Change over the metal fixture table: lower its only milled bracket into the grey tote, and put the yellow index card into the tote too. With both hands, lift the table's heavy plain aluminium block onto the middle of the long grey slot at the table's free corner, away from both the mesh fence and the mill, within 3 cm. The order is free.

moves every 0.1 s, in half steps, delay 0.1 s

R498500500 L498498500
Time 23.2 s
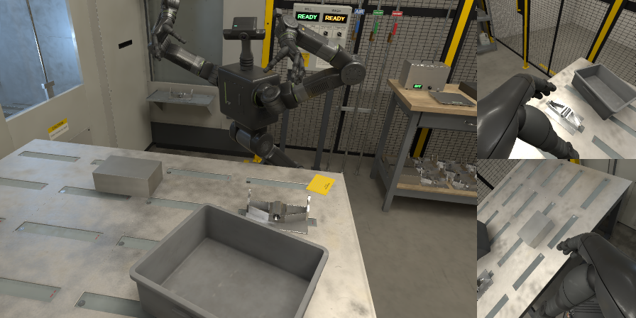C529 R433568598556560443417543464096t515488623i521606624m504606625r487607622l472604602e402582687 L536572531449567446428500569096t515512623i521394624m504394625r487393622l472396602e611576576

R496506500e497512492 L496504500e500504506
R494522498e489534481 L494520498e497516516
R492540495502500498500e484554473 L492538495500500498500e495534520
R492554495e480566471 L492550495e495548520
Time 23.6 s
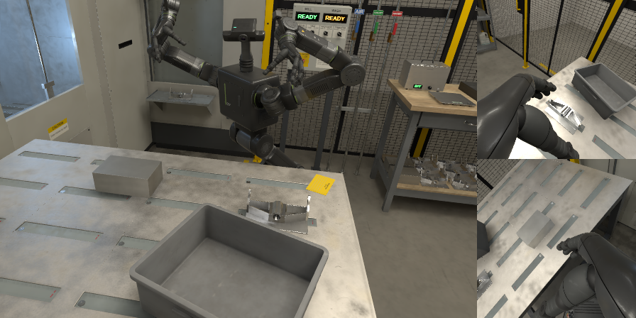C529 R433571598556560443417543464096t515488623i521606624m504606625r487607622l472604602e401585685 L536575531449567446428500569096t515512623i521394624m504394625r487393622l472396602e611578578

R492556495e480566475 L494552498e495554518
R496548500e483560479 L498548500e495554518
R500540502e485550479 L500540502e493554516
R504530502e487544477 L502532504e491552517
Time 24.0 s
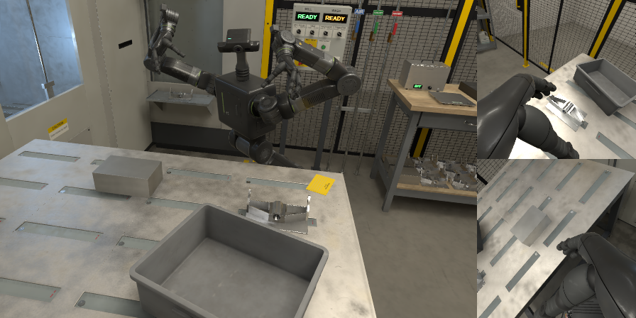C529 R432582597556560444417544464096t515488623i521606624m504606625r487607622l472604602e397598680 L535586530449567446428500569096t515512623i521394624m504394625r487393622l472396602e610588581

R504520504e492534475 L504520504e491546519
R504504504498500500500e497516484 L504506504500500502500e495524518
hold
R502496502
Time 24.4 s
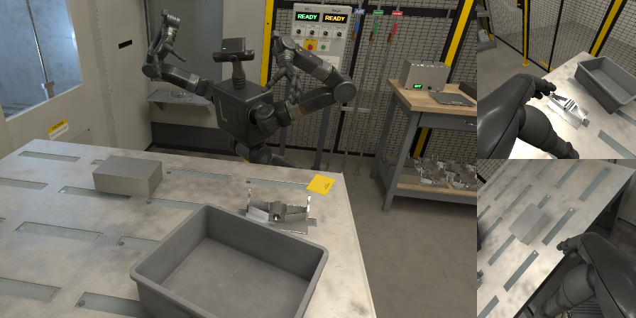C529 R433585597556560443417543464096t515488623i521606624m504606625r487607622l472604602e395605675 L536589531448567446428500569096t515512623i521394624m504394625r487393622l472396602e609597585

hold
hold
L508516495504498494500t500496501i500504501m500504500r500505500l500503502e503512478
L523534491511496491500m500505500e509524460
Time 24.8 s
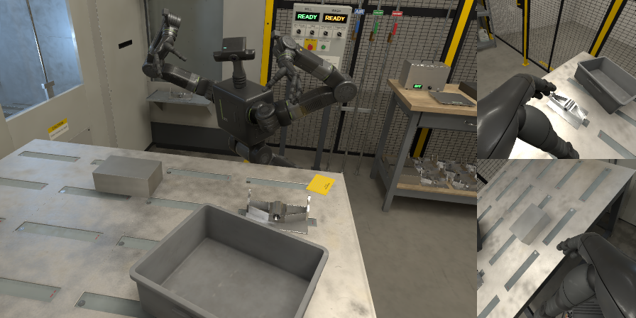C529 R433585598556560443417543464096t515488623i521606624m504606625r487607622l472604602e395605675 L536590531449567446427500569096t515512623i521394624m504394625r487393622l472396602e609597585

L539554484519494487500i500505501m500505500r500505500l500503502e512538463
L553570479523492481500t500495500i500505500m500505500r500505500l500504502e516544477
L559580480525492480500t500495501i500502500m500501500e518544501
L563582480527490478500t500487502i500505501m500503500e519540513
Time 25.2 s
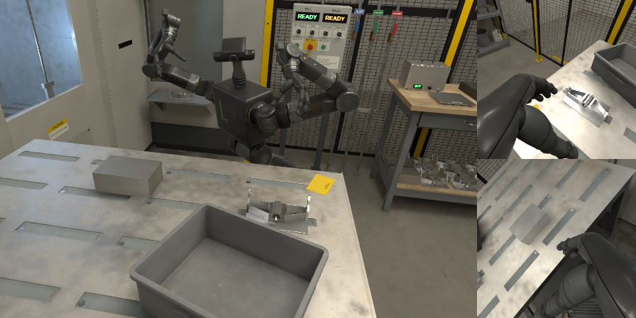C529 R433586597556560443417543464096t515488623i521606624m504606625r487607622l472604602e395605675 L546603528459579454425498566090t515506624i521402626m504400625r488400622l472401605e611605579

L563582480527490478500t500498500i500501500m500501500
L564584478527490478500t500492501i500505501m500503500
L562584478527490478500t500505499i500499499m500501500l500499499
L564586478527490478500l501500500
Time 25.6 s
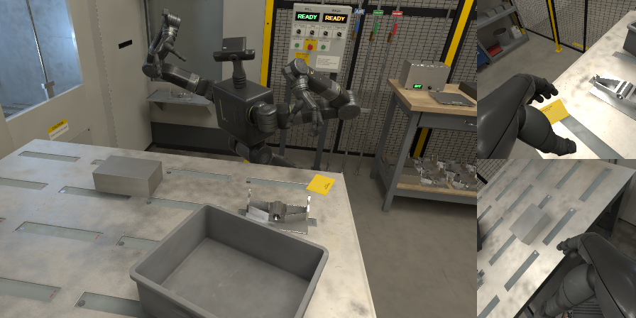C529 R433586598556560443417543464096t515488623i521606624m504606625r487607622l472604602e395605675 L560621524473591469420497560079t515498625i521405626m504402625r488402622l472402606e615614580

L564584478527490478500
L564584478527490478500
L564582478525490478500l500501500
L557576480523492477500
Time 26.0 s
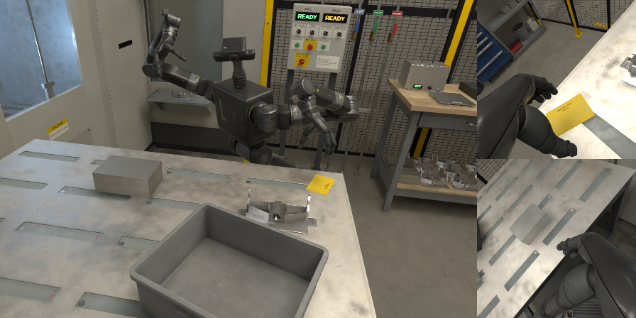C529 R433585598556560443417543464096t515488623i521606624m504606625r487607622l472604602e395605675 L574639520489599488416497554085t515503625i521403625m504403625r488402622l473402605e617619584

L545560485519492481500
L531542490513494487500l500501501
L516520495
hold
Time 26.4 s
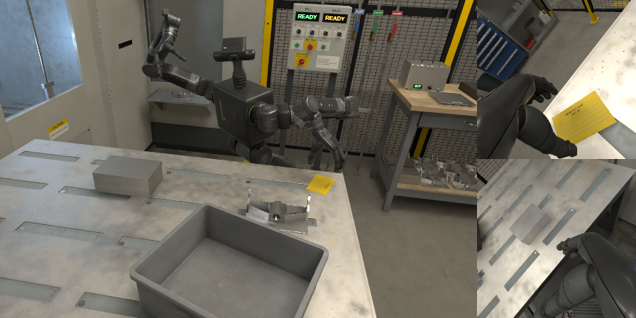C529 R433586597556560443417543464096t515488623i521606624m504606625r487607622l472604602e395605675 L584651518500600500414500550085t515503625i521403625m504403625r488402622l472402606e617619585

Ll500499500
hold
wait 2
L496496500
Le499504492
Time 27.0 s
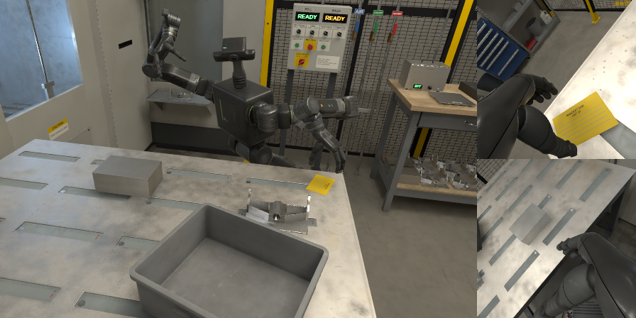C529 R433586597556560443417543464096t515488623i521606624m504606625r487607622l472604602e395605675 L584651518500600500414500550085t515503625i521403625m504403625r488402622l473403606e617619585

L496496502
hold
hold
hold
L496514500
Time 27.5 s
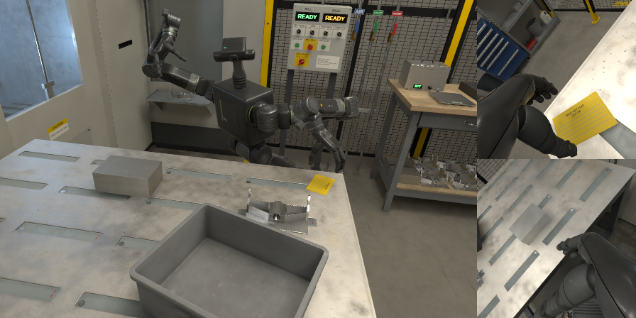C529 R433586597556560443417543464096t515488623i521606624m504606625r487607622l472604602e395605675 L584651518500600500414500550085t515503625i521403625m504403625r488402622l473403606e617619584

L496532498
L496546498500498500500
L496552498
L496546500
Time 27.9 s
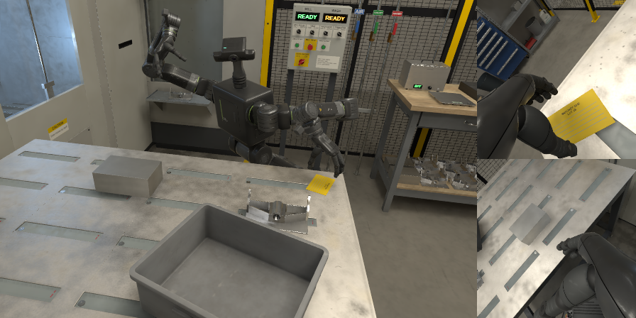C529 R433586597556560443417543464096t515488623i521606624m504606625r487607622l472604602e395605675 L583657517500600500413500550085t515503625i521403625m504403625r488402622l473403606e617620585

L496536502
L498528502
L498524502
L498514500
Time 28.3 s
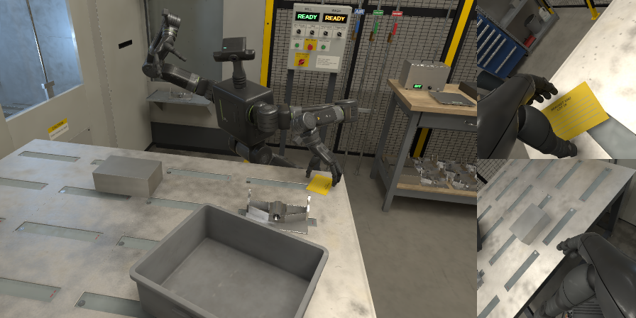C529 R433586597556560443417543464096t515488623i521606624m504606625r487607622l472604602e395605675 L583666517500600500413500549085t515503625i521403625m504403625r488402622l473403606e617622585

hold
hold
Lt500498500i500504500m500503500r500503500l500503501
Lt500493500i500510500m500509500r500508500l500508503
Lt500489500i500513500m500512500r500512500l500512502
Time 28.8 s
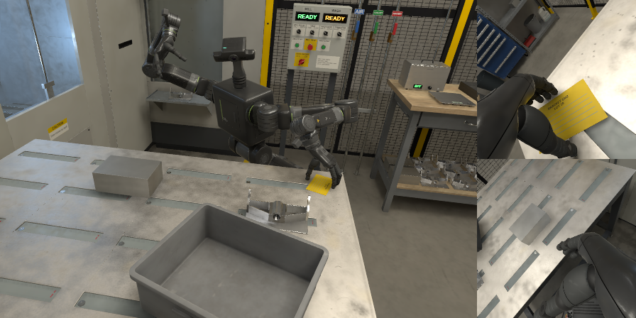C529 R433586598556560443417543464096t515488623i521606624m504606625r487607622l472604602e395605675 L583668517500600500413500549085t515503625i521404625m504403625r488403622l473404607e617622585

Lt500490499i500513500m500512500r500512500l499512501
Lt500490499i500513500m500512500r500512500l499509500
L498500502t500503500i500505500m500512500r500512500l500503500
Li500505500m500506500r500505500l500503500
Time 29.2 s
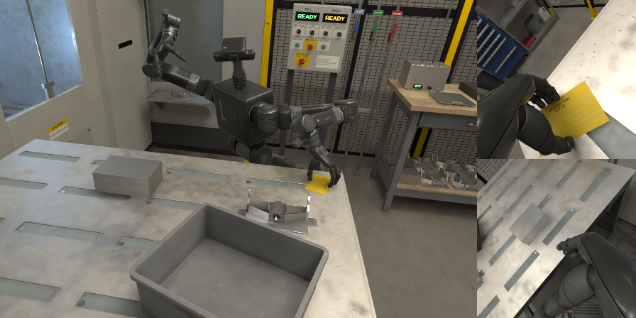C529 R433586598556560443417543464096t515488623i521606624m504606625r487607622l472604602e395605675 L583668517500600500413501550059t515492624i521419625m504416625r488417622l472420609e617622585

Lt500496500i500501500m500499500r500503500l500501500
L498500502502500500500t500488500i500502500m500498500r500501500
Lt500487500
L498502500
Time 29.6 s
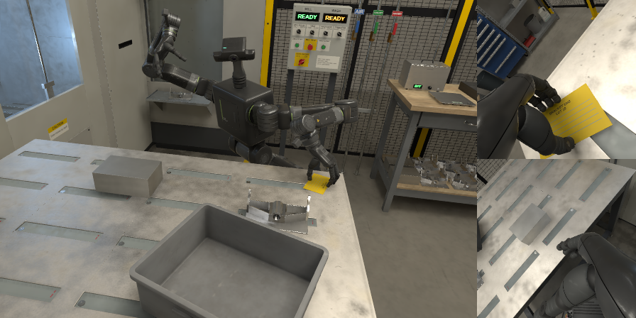C529 R433586598556560443417543464096t515488623i521606624m504606625r487607622l472604602e395605675 L583668517500600500413500550057t515493624i521422625m504419625r488423622l472422610e617622585

hold
hold
L498482500e500504498
L498462498e500500496
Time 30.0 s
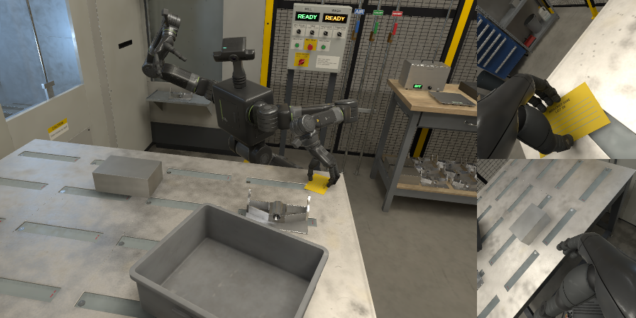C529 R433586598556560443417543464096t515488623i521606624m504606625r487607622l472604602e395605675 L583667517501600500413500549057t515491625i521420625m504418625r488424622l472422610e617622585

L491444491498504498500e497488486
L481434483496510496500e496482474
L464438464492518494500e488464461
L447446447491528491500e479452449
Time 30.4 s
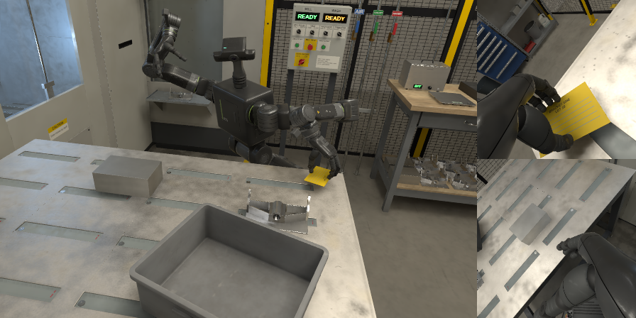C529 R433585598556560443417543464096t515488623i521606624m504606625r487607622l472604602e395605675 L581656514502600498416503554057t515490625i521420625m504417625r488424622l472422610e617620582

L436454436489532489500
L434454434487534487500
L436456434487534487500e473464446
L438456434487534489500e471464454
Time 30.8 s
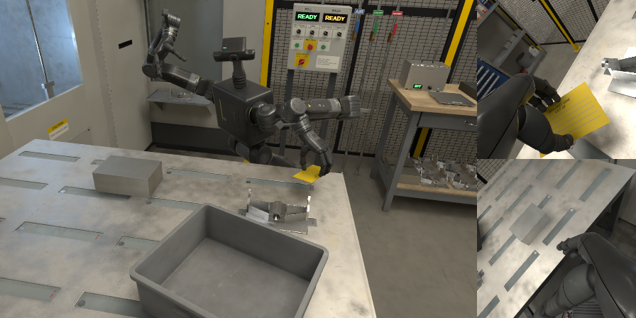C529 R433586597556560443417543464096t515488623i521606624m504606625r487607622l472604602e395605675 L569646500509599489431514571057t515490625i521420625m504417625r488424622l472422610e612613569

L436456434487534491500
L436458432487534491500
L434462428487536491500
L432468428486536493500
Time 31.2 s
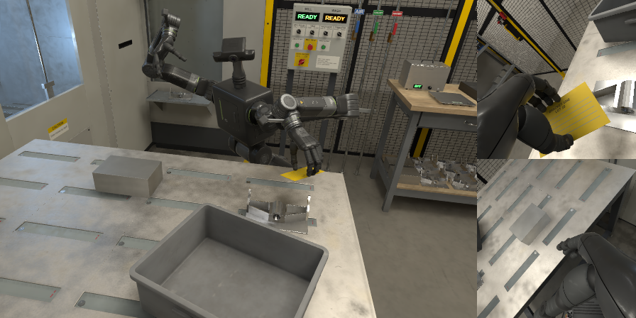C529 R433586597556560443417543464096t515488623i521606624m504606625r487607622l472604602e395605675 L556638485512597478452525584057t515490625i521420625m504417625r488424622l472422610e606608558

L431470425486534495500
L433474426486534497500
L431476423486534499500e472538440
L431478421486534499500e468544438
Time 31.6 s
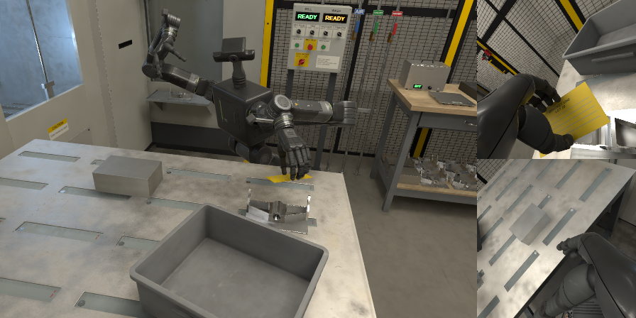C529 R433586597556560443417543464096t515488623i521606624m504606625r487607622l472604602e395605675 L541632469509594467475534591057t515490625i521420625m504417625r488424622l472422610e600611545

L429478421488534499500
L431480423488534497500
L429482421488532499500
L429484419488530499500
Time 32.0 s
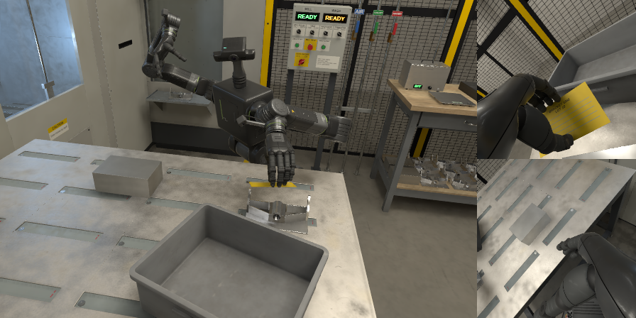C529 R433586597556560443417543464096t515488623i521606624m504606625r487607622l472604602e395605676 L527628452501591459498541591057t515490625i521420625m504417625r488424622l472422610e592620532

L433490422492524499500e401618424
L433496422494522502500
L429496423496520502500
L429496421496518500500
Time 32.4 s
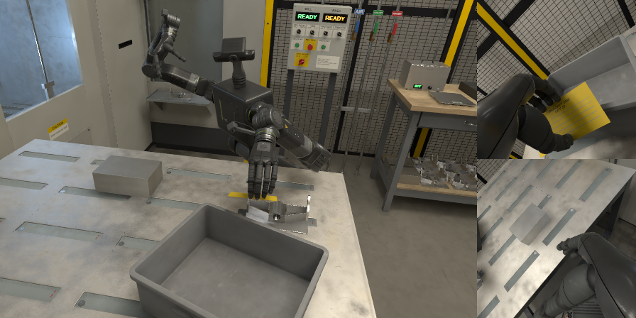C529 R433586597556560443417543464096t515488623i521606624m504606625r487607622l472604602e395605676 L513627434493590456513544589056t515490625i521420625m504417625r488424622l472422610e572641517

L429496421494518500500
L429498419496518500500
L431498423496516500500
L434498428496514502500
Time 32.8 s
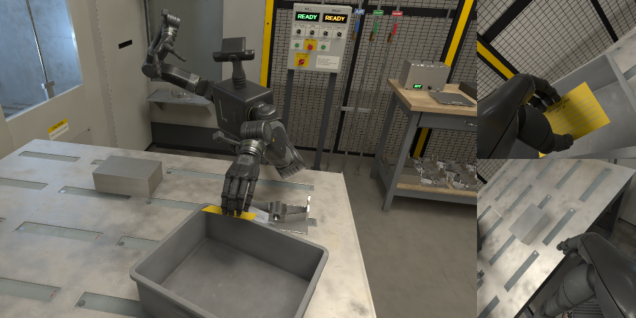C529 R433586597556560443417543464096t515488623i521606624m504606625r487607622l472604602e395605676 L498628417488589457525545586056t515490625i521420625m504417625r488424622l472422610e549644510

L450496443496512502500
L466494462496508500500
L483492481496504500500
hold
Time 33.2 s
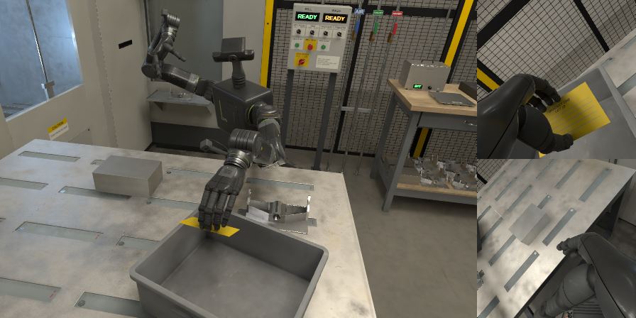C529 R433586597556560443417543464096t515488623i521606624m504606625r487607622l472604602e395605676 L487629406484589457532546583056t515490625i521420625m504417625r488424622l472422610e532636508

hold
hold
hold
hold
R500498504 L502496504
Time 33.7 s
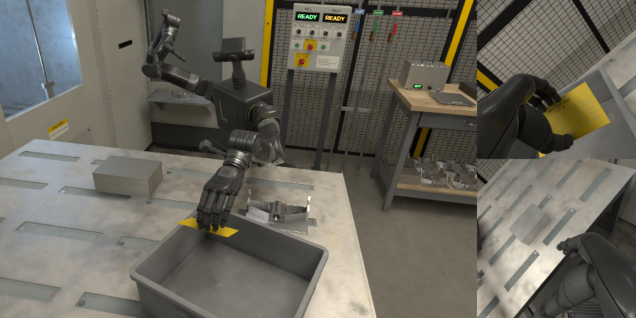C529 R433586597556560443417543464096t515488623i521606624m504606625r487607622l472604602e395605676 L487628405484589456532546583056t515490625i521420625m504417625r488424622l472422610e531635509

L504496506
hold
hold
L502494504
hold
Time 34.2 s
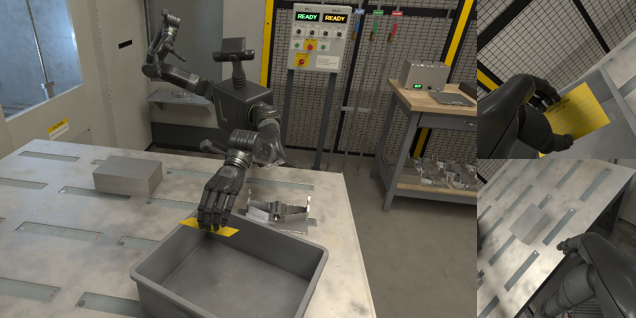C529 R433586597556560443417543464096t515488623i521606624m504606625r487607622l472604602e395605676 L488628406484589456532546583056t515490625i521420625m504417625r488424622l472422610e531635509

L502502504
L502520502504500498500
L502542502510502497500
L502562502514502495500
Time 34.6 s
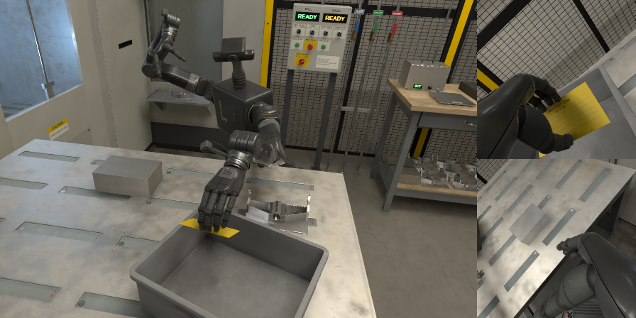C529 R433586597556560443417543464096t515488623i521606624m504606625r487607622l472604602e395605676 L488630406484589457532545583056t515490625i521420625m504417625r488424622l472422610e532636508

L504578500516502493500
L504584500518500493500
L504578500516500493500
L502566502514502493500
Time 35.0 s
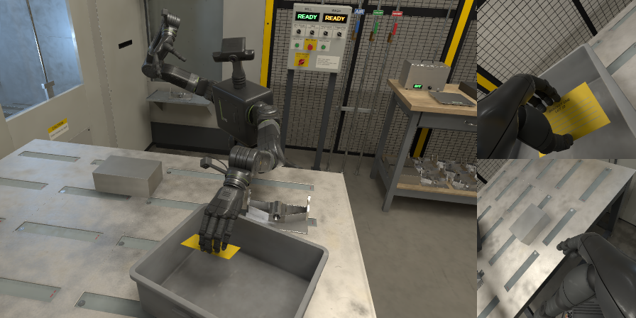C529 R433586597556560443417543464096t515488623i521606624m504606625r487607622l472604602e395605676 L489646406488594468535534587056t515490625i521420625m504417625r488424622l472422610e531639509

L502554502510502495500
L500542504508500497500
L502536502
L502528502504500498500
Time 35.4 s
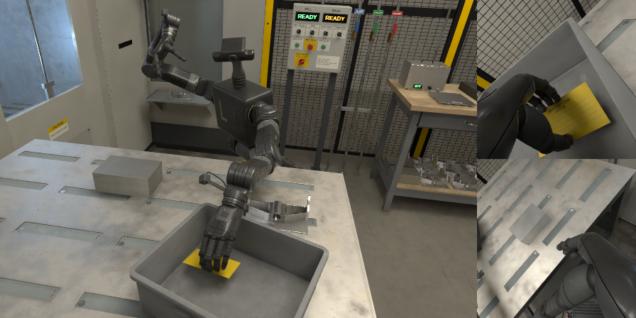C529 R433586597556560443417543464096t515488623i521606624m504606625r487607622l472604602e395605676 L489659406491597477536525590056t515490625i521420625m504417625r488424622l472422610e528640509

L502524504504500498500
L500510504
hold
hold
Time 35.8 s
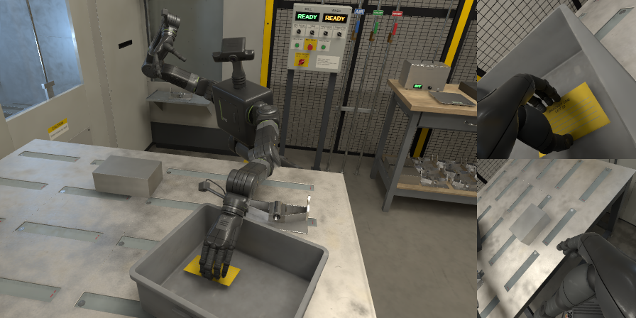C529 R433586597556560443417543464096t515488623i521606624m504606625r487607622l472604602e395605676 L489665406492598480537522590056t515490625i521420625m504417625r488424622l472422610e527640509

Lt501493500i500504500m500502500r500499500
Lt500499500i500498500m500498500r500494500l500495500
Lt500506500i500491500m500492500r500486500l500487499
Lt500511500i500487500m500489500r500484500l500485498
Li500487500m500489500r500487500l501491498
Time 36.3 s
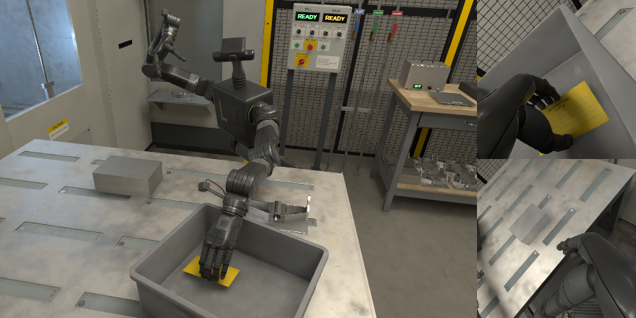C529 R433586597556560443417543464096t515488623i521606624m504606625r487607622l472604602e395605676 L489665406492598479537522590063t515492625i521415626m504413625r488415622l472412609e527640509

L500498504t500508500i500493500l500495498
Lt500505499i500498500m500498500l500497499
hold
Lt501504499m500501500
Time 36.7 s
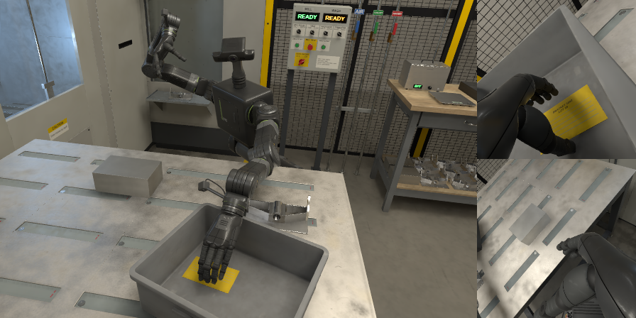C529 R433586597556560443417543464096t515488623i521606624m504606625r487607622l472604602e395605676 L489664406492598479536522590080t514500625i521405626m504405625r488405622l472406607e527640509

hold
hold
L502478504498500502500t501507499i500497500m500496500r500496500l500497498
L502454504494500502500t501508499
L502422506488500503500t500504500m500497500
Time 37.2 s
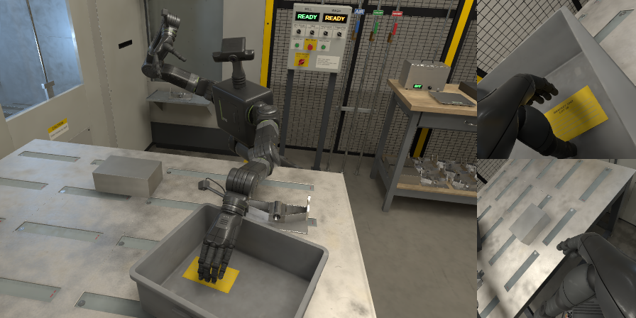C529 R433586597556560443417543464096t515488623i521606624m504606625r487607622l472604602e395605676 L489662406492597479536523590086t515505624i521403626m504403626r488403622l472404607e527640509

L501402510486500505500t500499501
L505390512481500509500e526490500
L509388519477500511500e536498498
L518400533478498507500e548512499
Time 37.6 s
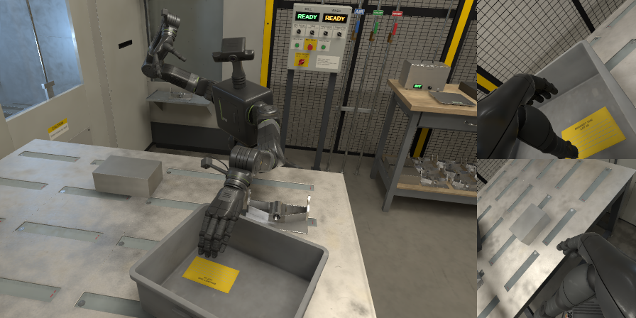C529 R433586597556560443417543464096t515488623i521606624m504606625r487607622l472604602e395605676 L490642407487594467535535587089t516506625i521402626m504402625r487402622l473405607e531638509

L531414550482494503500t499499500
L548444569488490497500
L561472584495488492500
L566490590501486488500
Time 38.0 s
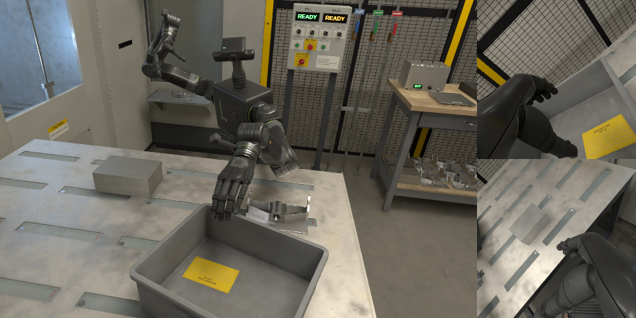C529 R433586597556560443417543464096t515488623i521606624m504606625r487607622l472604602e395605676 L497627417489589455530546584088t515505625i521402626m504402625r487402622l473405607e544642509

L566494590503484488500
L568496591503484488500
L568498591505486486500e598470532
L568504591509486487500
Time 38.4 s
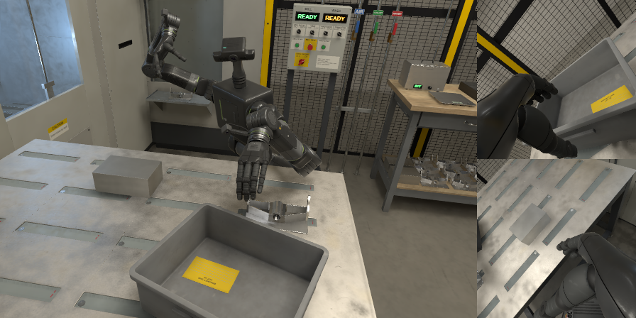C529 R433586597556560443417543464096t515488623i521606624m504606625r487607622l472604602e395605676 L511626436502589455525543587088t515505625i521402626m504402625r487402622l473405607e564644513

L568514589513486487500
L565528582519488485500
L561540578525490486500
L558552572531492488500
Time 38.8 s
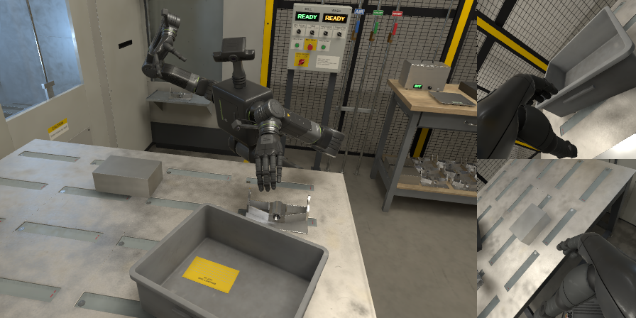C529 R433586597556560443417543464096t515488623i521606624m504606625r487607622l472604602e395605676 L525631454515592464521533592088t515505625i521402626m504402625r487402622l473405607e585629524

L552554563531494488500
L539546549527496490500
L526530534518496493500
L515514519510498497500
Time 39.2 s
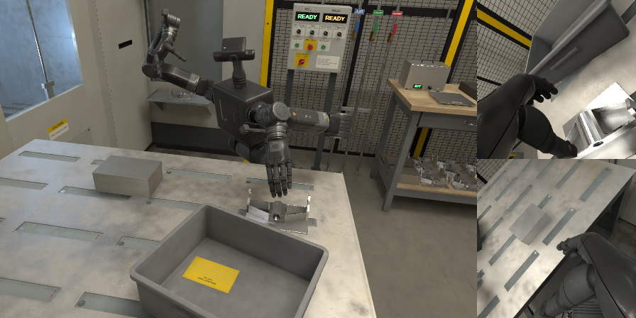C529 R433586597556560443417543464096t515488623i521606624m504606625r487607622l472604602e395605676 L534641466523596483519513597088t515505625i521402626m504402625r488402622l473405607e595618535

hold
hold
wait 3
L498498500
hold
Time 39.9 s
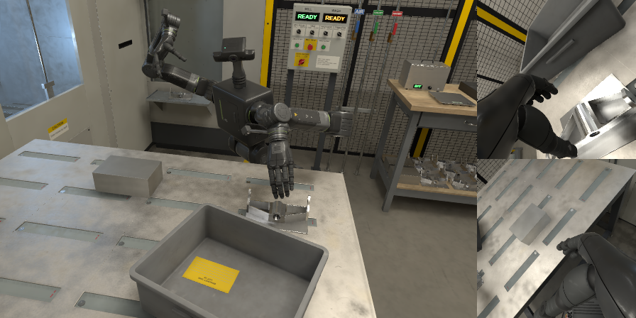C529 R433586597556560443417543464096t515488623i521606624m504606625r487607622l472604602e395605675 L536643467524596486518510598088t515505625i521402626m504402625r487402622l473405607e596617536

hold
hold
L502516502
L504536500
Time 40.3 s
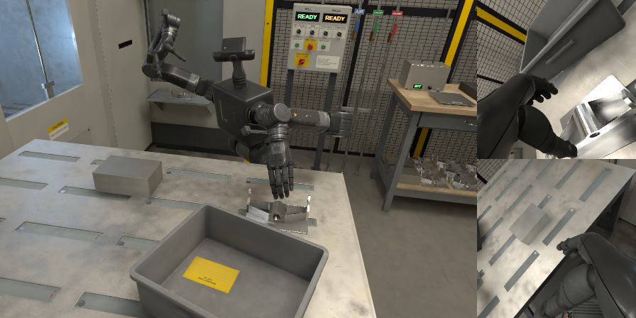C529 R433586597556560443417543464096t515488623i521606624m504606625r487607622l472604602e395605676 L536643467524596486518510598088t515505625i521402626m504402625r487402622l473405607e595617536

L506554500
L504562498
L502558500
L502550502
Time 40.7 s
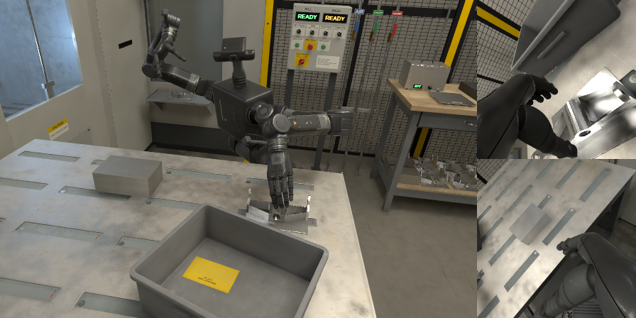C529 R433586597556560443417543464096t515488623i521606624m504606625r487607622l472604602e395605676 L536653467524596486518510598088t515505625i521402626m504402625r487402622l473405607e597616538

L500542504
L500534502
L500518502
hold
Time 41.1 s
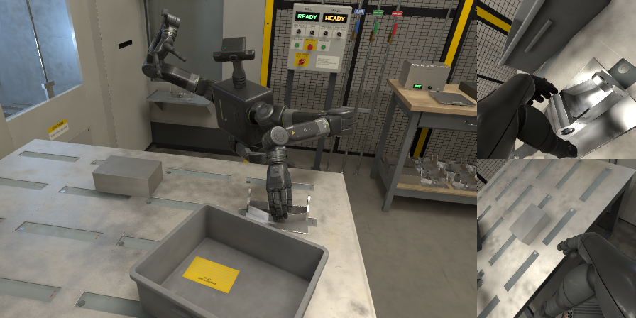C529 R433586597556560443417543464096t515488623i521606624m504606625r487607622l472604602e395605676 L537663467524596486518510598088t515505625i521402626m504402625r488402622l473405607e597616539

hold
hold
Lt500495500i500505500m500505500r500505500l500507502
Lt500490500i500510500m500511500r500510500l500512502
Lt500489500i500510500m500512500r500511500l500513502
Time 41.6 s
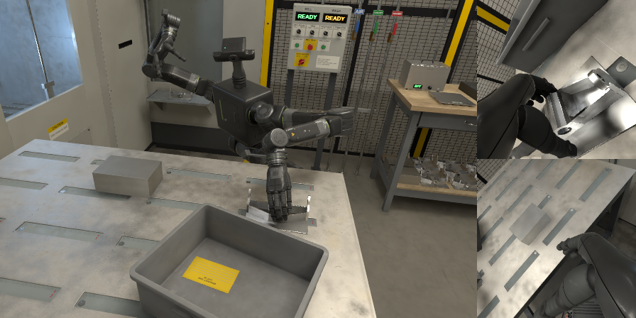C529 R433586597556560443417543464096t515488623i521606624m504606625r487607622l472604602e395605676 L537664467524596486518510598082t515502625i521405626m504404625r488404622l473409609e597616539

Lt500490500i500510500m500512500r500511500l499509500
Lt500490500i500510500m500504500r500511500l499510499
Lt500490500i500510500m500499500r500499500l500510500
Lt500491500i500498500l500504500
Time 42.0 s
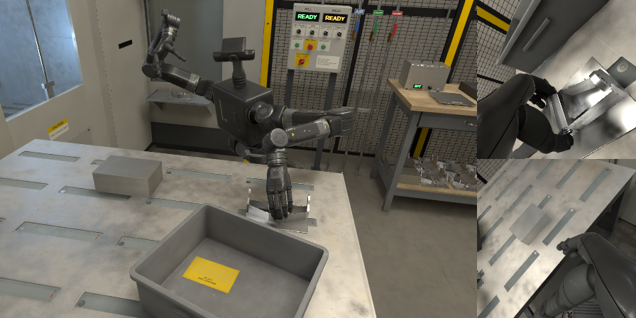C529 R433586597556560443417543464096t515488623i521606624m504606625r487607622l472604602e395605676 L537664466524596485518510598059t515489625i521417626m504414626r487416622l472424609e597616539

Lt500497500i500502500m500502500r500501500l500493500
Lt501485498i499510499m500508499r500502500
Lt502475495i499519498m500511499r500503500
Lt502471493i499520497m500511498r500504499
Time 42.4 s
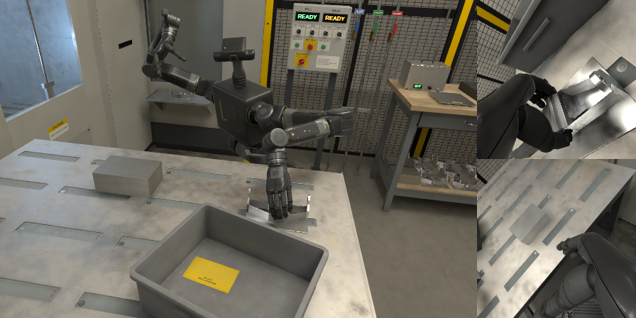C529 R433586597556560443417543464096t515488623i521606624m504606625r487607622l472604602e395605676 L537664466524596486518510598052t516484624i521417626m504415626r487414622l472420609e597616539

Lt501471492i500521497m500514498r500504499l500501500
Lr500504500l500505500
Lr501504500
hold
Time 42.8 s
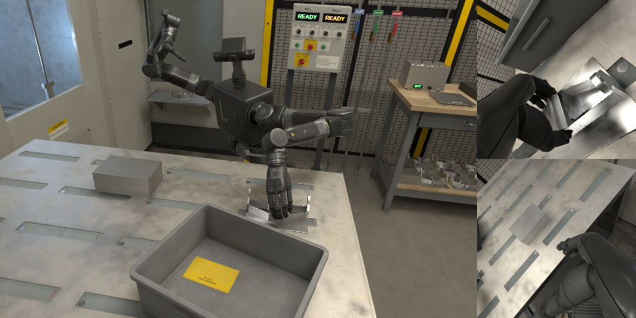C529 R433586597556560443417543464096t515488623i521606624m504606625r487607622l472604602e395605676 L537664466524596487518509598049t516482624i521419625m504416626r487416622l472422609e597616539

L500488504
L500470504
L498444502
L496420500496502502500e500508496
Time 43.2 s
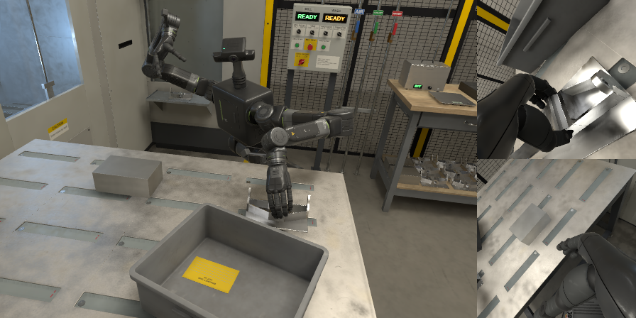C529 R433586597556560443417543464096t515488623i521606624m504606625r487607622l472604602e395605676 L537662466525596487518509598049t517482624i521420626m504417626r488417622l472424609e597616539

L490404493494506502500
L485398481492512503500i500515497r500504500
L480394469490516503500
L474394462488516503500m501514497r500504500
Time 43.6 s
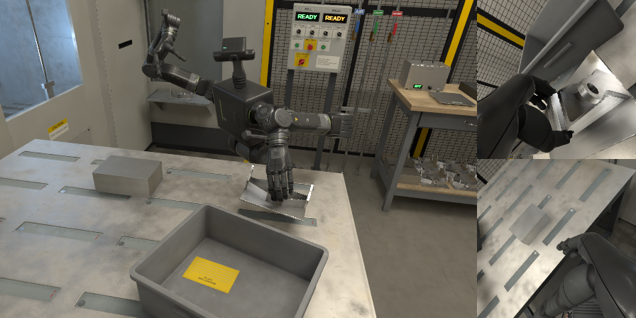C529 R433586597556560443417543464096t515488623i521606624m504606625r487607622l472604602e395605676 L534643463522596481524514596047t517482624i521423625m504416626r488420621l472424609e596618536

L470410462490514503500
L470436464492512503500
L474456462492510503500t499471492r500503500
L476464462492508503500
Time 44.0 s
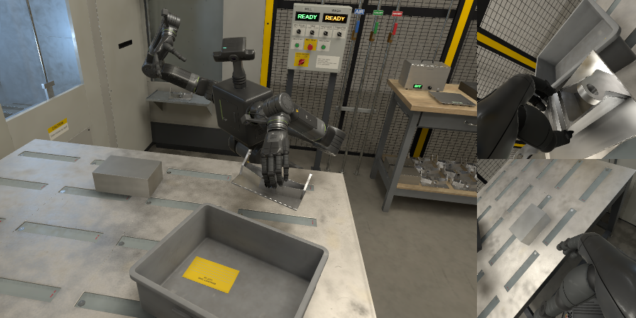C529 R433586597556560443417543464096t515488623i521606624m504606625r487607622l472604602e395605676 L528628454518595473533520592047t517482624i522424625m504416626r488421621l472424609e586628525

L467470450494508504500
L452470433492510503500
L441480420490510501500
L438486412490510501500
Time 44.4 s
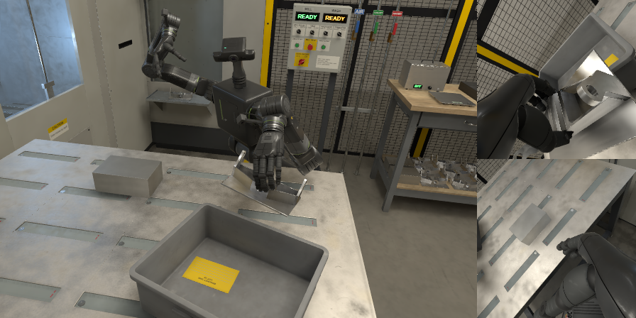C529 R433586597556560443417543464096t515488623i521606624m504606625r487607622l472604602e395605676 L521624441513594469538524589047t517482624i522424625m504416626r487422622l472424609e564641513

L439490412490510503500
L441490412490510503500
L443490414490508503500
L445488418490508503500
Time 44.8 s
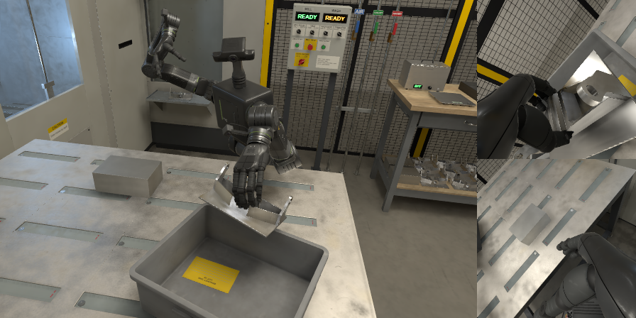C529 R433586597556560443417543464096t515488623i521606624m504606625r487607622l472604602e395605676 L508624421510593464544528585047t517482624i522424625m504416626r487422622l472424609e545639509

L454488433492508503500
L467486454492506503500
L481486477
L494486494
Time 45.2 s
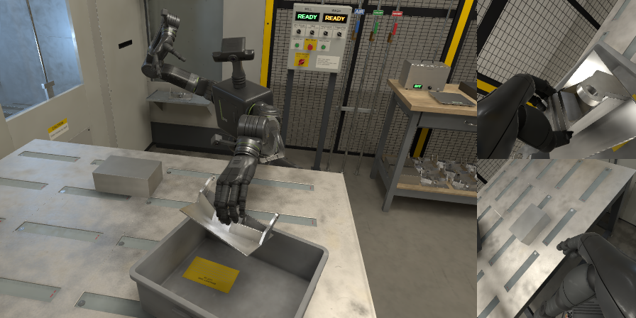C529 R433586597556560443417543464096t515488623i521606624m504606625r487607622l472604602e395605676 L499624408507591460548532582047t517482624i522424625m504416626r487422622l472424609e531628509

hold
hold
hold
hold
Lt499471492i499513498r501504499
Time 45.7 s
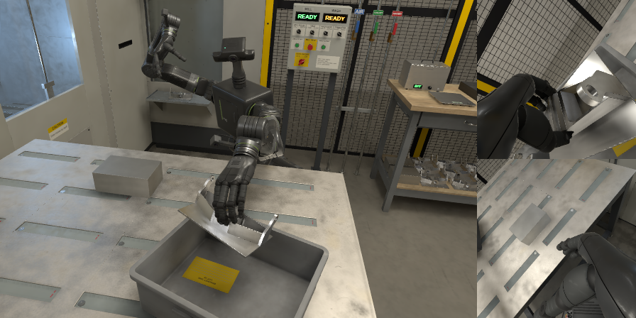C529 R433586597556560443417543464096t515488623i521606624m504606625r487607622l472604602e395605676 L499624407507591459547533582047t517482624i522424625m504416626r487422622l472424609e530627509

L501490508
hold
L501490508
hold
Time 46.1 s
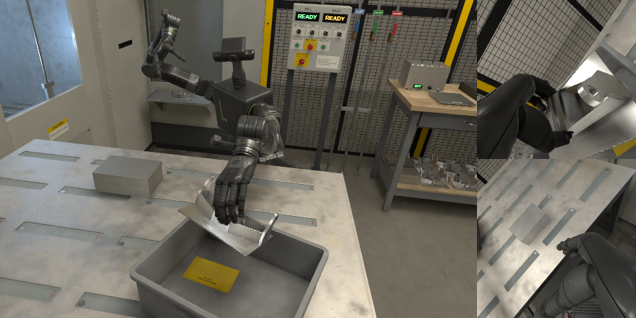C529 R433586597556560443417543464096t515488623i521606624m504606625r487607622l472604602e395605676 L499624407507591459547533582047t516482624i522424625m504416626r488422621l472424609e530627509

hold
L500512504504498498500
L502534502508498495500
L502556500511498491500
L502568500513496491500
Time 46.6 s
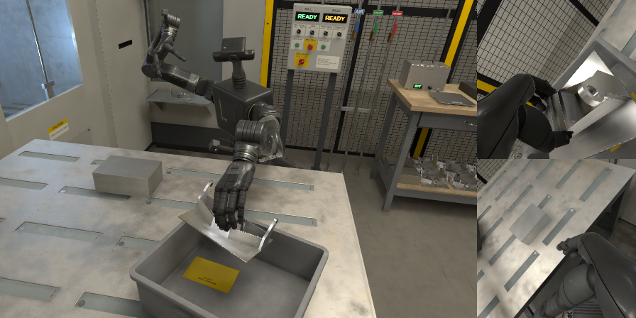C529 R433586597556560443417543464096t515488623i521606624m504606625r487607622l472604602e395605676 L499629407509592463547529583047t516482624i522424625m504416626r488422621l472424609e529628509

L502576500515496489500
L502572500515496489500
L502564500513496491500
L500556504510498493500
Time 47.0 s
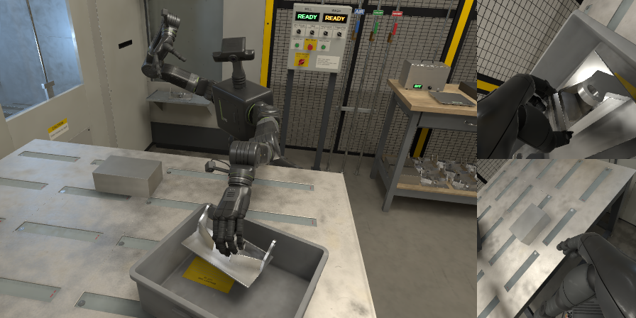C529 R433586597556560443417543464096t515488623i521606624m504606625r487607622l472604602e395605676 L500647406518595473547516587047t516482624i522424625m504416626r488422621l472424609e527630509

L502546504506498494500
L500540506504500498500
L502532506
L502524506502500500500
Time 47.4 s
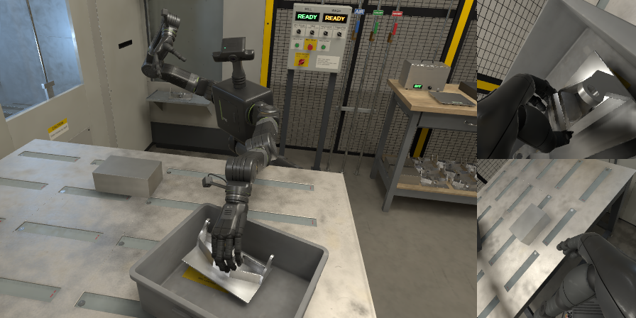C529 R433586597556560443417543464096t515488623i521606624m504606625r487607622l472604602e395605676 L500658406521595478546510588047t516482624i522424625m504416626r488422621l472424609e524631509

L502516506
L499514508
Lm500515496r502503500
hold
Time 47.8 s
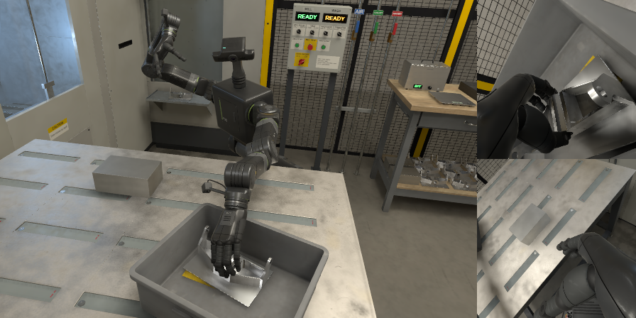C529 R433586598556560443417543464096t515488623i521606624m504606625r487607622l472604602e395605676 L500662406522595477546510588048t515482624i522423625m504416626r487421620l472424609e525635509

hold
hold
L504508504t501477496i498510499m500511498r501502501
Lt500492499i499503500m500504500r500501500
Lt500501500i500499500m500499500r500499500l500499500
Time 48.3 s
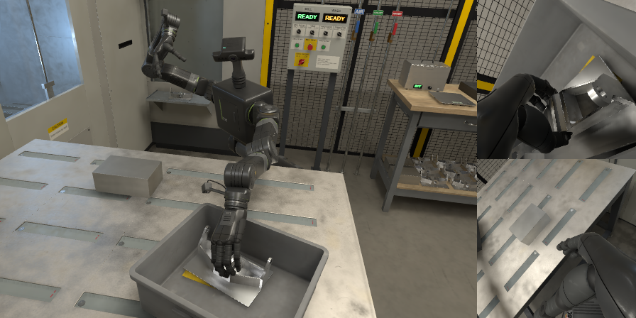C529 R433586597556560443417543464096t515488623i521606624m504606625r487607622l472604602e395605676 L500662406522595477546511588048t515482624i522423625m504416626r487421620l472424609e525636509

Lt500502500m500499500l500498500
L504506504504500500500t500502500i500499500m500498500r501498500l500497500
Lt500503500i500498500m500498500r501496501l500497500
Lt500508501i500494500m500495500r501493501l500493500
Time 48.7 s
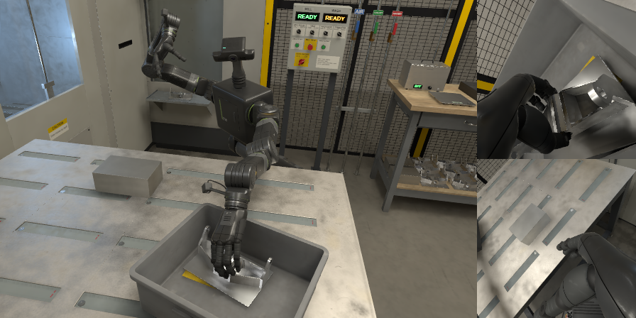C529 R433586597556560443417543464096t515488623i521606624m504606625r487607622l472604602e395605676 L500662406521595477546511588051t515483623i522421625m504414626r487420619l472422609e525636509

Lt500516501i500487500m500490500r500487501l500486499
Lt500520500i499486500m500490500r500482501l500486498
Lt500514499i499492499m500495499r500488501
Lt500503500i499498500m500500499r500498501
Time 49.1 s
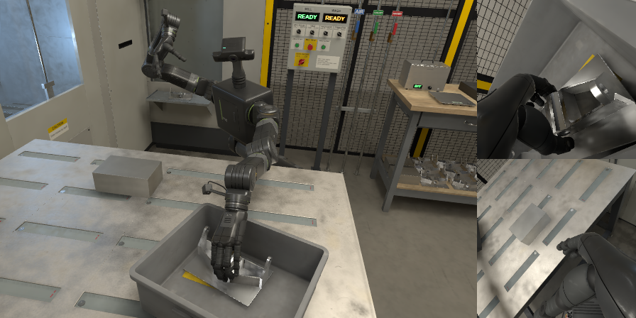C529 R433586597556560443417543464096t515488623i521606624m504606625r487607622l472604602e395605675 L500663406522595478546510588076t515498625i522409626m504404626r487408621l472408608e525636509

Lt500497500m500503499
L502496504m500503500r500504500
hold
hold
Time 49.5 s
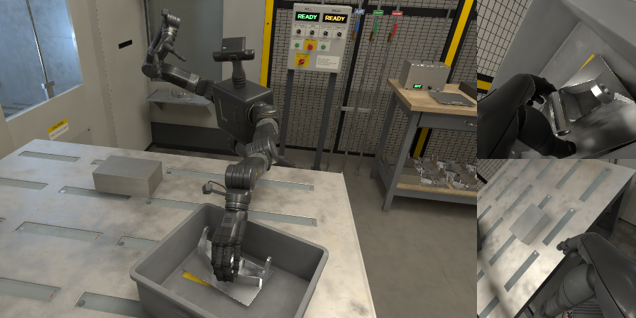C529 R433586597556560443417543464096t515488623i521606624m504606625r487607622l472604602e395605676 L500663406521595479546509588079t515500624i521406626m504405625r488405622l472406607e525635509

hold
hold
L500496504e506496500
Le510494501
hold
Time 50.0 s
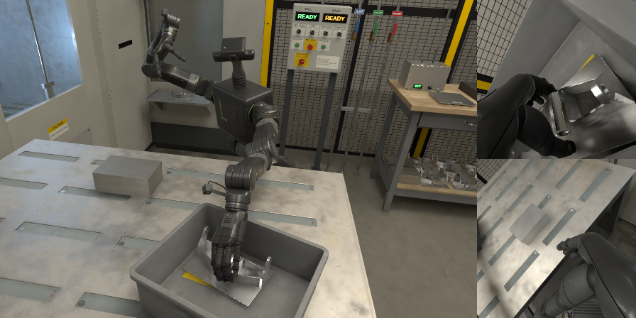C529 R433586597556560443417543464096t515488623i521606624m504606625r487607622l472604602e395605676 L500663406521595479546509588078t515500624i521406626m504407625r488406621l472406607e525635509

Le510490501
hold
Le508490503
hold
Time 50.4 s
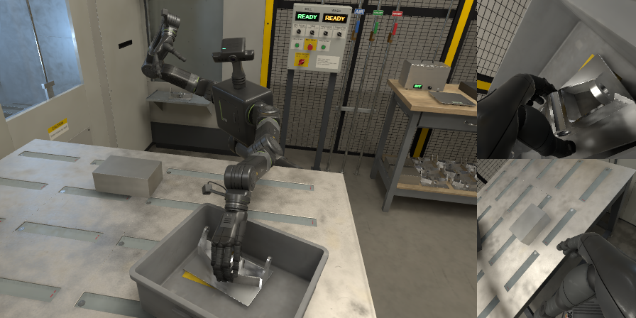C529 R433586597556560443417543464096t515488623i521606624m504606625r487607622l472604602e395605675 L500663406522595478546509588078t515500624i521406626m504407625r488406621l472406607e528634509

Le506488502
hold
L502496504e508486501
Le508486503
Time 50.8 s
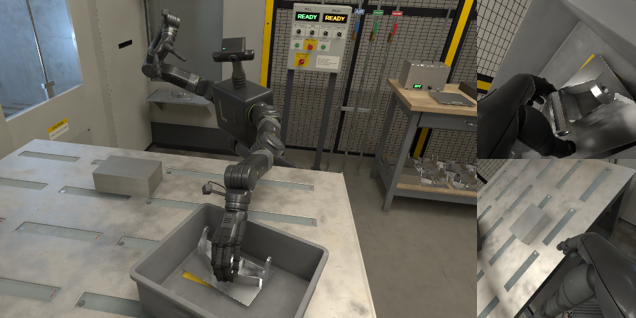C529 R433586597556560443417543464096t515488623i521606624m504606625r487607622l472604602e395605676 L500663406522595478546509588078t515500624i521406626m504407625r488406621l472406607e529632509

hold
hold
hold
hold
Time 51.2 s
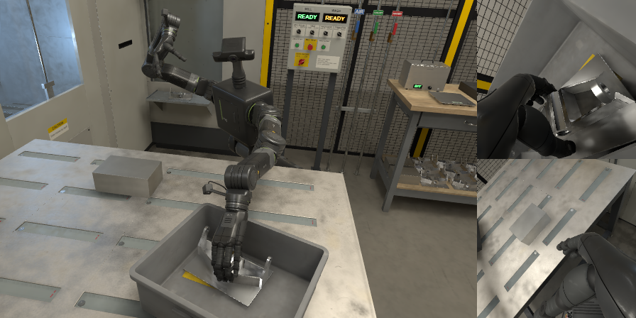C529 R433586597556560443417543464096t515488623i521606624m504606625r487607622l472604602e395605676 L500663406521595479546510588078t515500624i521407626m504407625r488406621l472406607e530630509

L500476504498500502500
L502452504496500502500
L502420506492500503500e510464503
L500400506490500505500
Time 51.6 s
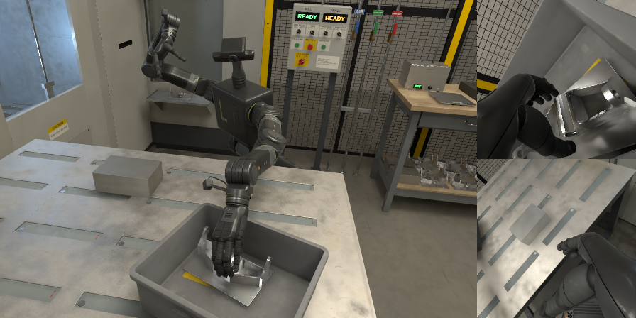C529 R433586597556560443417543464096t515488623i521606624m504606625r487607622l472604602e395605676 L500657406520595477546511588078t515500624i521407626m504407625r488406621l472406607e531628509

L502388506488500507500
L499388510485500509500
L491392519483504509500
L478400531485508509500
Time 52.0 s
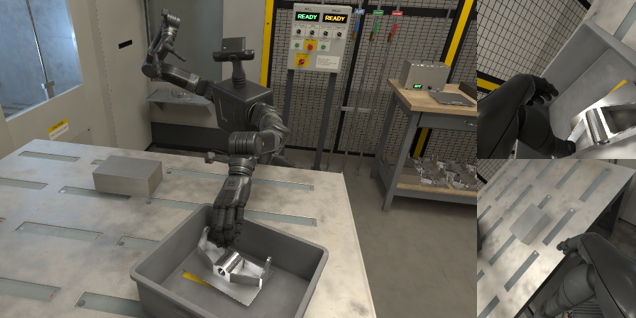C529 R433586597556560443417543464096t515488623i521606624m504606625r487607622l472604602e395605676 L500635406515593468545523586078t515500624i521407626m504407625r488406621l472406607e533620510

L457428553492516507500
L439460572497520508500
L429486582504524506500e538516496
L425496583506526506500e526510500
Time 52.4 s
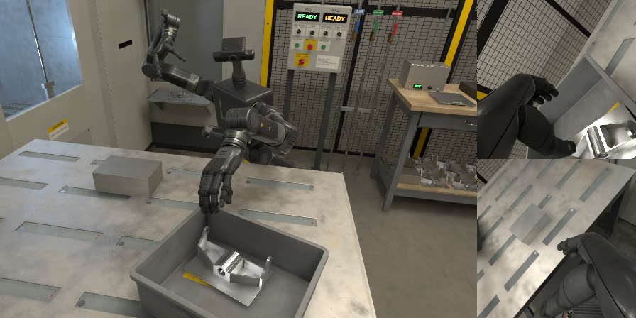C529 R433586597556560443417543464096t515488623i521606624m504606625r487607622l472604602e395605676 L489622417505592461553530579078t515500624i521407626m504407625r488406621l472406607e541619510

L422502585506526504500e516510499
L422502585506526504500e508510501
L422504585508526505500
L424500585508526506500
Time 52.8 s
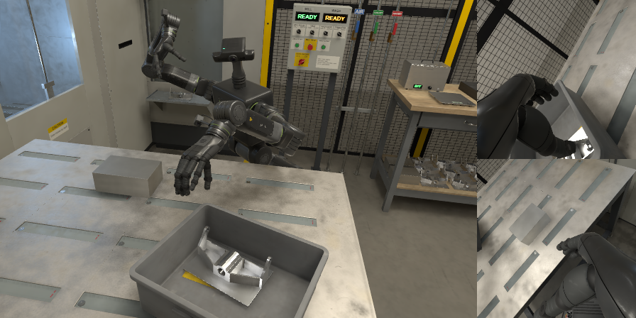C529 R433586597556560443417543464096t515488623i521606624m504606625r487607622l472604602e395605676 L473623434496593464566529569078t515500624i521407626m504407625r488406621l472406607e545621510

L427502583506526506500
L425502583506526506500
L425504583506524504500e484500499
L423506583506524504500
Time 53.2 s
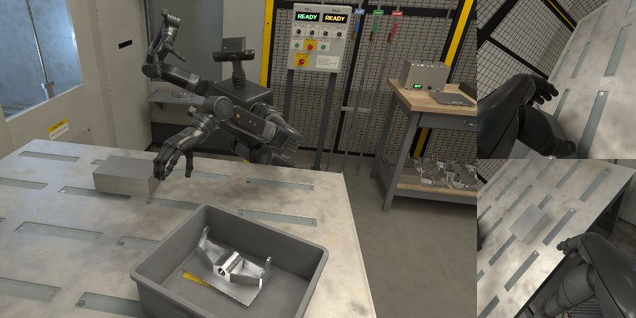C529 R433586597556560443417543464096t515488623i521606624m504606625r487607622l472604602e395605676 L457624451486594470577530557078t515500624i521407626m504407625r488406621l472406607e544623510

L427508581504524504500
L427512581504522504500
L425514583504522504500
L425514583506522504500e464504500
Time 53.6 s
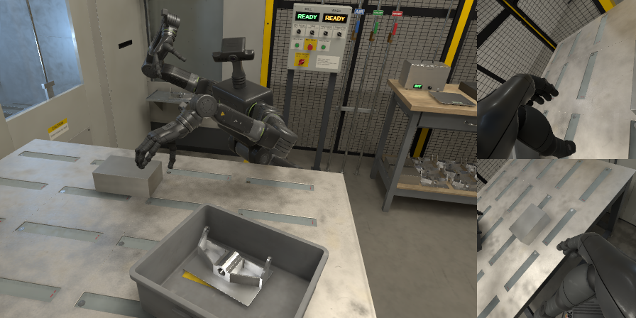C529 R433586597556560443417543464096t515488623i521606624m504606625r487607622l472604602e395605675 L441626468479595475584530545078t515500624i521407626m504407625r488406621l472406607e539623509

L425514581506520506500e466498502
L427516581504520506500e462500502
L427516583504520504500
L425518581504522504500
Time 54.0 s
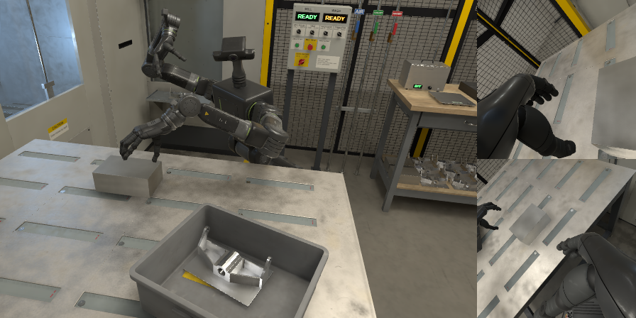C529 R433586597556560443417543464096t515488623i521606624m504606625r487607622l472604602e395604676 L425630485472594482589532532078t515500624i521407626m504407625r488406621l472406607e532623509

L425512581504520504500
L427518581504520504500
L427516581504520504500
L427516579504520504500e441506514
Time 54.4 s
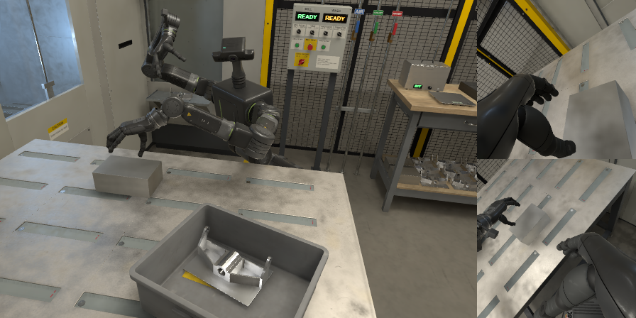C529 R433586597556560443417543464096t515488623i521606624m504606625r487607622l472604602e395605676 L408634502468594489592534520078t515500624i521407626m504407625r488406621l472406607e520625511

L427514579504520504500e441504518
L433514574504520504500e445506519
L448510559502516504500
L465508540502510504500
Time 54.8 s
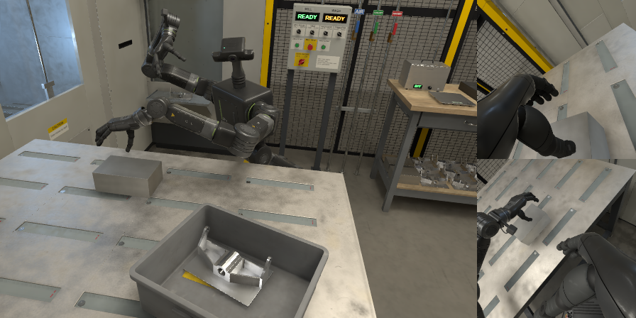C529 R433586597556560443417543464096t515488623i521606624m504606625r487607622l472604602e395605675 L393637517464593497593536508078t515500624i521407626m504407625r488406621l472406607e508626514

L483500521
hold
L502498500500500500500
hold
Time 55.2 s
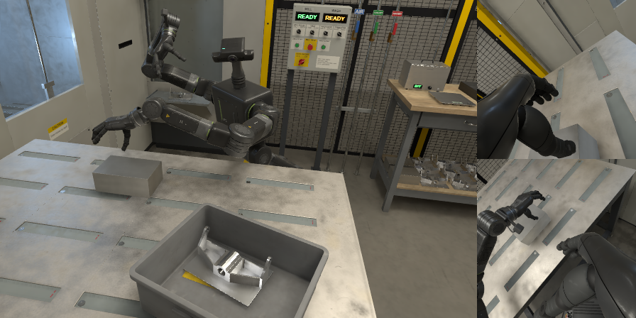C529 R433586597556560443417543464096t515488623i521606624m504606625r487607622l472604602e395605675 L390638521463593498593537505078t515500624i521407626m504407625r488406621l472406607e504627516

hold
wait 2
L504498500
L504498498
hold
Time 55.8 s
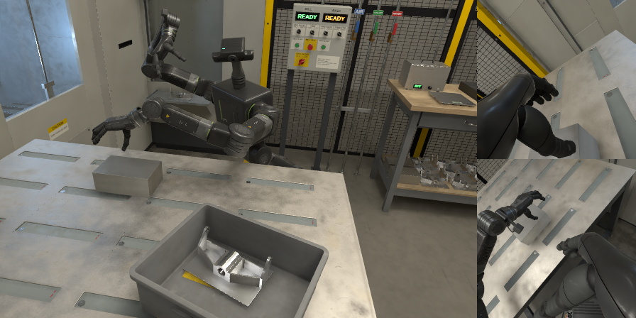C529 R433586597556560443417543464096t515488623i521606624m504606625r487607622l472604602e395605675 L390638521463593498593537505078t515500624i521407626m504407625r488406621l472406607e504628516

L502498500
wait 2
Lt504498501i500498499
Lt529481501i501487497m500492500r500497500l500499500
Lt553455489i503472490m500475498r499488498l498495498
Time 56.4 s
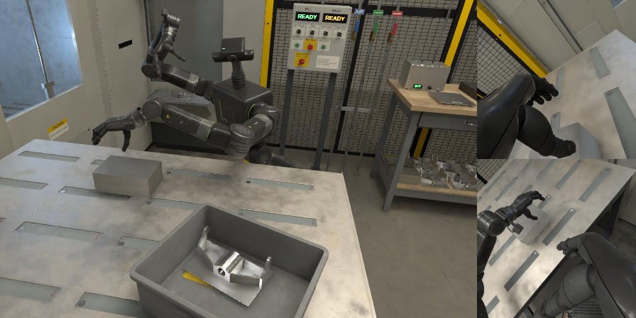C529 R433586597556560443417543464096t515488623i521606624m504606625r487607622l472604602e395605675 L390639521463593498593537505078t515500624i521406626m504407625r488406621l472406607e504628516

Lt553431470i504464482m500453487r497469491l494485491
Lt523421454i504467479m500456483r496461484l491478485
Lt492437460i503479484m500471483r496464480l491478482
Lt482463476i502490491m500488491r498479485l494486487
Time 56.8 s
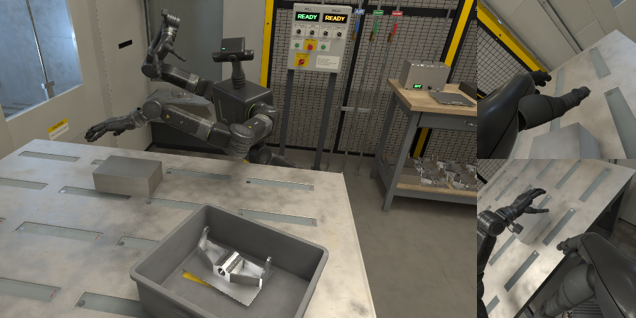C529 R433586597556560443417543464096t515488623i521606624m504606625r487607622l472604602e395605675 L390639521463593498593537505053t577434599i525369609m504363616r485377614l467394601e504628516

Lt488485490i501497496m500493494r499495495l496492491
Lt494496498i499512507m501505503r500503502l498496495
Lt501502502i498537513m501529514r501520512l500504503
Lt503504504i497547507m501552511r503542512l504525513
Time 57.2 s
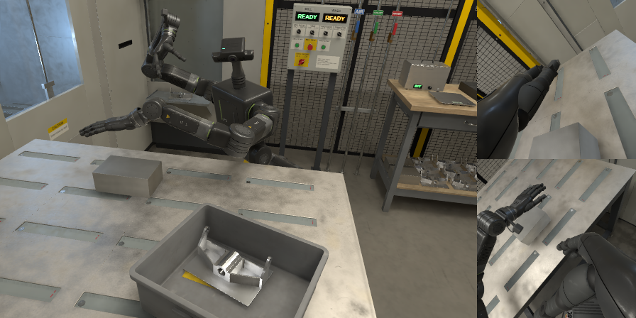C529 R433586597556560443417543464096t515488623i521606624m504606625r487607622l472604602e395605675 L390639521463593498593537505026t559398575i526362602m504351606r483360602l460378587e504628516

Lt504505503i498541498m500552499r503553503l507543509
Lt505504502i499526492m500536493r502541494l506543498
Lr501520494l504528493
Lt502502501m500506498r501507497
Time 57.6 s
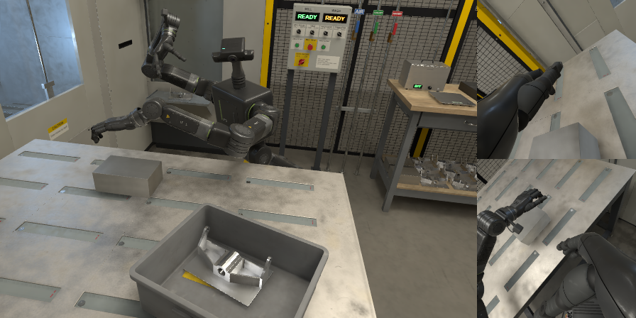C529 R433586597556560443417543464096t515488623i521606624m504606625r487607622l472604602e395605675 L390639521463593498593537505000t563402578i523414607m505410613r486414610l467419597e504628516

Lr500503498l501504499
L500506500496500500500r500502498
L498520498490502499500
L494542496484504499500
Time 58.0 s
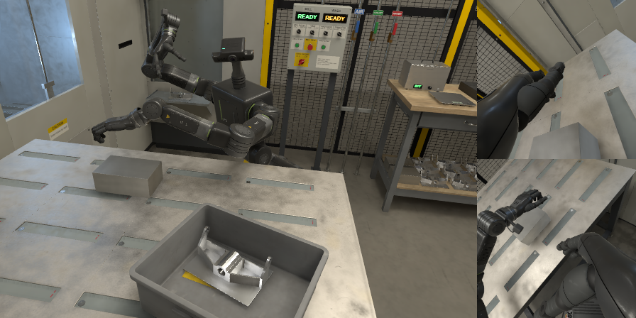C529 R433586597556560443417543464096t515488623i521606624m504606625r487607622l472604602e395605675 L390639521463593497593537505000t564404579i523420605m505416611r487421606l469431592e504628515

L490562493476504500500
L491572491474504500500
L494570494480504501500
L500558498490502499500
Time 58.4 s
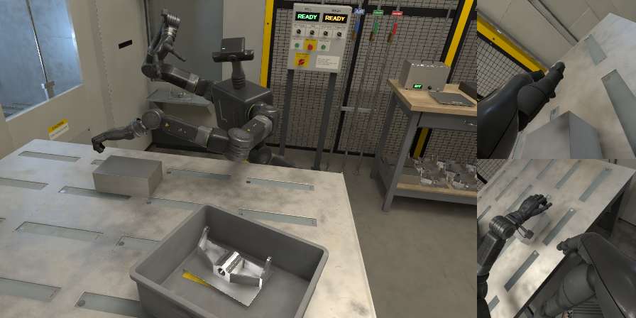C529 R433586597556560443417543464096t515488623i521606624m504606625r487607622l472604602e395605675 L388651519463592484593536497000t565404579i523420605m505416611r487422606l468431592e504633515

L506548502496502500500e506518498
L514532507498504500500
L527516510500506500500
L537512512500506498500
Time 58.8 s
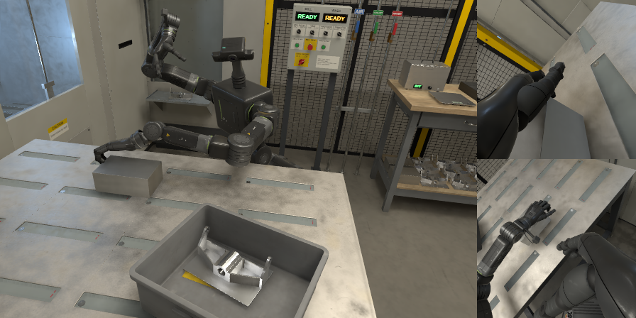C529 R433585598556560443417543464096t515488623i521606624m504606625r487607622l472604602e395604676 L388660518463591480593537493000t565404579i523420605m505416611r487422606l468430591e506636515

L543510511502508498500l501503500
L553510513502510498500r501506499
L565510514502510498500r501509498l501504500
L571510513504510498500r501510498l501505500
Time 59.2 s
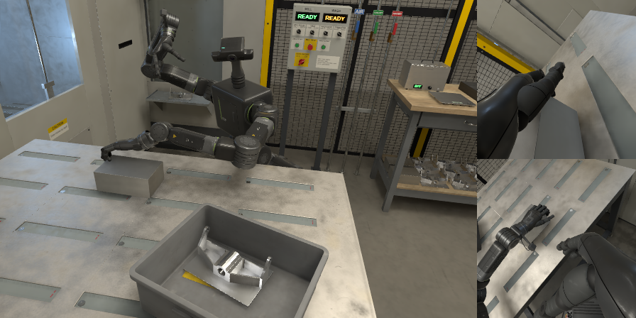C529 R432586598556560443417544464096t515488623i521606624m504606625r487607622l472604602e395605676 L395661521461590482592537486000t565404579i523418606m505416611r486414607l468429591e512637512

L572510509504508498500i500503499r501512497
L570510506504508498500r501513497l501505500
L568510508504510498500r501514496e561500490
L566510508504510498500r500515496
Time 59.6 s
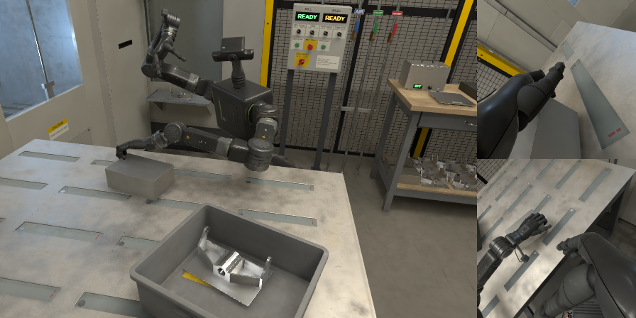C529 R433586598556560443417543464096t515488623i521606624m504606625r487607622l472604602e395604676 L407661525460590485591536478000t565404579i523420605m505416611r487414608l468431591e524638509

L566510508504510498500i500499500r500516495
R504496500500500502500 L568510506504508498500r500516494
L570510506504508498500r500516494
L570510504504510498500r500516494
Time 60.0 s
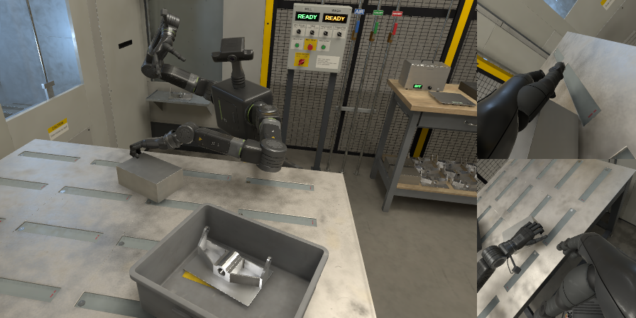C529 R432586598556560443417543464096t515488623i521606624m504606625r487607622l472604602e395605675 L419660528459590489588536470000t565404579i523420604m505416611r487418607l468433590e535638508

L568510504504510498500r500515494
L566510502504508498500r500515494l500500502
L564510502504508498500l500499502
L560510500504508498500
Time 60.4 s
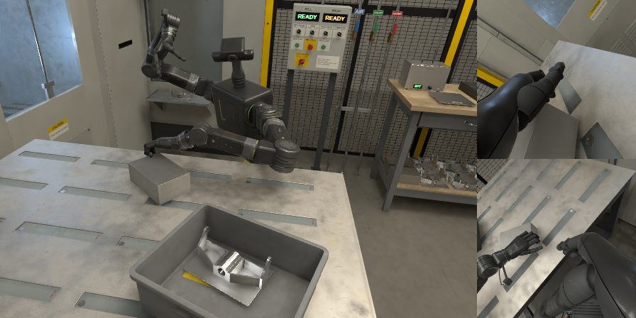C529 R432586598556560443417543464096t515488623i521606624m504606625r487607622l472604602e395605675 L431660530458590492585536462000t565404579i523420604m505416611r487421605l468434590e546638509

L552510499504506498500l500498503
L542510497504504498500r499513495
Ll501499502
L516510493
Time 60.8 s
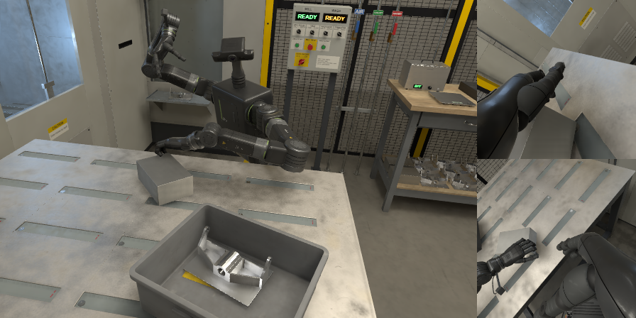C529 R432586598556560443417543464096t515488623i521606624m504606625r487607622l472604602e395605676 L439660532457590495582536456000t565404579i523420604m505416611r487421606l468431591e555639510

hold
hold
R503506488e500500506 L502500506
R500516476498498504500e501496514 L493486520
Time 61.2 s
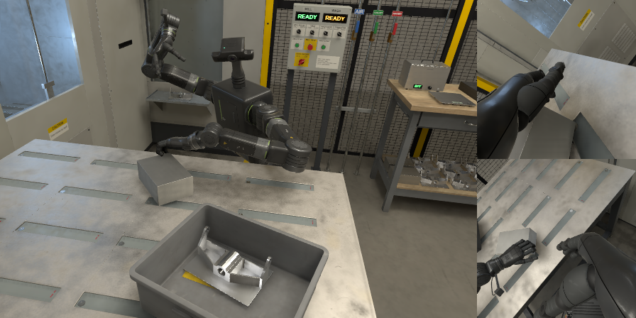C529 R432586598556560443417543464096t515488623i521606624m504606625r487607622l472604602e395605675 L440660532457590495582536456000t565404579i523420604m505416611r486421606l468431591e555639511

R494526464496498506500 L491452519r501511495
R489534457496498506500 L493418510504496500500e476470496
R487542449496496506500 L503404486510492499500r501503498l499500499
R483550445494496508500 L510414465518488495500r500492504
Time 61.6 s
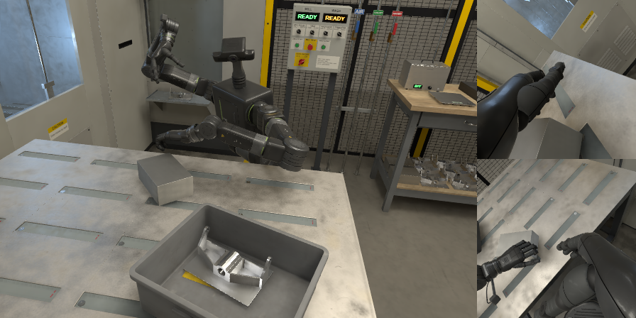C529 R431591590555561443416540462096t515488623i521606624m504606625r487607622l472604602e395606676 L438652534459591496583536458000t565404579i523420604m505416611r487434600l469432592e551636510

R482552441491496509500 L516444445526484494500r500489505
R482552439493496510500 L518468433531482492500r500489505
R484550439494496508500 L521482429533480490500r500494502
R484548439494496508500 L525482429533478490500
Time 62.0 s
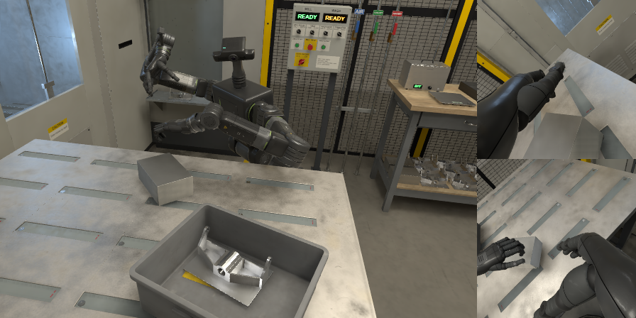C529 R427602578553561442416533457096t515488623i521606624m504606625r487607622l472604602e393613671 L441640524462592508589538474000t565404579i523420604m505416611r487424605l468432591e552633510

R484548441492496507500 L523482429531478492500
R484550441491496509500 L523482429531478492500
R484552443493498510500 L520484431531480490500
R482550441494498508500 L520484431531480490500e498490500
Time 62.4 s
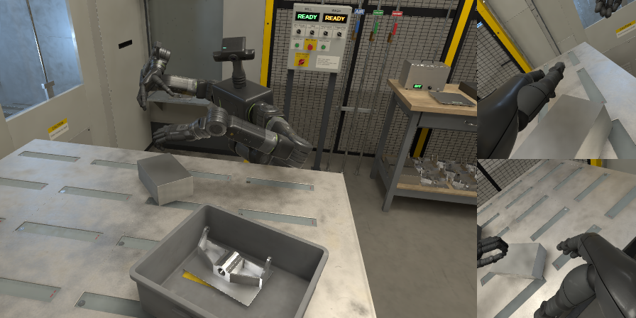C529 R424612564552562441416526453096t515488623i521606624m504606625r487607622l472604602e392621665 L446636510466591524593536496000t565404579i523420604m505416611r487422606l468432591e554633510

R482550441494496508500 L520484431531480492500
R482550441492496507500 L522484431531478490500
R484548443491496509500 L522488435531480490500
R485554445493498510500 L522496439533480490500
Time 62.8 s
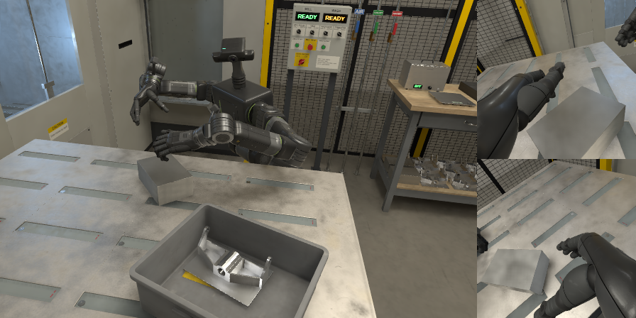C529 R420623551550562439416518449096t515488623i521606624m504606625r487607622l472604602e392628659 L450634495467586540594528518000t565404579i523420604m505416611r487422606l468432591e552631510

R491558447494498508500 L520514445533480492500
R499562452494498506500 L519528453531480492500
R507566458494498506500 L520544463531478490500
R514566465494498506500 L520556469531478490500
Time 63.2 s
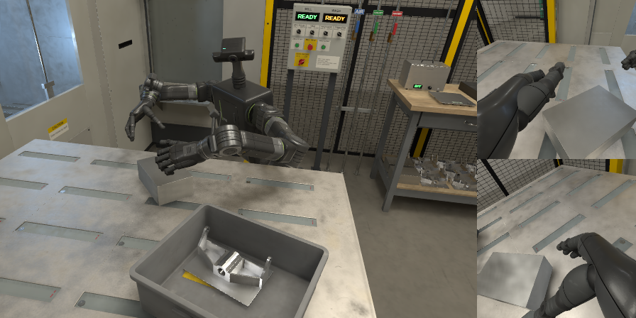C529 R418636539548562438416512447096t515488623i521606624m504606625r487607622l472604602e394635653 L455636483465576554592516537000t565404579i523420604m505416611r487422606l468432591e551632510

R516564473496498506500 L520562473531480492500
R515556479496498506500 L517562477529482492500
R513542485 L513548483522486493500
R509528491 L509532491514490495500
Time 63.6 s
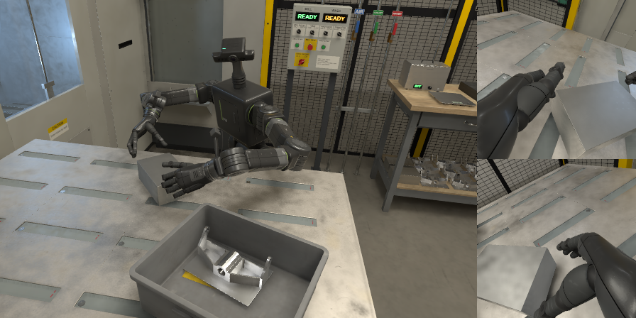C529 R421649532547562437417506445096t515488623i521606624m504606625r487607622l472604602e395643649 L459648477461565565586500551000t565404579i523420604m505416611r487422606l468432591e553636510

R504512498 L504514496506494496500
L502504502
hold
R500498502 L502498504500500500500
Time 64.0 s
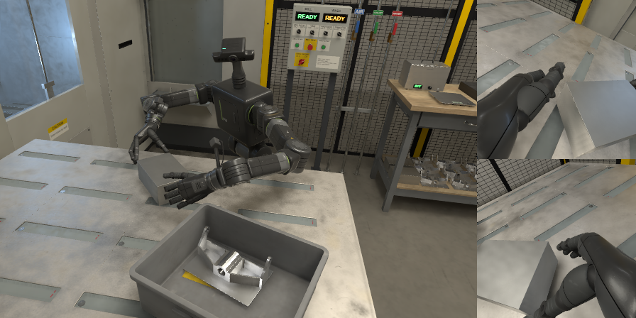C529 R422653531546562436417506445096t515488623i521606624m504606625r487607622l472604602e396645648 L460653476459562567583494555000t565404579i523420604m505416611r487422606l468432591e554638510

hold
Lt510510504i500494504m500498500r500499500
Lt518540521i499478509m500487503r500492503l501497502
Lt506576534i498465506m500473502r500478506l501481508
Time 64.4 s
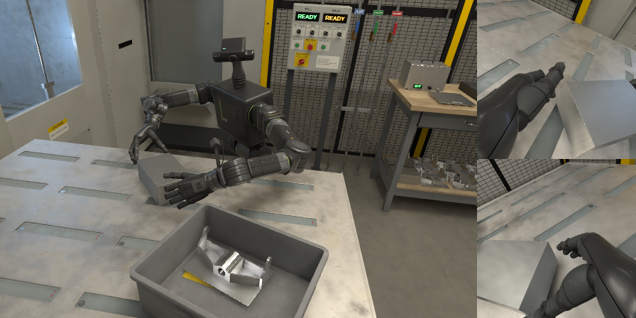C529 R422654531546562436417506445096t515488623i521606624m504606625r487607622l472604602e396645648 L460653476459561568583494555000t566406580i523419605m505416611r487422606l468432591e554638510

Lt470600532i498462499m499463499r500458502l502460505
Lt439595510i498475495m499469495r501462499l501453493
Lt445562495i499487496m499479494r501473495l501464484
Lt468531488i500493497m500491496r500486494l500482486
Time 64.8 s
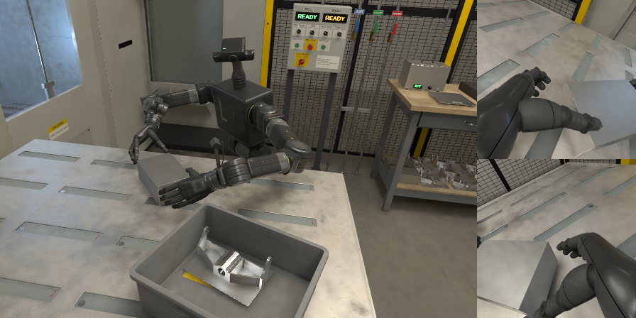C529 R422654531546562436417506445096t515488623i521606624m504606625r487607622l472604602e396645648 L460653476459562568583494555096t550505619i521377610m504379612r487383611l469393598e554638510

Lt485511492
Lt496503497
Ri500501500 Lt501501498r500499499
Rt500495498i500507497m500503498r500501499 Lt498500498
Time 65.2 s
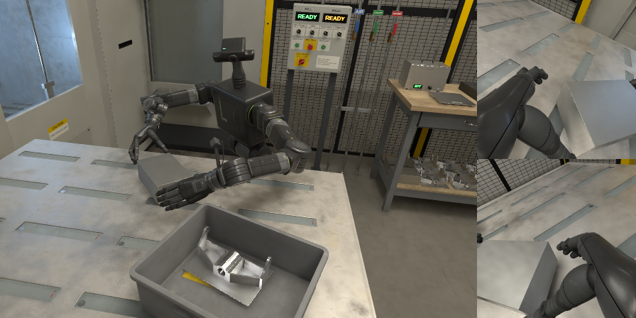C529 R422654531546562436417506445096t515488623i521606624m504606625r487607622l472604602e396645648 L460653476459562568583494555096t516537608i521370607m504370608r487369605l469375584e554638510

Rt500487494i500514493m500511494r500507496l500503498 Lt498500499
Rt500480488i500521486m500515490r500513492l499509494 Lt497500499
Rt500481487i500520485m500520486r500516490l498517486
Rt497488489m500514489r500516488l498518483
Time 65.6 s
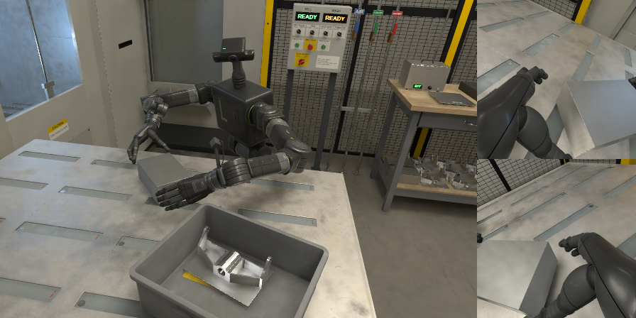C529 R422654531546562436417506445096t515476618i521617619m504616620r487613618l472607601e396645648 L460653476459562568583494555096t515536607i521370607m504370608r487369605l469375584e554638510

Rt500494494m500509493
Rt500498497m500503497r500507493
Ri500500499l499502498
R502502502 L498502504
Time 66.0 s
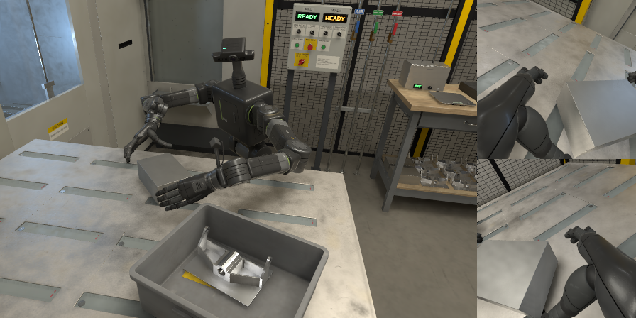C529 R422654531546562436417506445096t514464607i521630608m504630609r487629606l470624584e396645648 L460653476459562568583494555096t515536606i521370607m504370608r487369605l469375584e554638510

R504514498 L495514510e502498500
R508526493 L493526516
R511534489 L491534519
R513534485 L486536525
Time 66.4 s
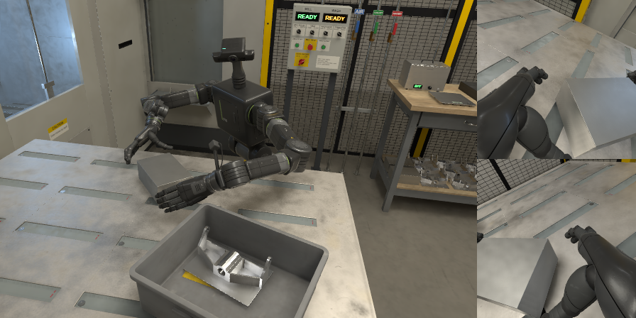C529 R423657530546562436417506445096t515464607i521630607m504630608r487630604l469624584e397647647 L459656477459562568583494555096t515536606i521370607m504370608r487369605l469375584e555638510

R515528481 L484530529
R517518479 L484520529
R515512481 L486512527
R513506485 L488506523
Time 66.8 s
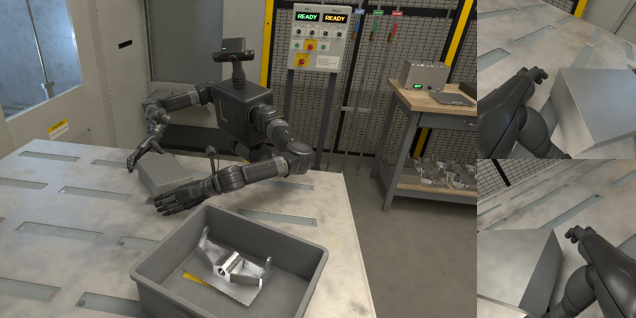C529 R426663525546562436417506445096t515464607i521630607m504630608r487630604l469624584e399651644 L455663482459562568583494555096t515536606i521370607m504370608r487369605l469375584e556640511

R506502492 L493500514
hold
L500498504
hold
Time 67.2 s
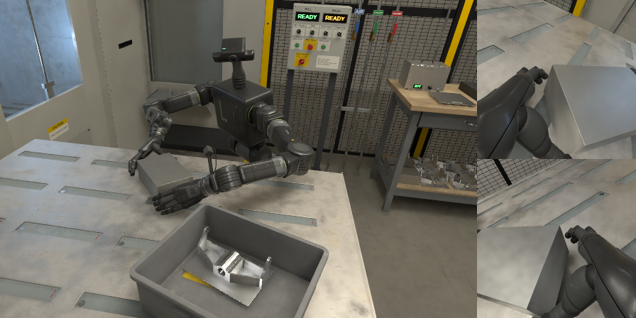C529 R427664523546562436417506445096t515464607i521630607m504630608r487630604l469624584e401651641 L454664485459562568583494555096t515536606i521370607m504370608r487369605l469375584e557640511

hold
hold
R500494506
hold
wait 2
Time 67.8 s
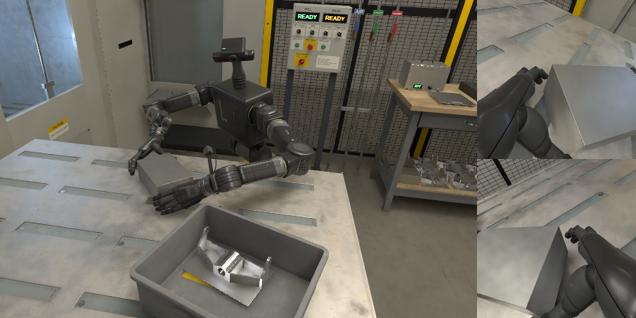C529 R427664524546562436417506445096t515464607i521630607m504630608r487630604l469624584e400651641 L454664485459562568583494555096t515536606i521370607m504370608r487369605l469375584e557640511

Rt500504504i500496504m500496504r500496504l502496505 Lt500496504i500505504m500504504r500505504l501503504
Rt500510508i500490508m500490508r500490509l503491510 Lt500490509i500510509m500510509r500510508l502508509
Rt500512510i500488510m500488510r500489510l502489511 Lt500488510i500512510m500512510r500512510l502510510
Rt500510507i500488509m500488509r500489509l501489510 Lt500490507i500512509m500513509r500511509l502511510
Rt501507504i500488508m500488508r500488508l500489509 Lt500493504i500500499m500508505r500512508l501510509
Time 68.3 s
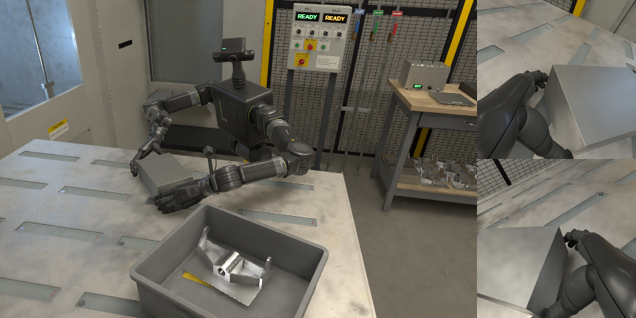C529 R427664523546562436417506445096t515474615i521620615m504620617r487621613l472615595e400651641 L454664484459562567583494556096t515527615i521377614m504379617r487379613l471384593e557640511

Rt501503502i500497501m500493504r500493504l500497502 Lm500499499r500512507l500510508
Rt501504501i499493502m500499499r500497502 Lt501500501i500507504m500503501r499505503l500503502
R508498503500498500500t501515505i499488503m500497498r500501499 Lt501504497i500509506m501506501r498500500
Rt502522507i499484505m501494499 Lt500503498i500511507m501507503r499502501l500500499
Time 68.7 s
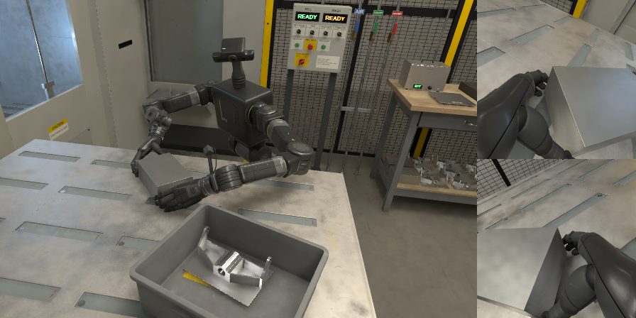C529 R426664524546562436417505445096t515477617i521617617m503615620r488613618l472609598e400651642 L454664484459562567583495556096t515523618i521378614m503380618r489388619l472393601e557640511

Rr499500500 Lt500501498r499502501
Rt502526507i500479508m501490504r500494504l500495504 Lt500499500i500510505m501505502
Rt501526506i500478508m501492504
hold
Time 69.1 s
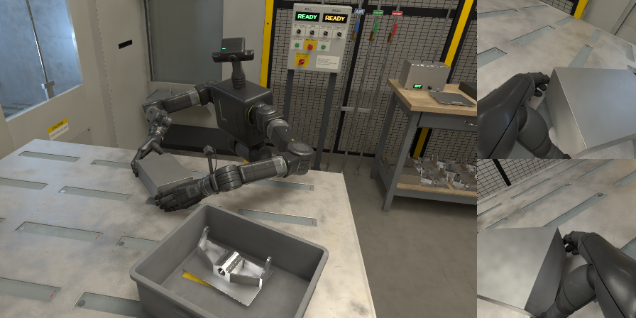C529 R426664524546562436417505445096t515480618i521616618m503611621r488612619l471608600e400651642 L454664484458562567582495556096t515524616i521380616m503382619r489389620l473396602e557640511

Rt501527507i500477508m501493503r499497501l500497502
R502498502500500500500r498499500 L502496502500500500500
hold
R502498502
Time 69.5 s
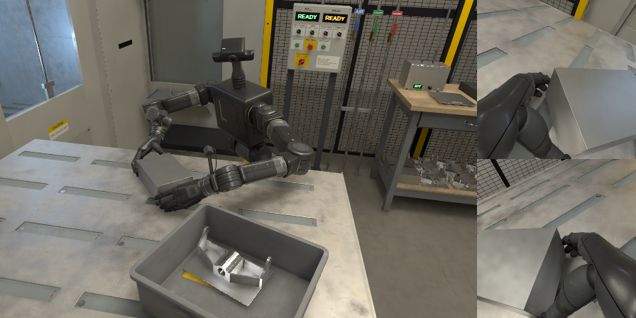C529 R426663524545562436416505446096t514479619i521616619m503610623r488609621l472604602e400651642 L453663483457562566582495557096t515524616i522381617m504385620r488390620l473396602e557640511

L501498508t500499501i499508504m500502501
Lt500498501i499509504
Lt500493503i499513506m500506503r500504502l499500500
Lt500492503i500514506m500507503
R506498498 L501500512t500492503i500515506m501507503r500504501l499500500
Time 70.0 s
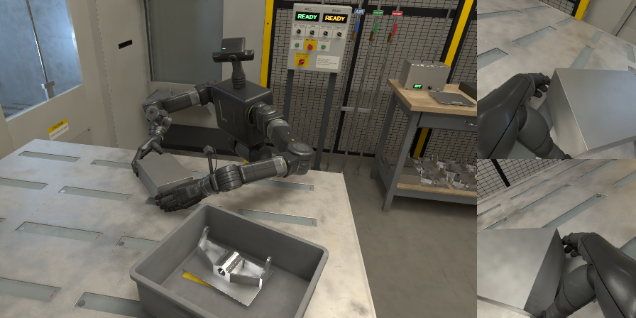C529 R426663524545562436416505446096t514480619i521616619m503610623r488609621l472604602e400651642 L453663483457561566582495557096t515522617i521382618m504386621r488390620l473396602e557640511

R513498491 L497500520t500492503i500516507
R519498485 L492500528500504500500t500492503i499517507r499501500
R523500479498496498500 L488502535500506500500t501491503i500519507m502505501
R528502476t504528506m502491501r501497501 L483502541t502490503i501519508m502507502
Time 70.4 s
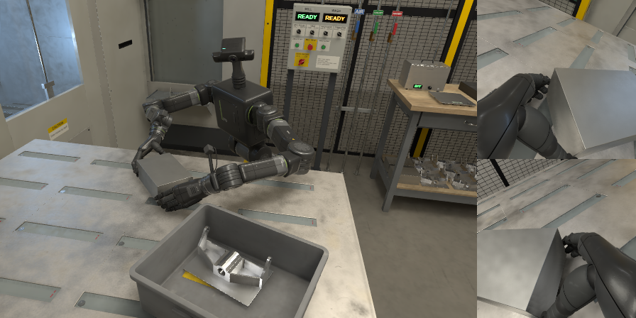C529 R426663524545562436416505446096t512480619i520616619m502610623r487609621l472604602e400650641 L454663484457562565581496558096t514518619i520380617m502387622r488394622l472398603e558640511

R534504472 L479504547502510500500t502489503i502520508m503508502
R534504470 L479504547
Lt503488503i504523510m505510503
R500500502500500500500 L500500498500500500500t504488504i505524511m506511504
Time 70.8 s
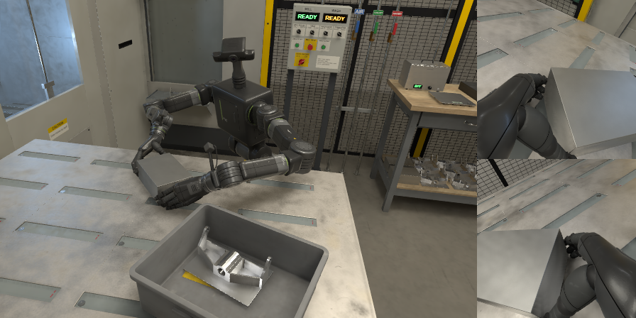C529 R427663522545562436415506447096t506480618i517617618m499611621r488606622l472604602e401650639 L453663485455562564580496560096t511516620i516376614m498384620r487394622l472398603e559640512

L498500498500502500500t504487504i505525511m506512504
Lt501484504
Rt504527506i499477507m500491502r499500500 L497496510t498480505i500520508m501508502
R502496496498498500500 Lt499478505i500521508
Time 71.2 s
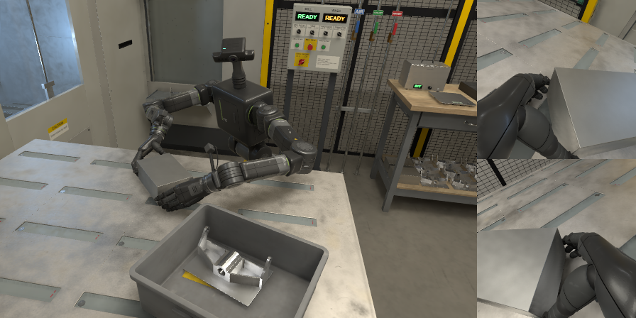C529 R427663523544563436415507448096t510480619i521617618m503611622r488606622l471604602e401650640 L454663484453563562578497562096t515518620i519380617m502387622r487394622l472398603e560640512

R504496496 L497496512
R508496497498496500500 L493496514502510500500t499477505i501523509m501510502
R514496495496494500500 L491496517504516500500
R520494495496492500500 L487496521504518498500t500476504i502525509m501512502
R528494496494490500500 L488496527504520498500
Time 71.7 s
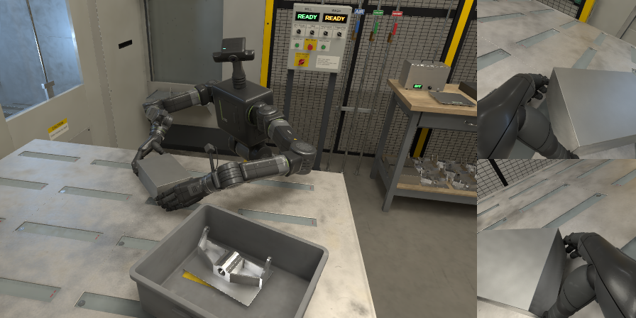C529 R427663523545562436415506447096t510481619i519618618m501611622r488606622l471604602e401650640 L454663484454562564580497560096t515516620i517379616m501386622r487394622l472397603e559640512

R540492501t502526505i502475508m504489502 L498498536504522498500
R554492507496488498500t505526505i503475509m504489503 L509498547504522498500t502478504i504528511m505514503
R567490516 L524496558
R579490523496486500500 L538496567504516498500
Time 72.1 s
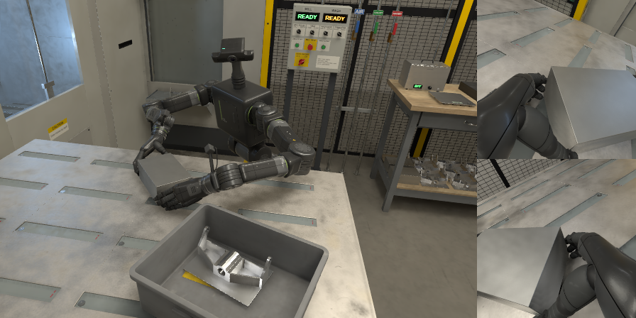C529 R429663524545561435416505447096t511484620i517621616m499615620r487606622l471604602e400651641 L454663485458562566582496556096t514512621i515375613m499382620r487394622l472397603e559640512

R583490523 L544496569504514498500
R585490523 L546496567
R583490523496484498500 L544496567
R579490521 L542496565
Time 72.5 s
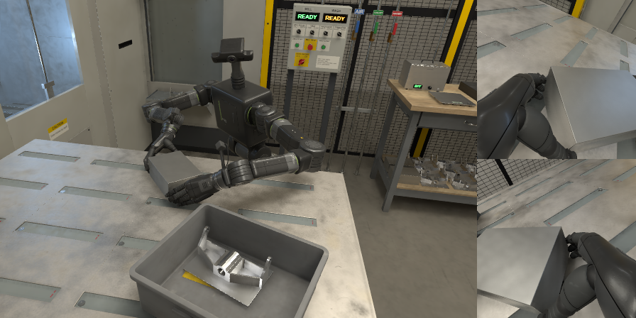C529 R439663530545562435416505446096t510486621i515623615m498616620r487606622l471604602e400652642 L464662491458562566582495557096t512511621i515374613m499381620r487394622l472397603e571639516

R573490521 L538498563504514500500
R571490521 L536498562
R567492518496484500500 L534498560
R563492516 L530498558
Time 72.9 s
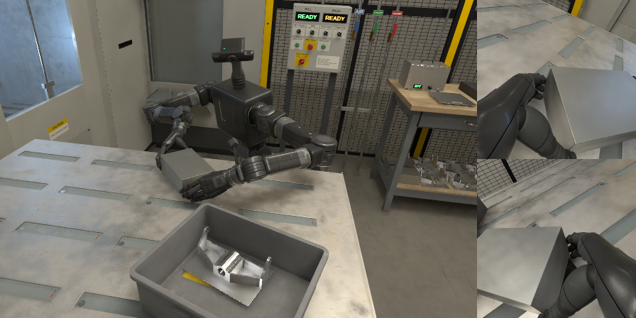C529 R448662536546561436416505446096t509486621i515623615m498616620r487606622l471604602e401653641 L474662497456561566581496558096t512512621i514375613m498381620r487394622l472397603e581636522

R557492514 L524498556
R551490511 L517498551
L507498545
hold
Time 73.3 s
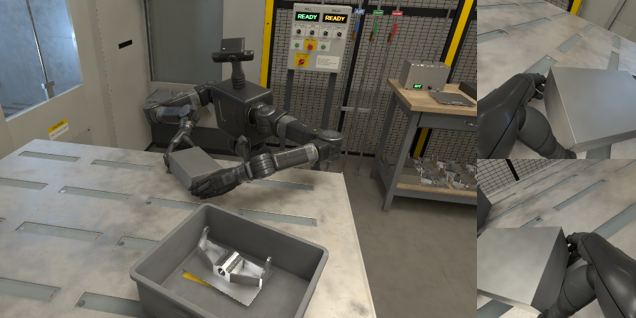C529 R455662540546562436417505445096t510486621i515623615m498616620r487606622l471604602e402654640 L480662502456562566581495558096t512512621i514375613m498382620r487394622l472397603e588633526

hold
R523492491
R523490491 L490496533
R525486492 L488492533
R525480490494486500500 L488488535
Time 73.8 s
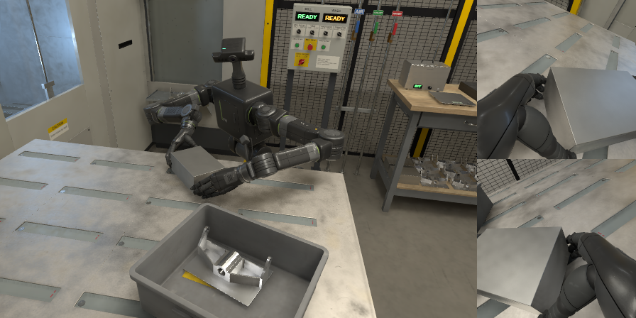C529 R456662540546561436417505445096t509485620i515622615m497615620r487606622l471604602e402654640 L481662502456562566581495558096t512512621i514375613m498382620r487394622l472397603e588633527

R525474490 L486482537
R525470490492486499500 L486478537504518502500
R527464490 L486472537
R527460490 L486468537502518504500
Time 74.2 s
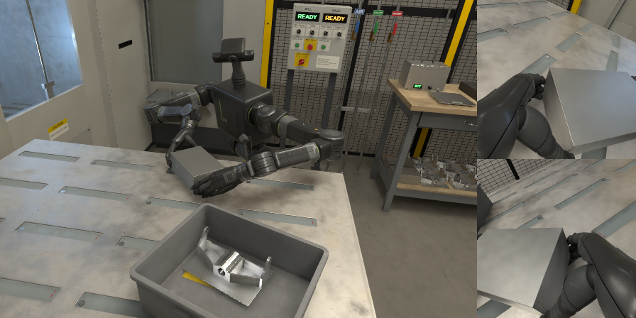C529 R456662540546562436417506445096t506485620i513622615m495615620r487606622l471604602e402654640 L481662503457561566581495558096t509513621i512375613m496382620r487394622l472397603e588633527

R527458490 L484468537
R502498506500500500500 L502496506500500500500
hold
hold
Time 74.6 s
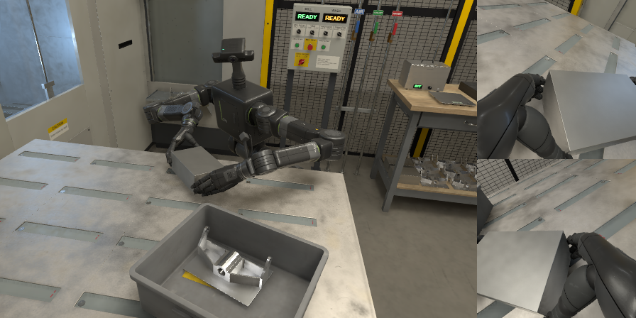C529 R456660540545562435415506447096t505485620i515621616m497615621r487605622l471604602e402653639 L481660502455561565579494561096t508513620i513377614m498382620r487394622l472397603e589632528

Rt502525505i501475509m502488502 Lt504478504i505527510m502513504r500504500l500502501
Lt503478503i505528510
Rt502520505i501483507m501492502 Lt501484502i503519507m502508502r500502500l500501500
Rt500505502i501495503m501498501 Lt500497500i502501500m501498499r500498500l500497499
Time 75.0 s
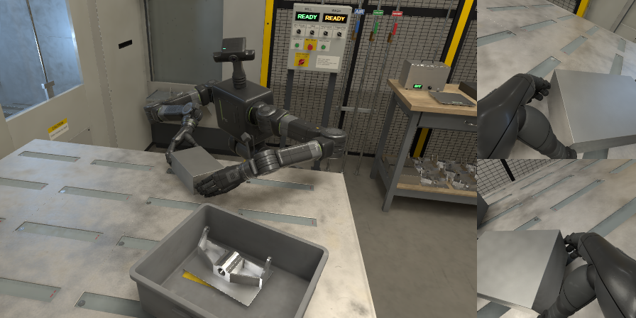C529 R455661541544562435415506448096t510484620i517620616m501614622r487606622l471604602e402653639 L482660501453562563578495563096t513508623i514388621m502395625r487397622l473400605e590632528

Rt500500499i501501500m501501500 Lt499503498i501494496m500494497r500496500l499496498
Rt500499499i501501499m501502499r500502499l500501499 Lt499504498i501493496m501494497r500495499l499495497
Rt501498498i502501499m501502498r500503499l500502498 Lt500504498i502494497m501495497r500496499
Rt501497498i502501499m502503498r500504498l500504498 Lt500504499i503496498m502496498r500496498l500497498
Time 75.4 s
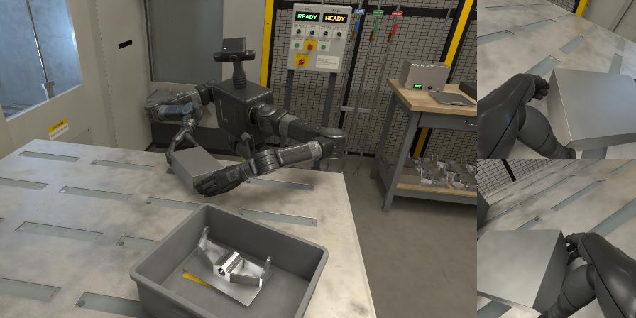C529 R456661541544562435415506447096t510483619i516624615m499615621r487606622l472604603e402653639 L482660502454562564579495562096t512509621i512384618m500391622r487394621l472397603e589632528

Rt501495498i502502498m503506496r500509495l500507495 Lt501507498i504494496m503492496r501496498l499490494
R502496500498496500500t504489495i503507494m504508494r500515490l499516487 Lt504515494i505491492m503487492r501483488l499485489
Rt503488493i504508491m504513489r500517488 Lt504518491i506490491m504483488r501485490l498483486
Rt506490493i503502495m505510490 Lt502513492i508493493m504488492r500489492
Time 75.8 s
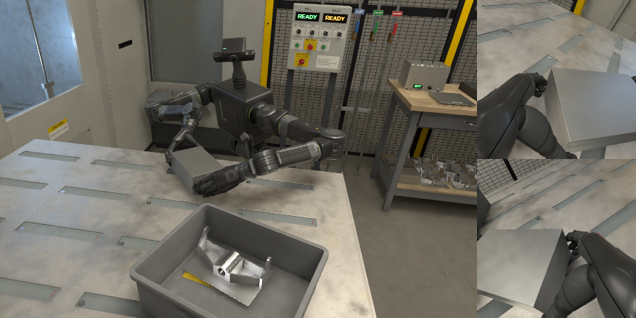C529 R456661540545562436416506446096t512477617i518627612m500621616r487616616l472611598e402653639 L482661502455561565579494560096t513518619i513376612m501382617r487386618l472391599e589632527

Rt506495495i501498500m503505495l499506494 Lt499507494i508497497m503495497r500494495
Rt504498497i500496503m501500501 L500496504t499503496i508501499m501501501l499496496
Rt496500498m499498503 Li507502501m500502502
Rt496500499i500498502m499498503 Li504503502
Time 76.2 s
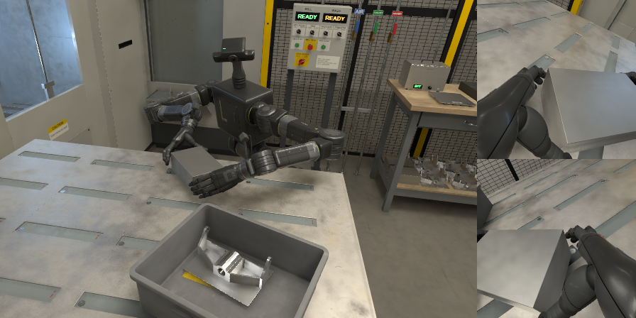C529 R456661540546561436416506446096t519466610i521628608m505630608r487628607l470622587e402653639 L481661503456561566581494559096t515532610i522369605m504371610r488373608l470379588e588633527

Li502503504
Li501504504
Li500505504
Li499506504
Li498506505
Rt500497497i500503497m500503497r500503497l499502497 Lt500503497i498503502m500497497r500497497l499497496
R500500502 L498500502498504500500i497502502
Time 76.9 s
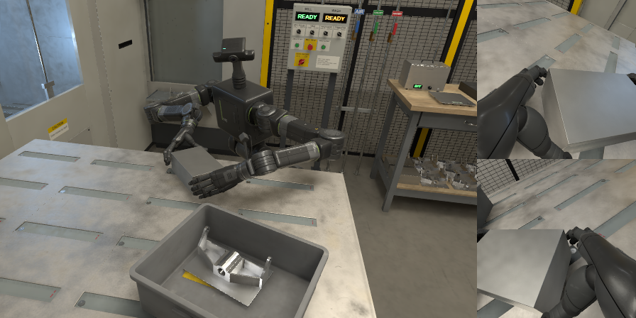C529 R456661540546561436416506445096t515466609i521627610m504628611r487628607l470623586e402653639 L481660503456561566581494559096t515533609i525371607m504372611r488372607l470378587e588633526

R500502500500502500500 L496504498498508500500i497503502
R498504498500504500500 L492508494500510500500i497503502
R498504496 L490508493500508500500i498502501
R500506494l500500501 L490506497500506500500i499499499
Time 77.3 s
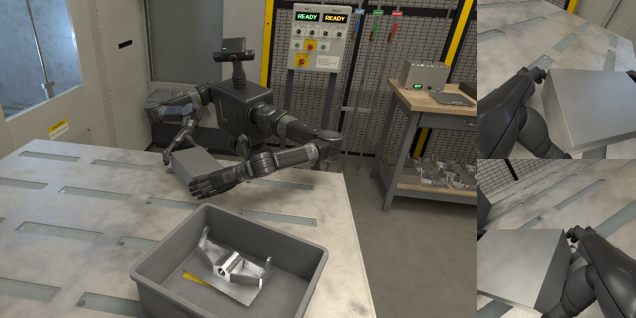C529 R456662540545562435416506446096t515463606i521629607m504631608r487631605l469625583e402653639 L480662502459561568583495555096t515536606i522372609m504369608r488369604l470377585e586634525

R502504494500502500500 L492504505500504500500i500498498
R504502494l500501500 L495502508i500497498
R506500494 L495500510
Lt501500501
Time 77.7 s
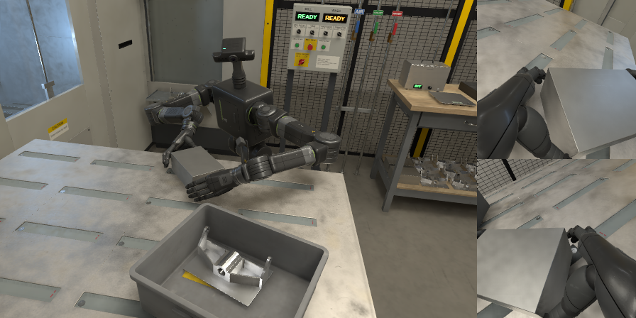C529 R456663538544562435415506447096t514463606i521629607m504631608r487631604l469625584e403654638 L479663502461561569585494553096t514537605i521371607m504369608r488369604l470376585e584635523

Rt503501500
Rl500501499 Lt503499501
Rt504501501
Rt503501501i500497503m500496503r500497503l501496504 L498498506i500504503m500504503r500503503l501504504
Rt502501501i500491508m500490508r500491508l502491510 Lt501500501i500510508m500509508r500509508l502508509
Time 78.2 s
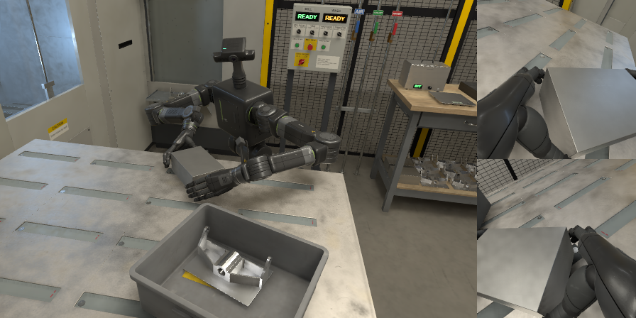C529 R457663538545561435416506447096t513463605i521629607m504631608r487631604l469625584e403654637 L478663502462561569585494552096t514537606i521370607m504369608r488369604l470376585e583635523

Ri500489510m500488510r500488510l502490510 Li500512510m500512510r500511510l502512511
Ri500488509m500488509r500488509l501491508 Lt502500500i500512509m500512509r500512509l501512510
Ri500500499m500488508r500487508l501490508 Li500499498m500513508r500512508l500511508
Ri500499499m500490506r500491506 Lm500510506r500512507l500505504
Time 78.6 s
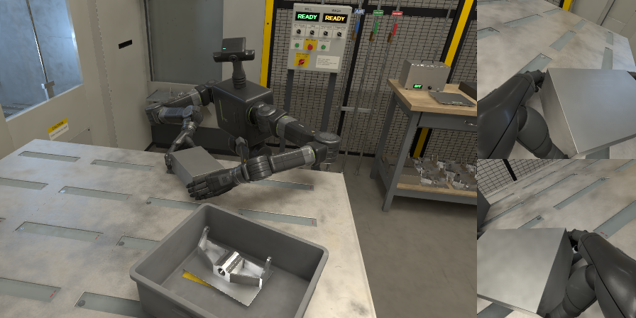C529 R456663538545561435415506447096t513463605i521624613m504619618r487619614l472614595e403654638 L478663502461561569585495553096t513537606i521376613m504381618r488380614l472388597e583635523

R508500501500500500500t502505505i500492504m500499499r500497502l500498502 Lt502492506i500509505m500502500r500503502l500497498
Rt502506505r501498501 Lt502483511i500516508m500505499r500504501
Rt502507505i500492505m500499498 L499500510t502476514i500520509m500508499r500501500
Rt502507505i500493504 Lt502479510i500518507r501504501
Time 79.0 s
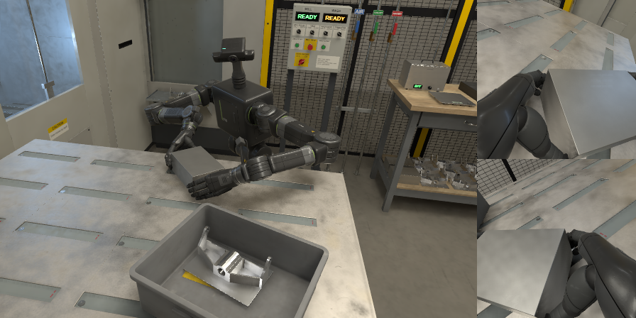C529 R455663538544562435415505447096t513465607i521620615m504616619r487614618l472609599e403654638 L478663501461561569585495553096t513532610i521380615m504383619r487386618l472390598e584635523

Lt502480509i500521509m500514504r501507502l500504502
Ri500492504r500497501 Li500522509m500515504
Rt503503502i500493503m500499500r500498501 Lt502484507m500516505r501505502
R510500499 Lr501501501
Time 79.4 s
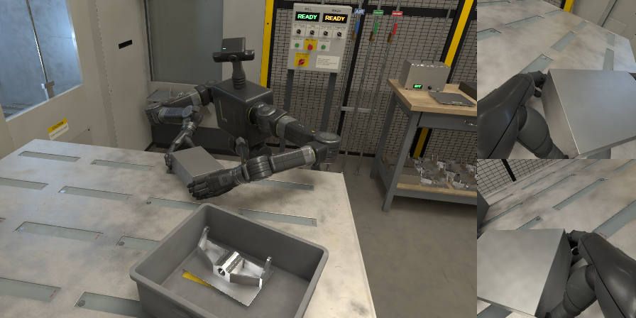C529 R455663538544562435415505448096t512467609i521620615m504617619r487614618l472610599e403654638 L478663501460561568584495553096t513524616i521381616m505384620r487390619l473394601e584635523

R512496499 L497498516
R514494499498498500500 L495498520500504500500t502485505i499523508m499515503r500502501
R516492497 L495496522
R518490497 L492494524
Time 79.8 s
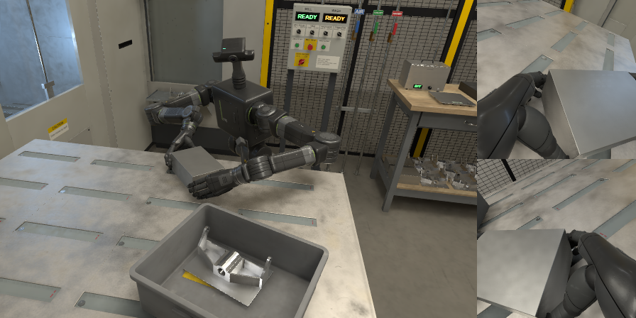C529 R456663538544562435415505448096t511466608i520620615m504617619r486614618l472610599e403654638 L478663501460561568585496553096t512524617i520381616m504384620r487391620l473396602e584635523

R520488497498498500500 L490492525502506498500t503487505i501522509m500516503r502503501
R522486497498496500500 L490492527t505478507i501521508m501511502r502502501
R522484497 L488490529
R522484497496496500500 L488490531500506500500
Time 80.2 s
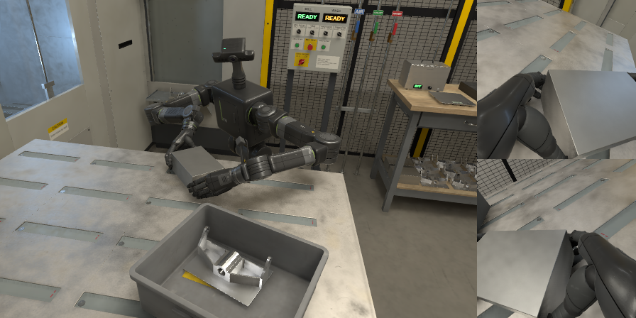C529 R456662537544561435415506447096t508466608i518620615m504617619r485616618l472610599e403654637 L478662502461561569585495553096t509523617i519380615m503384620r486390620l473396602e584635523

R522484497 L486488531500508502500
R522484497498496500500 L486488531
L486488531
Lt509479508r503504501
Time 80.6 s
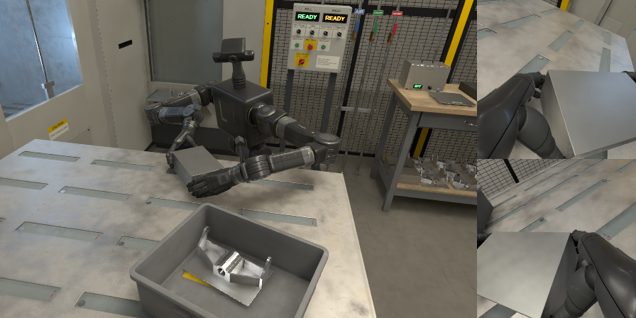C529 R457661537545560434416505447096t505466607i517621614m504616619r487615618l472610599e404654637 L478662502462561570586494551096t506522617i517380615m503383620r485390620l473396602e583635523

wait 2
R516488495 L488488529
R516484493 L488484529500504502500
R518482493 L488482529
R518480493500498500500 L488480529
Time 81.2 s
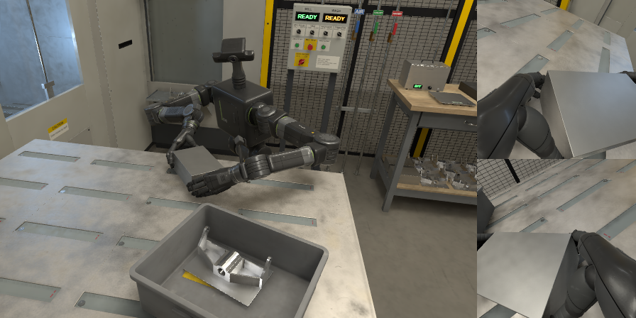C529 R458660537546560434416506446096t504466607i517621614m504616619r487614618l472610599e404653637 L477662503463561570586494551096t503523616i517380615m503383620r484390619l473396602e583635523

R518480493 L488478529
R516478493 L488476529500504502500
R517478491 L488474529
R517478491502498500500 L488472529t514479509i504521509m501513503r504503501
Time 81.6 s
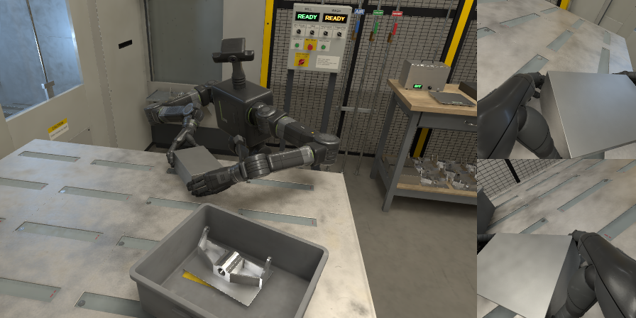C529 R458659537546559434416506446096t502466607i516621614m504616619r487614618l472610599e404653637 L477661503463560571586493551096t500522616i516380615m503382620r484389619l473396602e583635523

L488472527498504502500
L488474527
hold
hold
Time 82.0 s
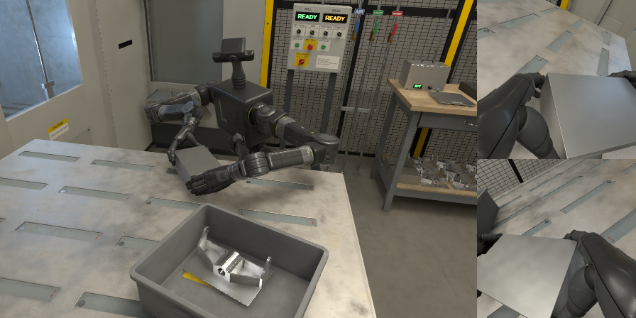C529 R459657537548560436417506444096t499466606i521618616m504616619r487613619l472610599e404651636 L477660503463560571586492551096t497521615i516380615m502382620r485389619l473396602e582635522

R508496499500506500500t511505505r501499500 L492482524
R508498505500508500500t511503504i500500501m500504498r501503497l500504497 L495486522498504502500
R507500508500510498500t511500502i500507495m500510493r501511492l499508493 L497488518
R505500512500512498500t511498500i500510492m500513490r500515489l499512489 L499490514496504502500
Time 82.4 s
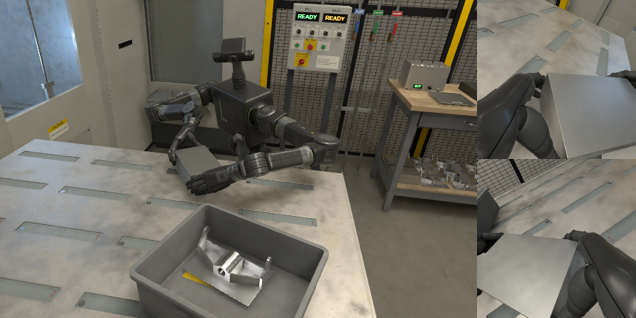C529 R459657537547560435417505444096t499466606i521619616m504616619r488614618l472610598e404651636 L477660503464560571586493550096t497522615i516380615m503382620r486389619l473396602e582635522

R505502516500514500500t512498500i499509492m500510492r500510492l499509491 L501494510
R503500518498512500500t513498499i500507493m500506495r500507494 L504496506
R503500518498512500500t514498499i500503497r500504496l499504495 L506498504498502500500
R501502518498510500500t513499500i500501500l499503496 L506500502498502500500t509478508r500502501
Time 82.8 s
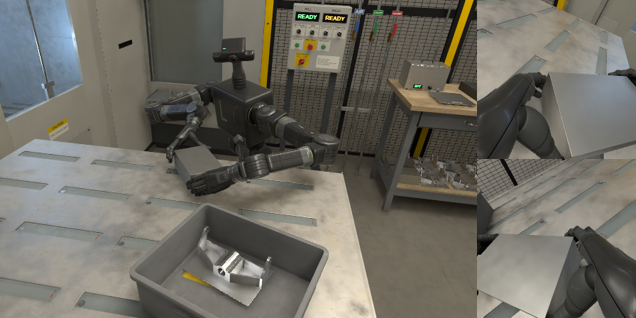C529 R459658540543559432414505450096t509464606i521630607m504629609r488627608l470622588e404652636 L477661503464560571587494549096t504523616i518381616m505383620r487390620l472395602e582635522

R501506514500508500500t510499500i500499501 L506500500498502500500
R501508510500506500500 L506500500t504478508
R504512502t498500500 Lt501478507r500502501
R504514498t494501501 Lt499478507r500503501
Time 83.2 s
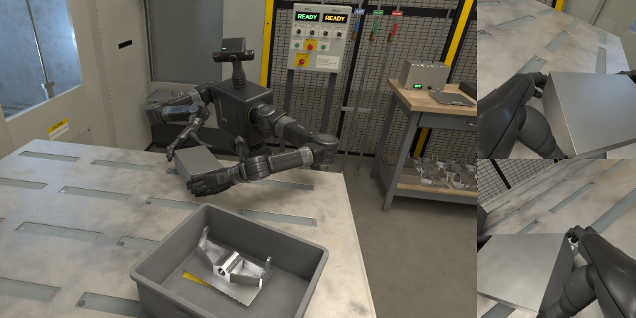C529 R459659542540559429411505454096t522463605i521630607m504630608r488630605l470623586e404653636 L477661502465561571588496547096t509523617i520381616m506383620r487392620l472395602e581635522

R502514498t493501501 Lt498478506i500519507m499512502
R502510498 Lt497478506r500497499
R502504500
Rl499502497 Lt496479506m500513503r500497499
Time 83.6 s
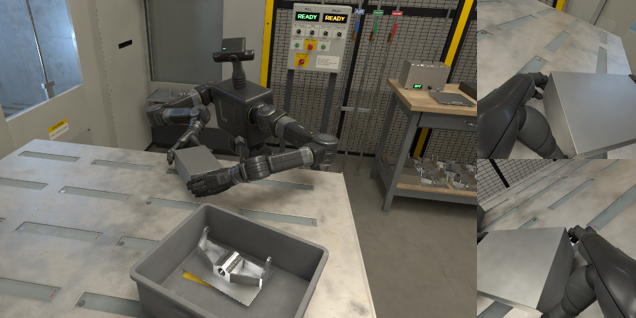C529 R460663541539559429411505455096t516464606i521630607m504630608r488630605l470623586e405655635 L478661502464561571588495548096t508522617i520382617m506383620r487394621l472395602e581635522

Li501519507r500503501
hold
Lt496479506
R499496510 Lt496479506r500497499
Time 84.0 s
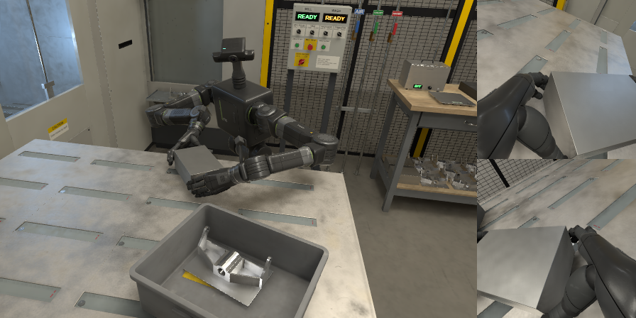C529 R460663541539559429411505455096t515464606i521630607m504630608r488630605l470623586e405655635 L478661502465561571588495548096t506522617i521382617m507383620r487394621l472395602e581636522

R497496514500502500500
R497496512
Lr500503501
L506500506
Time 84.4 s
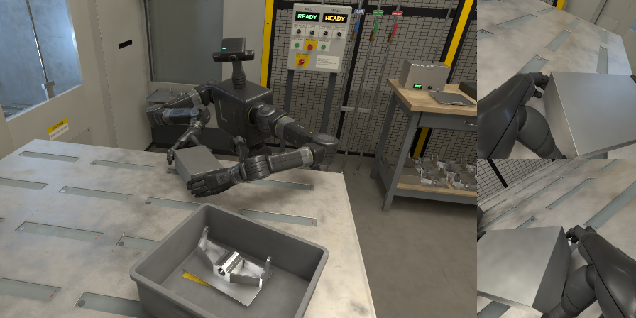C529 R459663543539559429411506456096t515464606i521630607m504630608r488630605l470623586e405655636 L478661502465561571588494548096t504522617i521383617m507384620r487391620l472395601e581636521

hold
Lm500513502r500497499
hold
R504496504 Li499517506
Lr500504501
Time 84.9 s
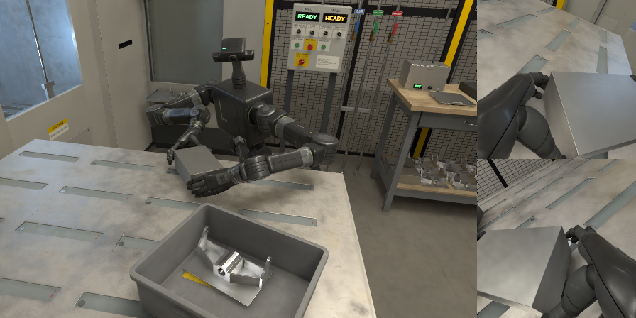C529 R459663543539559429411506456096t515464606i521630607m504630608r488630605l470623586e405655636 L478661502465561571588494548096t504521617i521383617m507384620r487391620l472394601e581636521

hold
hold
Rt500505505i500495505m500494505r500495505l502494506 Lt500480506r500497499
R502498502t500511509i500489509m500489509r500489509l502489511
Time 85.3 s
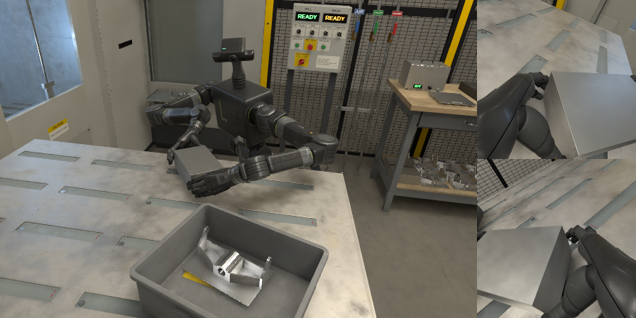C529 R459663543539559429411506456096t515464606i521630607m504630608r488630605l470623586e405655636 L478661502465561571588494548096t504521617i521383617m507384620r487395621l472394601e581636521

Rt500512509i500489509m500488509r500488510l501488511
Rt500510507m500488509r500487509l500489509 Lr500502501
Rt500507504i500502498m500502498r500488508l500496503
R508498503i500494503m500498500r500498501l500504497
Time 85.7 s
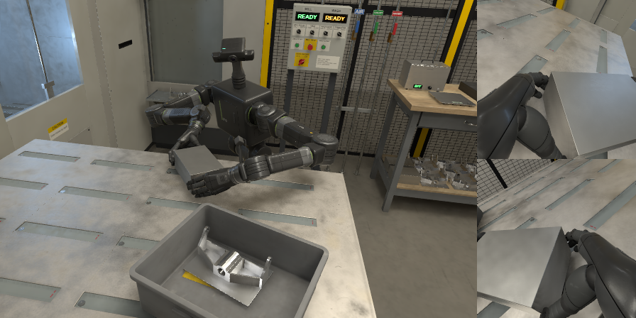C529 R459663543538559429410505456096t515474615i521623614m504621617r488618615l472609599e405655636 L478661502465561571588494548096t504521617i521383617m507384620r487392620l472394601e581636522

Rt501509503i499488505m500494500 Lr500497499
Rt501517506i499480509m500488504
Ri499482507
Rt502519506i500478509m500485506r500497502l500497502 Lm499514503r500504501
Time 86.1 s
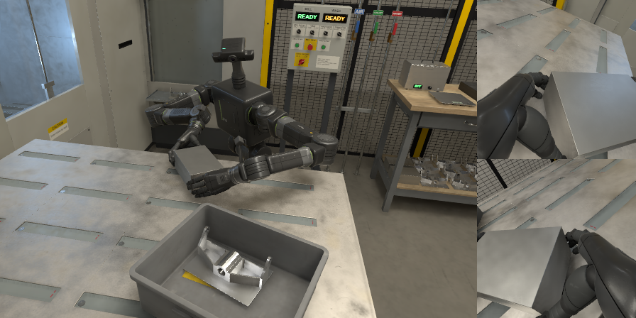C529 R459663543538559429410505456096t515481618i521621614m504621616r488616616l472613596e405655636 L478661502465561571588494548096t504521617i521383617m507384620r487391620l472394601e581636522

Rt502520506r500496503l500496503
hold
Ri499480508 Li499516506r500496499
L503498510498502500500
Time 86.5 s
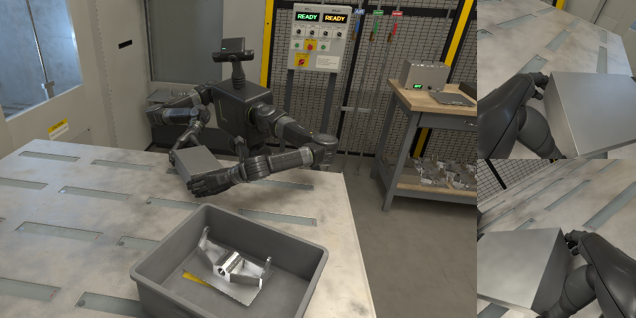C529 R458663543538559428410505457096t514480618i521619616m504619618r488612619l472610599e405655636 L478661502465561571588495548096t504521617i521383617m507384620r487395621l472394601e581636522

R512496501 L501498512
R512494501 L499498516500502500500t501480506r500503501
R514494499 L497498520500504500500
R516492499498496498500 L495498522
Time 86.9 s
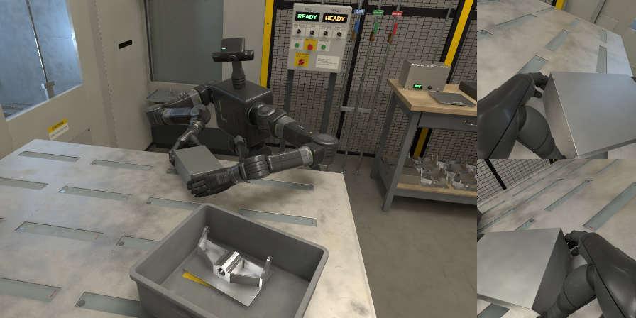C529 R458663543537559428410505457096t513481619i520620616m503619618r488612619l472609599e405655636 L478661502465561571588495547096t503521617i520383617m506383620r487391620l472394601e581636522

R516492499498494498500 L492498526500506500500m501514503r500497499
R516492497t506519506i501479508 L490498527502508500500
R518490497e503490490 L488498529t513480508i502519507m499512502
R522490495498492498500t504524506i502481507m502488503e503482488 L494498532r501503501
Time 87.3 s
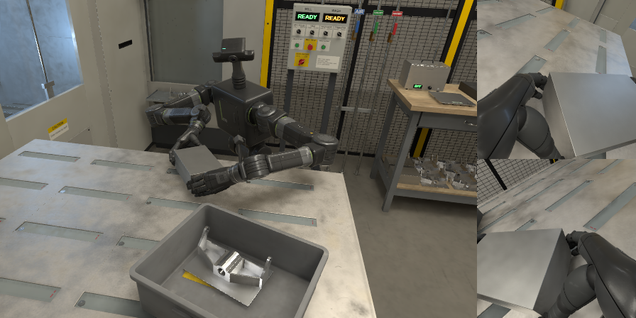C529 R459662542537559428410505457096t511481618i518620615m502619618r488612619l472609599e405655636 L477661502466561571588494547096t501521616i518383617m505383620r487391621l472394601e581636521

R528490496e503478486 L504498532500506502500
R538490494498488498500e509480483 L516498535502504500500
R548490495498486498500 L526498536502502500500
R557488494498484500500 L532496536500500500500
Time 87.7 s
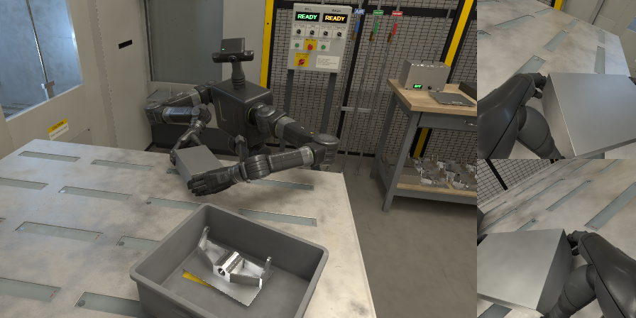C529 R460662542538558428410505456096t508483618i516621614m502621617r487613619l472609599e404652635 L478661503465561571588495547096t502522616i517383617m504383620r487391621l472394601e583635523

R561488492498484500500 L534496534502500500500
R559488488498484500500 L532496532502500498500
R557488488498482498500 L528496532502502498500
R555488487498482498500 L526496534502502498500
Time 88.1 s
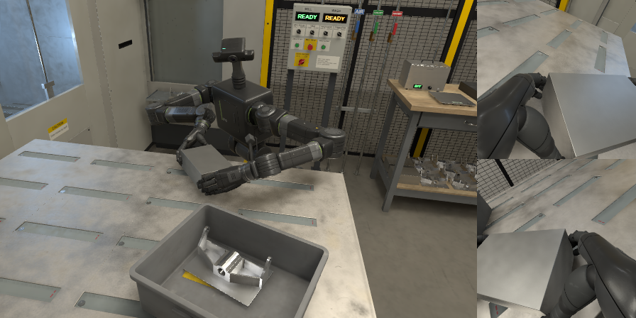C529 R467661543541558430412505453096t507483618i514622613m501621617r485614618l472609599e407651632 L487661505462561570586495551096t502522616i516383617m503384620r487392621l472394601e590631528

R555488487498482498500 L526494536504502498500
R555488487498482498500 L524494536504502498500e519498519
R551488487498482498500e513484479 L518494535502504498500
R543488489e509478483 L508494535502506498500
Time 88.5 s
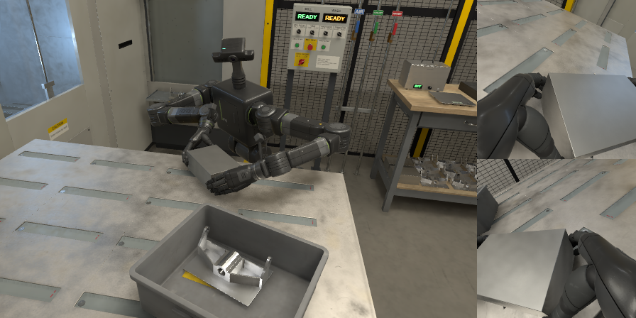C529 R473661542544558432414507450096t505484618i514622613m501622617r485615618l472609599e409651629 L494661506459560568583495555096t500522616i516383617m503384620r486392621l472394601e596629534

R535488490
hold
L488496531
hold
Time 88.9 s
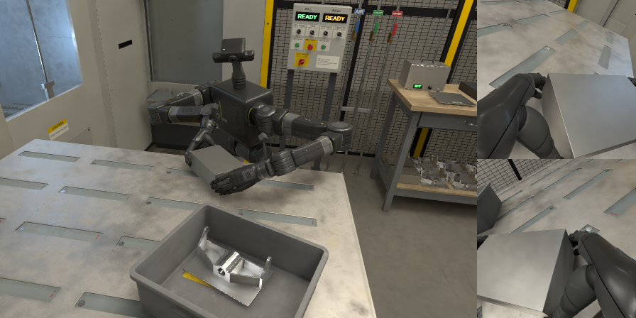C529 R475661542545558432414507449096t504484618i513622613m501622617r485615618l472609599e409649627 L497661506458561567582495556096t500522616i516383617m503384620r486392621l472394601e598628536

hold
R529486490e507488490 L488492531
R529482490e505478490 L488490533504508496500
R529480490498486498500e505470490 L486488533
R527478490e505470490 L486486533
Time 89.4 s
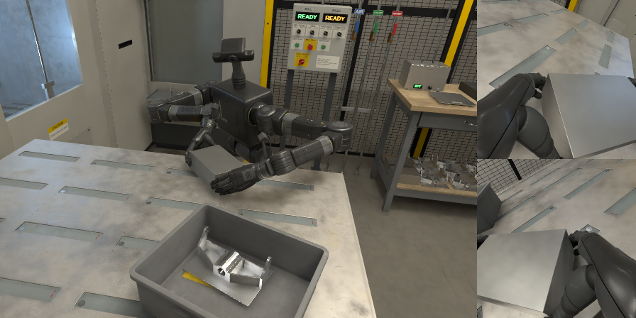C529 R475661542545558433414508449096t503484618i513622613m501622617r484615618l472609599e409647627 L496660506458561568582493557096t499522616i515383617m503384620r486391621l472394601e598628536

R527476490e505468490 L486484533
R527474490e505468490 L486482533502510498500
R527472490496486498500e505466492 L486480533
R527470490e506466492 L486478533502510498500
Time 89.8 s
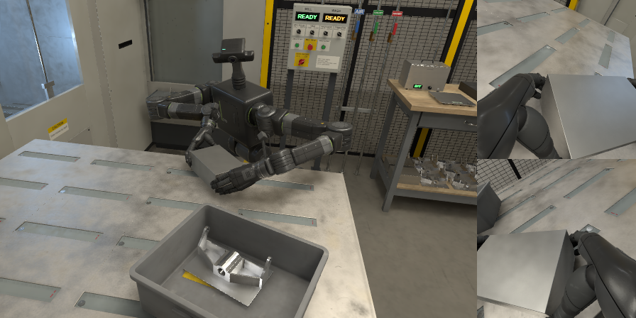C529 R475660542546558433414509449096t502484618i512622612m500622617r483615618l471609599e409642627 L497660506459561568582492557096t497522615i515383616m502384620r485391621l472394601e598628536

R527468490e506466492 L486478533
R525466490496486500500e506466492 L484476533502510500500
R523468489e506464492 L482476533
R523466489496486500500e506466492 L482476533t517479510
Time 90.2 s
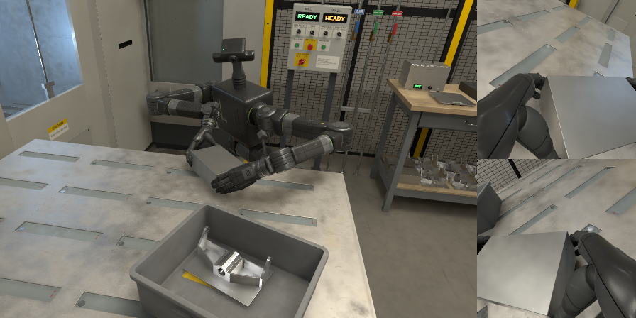C529 R476659542547558433415510449096t500483617i512622612m501622617r482616617l471609599e408636627 L497659506460561569582490556096t495522615i514383616m502384620r483391620l472394601e598628536

R523470489496486500500e506476492
L484478533
hold
hold
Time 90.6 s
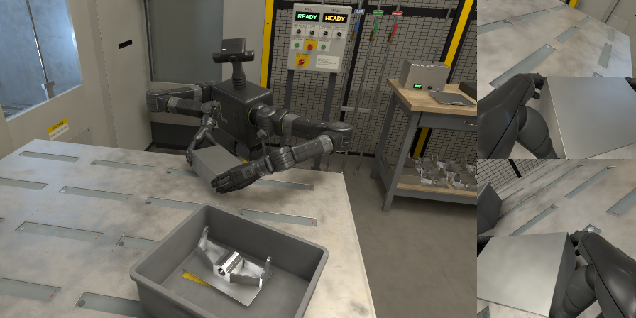C529 R476659541547558434415511449096t500483617i512622612m501622617r481616617l471609599e408633627 L497658506460561569582490556096t494522614i515383616m502384620r483390620l471394601e598628536

R523472489e511480491 L482480533
R523470489e511472491 L482478533502508502500
R525468490496488500500e511470491 L482476533
R502498506500500500500e504510494 L502496506498500500500
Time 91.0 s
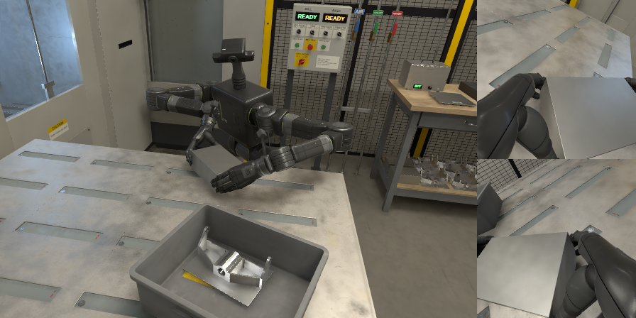C529 R476658541547558434415511449096t499483617i512622612m501622617r481616617l471609599e408631628 L497658507460560569582489557096t493522614i515383617m502384620r482390620l471394601e597628536

hold
hold
Rt508522507r500499500 Lt513478509i501517506r501501500
hold
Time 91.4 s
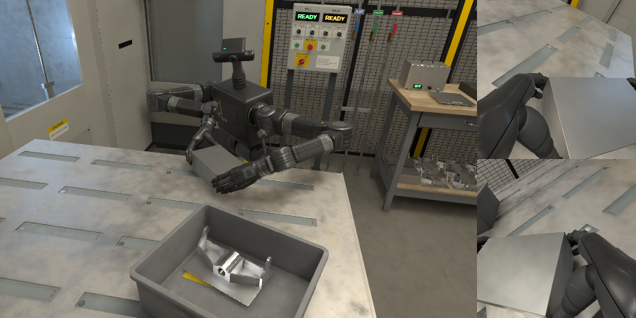C529 R475659542546558433414510450096t505482617i518620614m505621618r487614619l472609599e408632628 L497658506460561568581490557096t499523615i519385618m505385620r487392621l472394601e597628536

R506492498500496498500 L495494512502500498500
R508494499502498496500 L495498514504500494500t511479509r501502501
R508496499505498492500 L493502514506498492500
R508500501507498490500 L493506514507498488500
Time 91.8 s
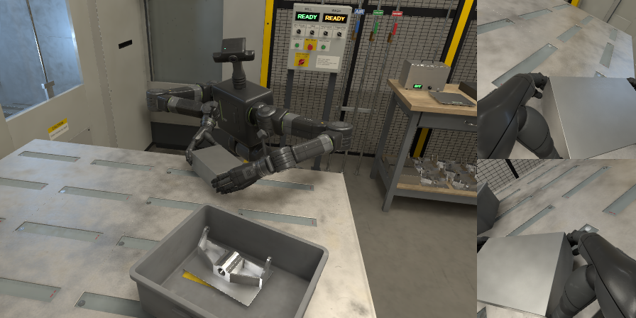C529 R475659542546558433414511450096t504482617i518620614m505621618r486614618l472609599e408633628 L497659506460561569581488557096t498523615i520385618m506385620r488392621l472394601e597628536

R510502501507498490500t508523507i501481508r501495502 L493508516509498487500t510478509r500501500
R512504501507498490500 L493512518509496487500
R518504501507496490500 L499512520509496489500t515478509i499517506r500501500
R528504498505494492500t507523507i498481508m496486504r502495501e511492487 L509510521i499517506r500503501
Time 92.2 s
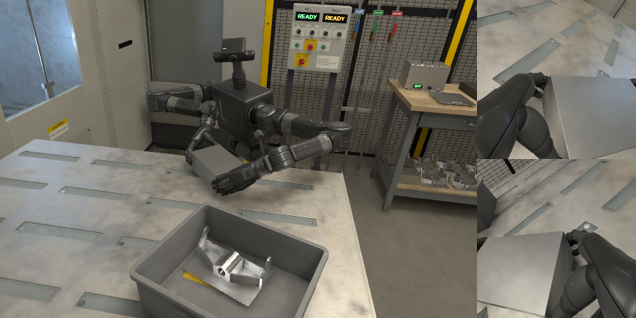C529 R475659542548558434414516451096t504482618i521621614m507621618r486612619l472609599e408633628 L497659506462561570579482559096t497523615i522385618m507384620r488392621l472394601e596628534

R540502497504492494500e517476481 L521508521506496494500
R555502493504488494500t511522507i500479509m497486504r502495502e524476475 L533508524504494494500r500498499
R565500490505486492500t512521507i500479509r502496501e526490472 L541506523504494496500
R569500486503486492500e526504470 L543504523506494496500
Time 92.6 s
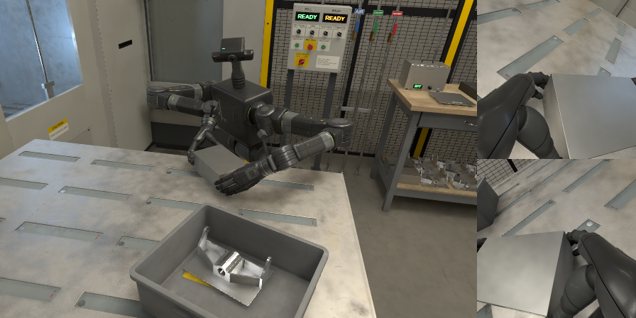C529 R478659543549558435415516449096t502484618i520622614m507622617r486613618l472609599e409629627 L501659506461561569577481560096t498521616i523384618m507382619r488392621l472394601e598626537

R567500484503486492500e528506470 L537504522506494494500r500503501
R565498484503484492500 L531504524506494494500
R563496486503484492500 L524504526
R563496486503484492500r503497501 L522502527506498496500
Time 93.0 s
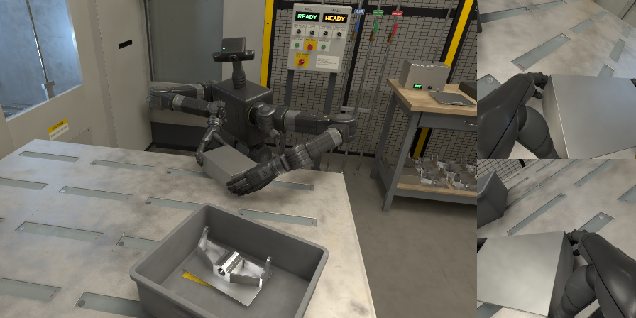C529 R486659541552558438418516446096t501484617i519622614m506623617r485613618l472609599e413628622 L511659506457560568574481564096t497521615i521384618m506383619r487392621l472394601e603624544

R561494486501486492500 L518502529506498496500
R559494488501484492500e530492476 L516502531506498496500
R553494489e523488481 L506502530
Re519492485
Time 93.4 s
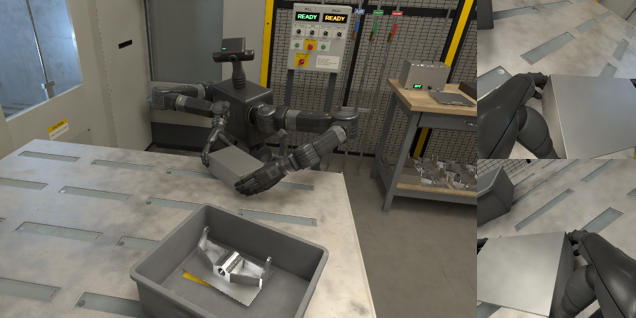C529 R492659540555558440419517443096t499484617i518623613m505623617r483613617l471609599e417627619 L517659507455560566572480566096t495521615i520384617m505383619r486392621l472394601e607623549

L486504529
R531496492
hold
R531494490 L482502529504502500500
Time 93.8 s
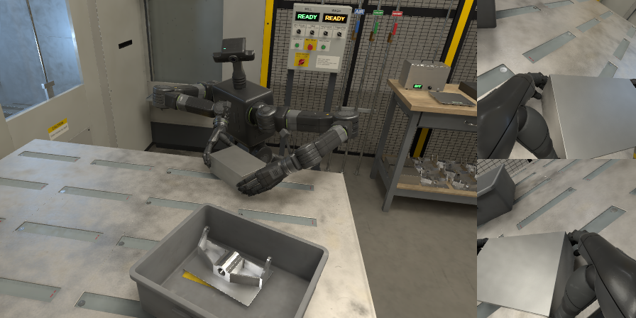C529 R493659540555558440420517443096t500484617i518623613m505623617r483613617l471609599e417625619 L518659507455560566572480567096t495521615i520384617m505383619r485392621l472394601e607623551

R531490490498488498500 L482500529502502502500
R533488492496488500500 L482496529502504504500
R531486492494490500500 L482494529500504506500
R531482492494490498500 L482492531500504506500
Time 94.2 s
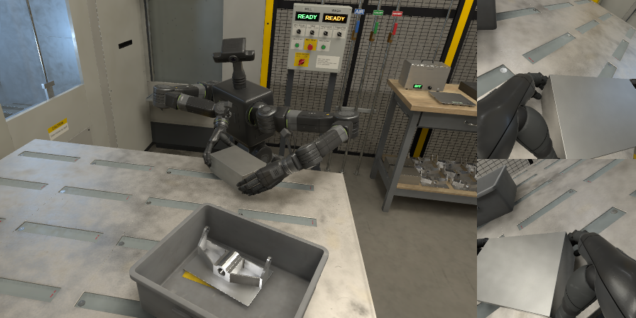C529 R493659540554558439419515443096t499484617i516623613m504623617r483613617l471609599e418625619 L518659507454560566572482567096t494521614i519384617m504383619r485392621l472394601e608623551

R531480492494488500500 L482490531500504506500t519480510r503498500
R531478492492488499500 L482488529500504506500r503503501
R531476492492490501500 L482486531497504508500
R530472494492490503500 L482484531495504508500r504503501
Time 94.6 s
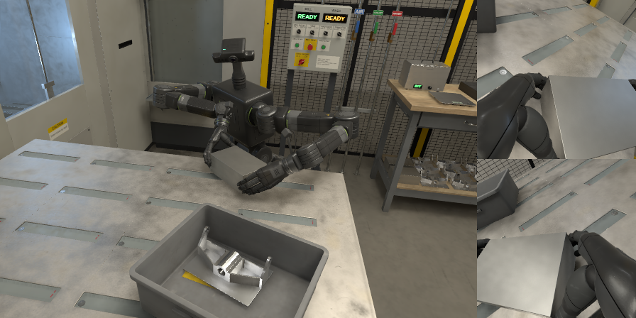C529 R494658540553557438419512442096t498484617i515623613m503623617r482614617l471609599e418625618 L518658507453560564573485567096t493522614i517384617m503383620r484391621l472394601e608624553

R531470492490488503500 L482482531495504510500e506516506
R531470492490488503500 L482480531497502510500e506522504
R500498506502500498500t517520508r506497501 L500496506500500498500e496494494
hold
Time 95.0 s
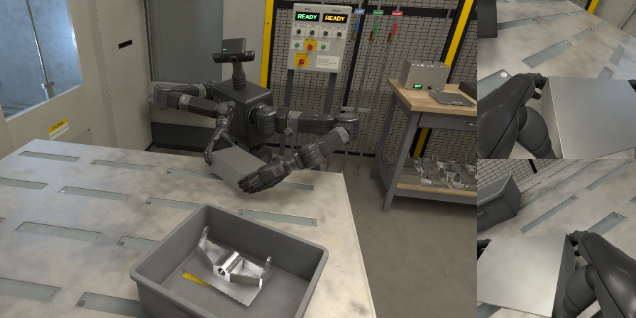C529 R494658540551557436419508442096t497484617i515623613m502623617r482614617l471609599e419624618 L519658508450560562572490568096t491521613i516384617m503383620r483391621l472394601e610626555

Lt519479510r502501500
Rt509522507i501481508m498487503 Lt514479509r500497499
R504494498500498500500
R504496500502498498500 L493498510504500496500t512479509
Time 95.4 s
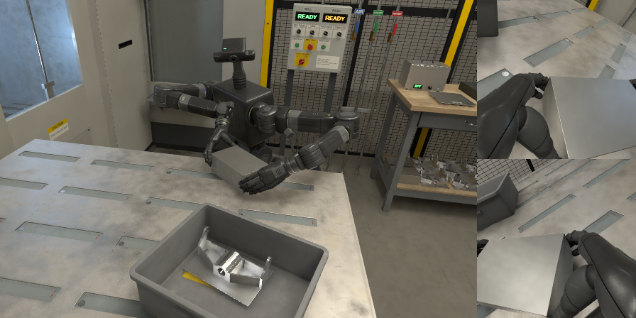C529 R494658541551558436418510443096t503482617i518621615m505621618r487611618l472609599e418624618 L519658507452561563573488568096t497522615i519385618m505384620r488392621l472394601e609624554

R506502502506498492500t507522507m499488503r501499501 L497504508506500492500r500502500
R506508504511500489500 L498510506509502489500
R506514504513500485500t506523507m498487503 L497516508513502485500
R508516503513498487500r500498501 L497516510513500485500t508479508r500498500
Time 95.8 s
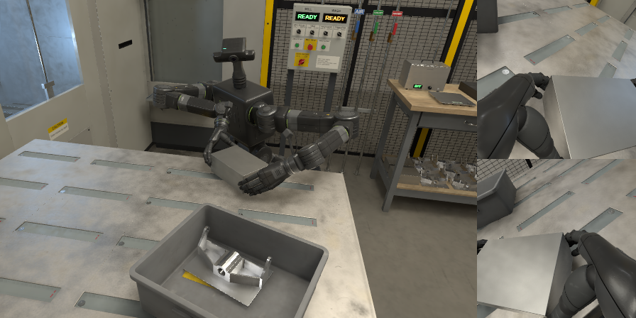C529 R493659541553557438418514444096t505482618i522621615m507621618r488610619l472609599e418625619 L520659506454561565573483567096t500522616i522385619m507384620r488393621l472394601e608624552

L497512510
R510508501t503523506m497485504 L497508512t505479508i498516505
R516508499 L497508516504502494500m498513503r500502501
R522506497504496494500i496481507m498485504r500499501 L499506518
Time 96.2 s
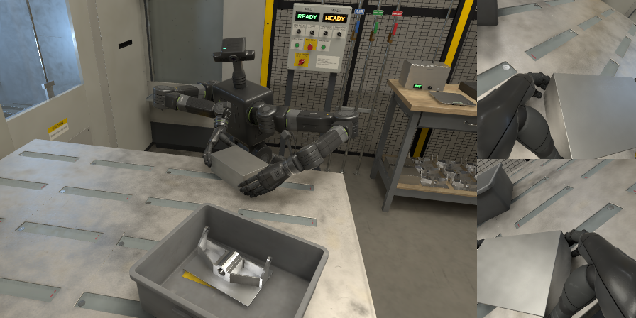C529 R493660542555558439419518444096t505482618i523621615m507622617r488609620l472609599e417626619 L520660506456560566572479566096t499522616i523385619m507383620r487391621l472394601e607623551

R528502496502494494500t510522507i498480508m497485504 L501504518504502498500t505479508r500501500
R535500492502492494500 L505502520r500498499
R543496491500490496500 L509500521502502500500
R549494489498488496500r502499500 L513498521502502500500m499514504r500501500
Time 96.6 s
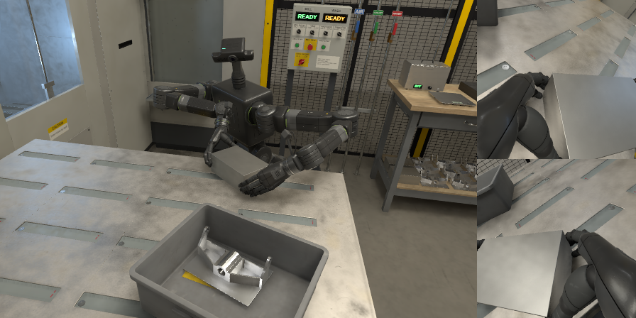C529 R494659541554558439419517444096t502484618i521622614m506623616r486610620l472609599e419626618 L520660507456561566572480567096t496522615i521385618m506382619r487392621l472394601e608623552

R553492487 L515496521502502502500t517479509i500518506m498513503r500503501
R549488485498490496500 L507494522502502504500
R543484487494488498500t512521507r503497501 L498492526500502506500e509510515
R541480487492488499500 L494488528498502506500e511516517
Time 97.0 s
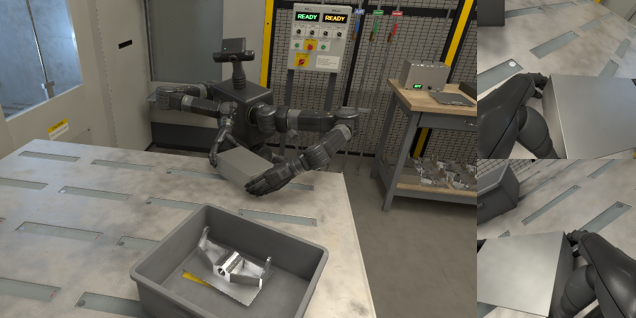C529 R499659540555558440420515442096t501484617i518622614m503623616r484611619l471609599e422625615 L525659507454560565571482568096t495522615i518385618m503383619r486392621l472394601e609623555

R545476487492488501500 L494484532495502508500e513520521
R549474487490486501500 L496482532495500510500e513520523
R497498508500500498500 L498498504502500498500e495496490
R497496508500500500500 Le491494481
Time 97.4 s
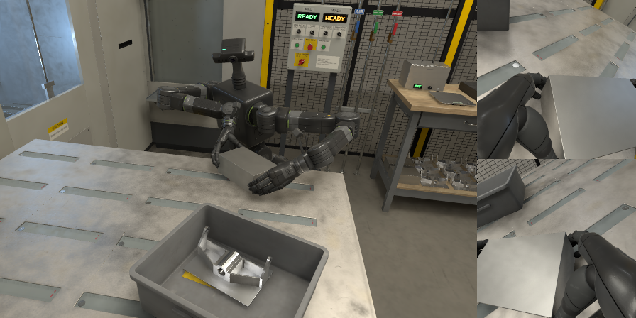C529 R502658539554557439420512441096t497484617i515623613m503623616r482611619l470609599e424625614 L528659507450561562570486570096t493521614i517384617m503382619r484391621l472394601e612627559

R500494502 Lt518480510r502501500
Rt507522507i500481508m499487504r501501500 Lt513479509i500516506r500497499
L487494511500500500500
R508490501t506523507
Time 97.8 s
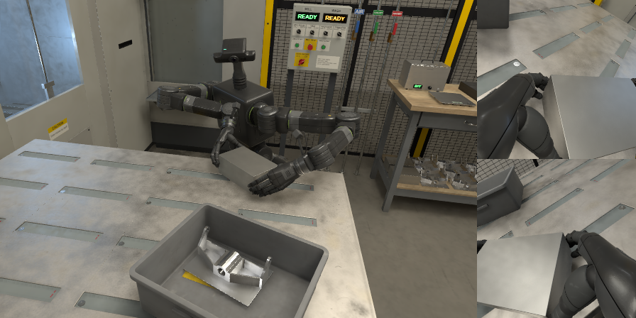C529 R501659540553558438420511441096t504482618i518621615m504621618r487608620l472609599e423625615 L528659506452561564571484568096t497523615i519385618m505384620r487392621l472394601e611626557

R514492501 L489496515502502500500t516478510i501517506r500503501
R522492499 L493498520502504500500
R522490499498496498500t506523507i502481508m501487503r502500500 L491496521
R522488497t512522507i503479508m500485503r501500500 L489496521502504498500r501501500
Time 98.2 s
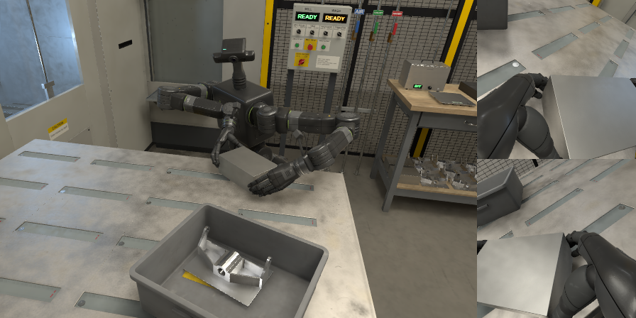C529 R501659540553558438419512442096t502483618i517622615m504622618r486610620l472609599e424625614 L528659506453561564572485568096t498523615i518385618m504384620r487392621l472394601e611626557

R522486495 L484494523
R524484496 L484494525504504500500
R524484496496496498500 L484492525502504502500r501503501
R522482495494496500500 L486490525
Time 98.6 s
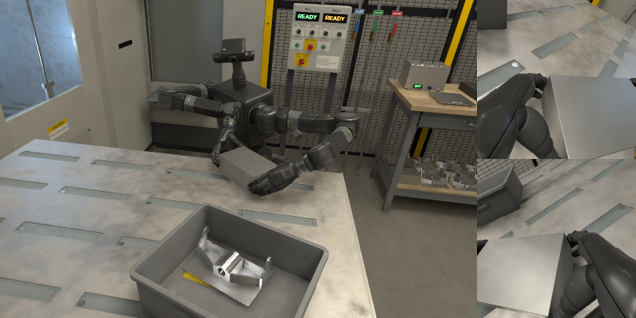C529 R501658540553558438419512442096t501484617i517622614m502622617r485611619l471609599e424624614 L527659506453561564572485567096t496523615i517385618m503384620r486392620l472394601e611626557

R522480495r503497501 L486490525500504502500
R522478495494494502500 L486488525
R522478495 L486488525500502504500
R522476495492494501500 L486486525
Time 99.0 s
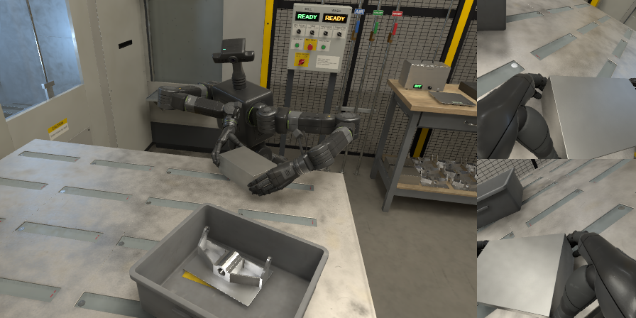C529 R502658540552558437419511443096t500483617i516622614m502622617r484611619l471609599e425624614 L527659507453561564573486567096t495523614i516385618m503384620r485392621l472394601e611627557

R522474495 L486486525500504504500
L486486525498504504500
R520476493
R520476493494492500500 L484486523
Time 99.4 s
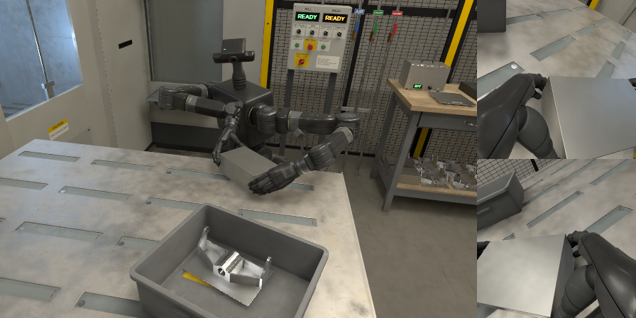C529 R502658540551557436418509443096t498483617i516621614m502622617r483611619l471609599e425624613 L528658507452561563573488567096t494523614i516385618m503384620r485392621l472394601e611627558

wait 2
R520476495 L486486523
R520474495494492502500 L486484523500504504500
R520472495 L486482523498504506500
R522470495494492502500 L486480525
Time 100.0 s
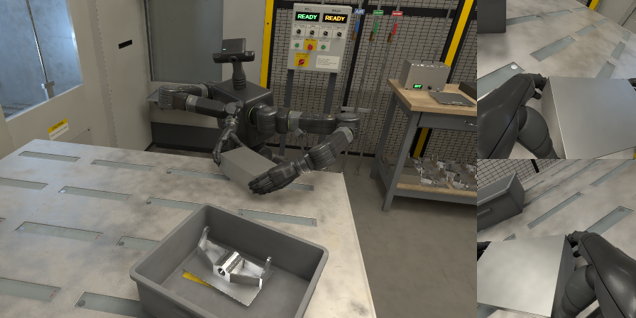C529 R502657540551557435418508443096t498483617i515621614m502622617r482612619l471609599e426624613 L528658507451561563573488567096t494523614i516385618m503384620r484392621l472394601e612627559

R520470495494492502500 L486478525498502504500
R520470495492492503500 L486478523498504506500e502516500
R520470495e516482493 L486478523e502522498
R520472495494494502500e518474495 L486480523498504504500e500520498
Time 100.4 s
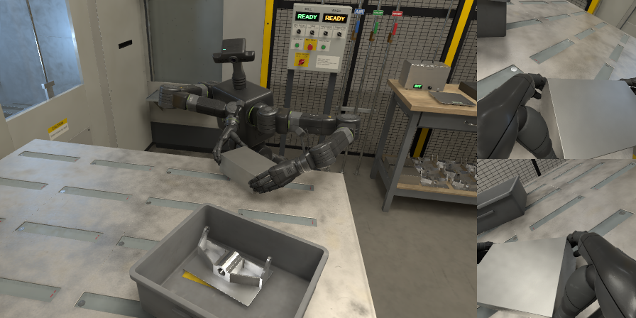C529 R503656540550557434418505442096t498483617i515621614m502621617r482612619l471609599e426623613 L528657507450561562573491568096t492523613i515385618m503385620r485392621l472394601e612629560

R520472495494492502500e516468497 L486478523498504504500
R518470495494492504500e518468497 L484478523
R518470495e520474495 L484478523498502504500
R518470497494494502500e518486493 L484478523498502506500
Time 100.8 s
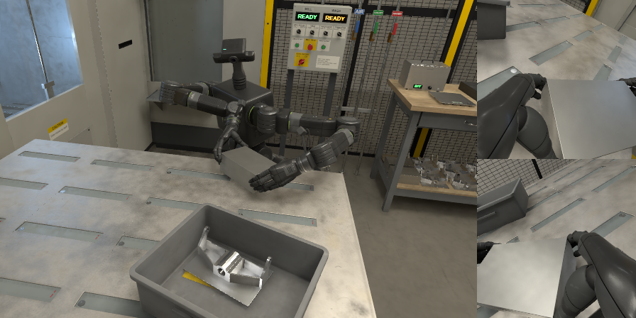C529 R503655540549557434418503442096t498483616i515621614m502621617r483613619l471609599e427618613 L528656508449561561573493568096t491522613i515385618m503385620r485392621l472394601e613631560

hold
Lt521479511r503502501
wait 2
R514482497t504514506i503490505m501493502r502497501 L489486517t509487509i502509504m501505502r501501500
R510488499498496500500t499500500i500500501m500500501r500499500 L491490513t500501500i500500501m500501500r500501500l500499500
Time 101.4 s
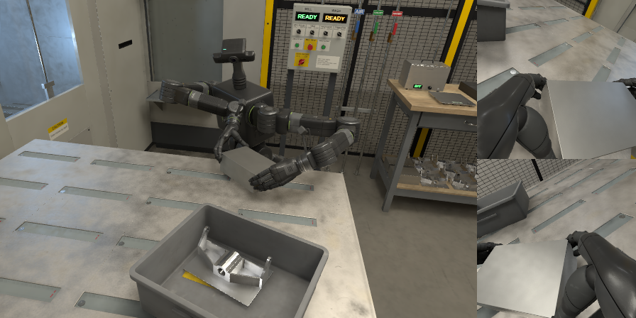C529 R504654541549556433418502442096t498482616i515621614m502620617r484613619l471609599e428617613 L528656508449560561573494568096t490522613i515385618m503385620r485392621l472394601e613632561

R508492501t500499499i500501499m500501499r500501499l500501499 L495496510500502500500t501501499i500499499m500499499r500499499l500499499
R502500502500498502500t501499499i500501499m500501498r501502499l500502498 L500502504t502503498i500499499m500498498r501498499
R498506506502498502500t502498499i501500499m501501498r501502499l500503498 L502508500498500500500i501500499m500498498r501497499l501497498
R497510508t501497499i500500499m501501498r501503498l501502499 L506508496t501503498i500499499m500498498r501497498l501497498
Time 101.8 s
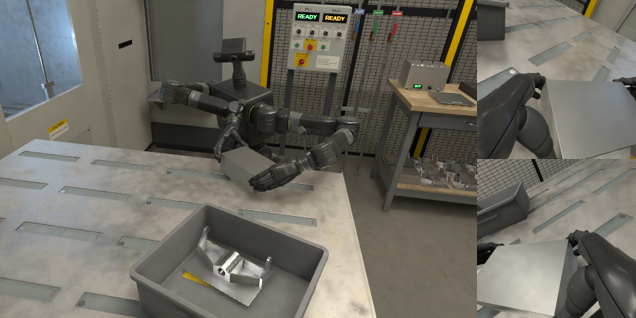C529 R503655541549555432418502443096t497481615i514625611m501624615r484615617l471610598e428617613 L528656508449560561574494567096t490525611i515380615m502383619r484390620l471394601e613631560

R497508510502498500500t506489495i503505495m502505494r501510493l500509492 L510506499500500500500t509507499i502494495m501493495r502490493l501493494
R497508508504498498500t512485492i505506494m502506493r502513490l498513487 L510504501502500500500t515510495i504490491m502491492r501481487l498484485
R494508506506496498500t513488493i505505495m502507492r502510491l498511488 L508504503502498500500t516509496i505490491m502491492r501485489l498487488
R492510505506492498500t510494496i504501499m501503497r502507494 L508504505502498500500t514505496i504495496m501492493r502492493l498491491
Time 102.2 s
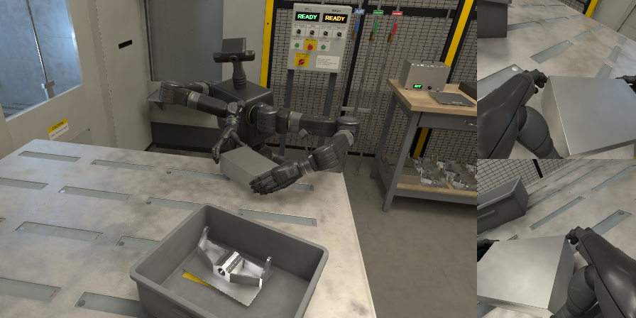C529 R503657542550557435419504441096t506468609i518630606m503629609r486626610l470621589e427618614 L530658507449560561573494568096t501534608i518373609m503375612r486376611l471381590e613632560

R492510507504492498500t506498498i502499501r501504496l500503496 L508506505502500500500m500496497r502496496l499496495
R494512506504494498500m500499502 L506508504502500500500t506500500m500498499
R498512502t502499499i500499501 L502510504t504500500
R500512498 L498510506
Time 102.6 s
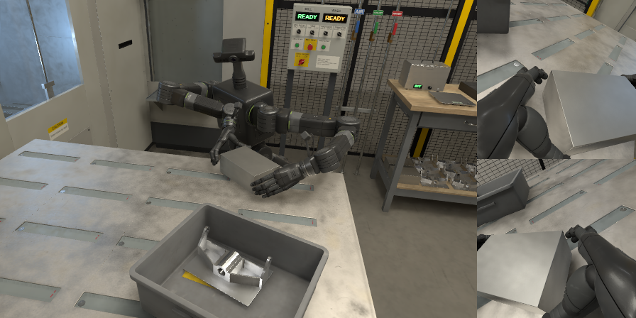C529 R502660543554558439422507438096t514464606i521630606m504631608r487631604l470624585e424619615 L532660508448559562573493568096t513536606i521370607m504370608r487370605l469375584e613632561

R502510498e506514492 L496510506
R502508498r501500500e505522492 L496508506
Re502516494
hold
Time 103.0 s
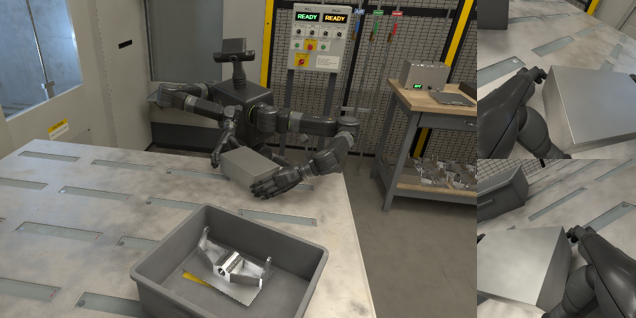C529 R503663542554558439422507438096t515464606i521630607m504631608r487631604l470624585e424623614 L531663509448559562573493568096t515536606i521370607m504369608r487369605l469375584e613633562

hold
hold
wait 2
R498498500 L496498502
R496500500
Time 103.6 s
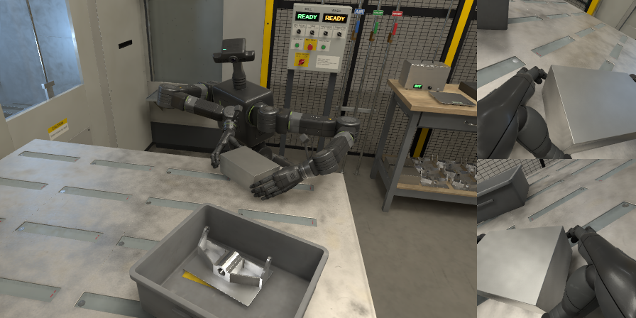C529 R503662542554558439422507438096t515463606i521630607m504631608r488631604l470624585e424623614 L531663509448559562573493568096t515536606i521370607m504369608r487369605l469375584e613633562

hold
hold
hold
R500496502500498500500 L494496502500508500500
R502496502 L490496499500512500500
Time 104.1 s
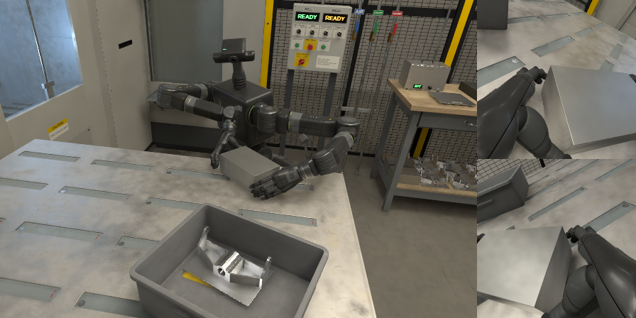C529 R502663542554558439422507438096t515463606i521630607m504631608r488631604l470624585e424623614 L531663509448559562573493568096t515536606i521370607m504369608r487369605l469375584e613633562

R502498500 L490498499500510500500
hold
hold
hold
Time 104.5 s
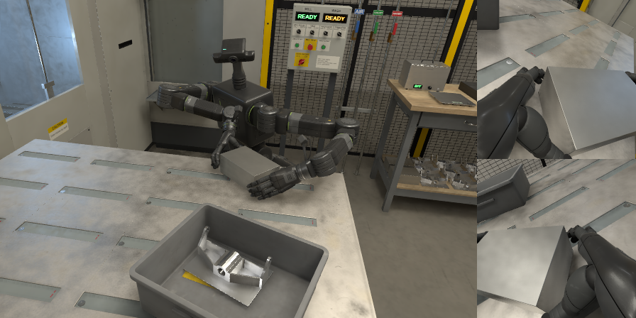C529 R503663542554559440423507437096t515463606i521630607m504631608r488631604l470624585e424623614 L529663509452559565577493563096t515537606i521370607m504369608r487369605l469375584e612633558

Rt500505505i500495505m500494505r500495505l502495506 Lt500495505i500505505m500505505r500505505l502505506
hold
Rm500494504r500495505l502495505 Lt500498502i500505505m500506505r500506505
Rt501503503i500500499m500494504r500494505l501495505 Lt501502498i500501500m500506505r500506505l501505505
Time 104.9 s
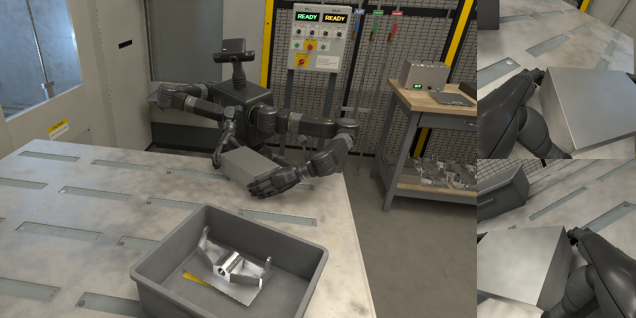C529 R503663542554559440423507437096t514467610i521627610m504626612r488627608l471619590e424623614 L530663509452559565577493563096t514534609i521372610m504374612r488374609l471380589e612633558

Ri500501499m500499500r500494505l500495504 Li500500499m500506504r500506504l501505505
Rt500503502r500493505 Lm500506504r500506504
Rt500503502r500493504l500496504 Lt501495503i500505503m500502499
Rt500504502r500493504l500496504 Lt500486509i500510506m500504500r500502501
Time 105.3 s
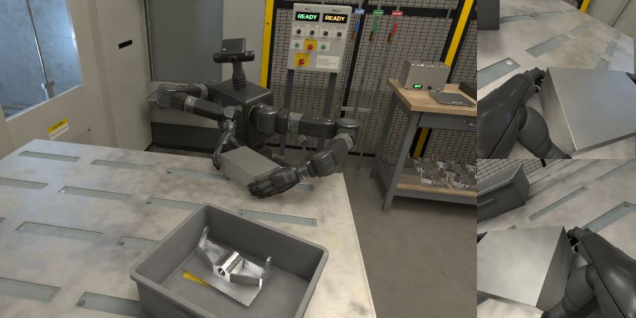C529 R503663542554559440423507437096t515470613i521628609m504625612r488620614l472614595e424623614 L529663509452559565577493563096t515536607i521373609m504377616r488380614l472385594e612633558

Rt500503502m500500501r500494504 Lt501477513i500515508m500507501
Rm500500501r500495503l500495503 Lt501476513i500514507m500509503
Rr499500500l500495504 Lt503480510i499514507m500509504r500501501l500501501
Rt500502501m500500499l500493504 Lt503487506i499512506r500501501
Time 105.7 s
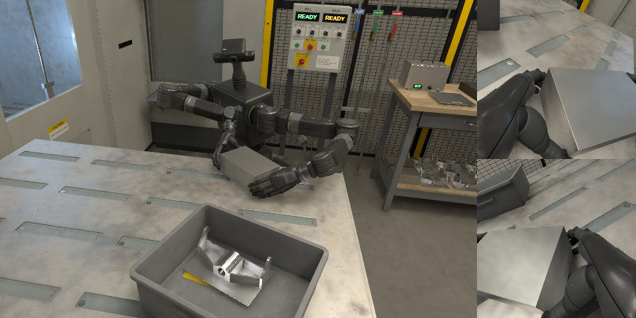C529 R503663542554559440423507437096t515474615i521628609m504626613r488615618l472608600e424623614 L530663508452559565577493563096t512524615i521378612m504379615r488381614l472385594e612633558

Rt500503502m500500499l500496503 Lm500509503
Rt500504502 L497498508i500513506m500510503
Rt500503502 Lt504489505
Rt500503501l501498501
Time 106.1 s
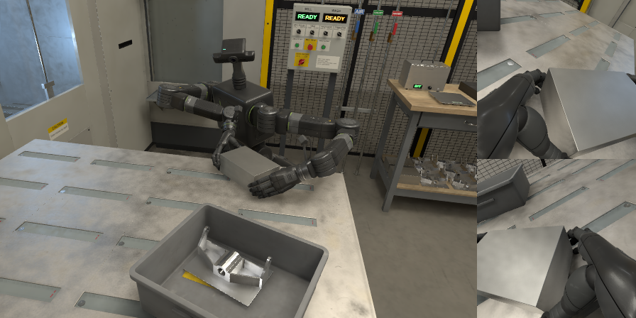C529 R503663542554559440423507437096t515478617i521628609m504626612r487616617l472604603e424623614 L529663508451559565577493564096t512522617i521379613m504380616r488382615l472386595e612634558

Rt500502501l501497502 Lt504487505i500514506
Rt500502501 Lt504481507i500519509m500515505r500505503l500504503
hold
Rl500496502
Ri500499501r501505496l499501500
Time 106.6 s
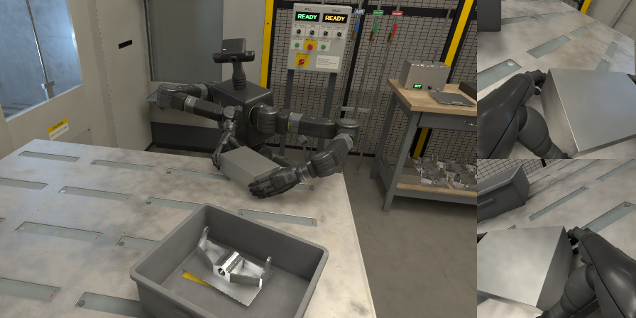C529 R503663542554559440423507437096t515480618i521628609m504626612r487616617l473600605e424623614 L529662508451559564577494564096t512522617i521380614m504381617r487385617l472389597e612634558

Rt501508502i500494503m500497501l499519487 Lm499514504r500499500
Rt501520505i500489506m500494502
Rt501528506i500486507m500492503
Rm500492503r500498501 Lr500501500
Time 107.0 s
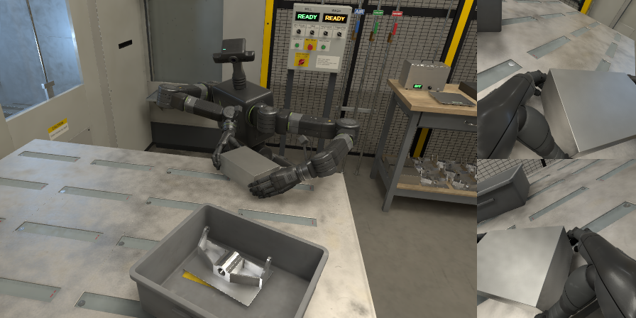C529 R503663542554559440423507437096t515484619i521625611m504625612r488620613l472612597e424623614 L529662508451559564577494564096t511521618i521380615m504381618r487386618l472390598e612634558

Ri500487506m500491503r500496502
hold
Rr500499500 Lt505483506i500519508r500501501
Ri500488506r500502499
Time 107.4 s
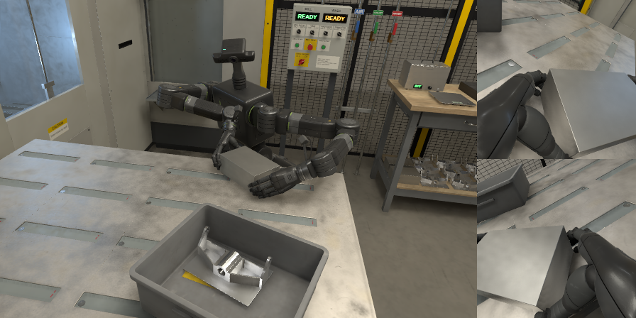C529 R503663542554559440423507437096t515484619i521624611m504625613r488617615l472616593e424623614 L529662508451559564576494564096t511521618i521380615m504381618r487386618l472390598e612634558

R502498500 L495498512
R508496497r499500500 L491498513t506484505
R512494495498498500500 L487496517502504500500
R512494495 L487496519
R514494495 L487496521t505476508i501516507m501510503
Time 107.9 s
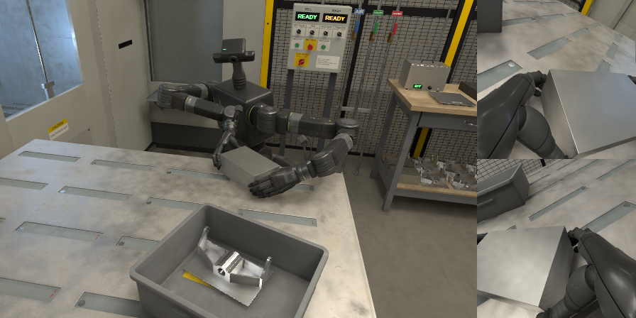C529 R503662542554559440423508437096t512485619i519625610m503625612r487618614l472616593e424623614 L529662508450558564576495565096t510522617i520381615m503382619r486387618l472390598e612634558

R514494493498498500500t506524506r501499500 L484496523502508498500
R516492493498496500500t505524506i502486507m502491503 L482494525
R518490493498496500500 L480494525
R519488491 L480494527502510498500
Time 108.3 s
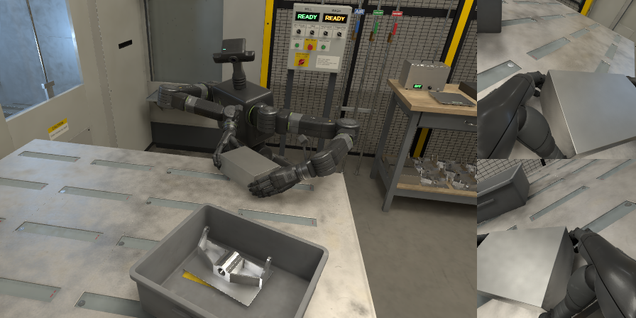C529 R504662542555558440423508437096t509486619i517626609m502626612r487618614l472616593e424623614 L529662508450558564576494565096t507522617i518380615m503382619r485386618l472390598e612634559

R519488491498496500500 L480492525502510498500
R516488493 L480492525
R516486493496496500500 L480492525
R517484491496494498500 L480490525502510498500
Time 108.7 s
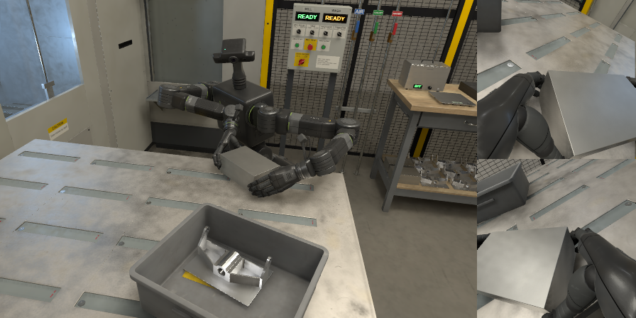C529 R504661541555558440422510438096t505486618i515626609m502626611r486619613l472616593e425623614 L528661508450558564576493565096t504522617i517380615m503382619r484386618l472390598e612633558

R515482491 L480488525
R515482491
R515480491t511523506r502498501 L482488525t511476508i504517507
R515480491498494500500 L480486525502510500500
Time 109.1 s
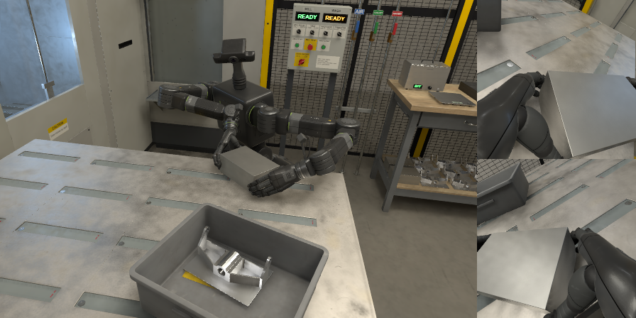C529 R504661541555557440422511438096t502487618i514626609m502627611r485619613l472616593e425623614 L528661508451558565576492565096t503521616i516380614m503381619r484386618l471390598e612633558

R515478491498492498500 L481484523
R515476491 L483484523
L483484523500510498500
R514476493496492500500 L483482523
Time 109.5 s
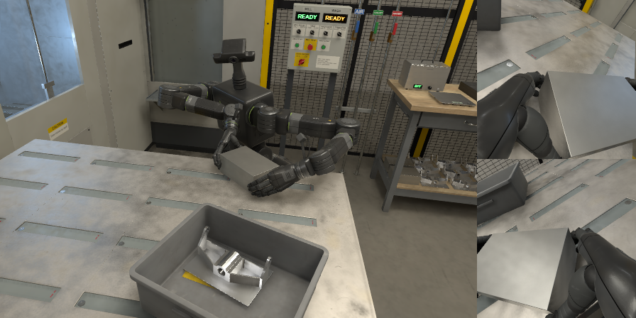C529 R504660541556557440422512439096t500487618i514627608m502627611r484620613l471616593e425623614 L528661508451558565576491565096t501520616i515380614m502381619r483385618l471390598e612633558

hold
hold
hold
R514476493
R514474493 L484480523
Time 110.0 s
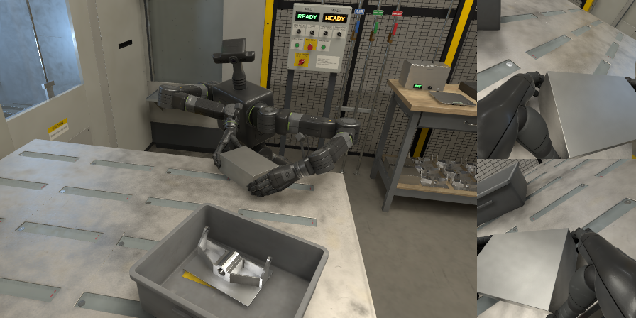C529 R504660541556557439421512439096t499488618i514627608m502627611r483620612l471616593e425623614 L528661508452558566576490565096t500520616i515380614m502381618r483384617l471390598e612632558

R514472493 L484478523
R514472493 L484478523
R514472493 L484478523
R514470493 L486476525500510502500
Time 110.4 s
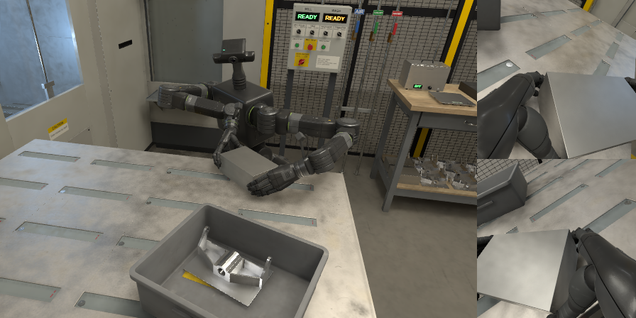C529 R504659541556557440421513440096t498488618i514627608m502627611r483621612l471616593e425623614 L527660508452558566575489565096t499520616i515380614m502380618r483384617l471390598e612632558

R514470493 L486474525
R514470493496490500500t515523507i506485509r505498501 L484476523
R514472495 L484478523
R514472493 L484476523
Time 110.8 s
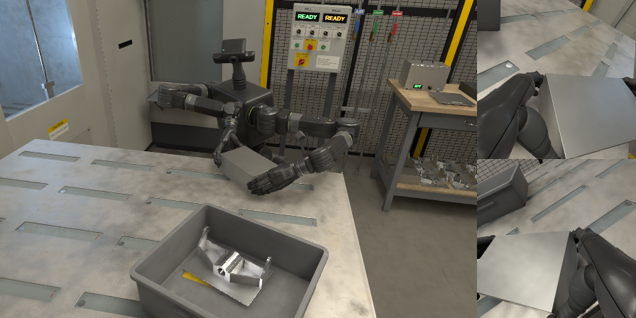C529 R504658540556556440422513439096t498487617i514627608m502627611r482621612l471616593e425622614 L527659508452557566575489565096t499520616i515379613m502380618r482383617l471390598e612632558

hold
R516474495
R516476495
hold
Rt508518506i503489507m502492503r503498501 Lt510482508i503513506m501510502r503503501
R512480495498494502500t504505503i502496503m501497501r501499500l500501500 L489486519498508500500t503495503i501504503m501503501r501501500
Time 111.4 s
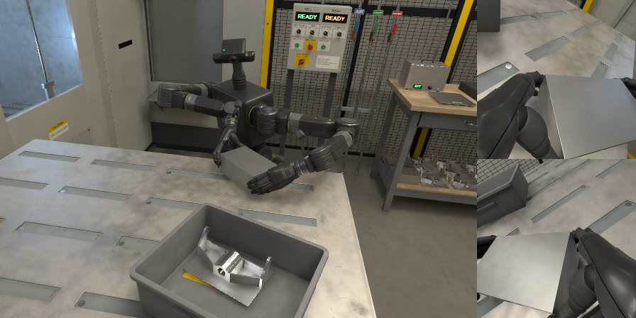C529 R504657540557556440422513439096t498487617i514627608m502627611r482622611l471616593e424622614 L527658508452557566576489565096t499520616i515379613m502380618r482383617l471390598e612632558

R508486497t500499500i500501500m500501500r500501500 L491490513500506500500t500501500i500499500m500499500r500499500l500499500
R504494500500496500500t501499500m500501499r500501499l500501499 L495494508500502500500t501501499i501499499m501499499r501499499l500498499
R500502502500500500500t500500499i500499501m501502498r501502499 L500498502t503502499i501500499m501499498r501498499l501498498
R495502508t500499499m501501498r501502498 L504500494498500500500t502502499i501500499m501499498r502498498l501497498
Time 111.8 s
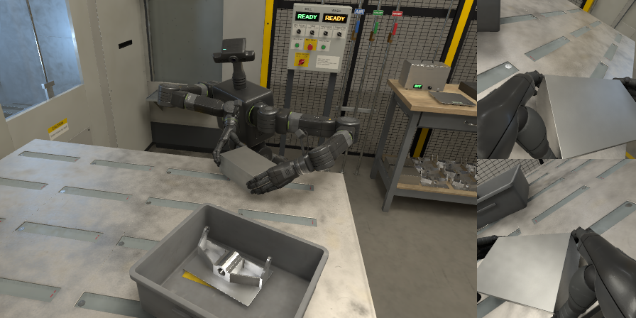C529 R504656541557556440422514439096t497484616i514630606m501630610r482623610l470617592e424622614 L527658509452557566575488565096t495521614i514375611m501377617r480381615l470389598e611631557

R489502513i500497502 L511498487t504507497i501496497m501494495r502494495l502497497
R481498521i500497502m500499501 L517496477t511510495i503494496m502493494r502490491l501493494
R478496527t519486495i507500501m503499500r505502498l500505495 L520496473t514508496i504496497m502496495r502493494l500494494
R478494529t518488497i507499501m503498501r505502499 L520494475t513505498i504500501m501500499r504497497l499492492
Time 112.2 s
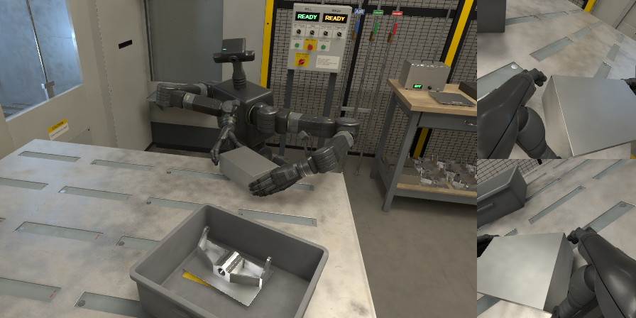C529 R502657544557556440422513439096t497483615i514628608m501630609r483625609l470618592e422622616 L530658505451558566575489565096t504530611i517371608m503372611r483373609l471384593e611632556

R482494525t515486494i506499502m502497502 L515494481i503503503
R489496515i502498502 L509494491t504501500m500501501r503501500l499496496
Li501502501
hold
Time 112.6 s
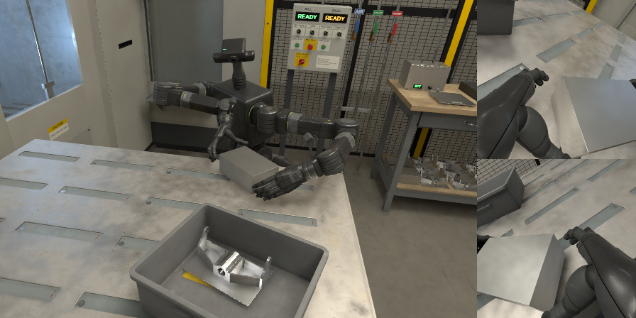C529 R499657548557556440422513439096t515468610i521627610m504627611r487627608l470622587e418622619 L533657502452558566575489565096t514533610i520373610m503373611r487372607l470378587e610632554

Lt501500500
Rt500502502i500498502m500498502r500497502l501498502 L500496502t501497503i500502502m501504503r500503502l501503503
R500496504500498500500t500508506i500492506m500492506r500492507l502493507 L502496502500502500500t501491507i500508507m501509507r500508507l502508508
R500494506500496498500t500512508i500488509m500489509r500488509l501490510 L504494502498502498500t500488508i500511509m500513509r500511509l501511510
R499494510500494498500i500488509m500488509r500488508l501491508 L506494502498504498500t500490506i500513509m500513509r500511508l501510509
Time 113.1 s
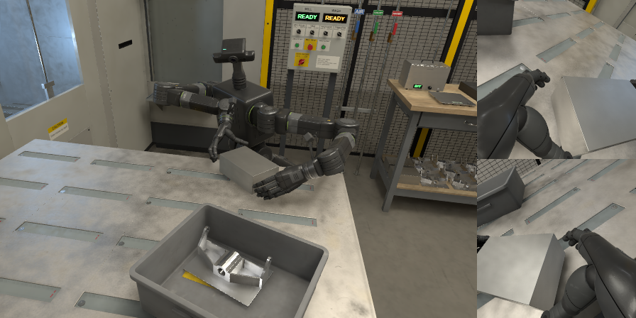C529 R499657548557556440422513438096t515471613i521622614m504622615r488622612l471618591e418622619 L533657502452558566576489564096t515528614i521378614m504378616r487377612l472383592e610632554

R499494512500492498500t501506504i500488508m500489508r500487508l500489508 L508492505496504498500i500514508m500513507r500513508l500511508
R503494514500490498500t500503502i500493504r500495503l500495503 L510492505496506496500t500497502i500513507m500512505r500513506l500510507
R503494516500490496500t500503502i500493504m500494503r500495503l500495504 L512492505496506496500t500497502i500512505m500512503r500512504l500510506
R503494516498488496500t500505503m500496502r500497501l500497502 L512492505496508496500t500495503i500511502m500511501r500512501l501508504
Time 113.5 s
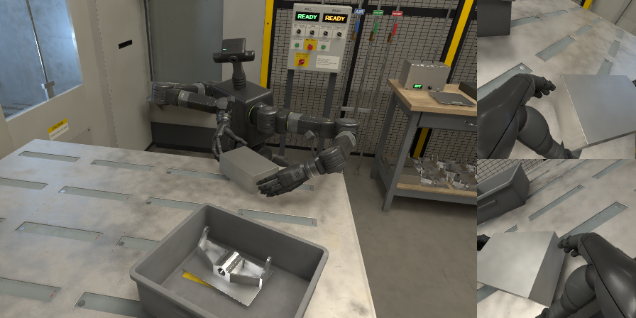C529 R500656550562555444426515434096t515480619i521609623m504610624r488610620l472607600e416622621 L535656502456560566578488562096t515520619i521394624m504394625r487393621l472396603e610632554

R503492518498486496500i500499500m500499500 L512490507494508496500t500492504m500505500r500506500l501506503
R503492518500486496500t500505501i500494502m500496501 L512488507494508494500t500490504i501504500m500505500r500505500
R503492516500486494500t500501500i500500501m500499500l500501500 L513488509494508494500t500487503i501502500m500504500r500504500l500501501
R505494516500486496500t500504501i500501499 L511490509494508496500t500489502i500502500l500501501
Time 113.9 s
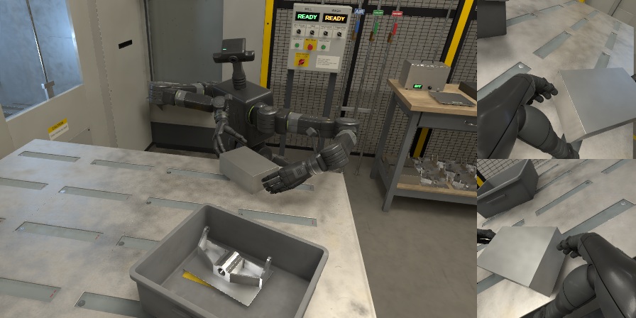C529 R501655554568553450433517427096t515486621i521604624m504606625r488607621l472604602e412624624 L538655503462564566580488558092t515511623i521404625m504403625r488402622l473403606e610631554

R505494516498486496500t500512504i500496501m500497500 L511492509494508496500t500494500
R505492514498488496500t500501502i500501500m500501500l500499501 L509490509494508496500t499500500
R503494512500488496500t500501500i500501500m500499500 L509490509496506496500t500496500i500503500m500501500
R503494510500490496500t500495499i500507498m500502500 L507492508496506496500t500498500i501500500m499500500l500499500
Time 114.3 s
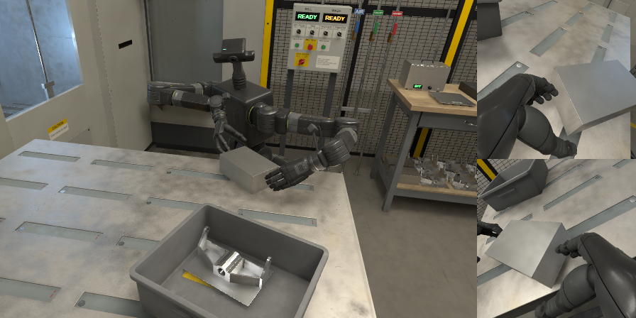C529 R502653557574551456441518421096t515492624i521601626m504605625r488607621l472605602e409625627 L541654505468568566583487554082t515503625i521406625m504406625r488405621l472404607e610630554

R503496508500492496500 L506494506496506496500t500496500i500501500m500501500l499500500
R503496508500492498500i500502499 L504494506t500501500i500498500m500499500l500501500
R504496506500494498500 L504494506498504498500i500499500
Ll500498499
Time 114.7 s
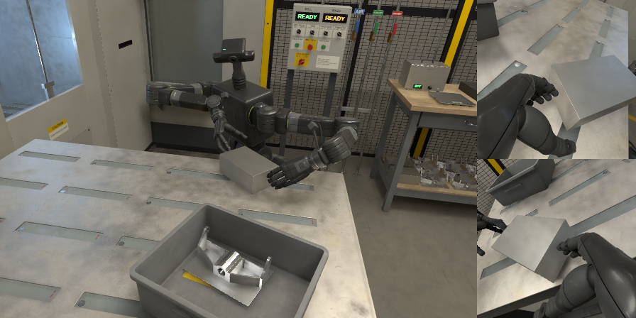C529 R503653558578549461447520418096t515488623i521604625m504606625r488607621l472604602e407626629 L543653506471570565585486552079t515500625i521406625m504406625r488405621l473407608e610630554

hold
hold
R498498496 L496500506
R499498490 L493502510
R501498490 L491502509
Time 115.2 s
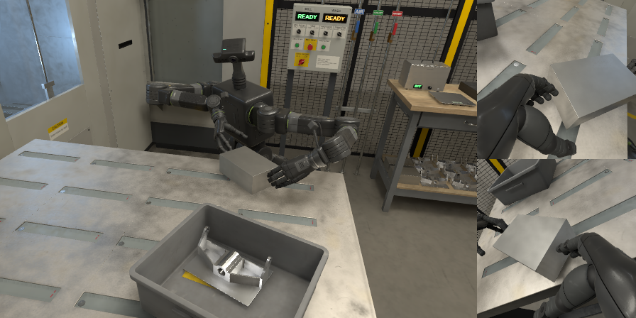C529 R504653558578549462447520418096t515488623i521602626m504606625r488607621l472604602e407626629 L543653506472570565585486551080t515501625i521406625m504405625r488405621l473407608e610630554

R502498494 L494498508
R504496496i501505498 L492498507500502500500
R504496496498498500500i501506498 L492498507
R506494494i502507498 L489496509
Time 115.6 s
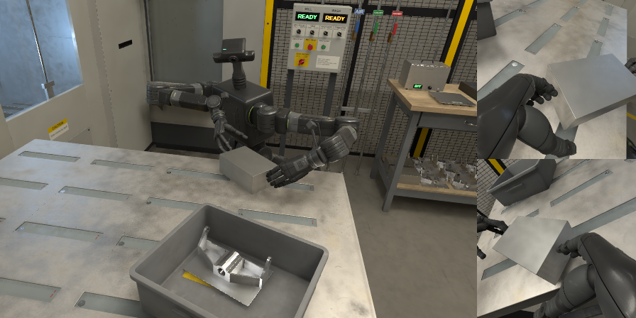C529 R504653557578549461447520418096t515488623i519601626m504606625r488607621l472604602e408626628 L542653507472571565585486551080t515501625i519406625m504405625r488405621l473407608e610630555

R506494494i503508497 L489496511500504500500
R506494492i504509497 L487496511502506500500i503498500
R506496492 L487498511
R506496492i508509497 L487498511i505498500
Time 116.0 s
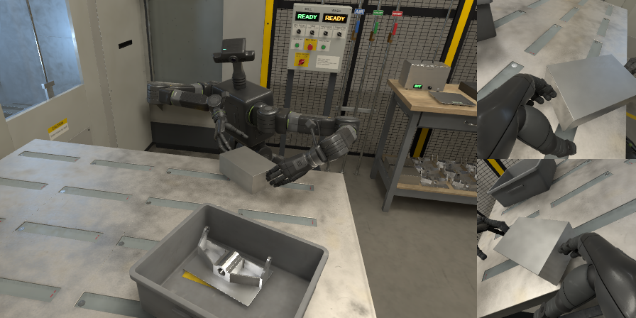C529 R504652556578549461446520418096t515488623i516602625m504607625r488607621l472604602e409625628 L541653508472571565585486552080t515501625i516407625m504405625r488405621l473407608e610629555

R507496490i509509497 L487498511i507497500
Ri510509497
Ri511509498 Li509497501
R505496492496492498500i512508498
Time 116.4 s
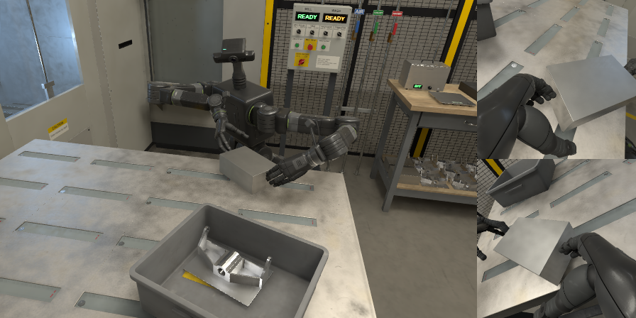C529 R504652556577550460445520419096t515488623i515603624m504607625r488607621l472604602e409625627 L541652508472571565584486552080t515501625i516407625m504405625r488405621l473407608e610629555

Ri513510497 Li510496501
Ri514510496 Li511496500
Ri515510496
R505494488i515510496 L485498513i512495499
R505492486i516510496 L483496515502510502500i512495499
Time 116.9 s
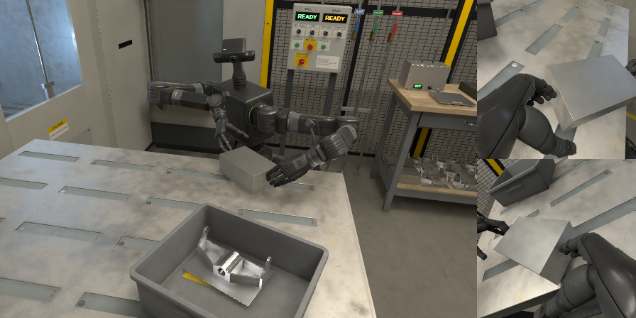C529 R505652557578549461446521419096t515488623i516604624m504607625r488607621l472604602e409625628 L541653508472571565584486552080t515501625i517407626m504405625r488405621l473407608e610629555

R507488486i517510496 L483494515i513495499
R509486487492492499500i518511495e506494494 L481492517502510504500i514495500
R509484487e506486496 L481490517
R511484489i519506497e504482498 L481488519i515495500
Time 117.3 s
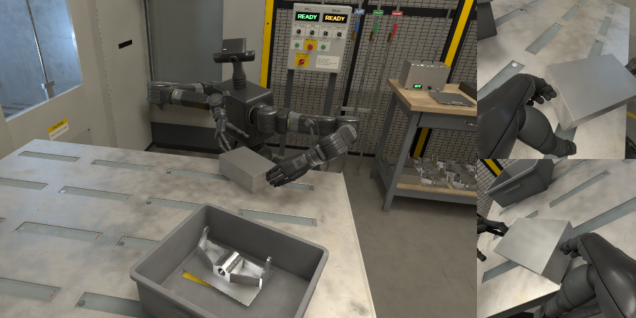C529 R504651556577550460444521420096t515488623i516608623m504607625r488607621l472604602e409624627 L541652508472571564584485553080t515501625i517407625m504405625r488405621l473406608e610629556

R511482489i520503498e504482498 L481488519502512506500i516495500
R511480489i521501499e508482497 L481486519
R511480491490488499500i522500500e508486497 L481486519i518495499
Ri523498500e502494498 L481488519
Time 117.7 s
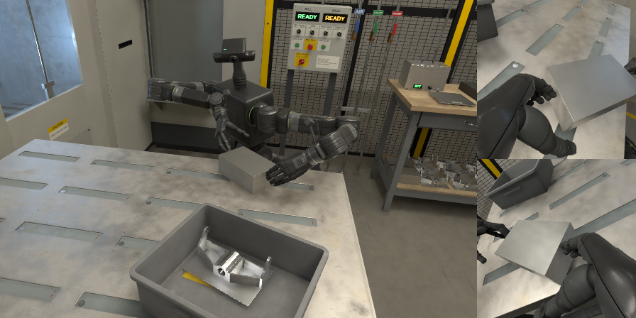C529 R504649555577550459443521420096t515488623i515611621m504607625r488607621l472604602e410619628 L541651508472571564583485553080t515501625i516407625m504405625r488405621l473406607e611629556

R512486493i524497501 L481490519499512508500i519495499
Ri524494502 Li520496500m500501500
Ri524492503
Ri524491503
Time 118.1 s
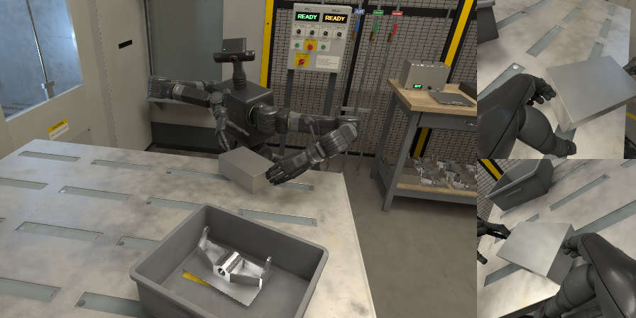C529 R505649555576549458443521420096t515488623i515613620m503607625r488607621l472604602e410617628 L541651508471572563583486554081t515501625i516406625m504405625r488405621l473406607e611629556

R510490493t500497498i522494502m501503498r500504498l500504497 Lt500504500i521492499m501497500r500496500l499495498
R508492495494488500500t500491495i524501499m501507496r500509495l501506496 L485494515502510504500t500509499i523487498m501491500r500492500l499491496
R508494497496492500500t500486492i525503496m501511493r500513492l501511492 L489496511502508504500t500513497i525480494m501486499r500486498l500489494
R504498498496496500500t502483490i525513488m501517489r500514490l499513489 L492500507500504502500t500517493i524471487m500485496r500484496l500487492
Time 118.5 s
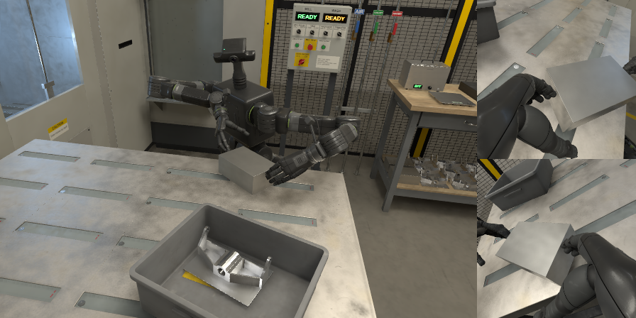C529 R504649555576550458443521421096t515483620i516614620m503611622r488613618l472609599e410617628 L541650508471572563583486554091t515507624i517403626m504400625r488399622l472400605e611629556

R500500500498496500500t500484488i525514485m500516488r500514489l497513487 L494504504500502500500t500516492i526471483m500486493r500487494l500485489
R487508511500498500500i496514488m500512490r500510492 L500504496t501518490i521474478m500483489r500482489l498484487
R481504521t499495494i485507496m500507494r500507494l498506493 L507502488t500516488i512479476m500485489r500482486l497485485
R483506513498500500500i483502500 L507504486502502504500i487494494r500486489
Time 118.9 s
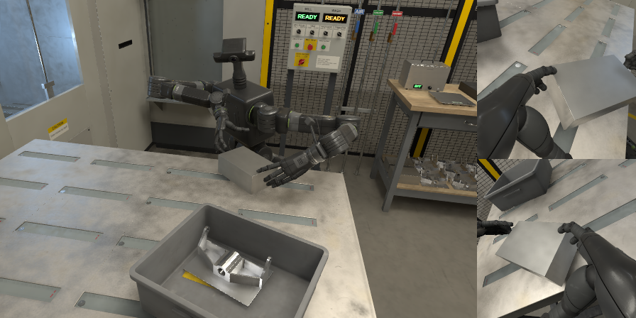C529 R503649556576549458442521421096t515465608i536629606m504629609r487629606l470622588e410617628 L542651507471572563582485555096t515528615i544368606m504380617r487379613l472384593e611628557

R490506501496504500500i489500501m500501499 L501506490504498506500i479504504m500492493
R492510494494508500500 L495510492504496506500t500502497i481508509m500495496
R489512491492510501500 L493510492504496506500i490506505l499497496
R487514491492510501500 L490512493505494508500i495503502l499497496
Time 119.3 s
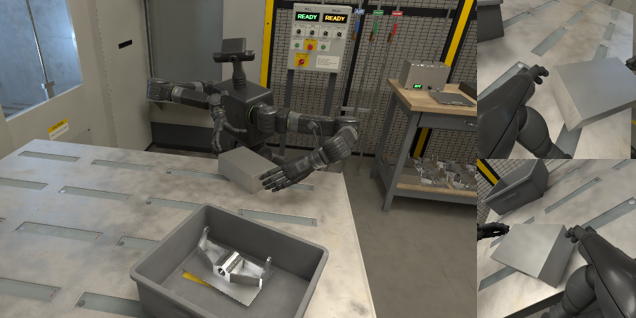C529 R501651556574548453440518422096t515464606i522630607m504631608r487631604l469624584e409620629 L542653505467570564582487556096t515536607i525368606m504370608r487369604l470378587e610629555

R487514489490512499500 L488512493507492510500
R487516487490512499500 L486516493507492510500
R489516483490514501500 L482516495507492510500
R489516481490514501500 L482516497505492510500
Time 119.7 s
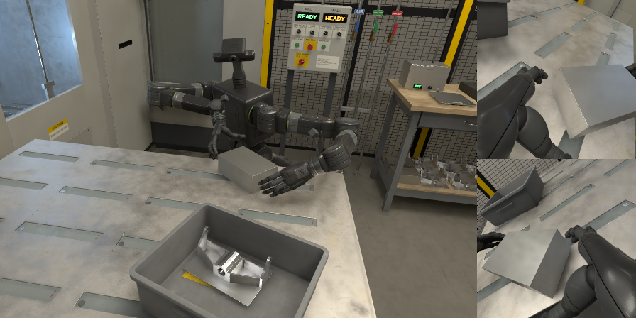C529 R498654553570545444433513427096t515464606i522630607m504631608r487631604l469624584e409626627 L539657503459564566580491559096t515536606i521370607m504369608r487369604l470377586e610631555

R491516481490514499500e513540481 L482514501505492510500
R493514482490512499500e511548483 L482512503505492508500
R495512484492510501500e513544483 L482510503505492508500
R497510486494508502500 L486510503504494506500e500520500
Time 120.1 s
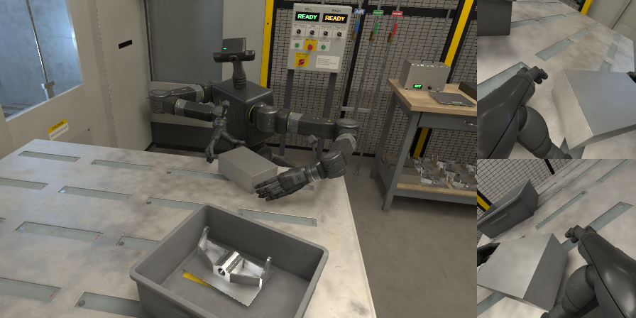C529 R497658548564541435427507432096t515464606i522630607m504631608r487631604l469624584e411633624 L535660502451558566577493563096t515536606i521370607m504369608r487369604l470377586e611633555

R497508488494508500500 L488508501504496506500e500524500
hold
hold
hold
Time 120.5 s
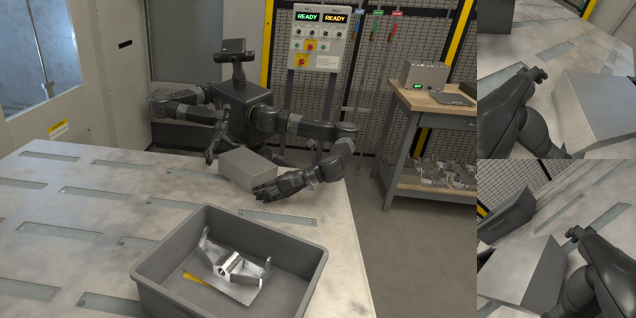C529 R497659546561539431424505435096t515464606i522630607m504631608r487631604l469624584e413638622 L533661502447554566576495565096t515536606i521370607m504369608r487369604l470377586e611636556

hold
R504500494 L491498511
R511500487 L485500519
R517500483 L481500523500502500500
R519500483500502500500 L479500523
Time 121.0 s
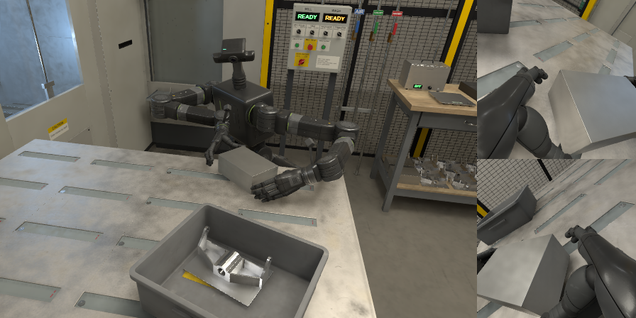C529 R498660544561539431424505435096t515464606i522630607m504631608r487631604l469624584e414638621 L532661504448554566576495565096t515536606i521370607m504369608r487369604l470377586e611636556

R515500485 L481498521
R509500491 L487498515
R504498496 L493498510
hold
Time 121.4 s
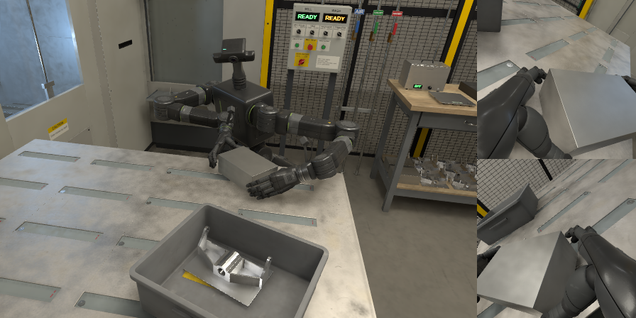C529 R501660541561539431423505436096t515464606i522630607m504631608r487631604l469624584e418639617 L528662508448554566576495564096t515536606i521370607m504369608r487369604l470377586e612636558

hold
R498498502
Rt500502503i500497503m500497503r500497503l501497504 Lt500497503i500503503m500503503r500503503l501504504
Rt500508507i500491507m500491507r500492508l503492508 Lt500492507i500508507m500509507r500508507l502508509
Rt500511509i500488510m500488510r500488510l503489511 Lt500488510i500511510m500512510r500512510l502512511
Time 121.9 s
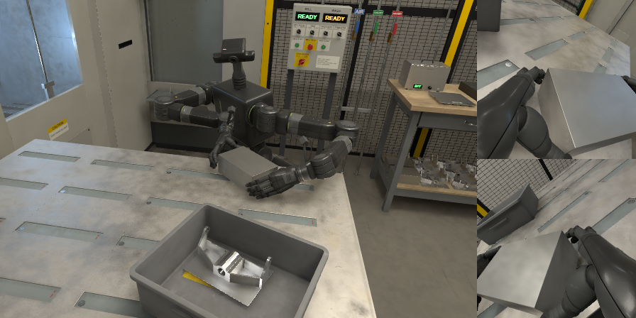C529 R501660541561539431423505436096t515465608i521629608m504629609r488629606l470623586e418639617 L528662508448554566576495564096t515535607i521372608m504371609r487370606l471380590e612636558

Rt500511508i500488509m500488509r500488509l502490509 Lt500495505i500503502m500512509r500512509l501512509
Rt500508506i500501499m500497503r500487509l500491508 Lt500499500i500504502m500500499r500504503l500501500
Ri499496502m500499500r500499500l500499501 Lt502498499i500505501m500499497l500494495
Rt501499498i499495502m500499499r500498501 Lt502497500i500504502
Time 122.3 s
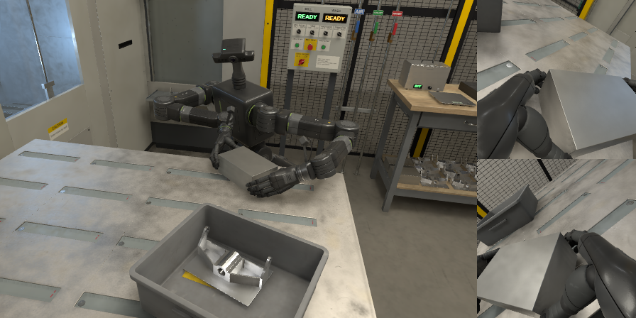C529 R500660541560539430423505436096t514474615i522623614m504621617r487619616l472611598e418638617 L528662508448554566576495565096t514532611i521375611m504377615r487381614l472390598e612636558

Rt501499498i500492505m500496501r500495502l500501499 Lt502494504i500505503m500502501r500502501l500498499
Rm500495502r500497501
Rt500503502i500492505r500497501l500499501 Lt501495504m500503502
Rm500496502r500497501
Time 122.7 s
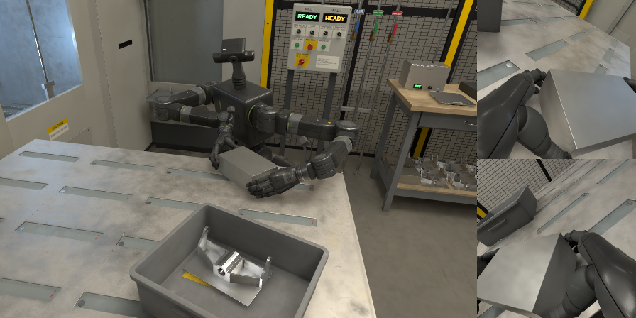C529 R500660541560539430423505437096t516474615i521620616m504619617r487618615l472610599e418638617 L528662508448554566576495565096t515530612i521376612m504377614r487382614l472385594e612636558

Ri500493503r500498501
Rt500502501
R512500503 L497498508500502500500
Rt500502500i500493503m500496501 L495498510
R514498501t500502501i500492504r500497501 L493498512
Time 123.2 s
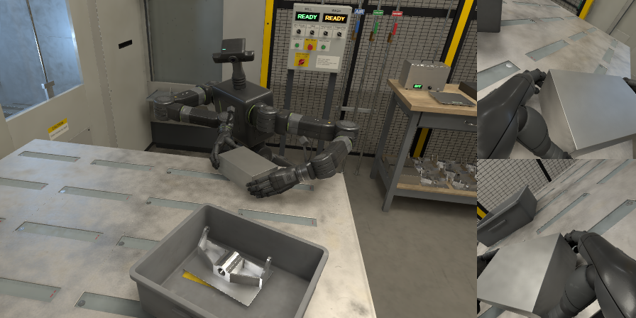C529 R500660541560539430423505437096t515477616i521619616m504619618r487618615l472610599e418638617 L528662508448554566576495564096t515529613i520376612m504377615r487382615l472386595e612636558

R516498501t500503501m500495501 L493498514500504500500t501499501i501504503r501502501
R518498501t501503502i500491505 L491500515
R518498499500494498500t502504502i500489505m500494502 L491500515
Rt502504502
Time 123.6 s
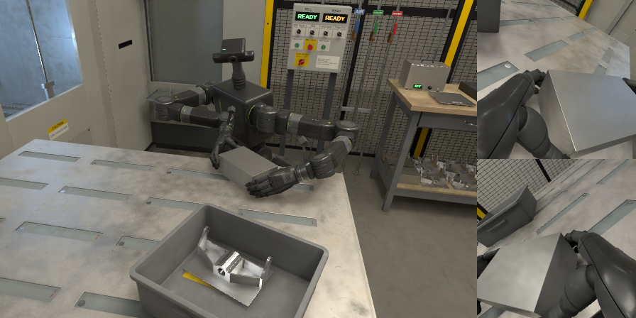C529 R500660540559539429422505437096t514478617i520621615m504619617r487619615l472610599e419638617 L527662508448554566576495564096t514529613i520375612m504378615r486381614l472386595e612636557

Ri501487505r501496502 L495498516t503500499i501505503
R518498501t502505502i501488505
Rt503507503m500493502
Rt504507503i501492504r501495502 Lt502504498m499502501r502505502
Rt501508504i501488506
Rt502507504i501488508m500492504
Rt502509506i501487509m500494504r501497502l500498501
Rt502511506m501489506r501493505l500496503
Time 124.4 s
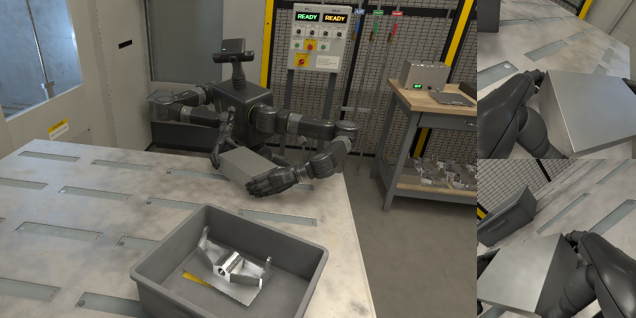C529 R500660540559539430422505437096t513477617i520620616m503619618r487618615l472610599e419638617 L527661508448554566576495564096t513528613i519375612m503379616r486380614l472386595e612636558

Rt502511506i501483509m501491505l500496503
Rt503513506r500494503l500497502
Rt504517507i502480510m500490504r500494503
Rt505521509i502478510m500489504r501492503
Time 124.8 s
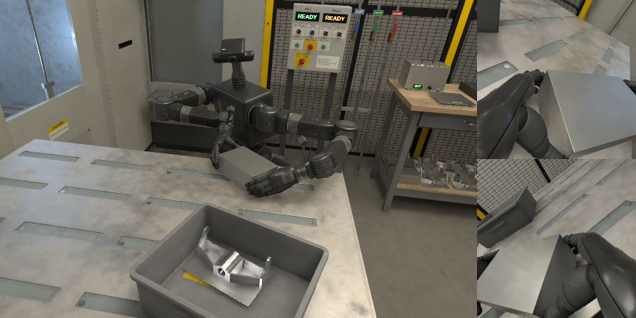C529 R499659541559539429422505438096t512474617i520622616m504617622r487617617l472605602e419638617 L527661508448554566576495564096t512528613i519375612m503379616r486380614l472386595e612636558

Rt505523509i502476511m500487504r501491504 Lt505500500i502505503
Rt505525509i502474511m500484504r501489505 Lt503499501i502505504m499502501
Rt506529510i502472511m500482504r501488505 Lt500493505i502511509m500504503r501504502l500501501
Rt506531511i502470511m500480504r501486505 Lt498489507i502514510m500508506r501505503l500503503
Rt506534511i502468511m500479504r501484505 Lt503488508i502517511m501512508r501510506l500507505
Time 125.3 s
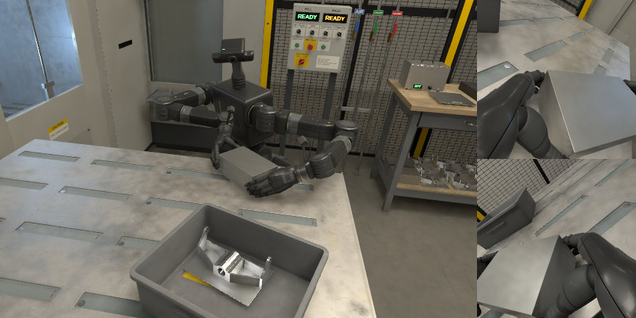C529 R499659540558539428421504438096t513473616i520619618m504615623r487614619l472605602e419638617 L527661508448554566576495564096t512527615i519373612m503380617r486381614l472386595e612636558

Rt507536511i502466511m500477504r501482506 L495502518t504487507i502519511m501510506r501508505l500508506
Rt507537512i502465511m500476504r502481506 Lt505486507i502517510r501506504
Rt507538512i502465511m500475504r502480505 Lt505484508i502518510m500509504r501506503
Rt506539512m500474503 L493502522502506498500t507481509i502521512m500511504r501507504l500502501
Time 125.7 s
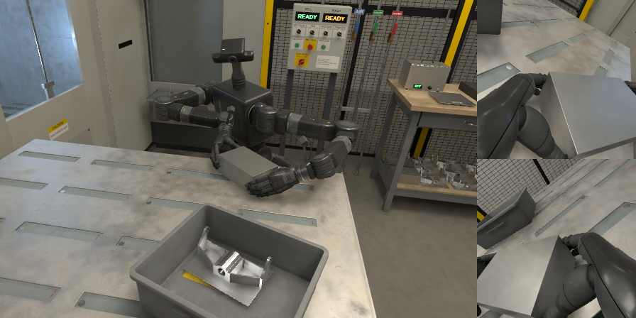C529 R499659541558539428421504439096t514472616i521618619m504613624r487612620l472605602e419638617 L527661507447554565576496565096t509527616i519373613m504383621r486384618l472394601e612636557

Rm500473503r501480505 Lt507478509i503524512m500513504r501509504
R530496496500490496500i502468510m500474502r501480504 L491500521t511474511i503527513m500516504r502511504
R529492492i502468509m499474501r501480504 L488498523t512470512i503529513m500518504r502513505
R527488490t508542514 L486494525t512465513i503531513m500519503r502515505l500501501
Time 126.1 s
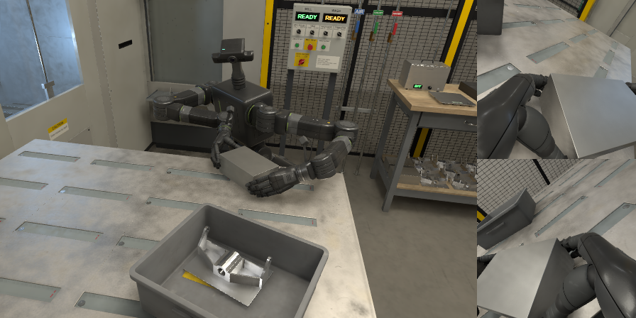C529 R498659541558539428421504438096t512470614i520612622m504608626r487607622l472605602e418638617 L527661507447554565576496565096t508530613i520376615m504386624r487387620l472396602e611636557

R527484488i503470508m500476500r502483503 L484492525500508500500t514461514i503533513m500519503r502515504
R527480488498492496500t510543514 L482488527t514460514i504534512m500519503l501500500
R527474488496492496500t512544515i505472507m501477499r503484502 L482484529t515459514m501519503l500499500
R529470490494492498500t514544515r504485502l500499501 L480480529t518458514i505533511m501519502r503513503
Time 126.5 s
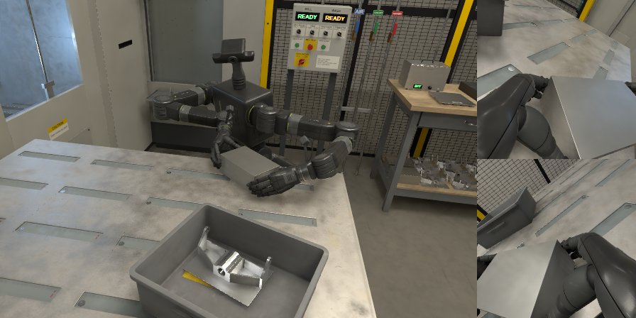C529 R498658540559539429422505438096t507469613i519609623m503606626r486605622l472605602e418638618 L528660506447554565576496565096t505529614i519382618m503391625r486392622l472397603e611636557

R527466490t517543515 L480478533500506502500t521458515i505535510m501517501
R527466490i506474506m501479499r504487502l499500500 L480480537
R525466490t525543517l500501500 L484486531t528466512m501506500r500496499
R523466489t527543517r503492501 L484486529t529467512i501514502m500495500r499491498
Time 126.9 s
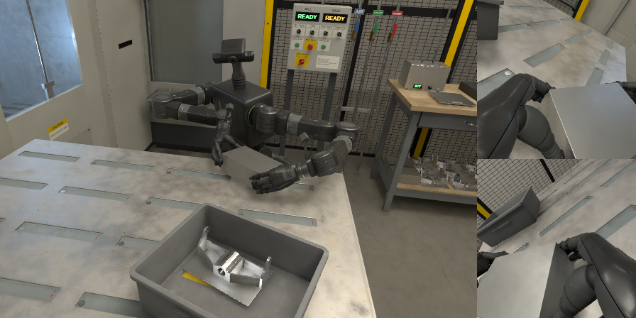C529 R499656540562539431424504435096t497470611i522606624m504605625r487600623l472603603e417637618 L527657506450554567579496562096t498520616i523408628m504408627r489404624l472396602e611636555

R521468491t530543517r502494501 L484486525i501510501m500487499r499490498
Rt533543518m502482500 L484488523t532466512i501506501m500486499r499494498
Rt534541516r502499501 Lt535466512i501503500
Rt534536512i501488502m501493501r501504500 Lt538466513i501500500m500496499
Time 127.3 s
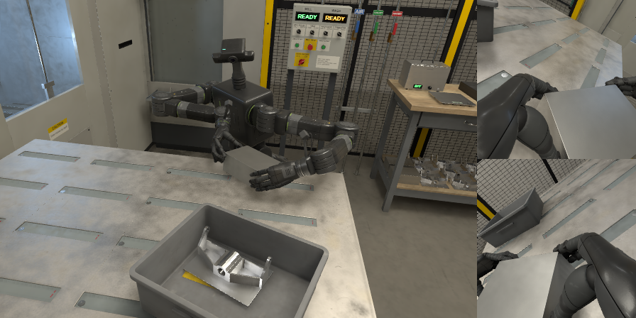C529 R499653540563538432426504433096t497480616i524595628m504594625r489595624l472605602e416635619 L527655507452555568580496560096t491519615i524410628m504396626r488394622l472395602e610636555

Rt535535511i500490502m500495501r500505499 Lt540465513i499499500
Rt536536511i498492501m500497501r499507498 Lt541464512i499497499
Rt536534510i497493501m500498500r498508498 Lt542465512i498497499
Rt537535510i496494501 Lt542466511i499495499
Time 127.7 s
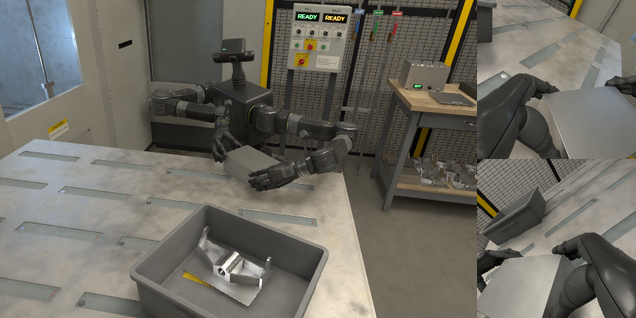C529 R499652540564538434427503431096t498482617i526594628m504596626r489602623l472605602e415634620 L527655507453556568581496559096t492517616i524404627m504394625r488393621l472395602e610635554

R523496487498508496500t538535509i496495501m501500500r499504499 L491500521504490504500t543465511i498495499
R525498482498500496500t539536509i496497501m501502500 L499502516502494502500t544465510i498493498
R532502476498494498500t540536508i496499500m501503500 L509504511502494502500t544466509i497493498
R536504470500496498500t540535507i497501499m500503500 L520504507504486502500t542469507i497495498
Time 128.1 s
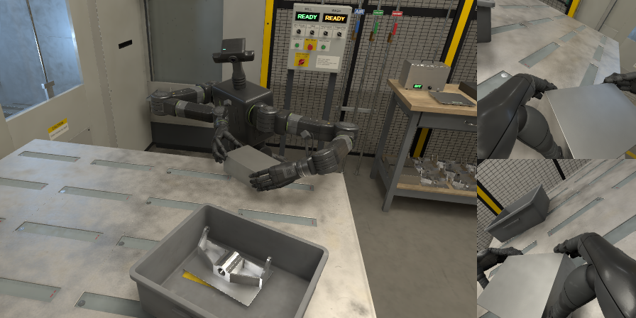C529 R500652541568538437431503427096t499484619i524599627m505600626r488607622l472605602e414634621 L529655507455557569583497556096t497511620i522396625m504394625r488393621l472395602e610636553

R542504467500498496500t541535507i497501500m500504500 L532504504504478502500t540471505
R547504461500500496500t541536506i497501500m499504500 L540506503504474502500i498502501e523510550
R551504457498500496500t541538506i498502499m499504499 L546504505504474502500t536479502i500504502e523522554
R553500453498500496500t537539506 L544502509504476502500t535484501i501505502e521526553
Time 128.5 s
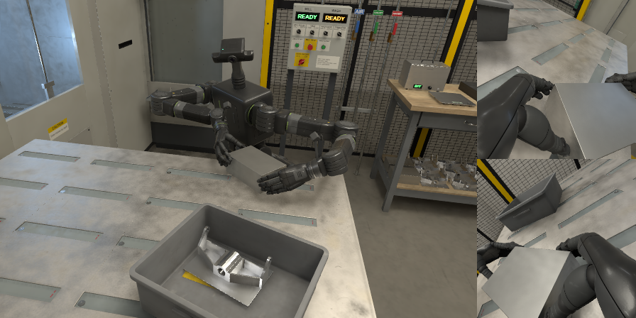C529 R505654538575539447441503419096t504480618i520603625m504604626r488607621l472605602e415634620 L537656504449557565577497563091t506497625i519390622m504393625r488393621l472395602e611636557

R553498453498498496500t537542507i500502500 L541502513504476502500t534492500
R553494451498500498500t537544508i501503499m500501500 L537502512504476502500t532502499
R553494451500500498500 L537502514504476502500t531511498i501499499
R553494451500502496500t537544508i501501500 L535500514504478500500t530517498e513522547
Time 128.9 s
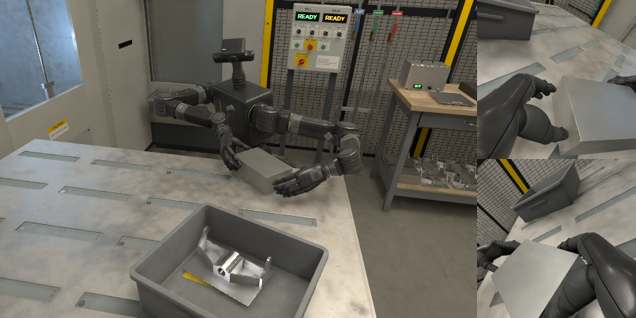C529 R513654532582539457452503412096t506475617i520605624m504606625r488607621l472605602e419634617 L549657501440556557568497573068t510478627i520396625m504394625r488393621l472395602e614640564

R549494453500504496500t536545508i501500500e559518460 L531500516504482500500t529525498e509530541
R547494457502504496500e557524462 L527500516504484502500t529533497
R545494461502506496500 L521500517504488502500t528539496
R540494465502508496500 L515500519504490502500t530545492
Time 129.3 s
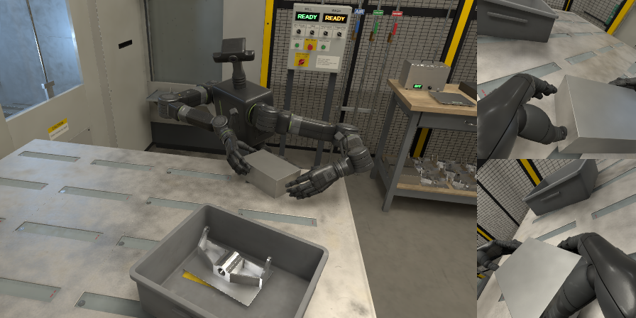C529 R520654527586538466462503408096t507474616i521607624m504606625r488607621l472605602e424634613 L557657499434556550558497581066t510477626i521399626m504394625r488393621l472395602e616643570

R536492470502510498500 L507500522504492502500t530546490
R531494478 Lt531543488
R531494488 Lt530534486
Lt526514490i503497499
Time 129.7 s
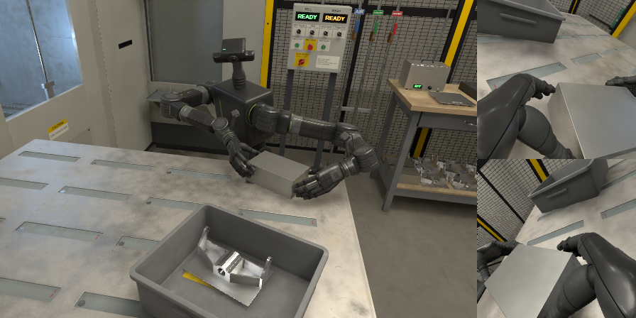C529 R523654524587539469466502406096t508476617i521606624m504606625r488607621l472605602e427633611 L562656500432556547556498583096t514524618i518396624m504394625r488393621l472395602e616644572

L485502515t515504495i503501501
R511494485502516496500t526540505 Lt495490506i504506503
R507496486t521538504 Lt483483511i505509504m501504501
Rt516536504 Lt482483510i505512505m501506501
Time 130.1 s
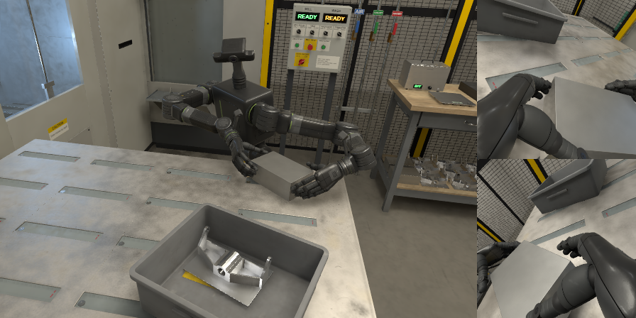C529 R525654524587538467463502407096t526482621i521606624m504606625r488607621l472605602e429634610 L560656500430555545553497585096t535528615i517385620m503389624r488393621l472395602e617644574

Rt497513502 Lt488489506i505514506m501507502
Rt479481500 Lt490488505i506514506m501507502
R494496504t477476499 Lt488487505i506515506m501506502
R492496501t488481497 L485500509t490486505i506518507m502507501
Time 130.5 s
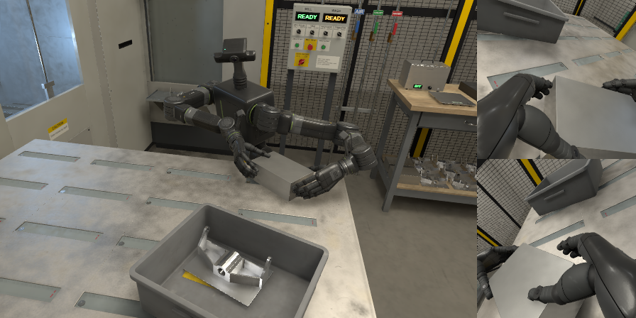C529 R526653522585537463459504409087t531504626i521606624m504606625r488607621l472605602e431635609 L561656501430555545552497585096t523520620i519386621m503392625r488393621l472395602e617644575

Rt489484496 L486500507500508500500t489485504i506520507
Rt488486496 Lt490485504i505521507
R498502502t486489496 Lt491487503i505521507
Rt485493497 Li504521506
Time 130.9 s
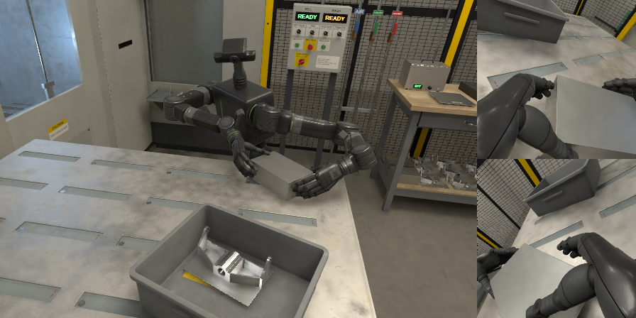C529 R525653522585537463458505409096t526485622i521606624m504606625r488607621l472605602e430635609 L561656501430555545552496585096t513512623i521390623m505397626r488393621l472395602e617643575

Rt484497498 Lt498490502i504520506m500498500
Rt482500499 Lt499493502i503518505m499496500
R496504504t481502499 Lt501494501m499496499
Rt480503499 Lt504495501i502517504
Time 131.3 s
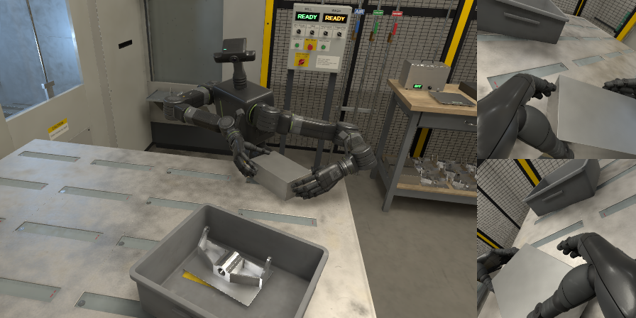C529 R526653522585537463458506409096t523482621i521606624m504606625r488607621l472605602e431635609 L561657500429555545552497585096t508509623i522395624m505395626r488393621l472395602e617644575

R492506503t479504499 L491498509t504496501
R483506509496496504500t476505499 L500496504t506498501i502517504
R473504516496492506500t476507499 L510492497t506498501
R467504520496490506500t475507499e473502516 L521488489t506499501i501514503
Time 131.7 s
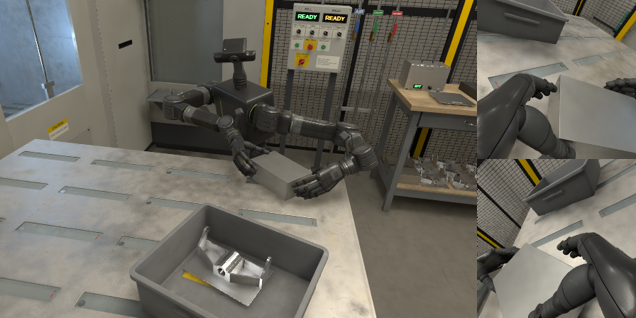C529 R524652523586536464460506409096t522484622i521606624m504606625r488607621l472605602e430634609 L562656500430555546553497585095t512507624i523400626m504394625r488393621l472395602e617644575

R463500518496490506500t478506499e473508518 L527478486498506500500t503503500i501508502
R465476514496492504500t504502501 L529456482t500505499e490504463
R461454510t514499502 L529434482498502498500t499505498i498488497e490494463
R460440505500496504500t514498502 L525416486495502490500t499503499i497486496e490472463
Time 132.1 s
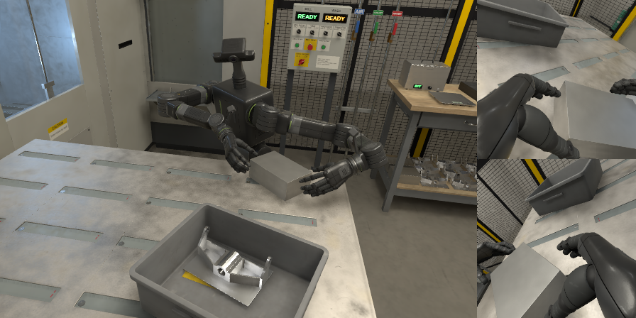C529 R517650527587539468464503407096t503490622i521606624m504606625r488607621l472605602e423633614 L568650497431555547555498584093t516510624i524409628m504394625r488393621l472395602e616643570

R458430503502498506500t509498501 L516408493491500481500i498487496
R452424501507500514500 L506406498487500477500i499491497
R450418501511500521500 L500410500486500475500
R450414499511500523500e520404531 L500428500487502479500
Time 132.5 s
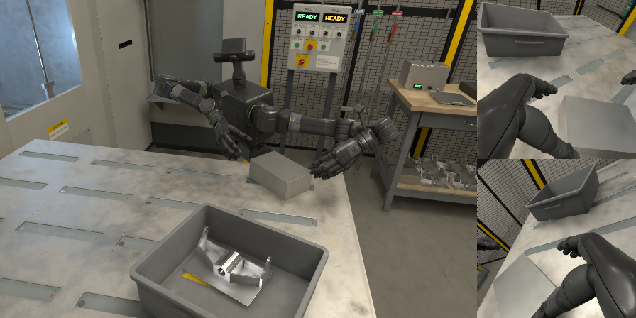C529 R508636527584546471465504406096t515487623i521606624m504606625r488607621l472605602e421613620 L571632495439567543554496584096t515512623i521399626m504394625r488393621l472395602e614635564

R456424499513500521500e511458517 L500452500491502485500
R466446500513498517500e510478507 L496476500497500492500
R478460501507498512500e510484503
R488482501e504498498 L498498502
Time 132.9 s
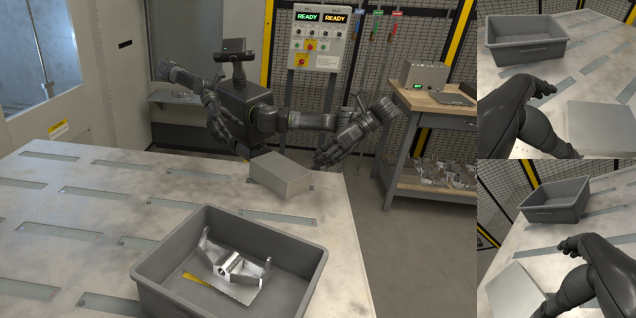C529 R500623526576559475465506407096t515487623i521606624m504606625r488607621l472605602e424598625 L572624494447575539554495584096t515512623i521398626m504394625r488393621l472395602e613627561

hold
hold
hold
hold
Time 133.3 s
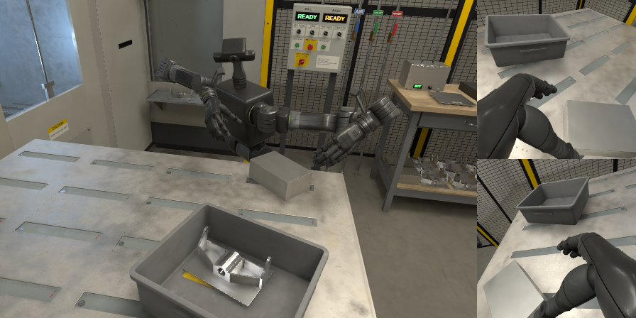C529 R499621526576561476465506407096t515487623i521606624m504606625r488607621l472605602e424597626 L572624494446575539554495584096t515512623i521398626m504394625r488393621l472395602e613627561

hold
hold
hold
hold
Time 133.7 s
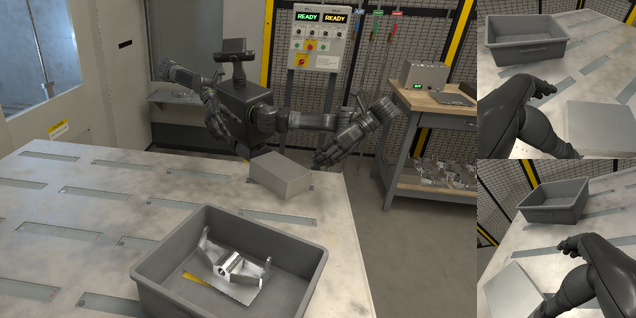C529 R499621526576561476465506407096t515487623i521606624m504606625r488607621l472605602e424597626 L572624494446575539554495584096t515512623i521398626m504394625r488393621l472395602e613627561

hold
hold
hold
hold
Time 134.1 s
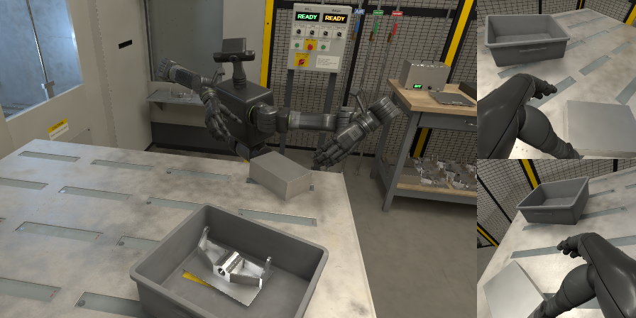C529 R499621526576561476465506407096t515487623i521606624m504606625r488607621l472605602e424597626 L572624494446575539554495584096t515512623i521398626m504394625r488393621l472395602e613627561

done
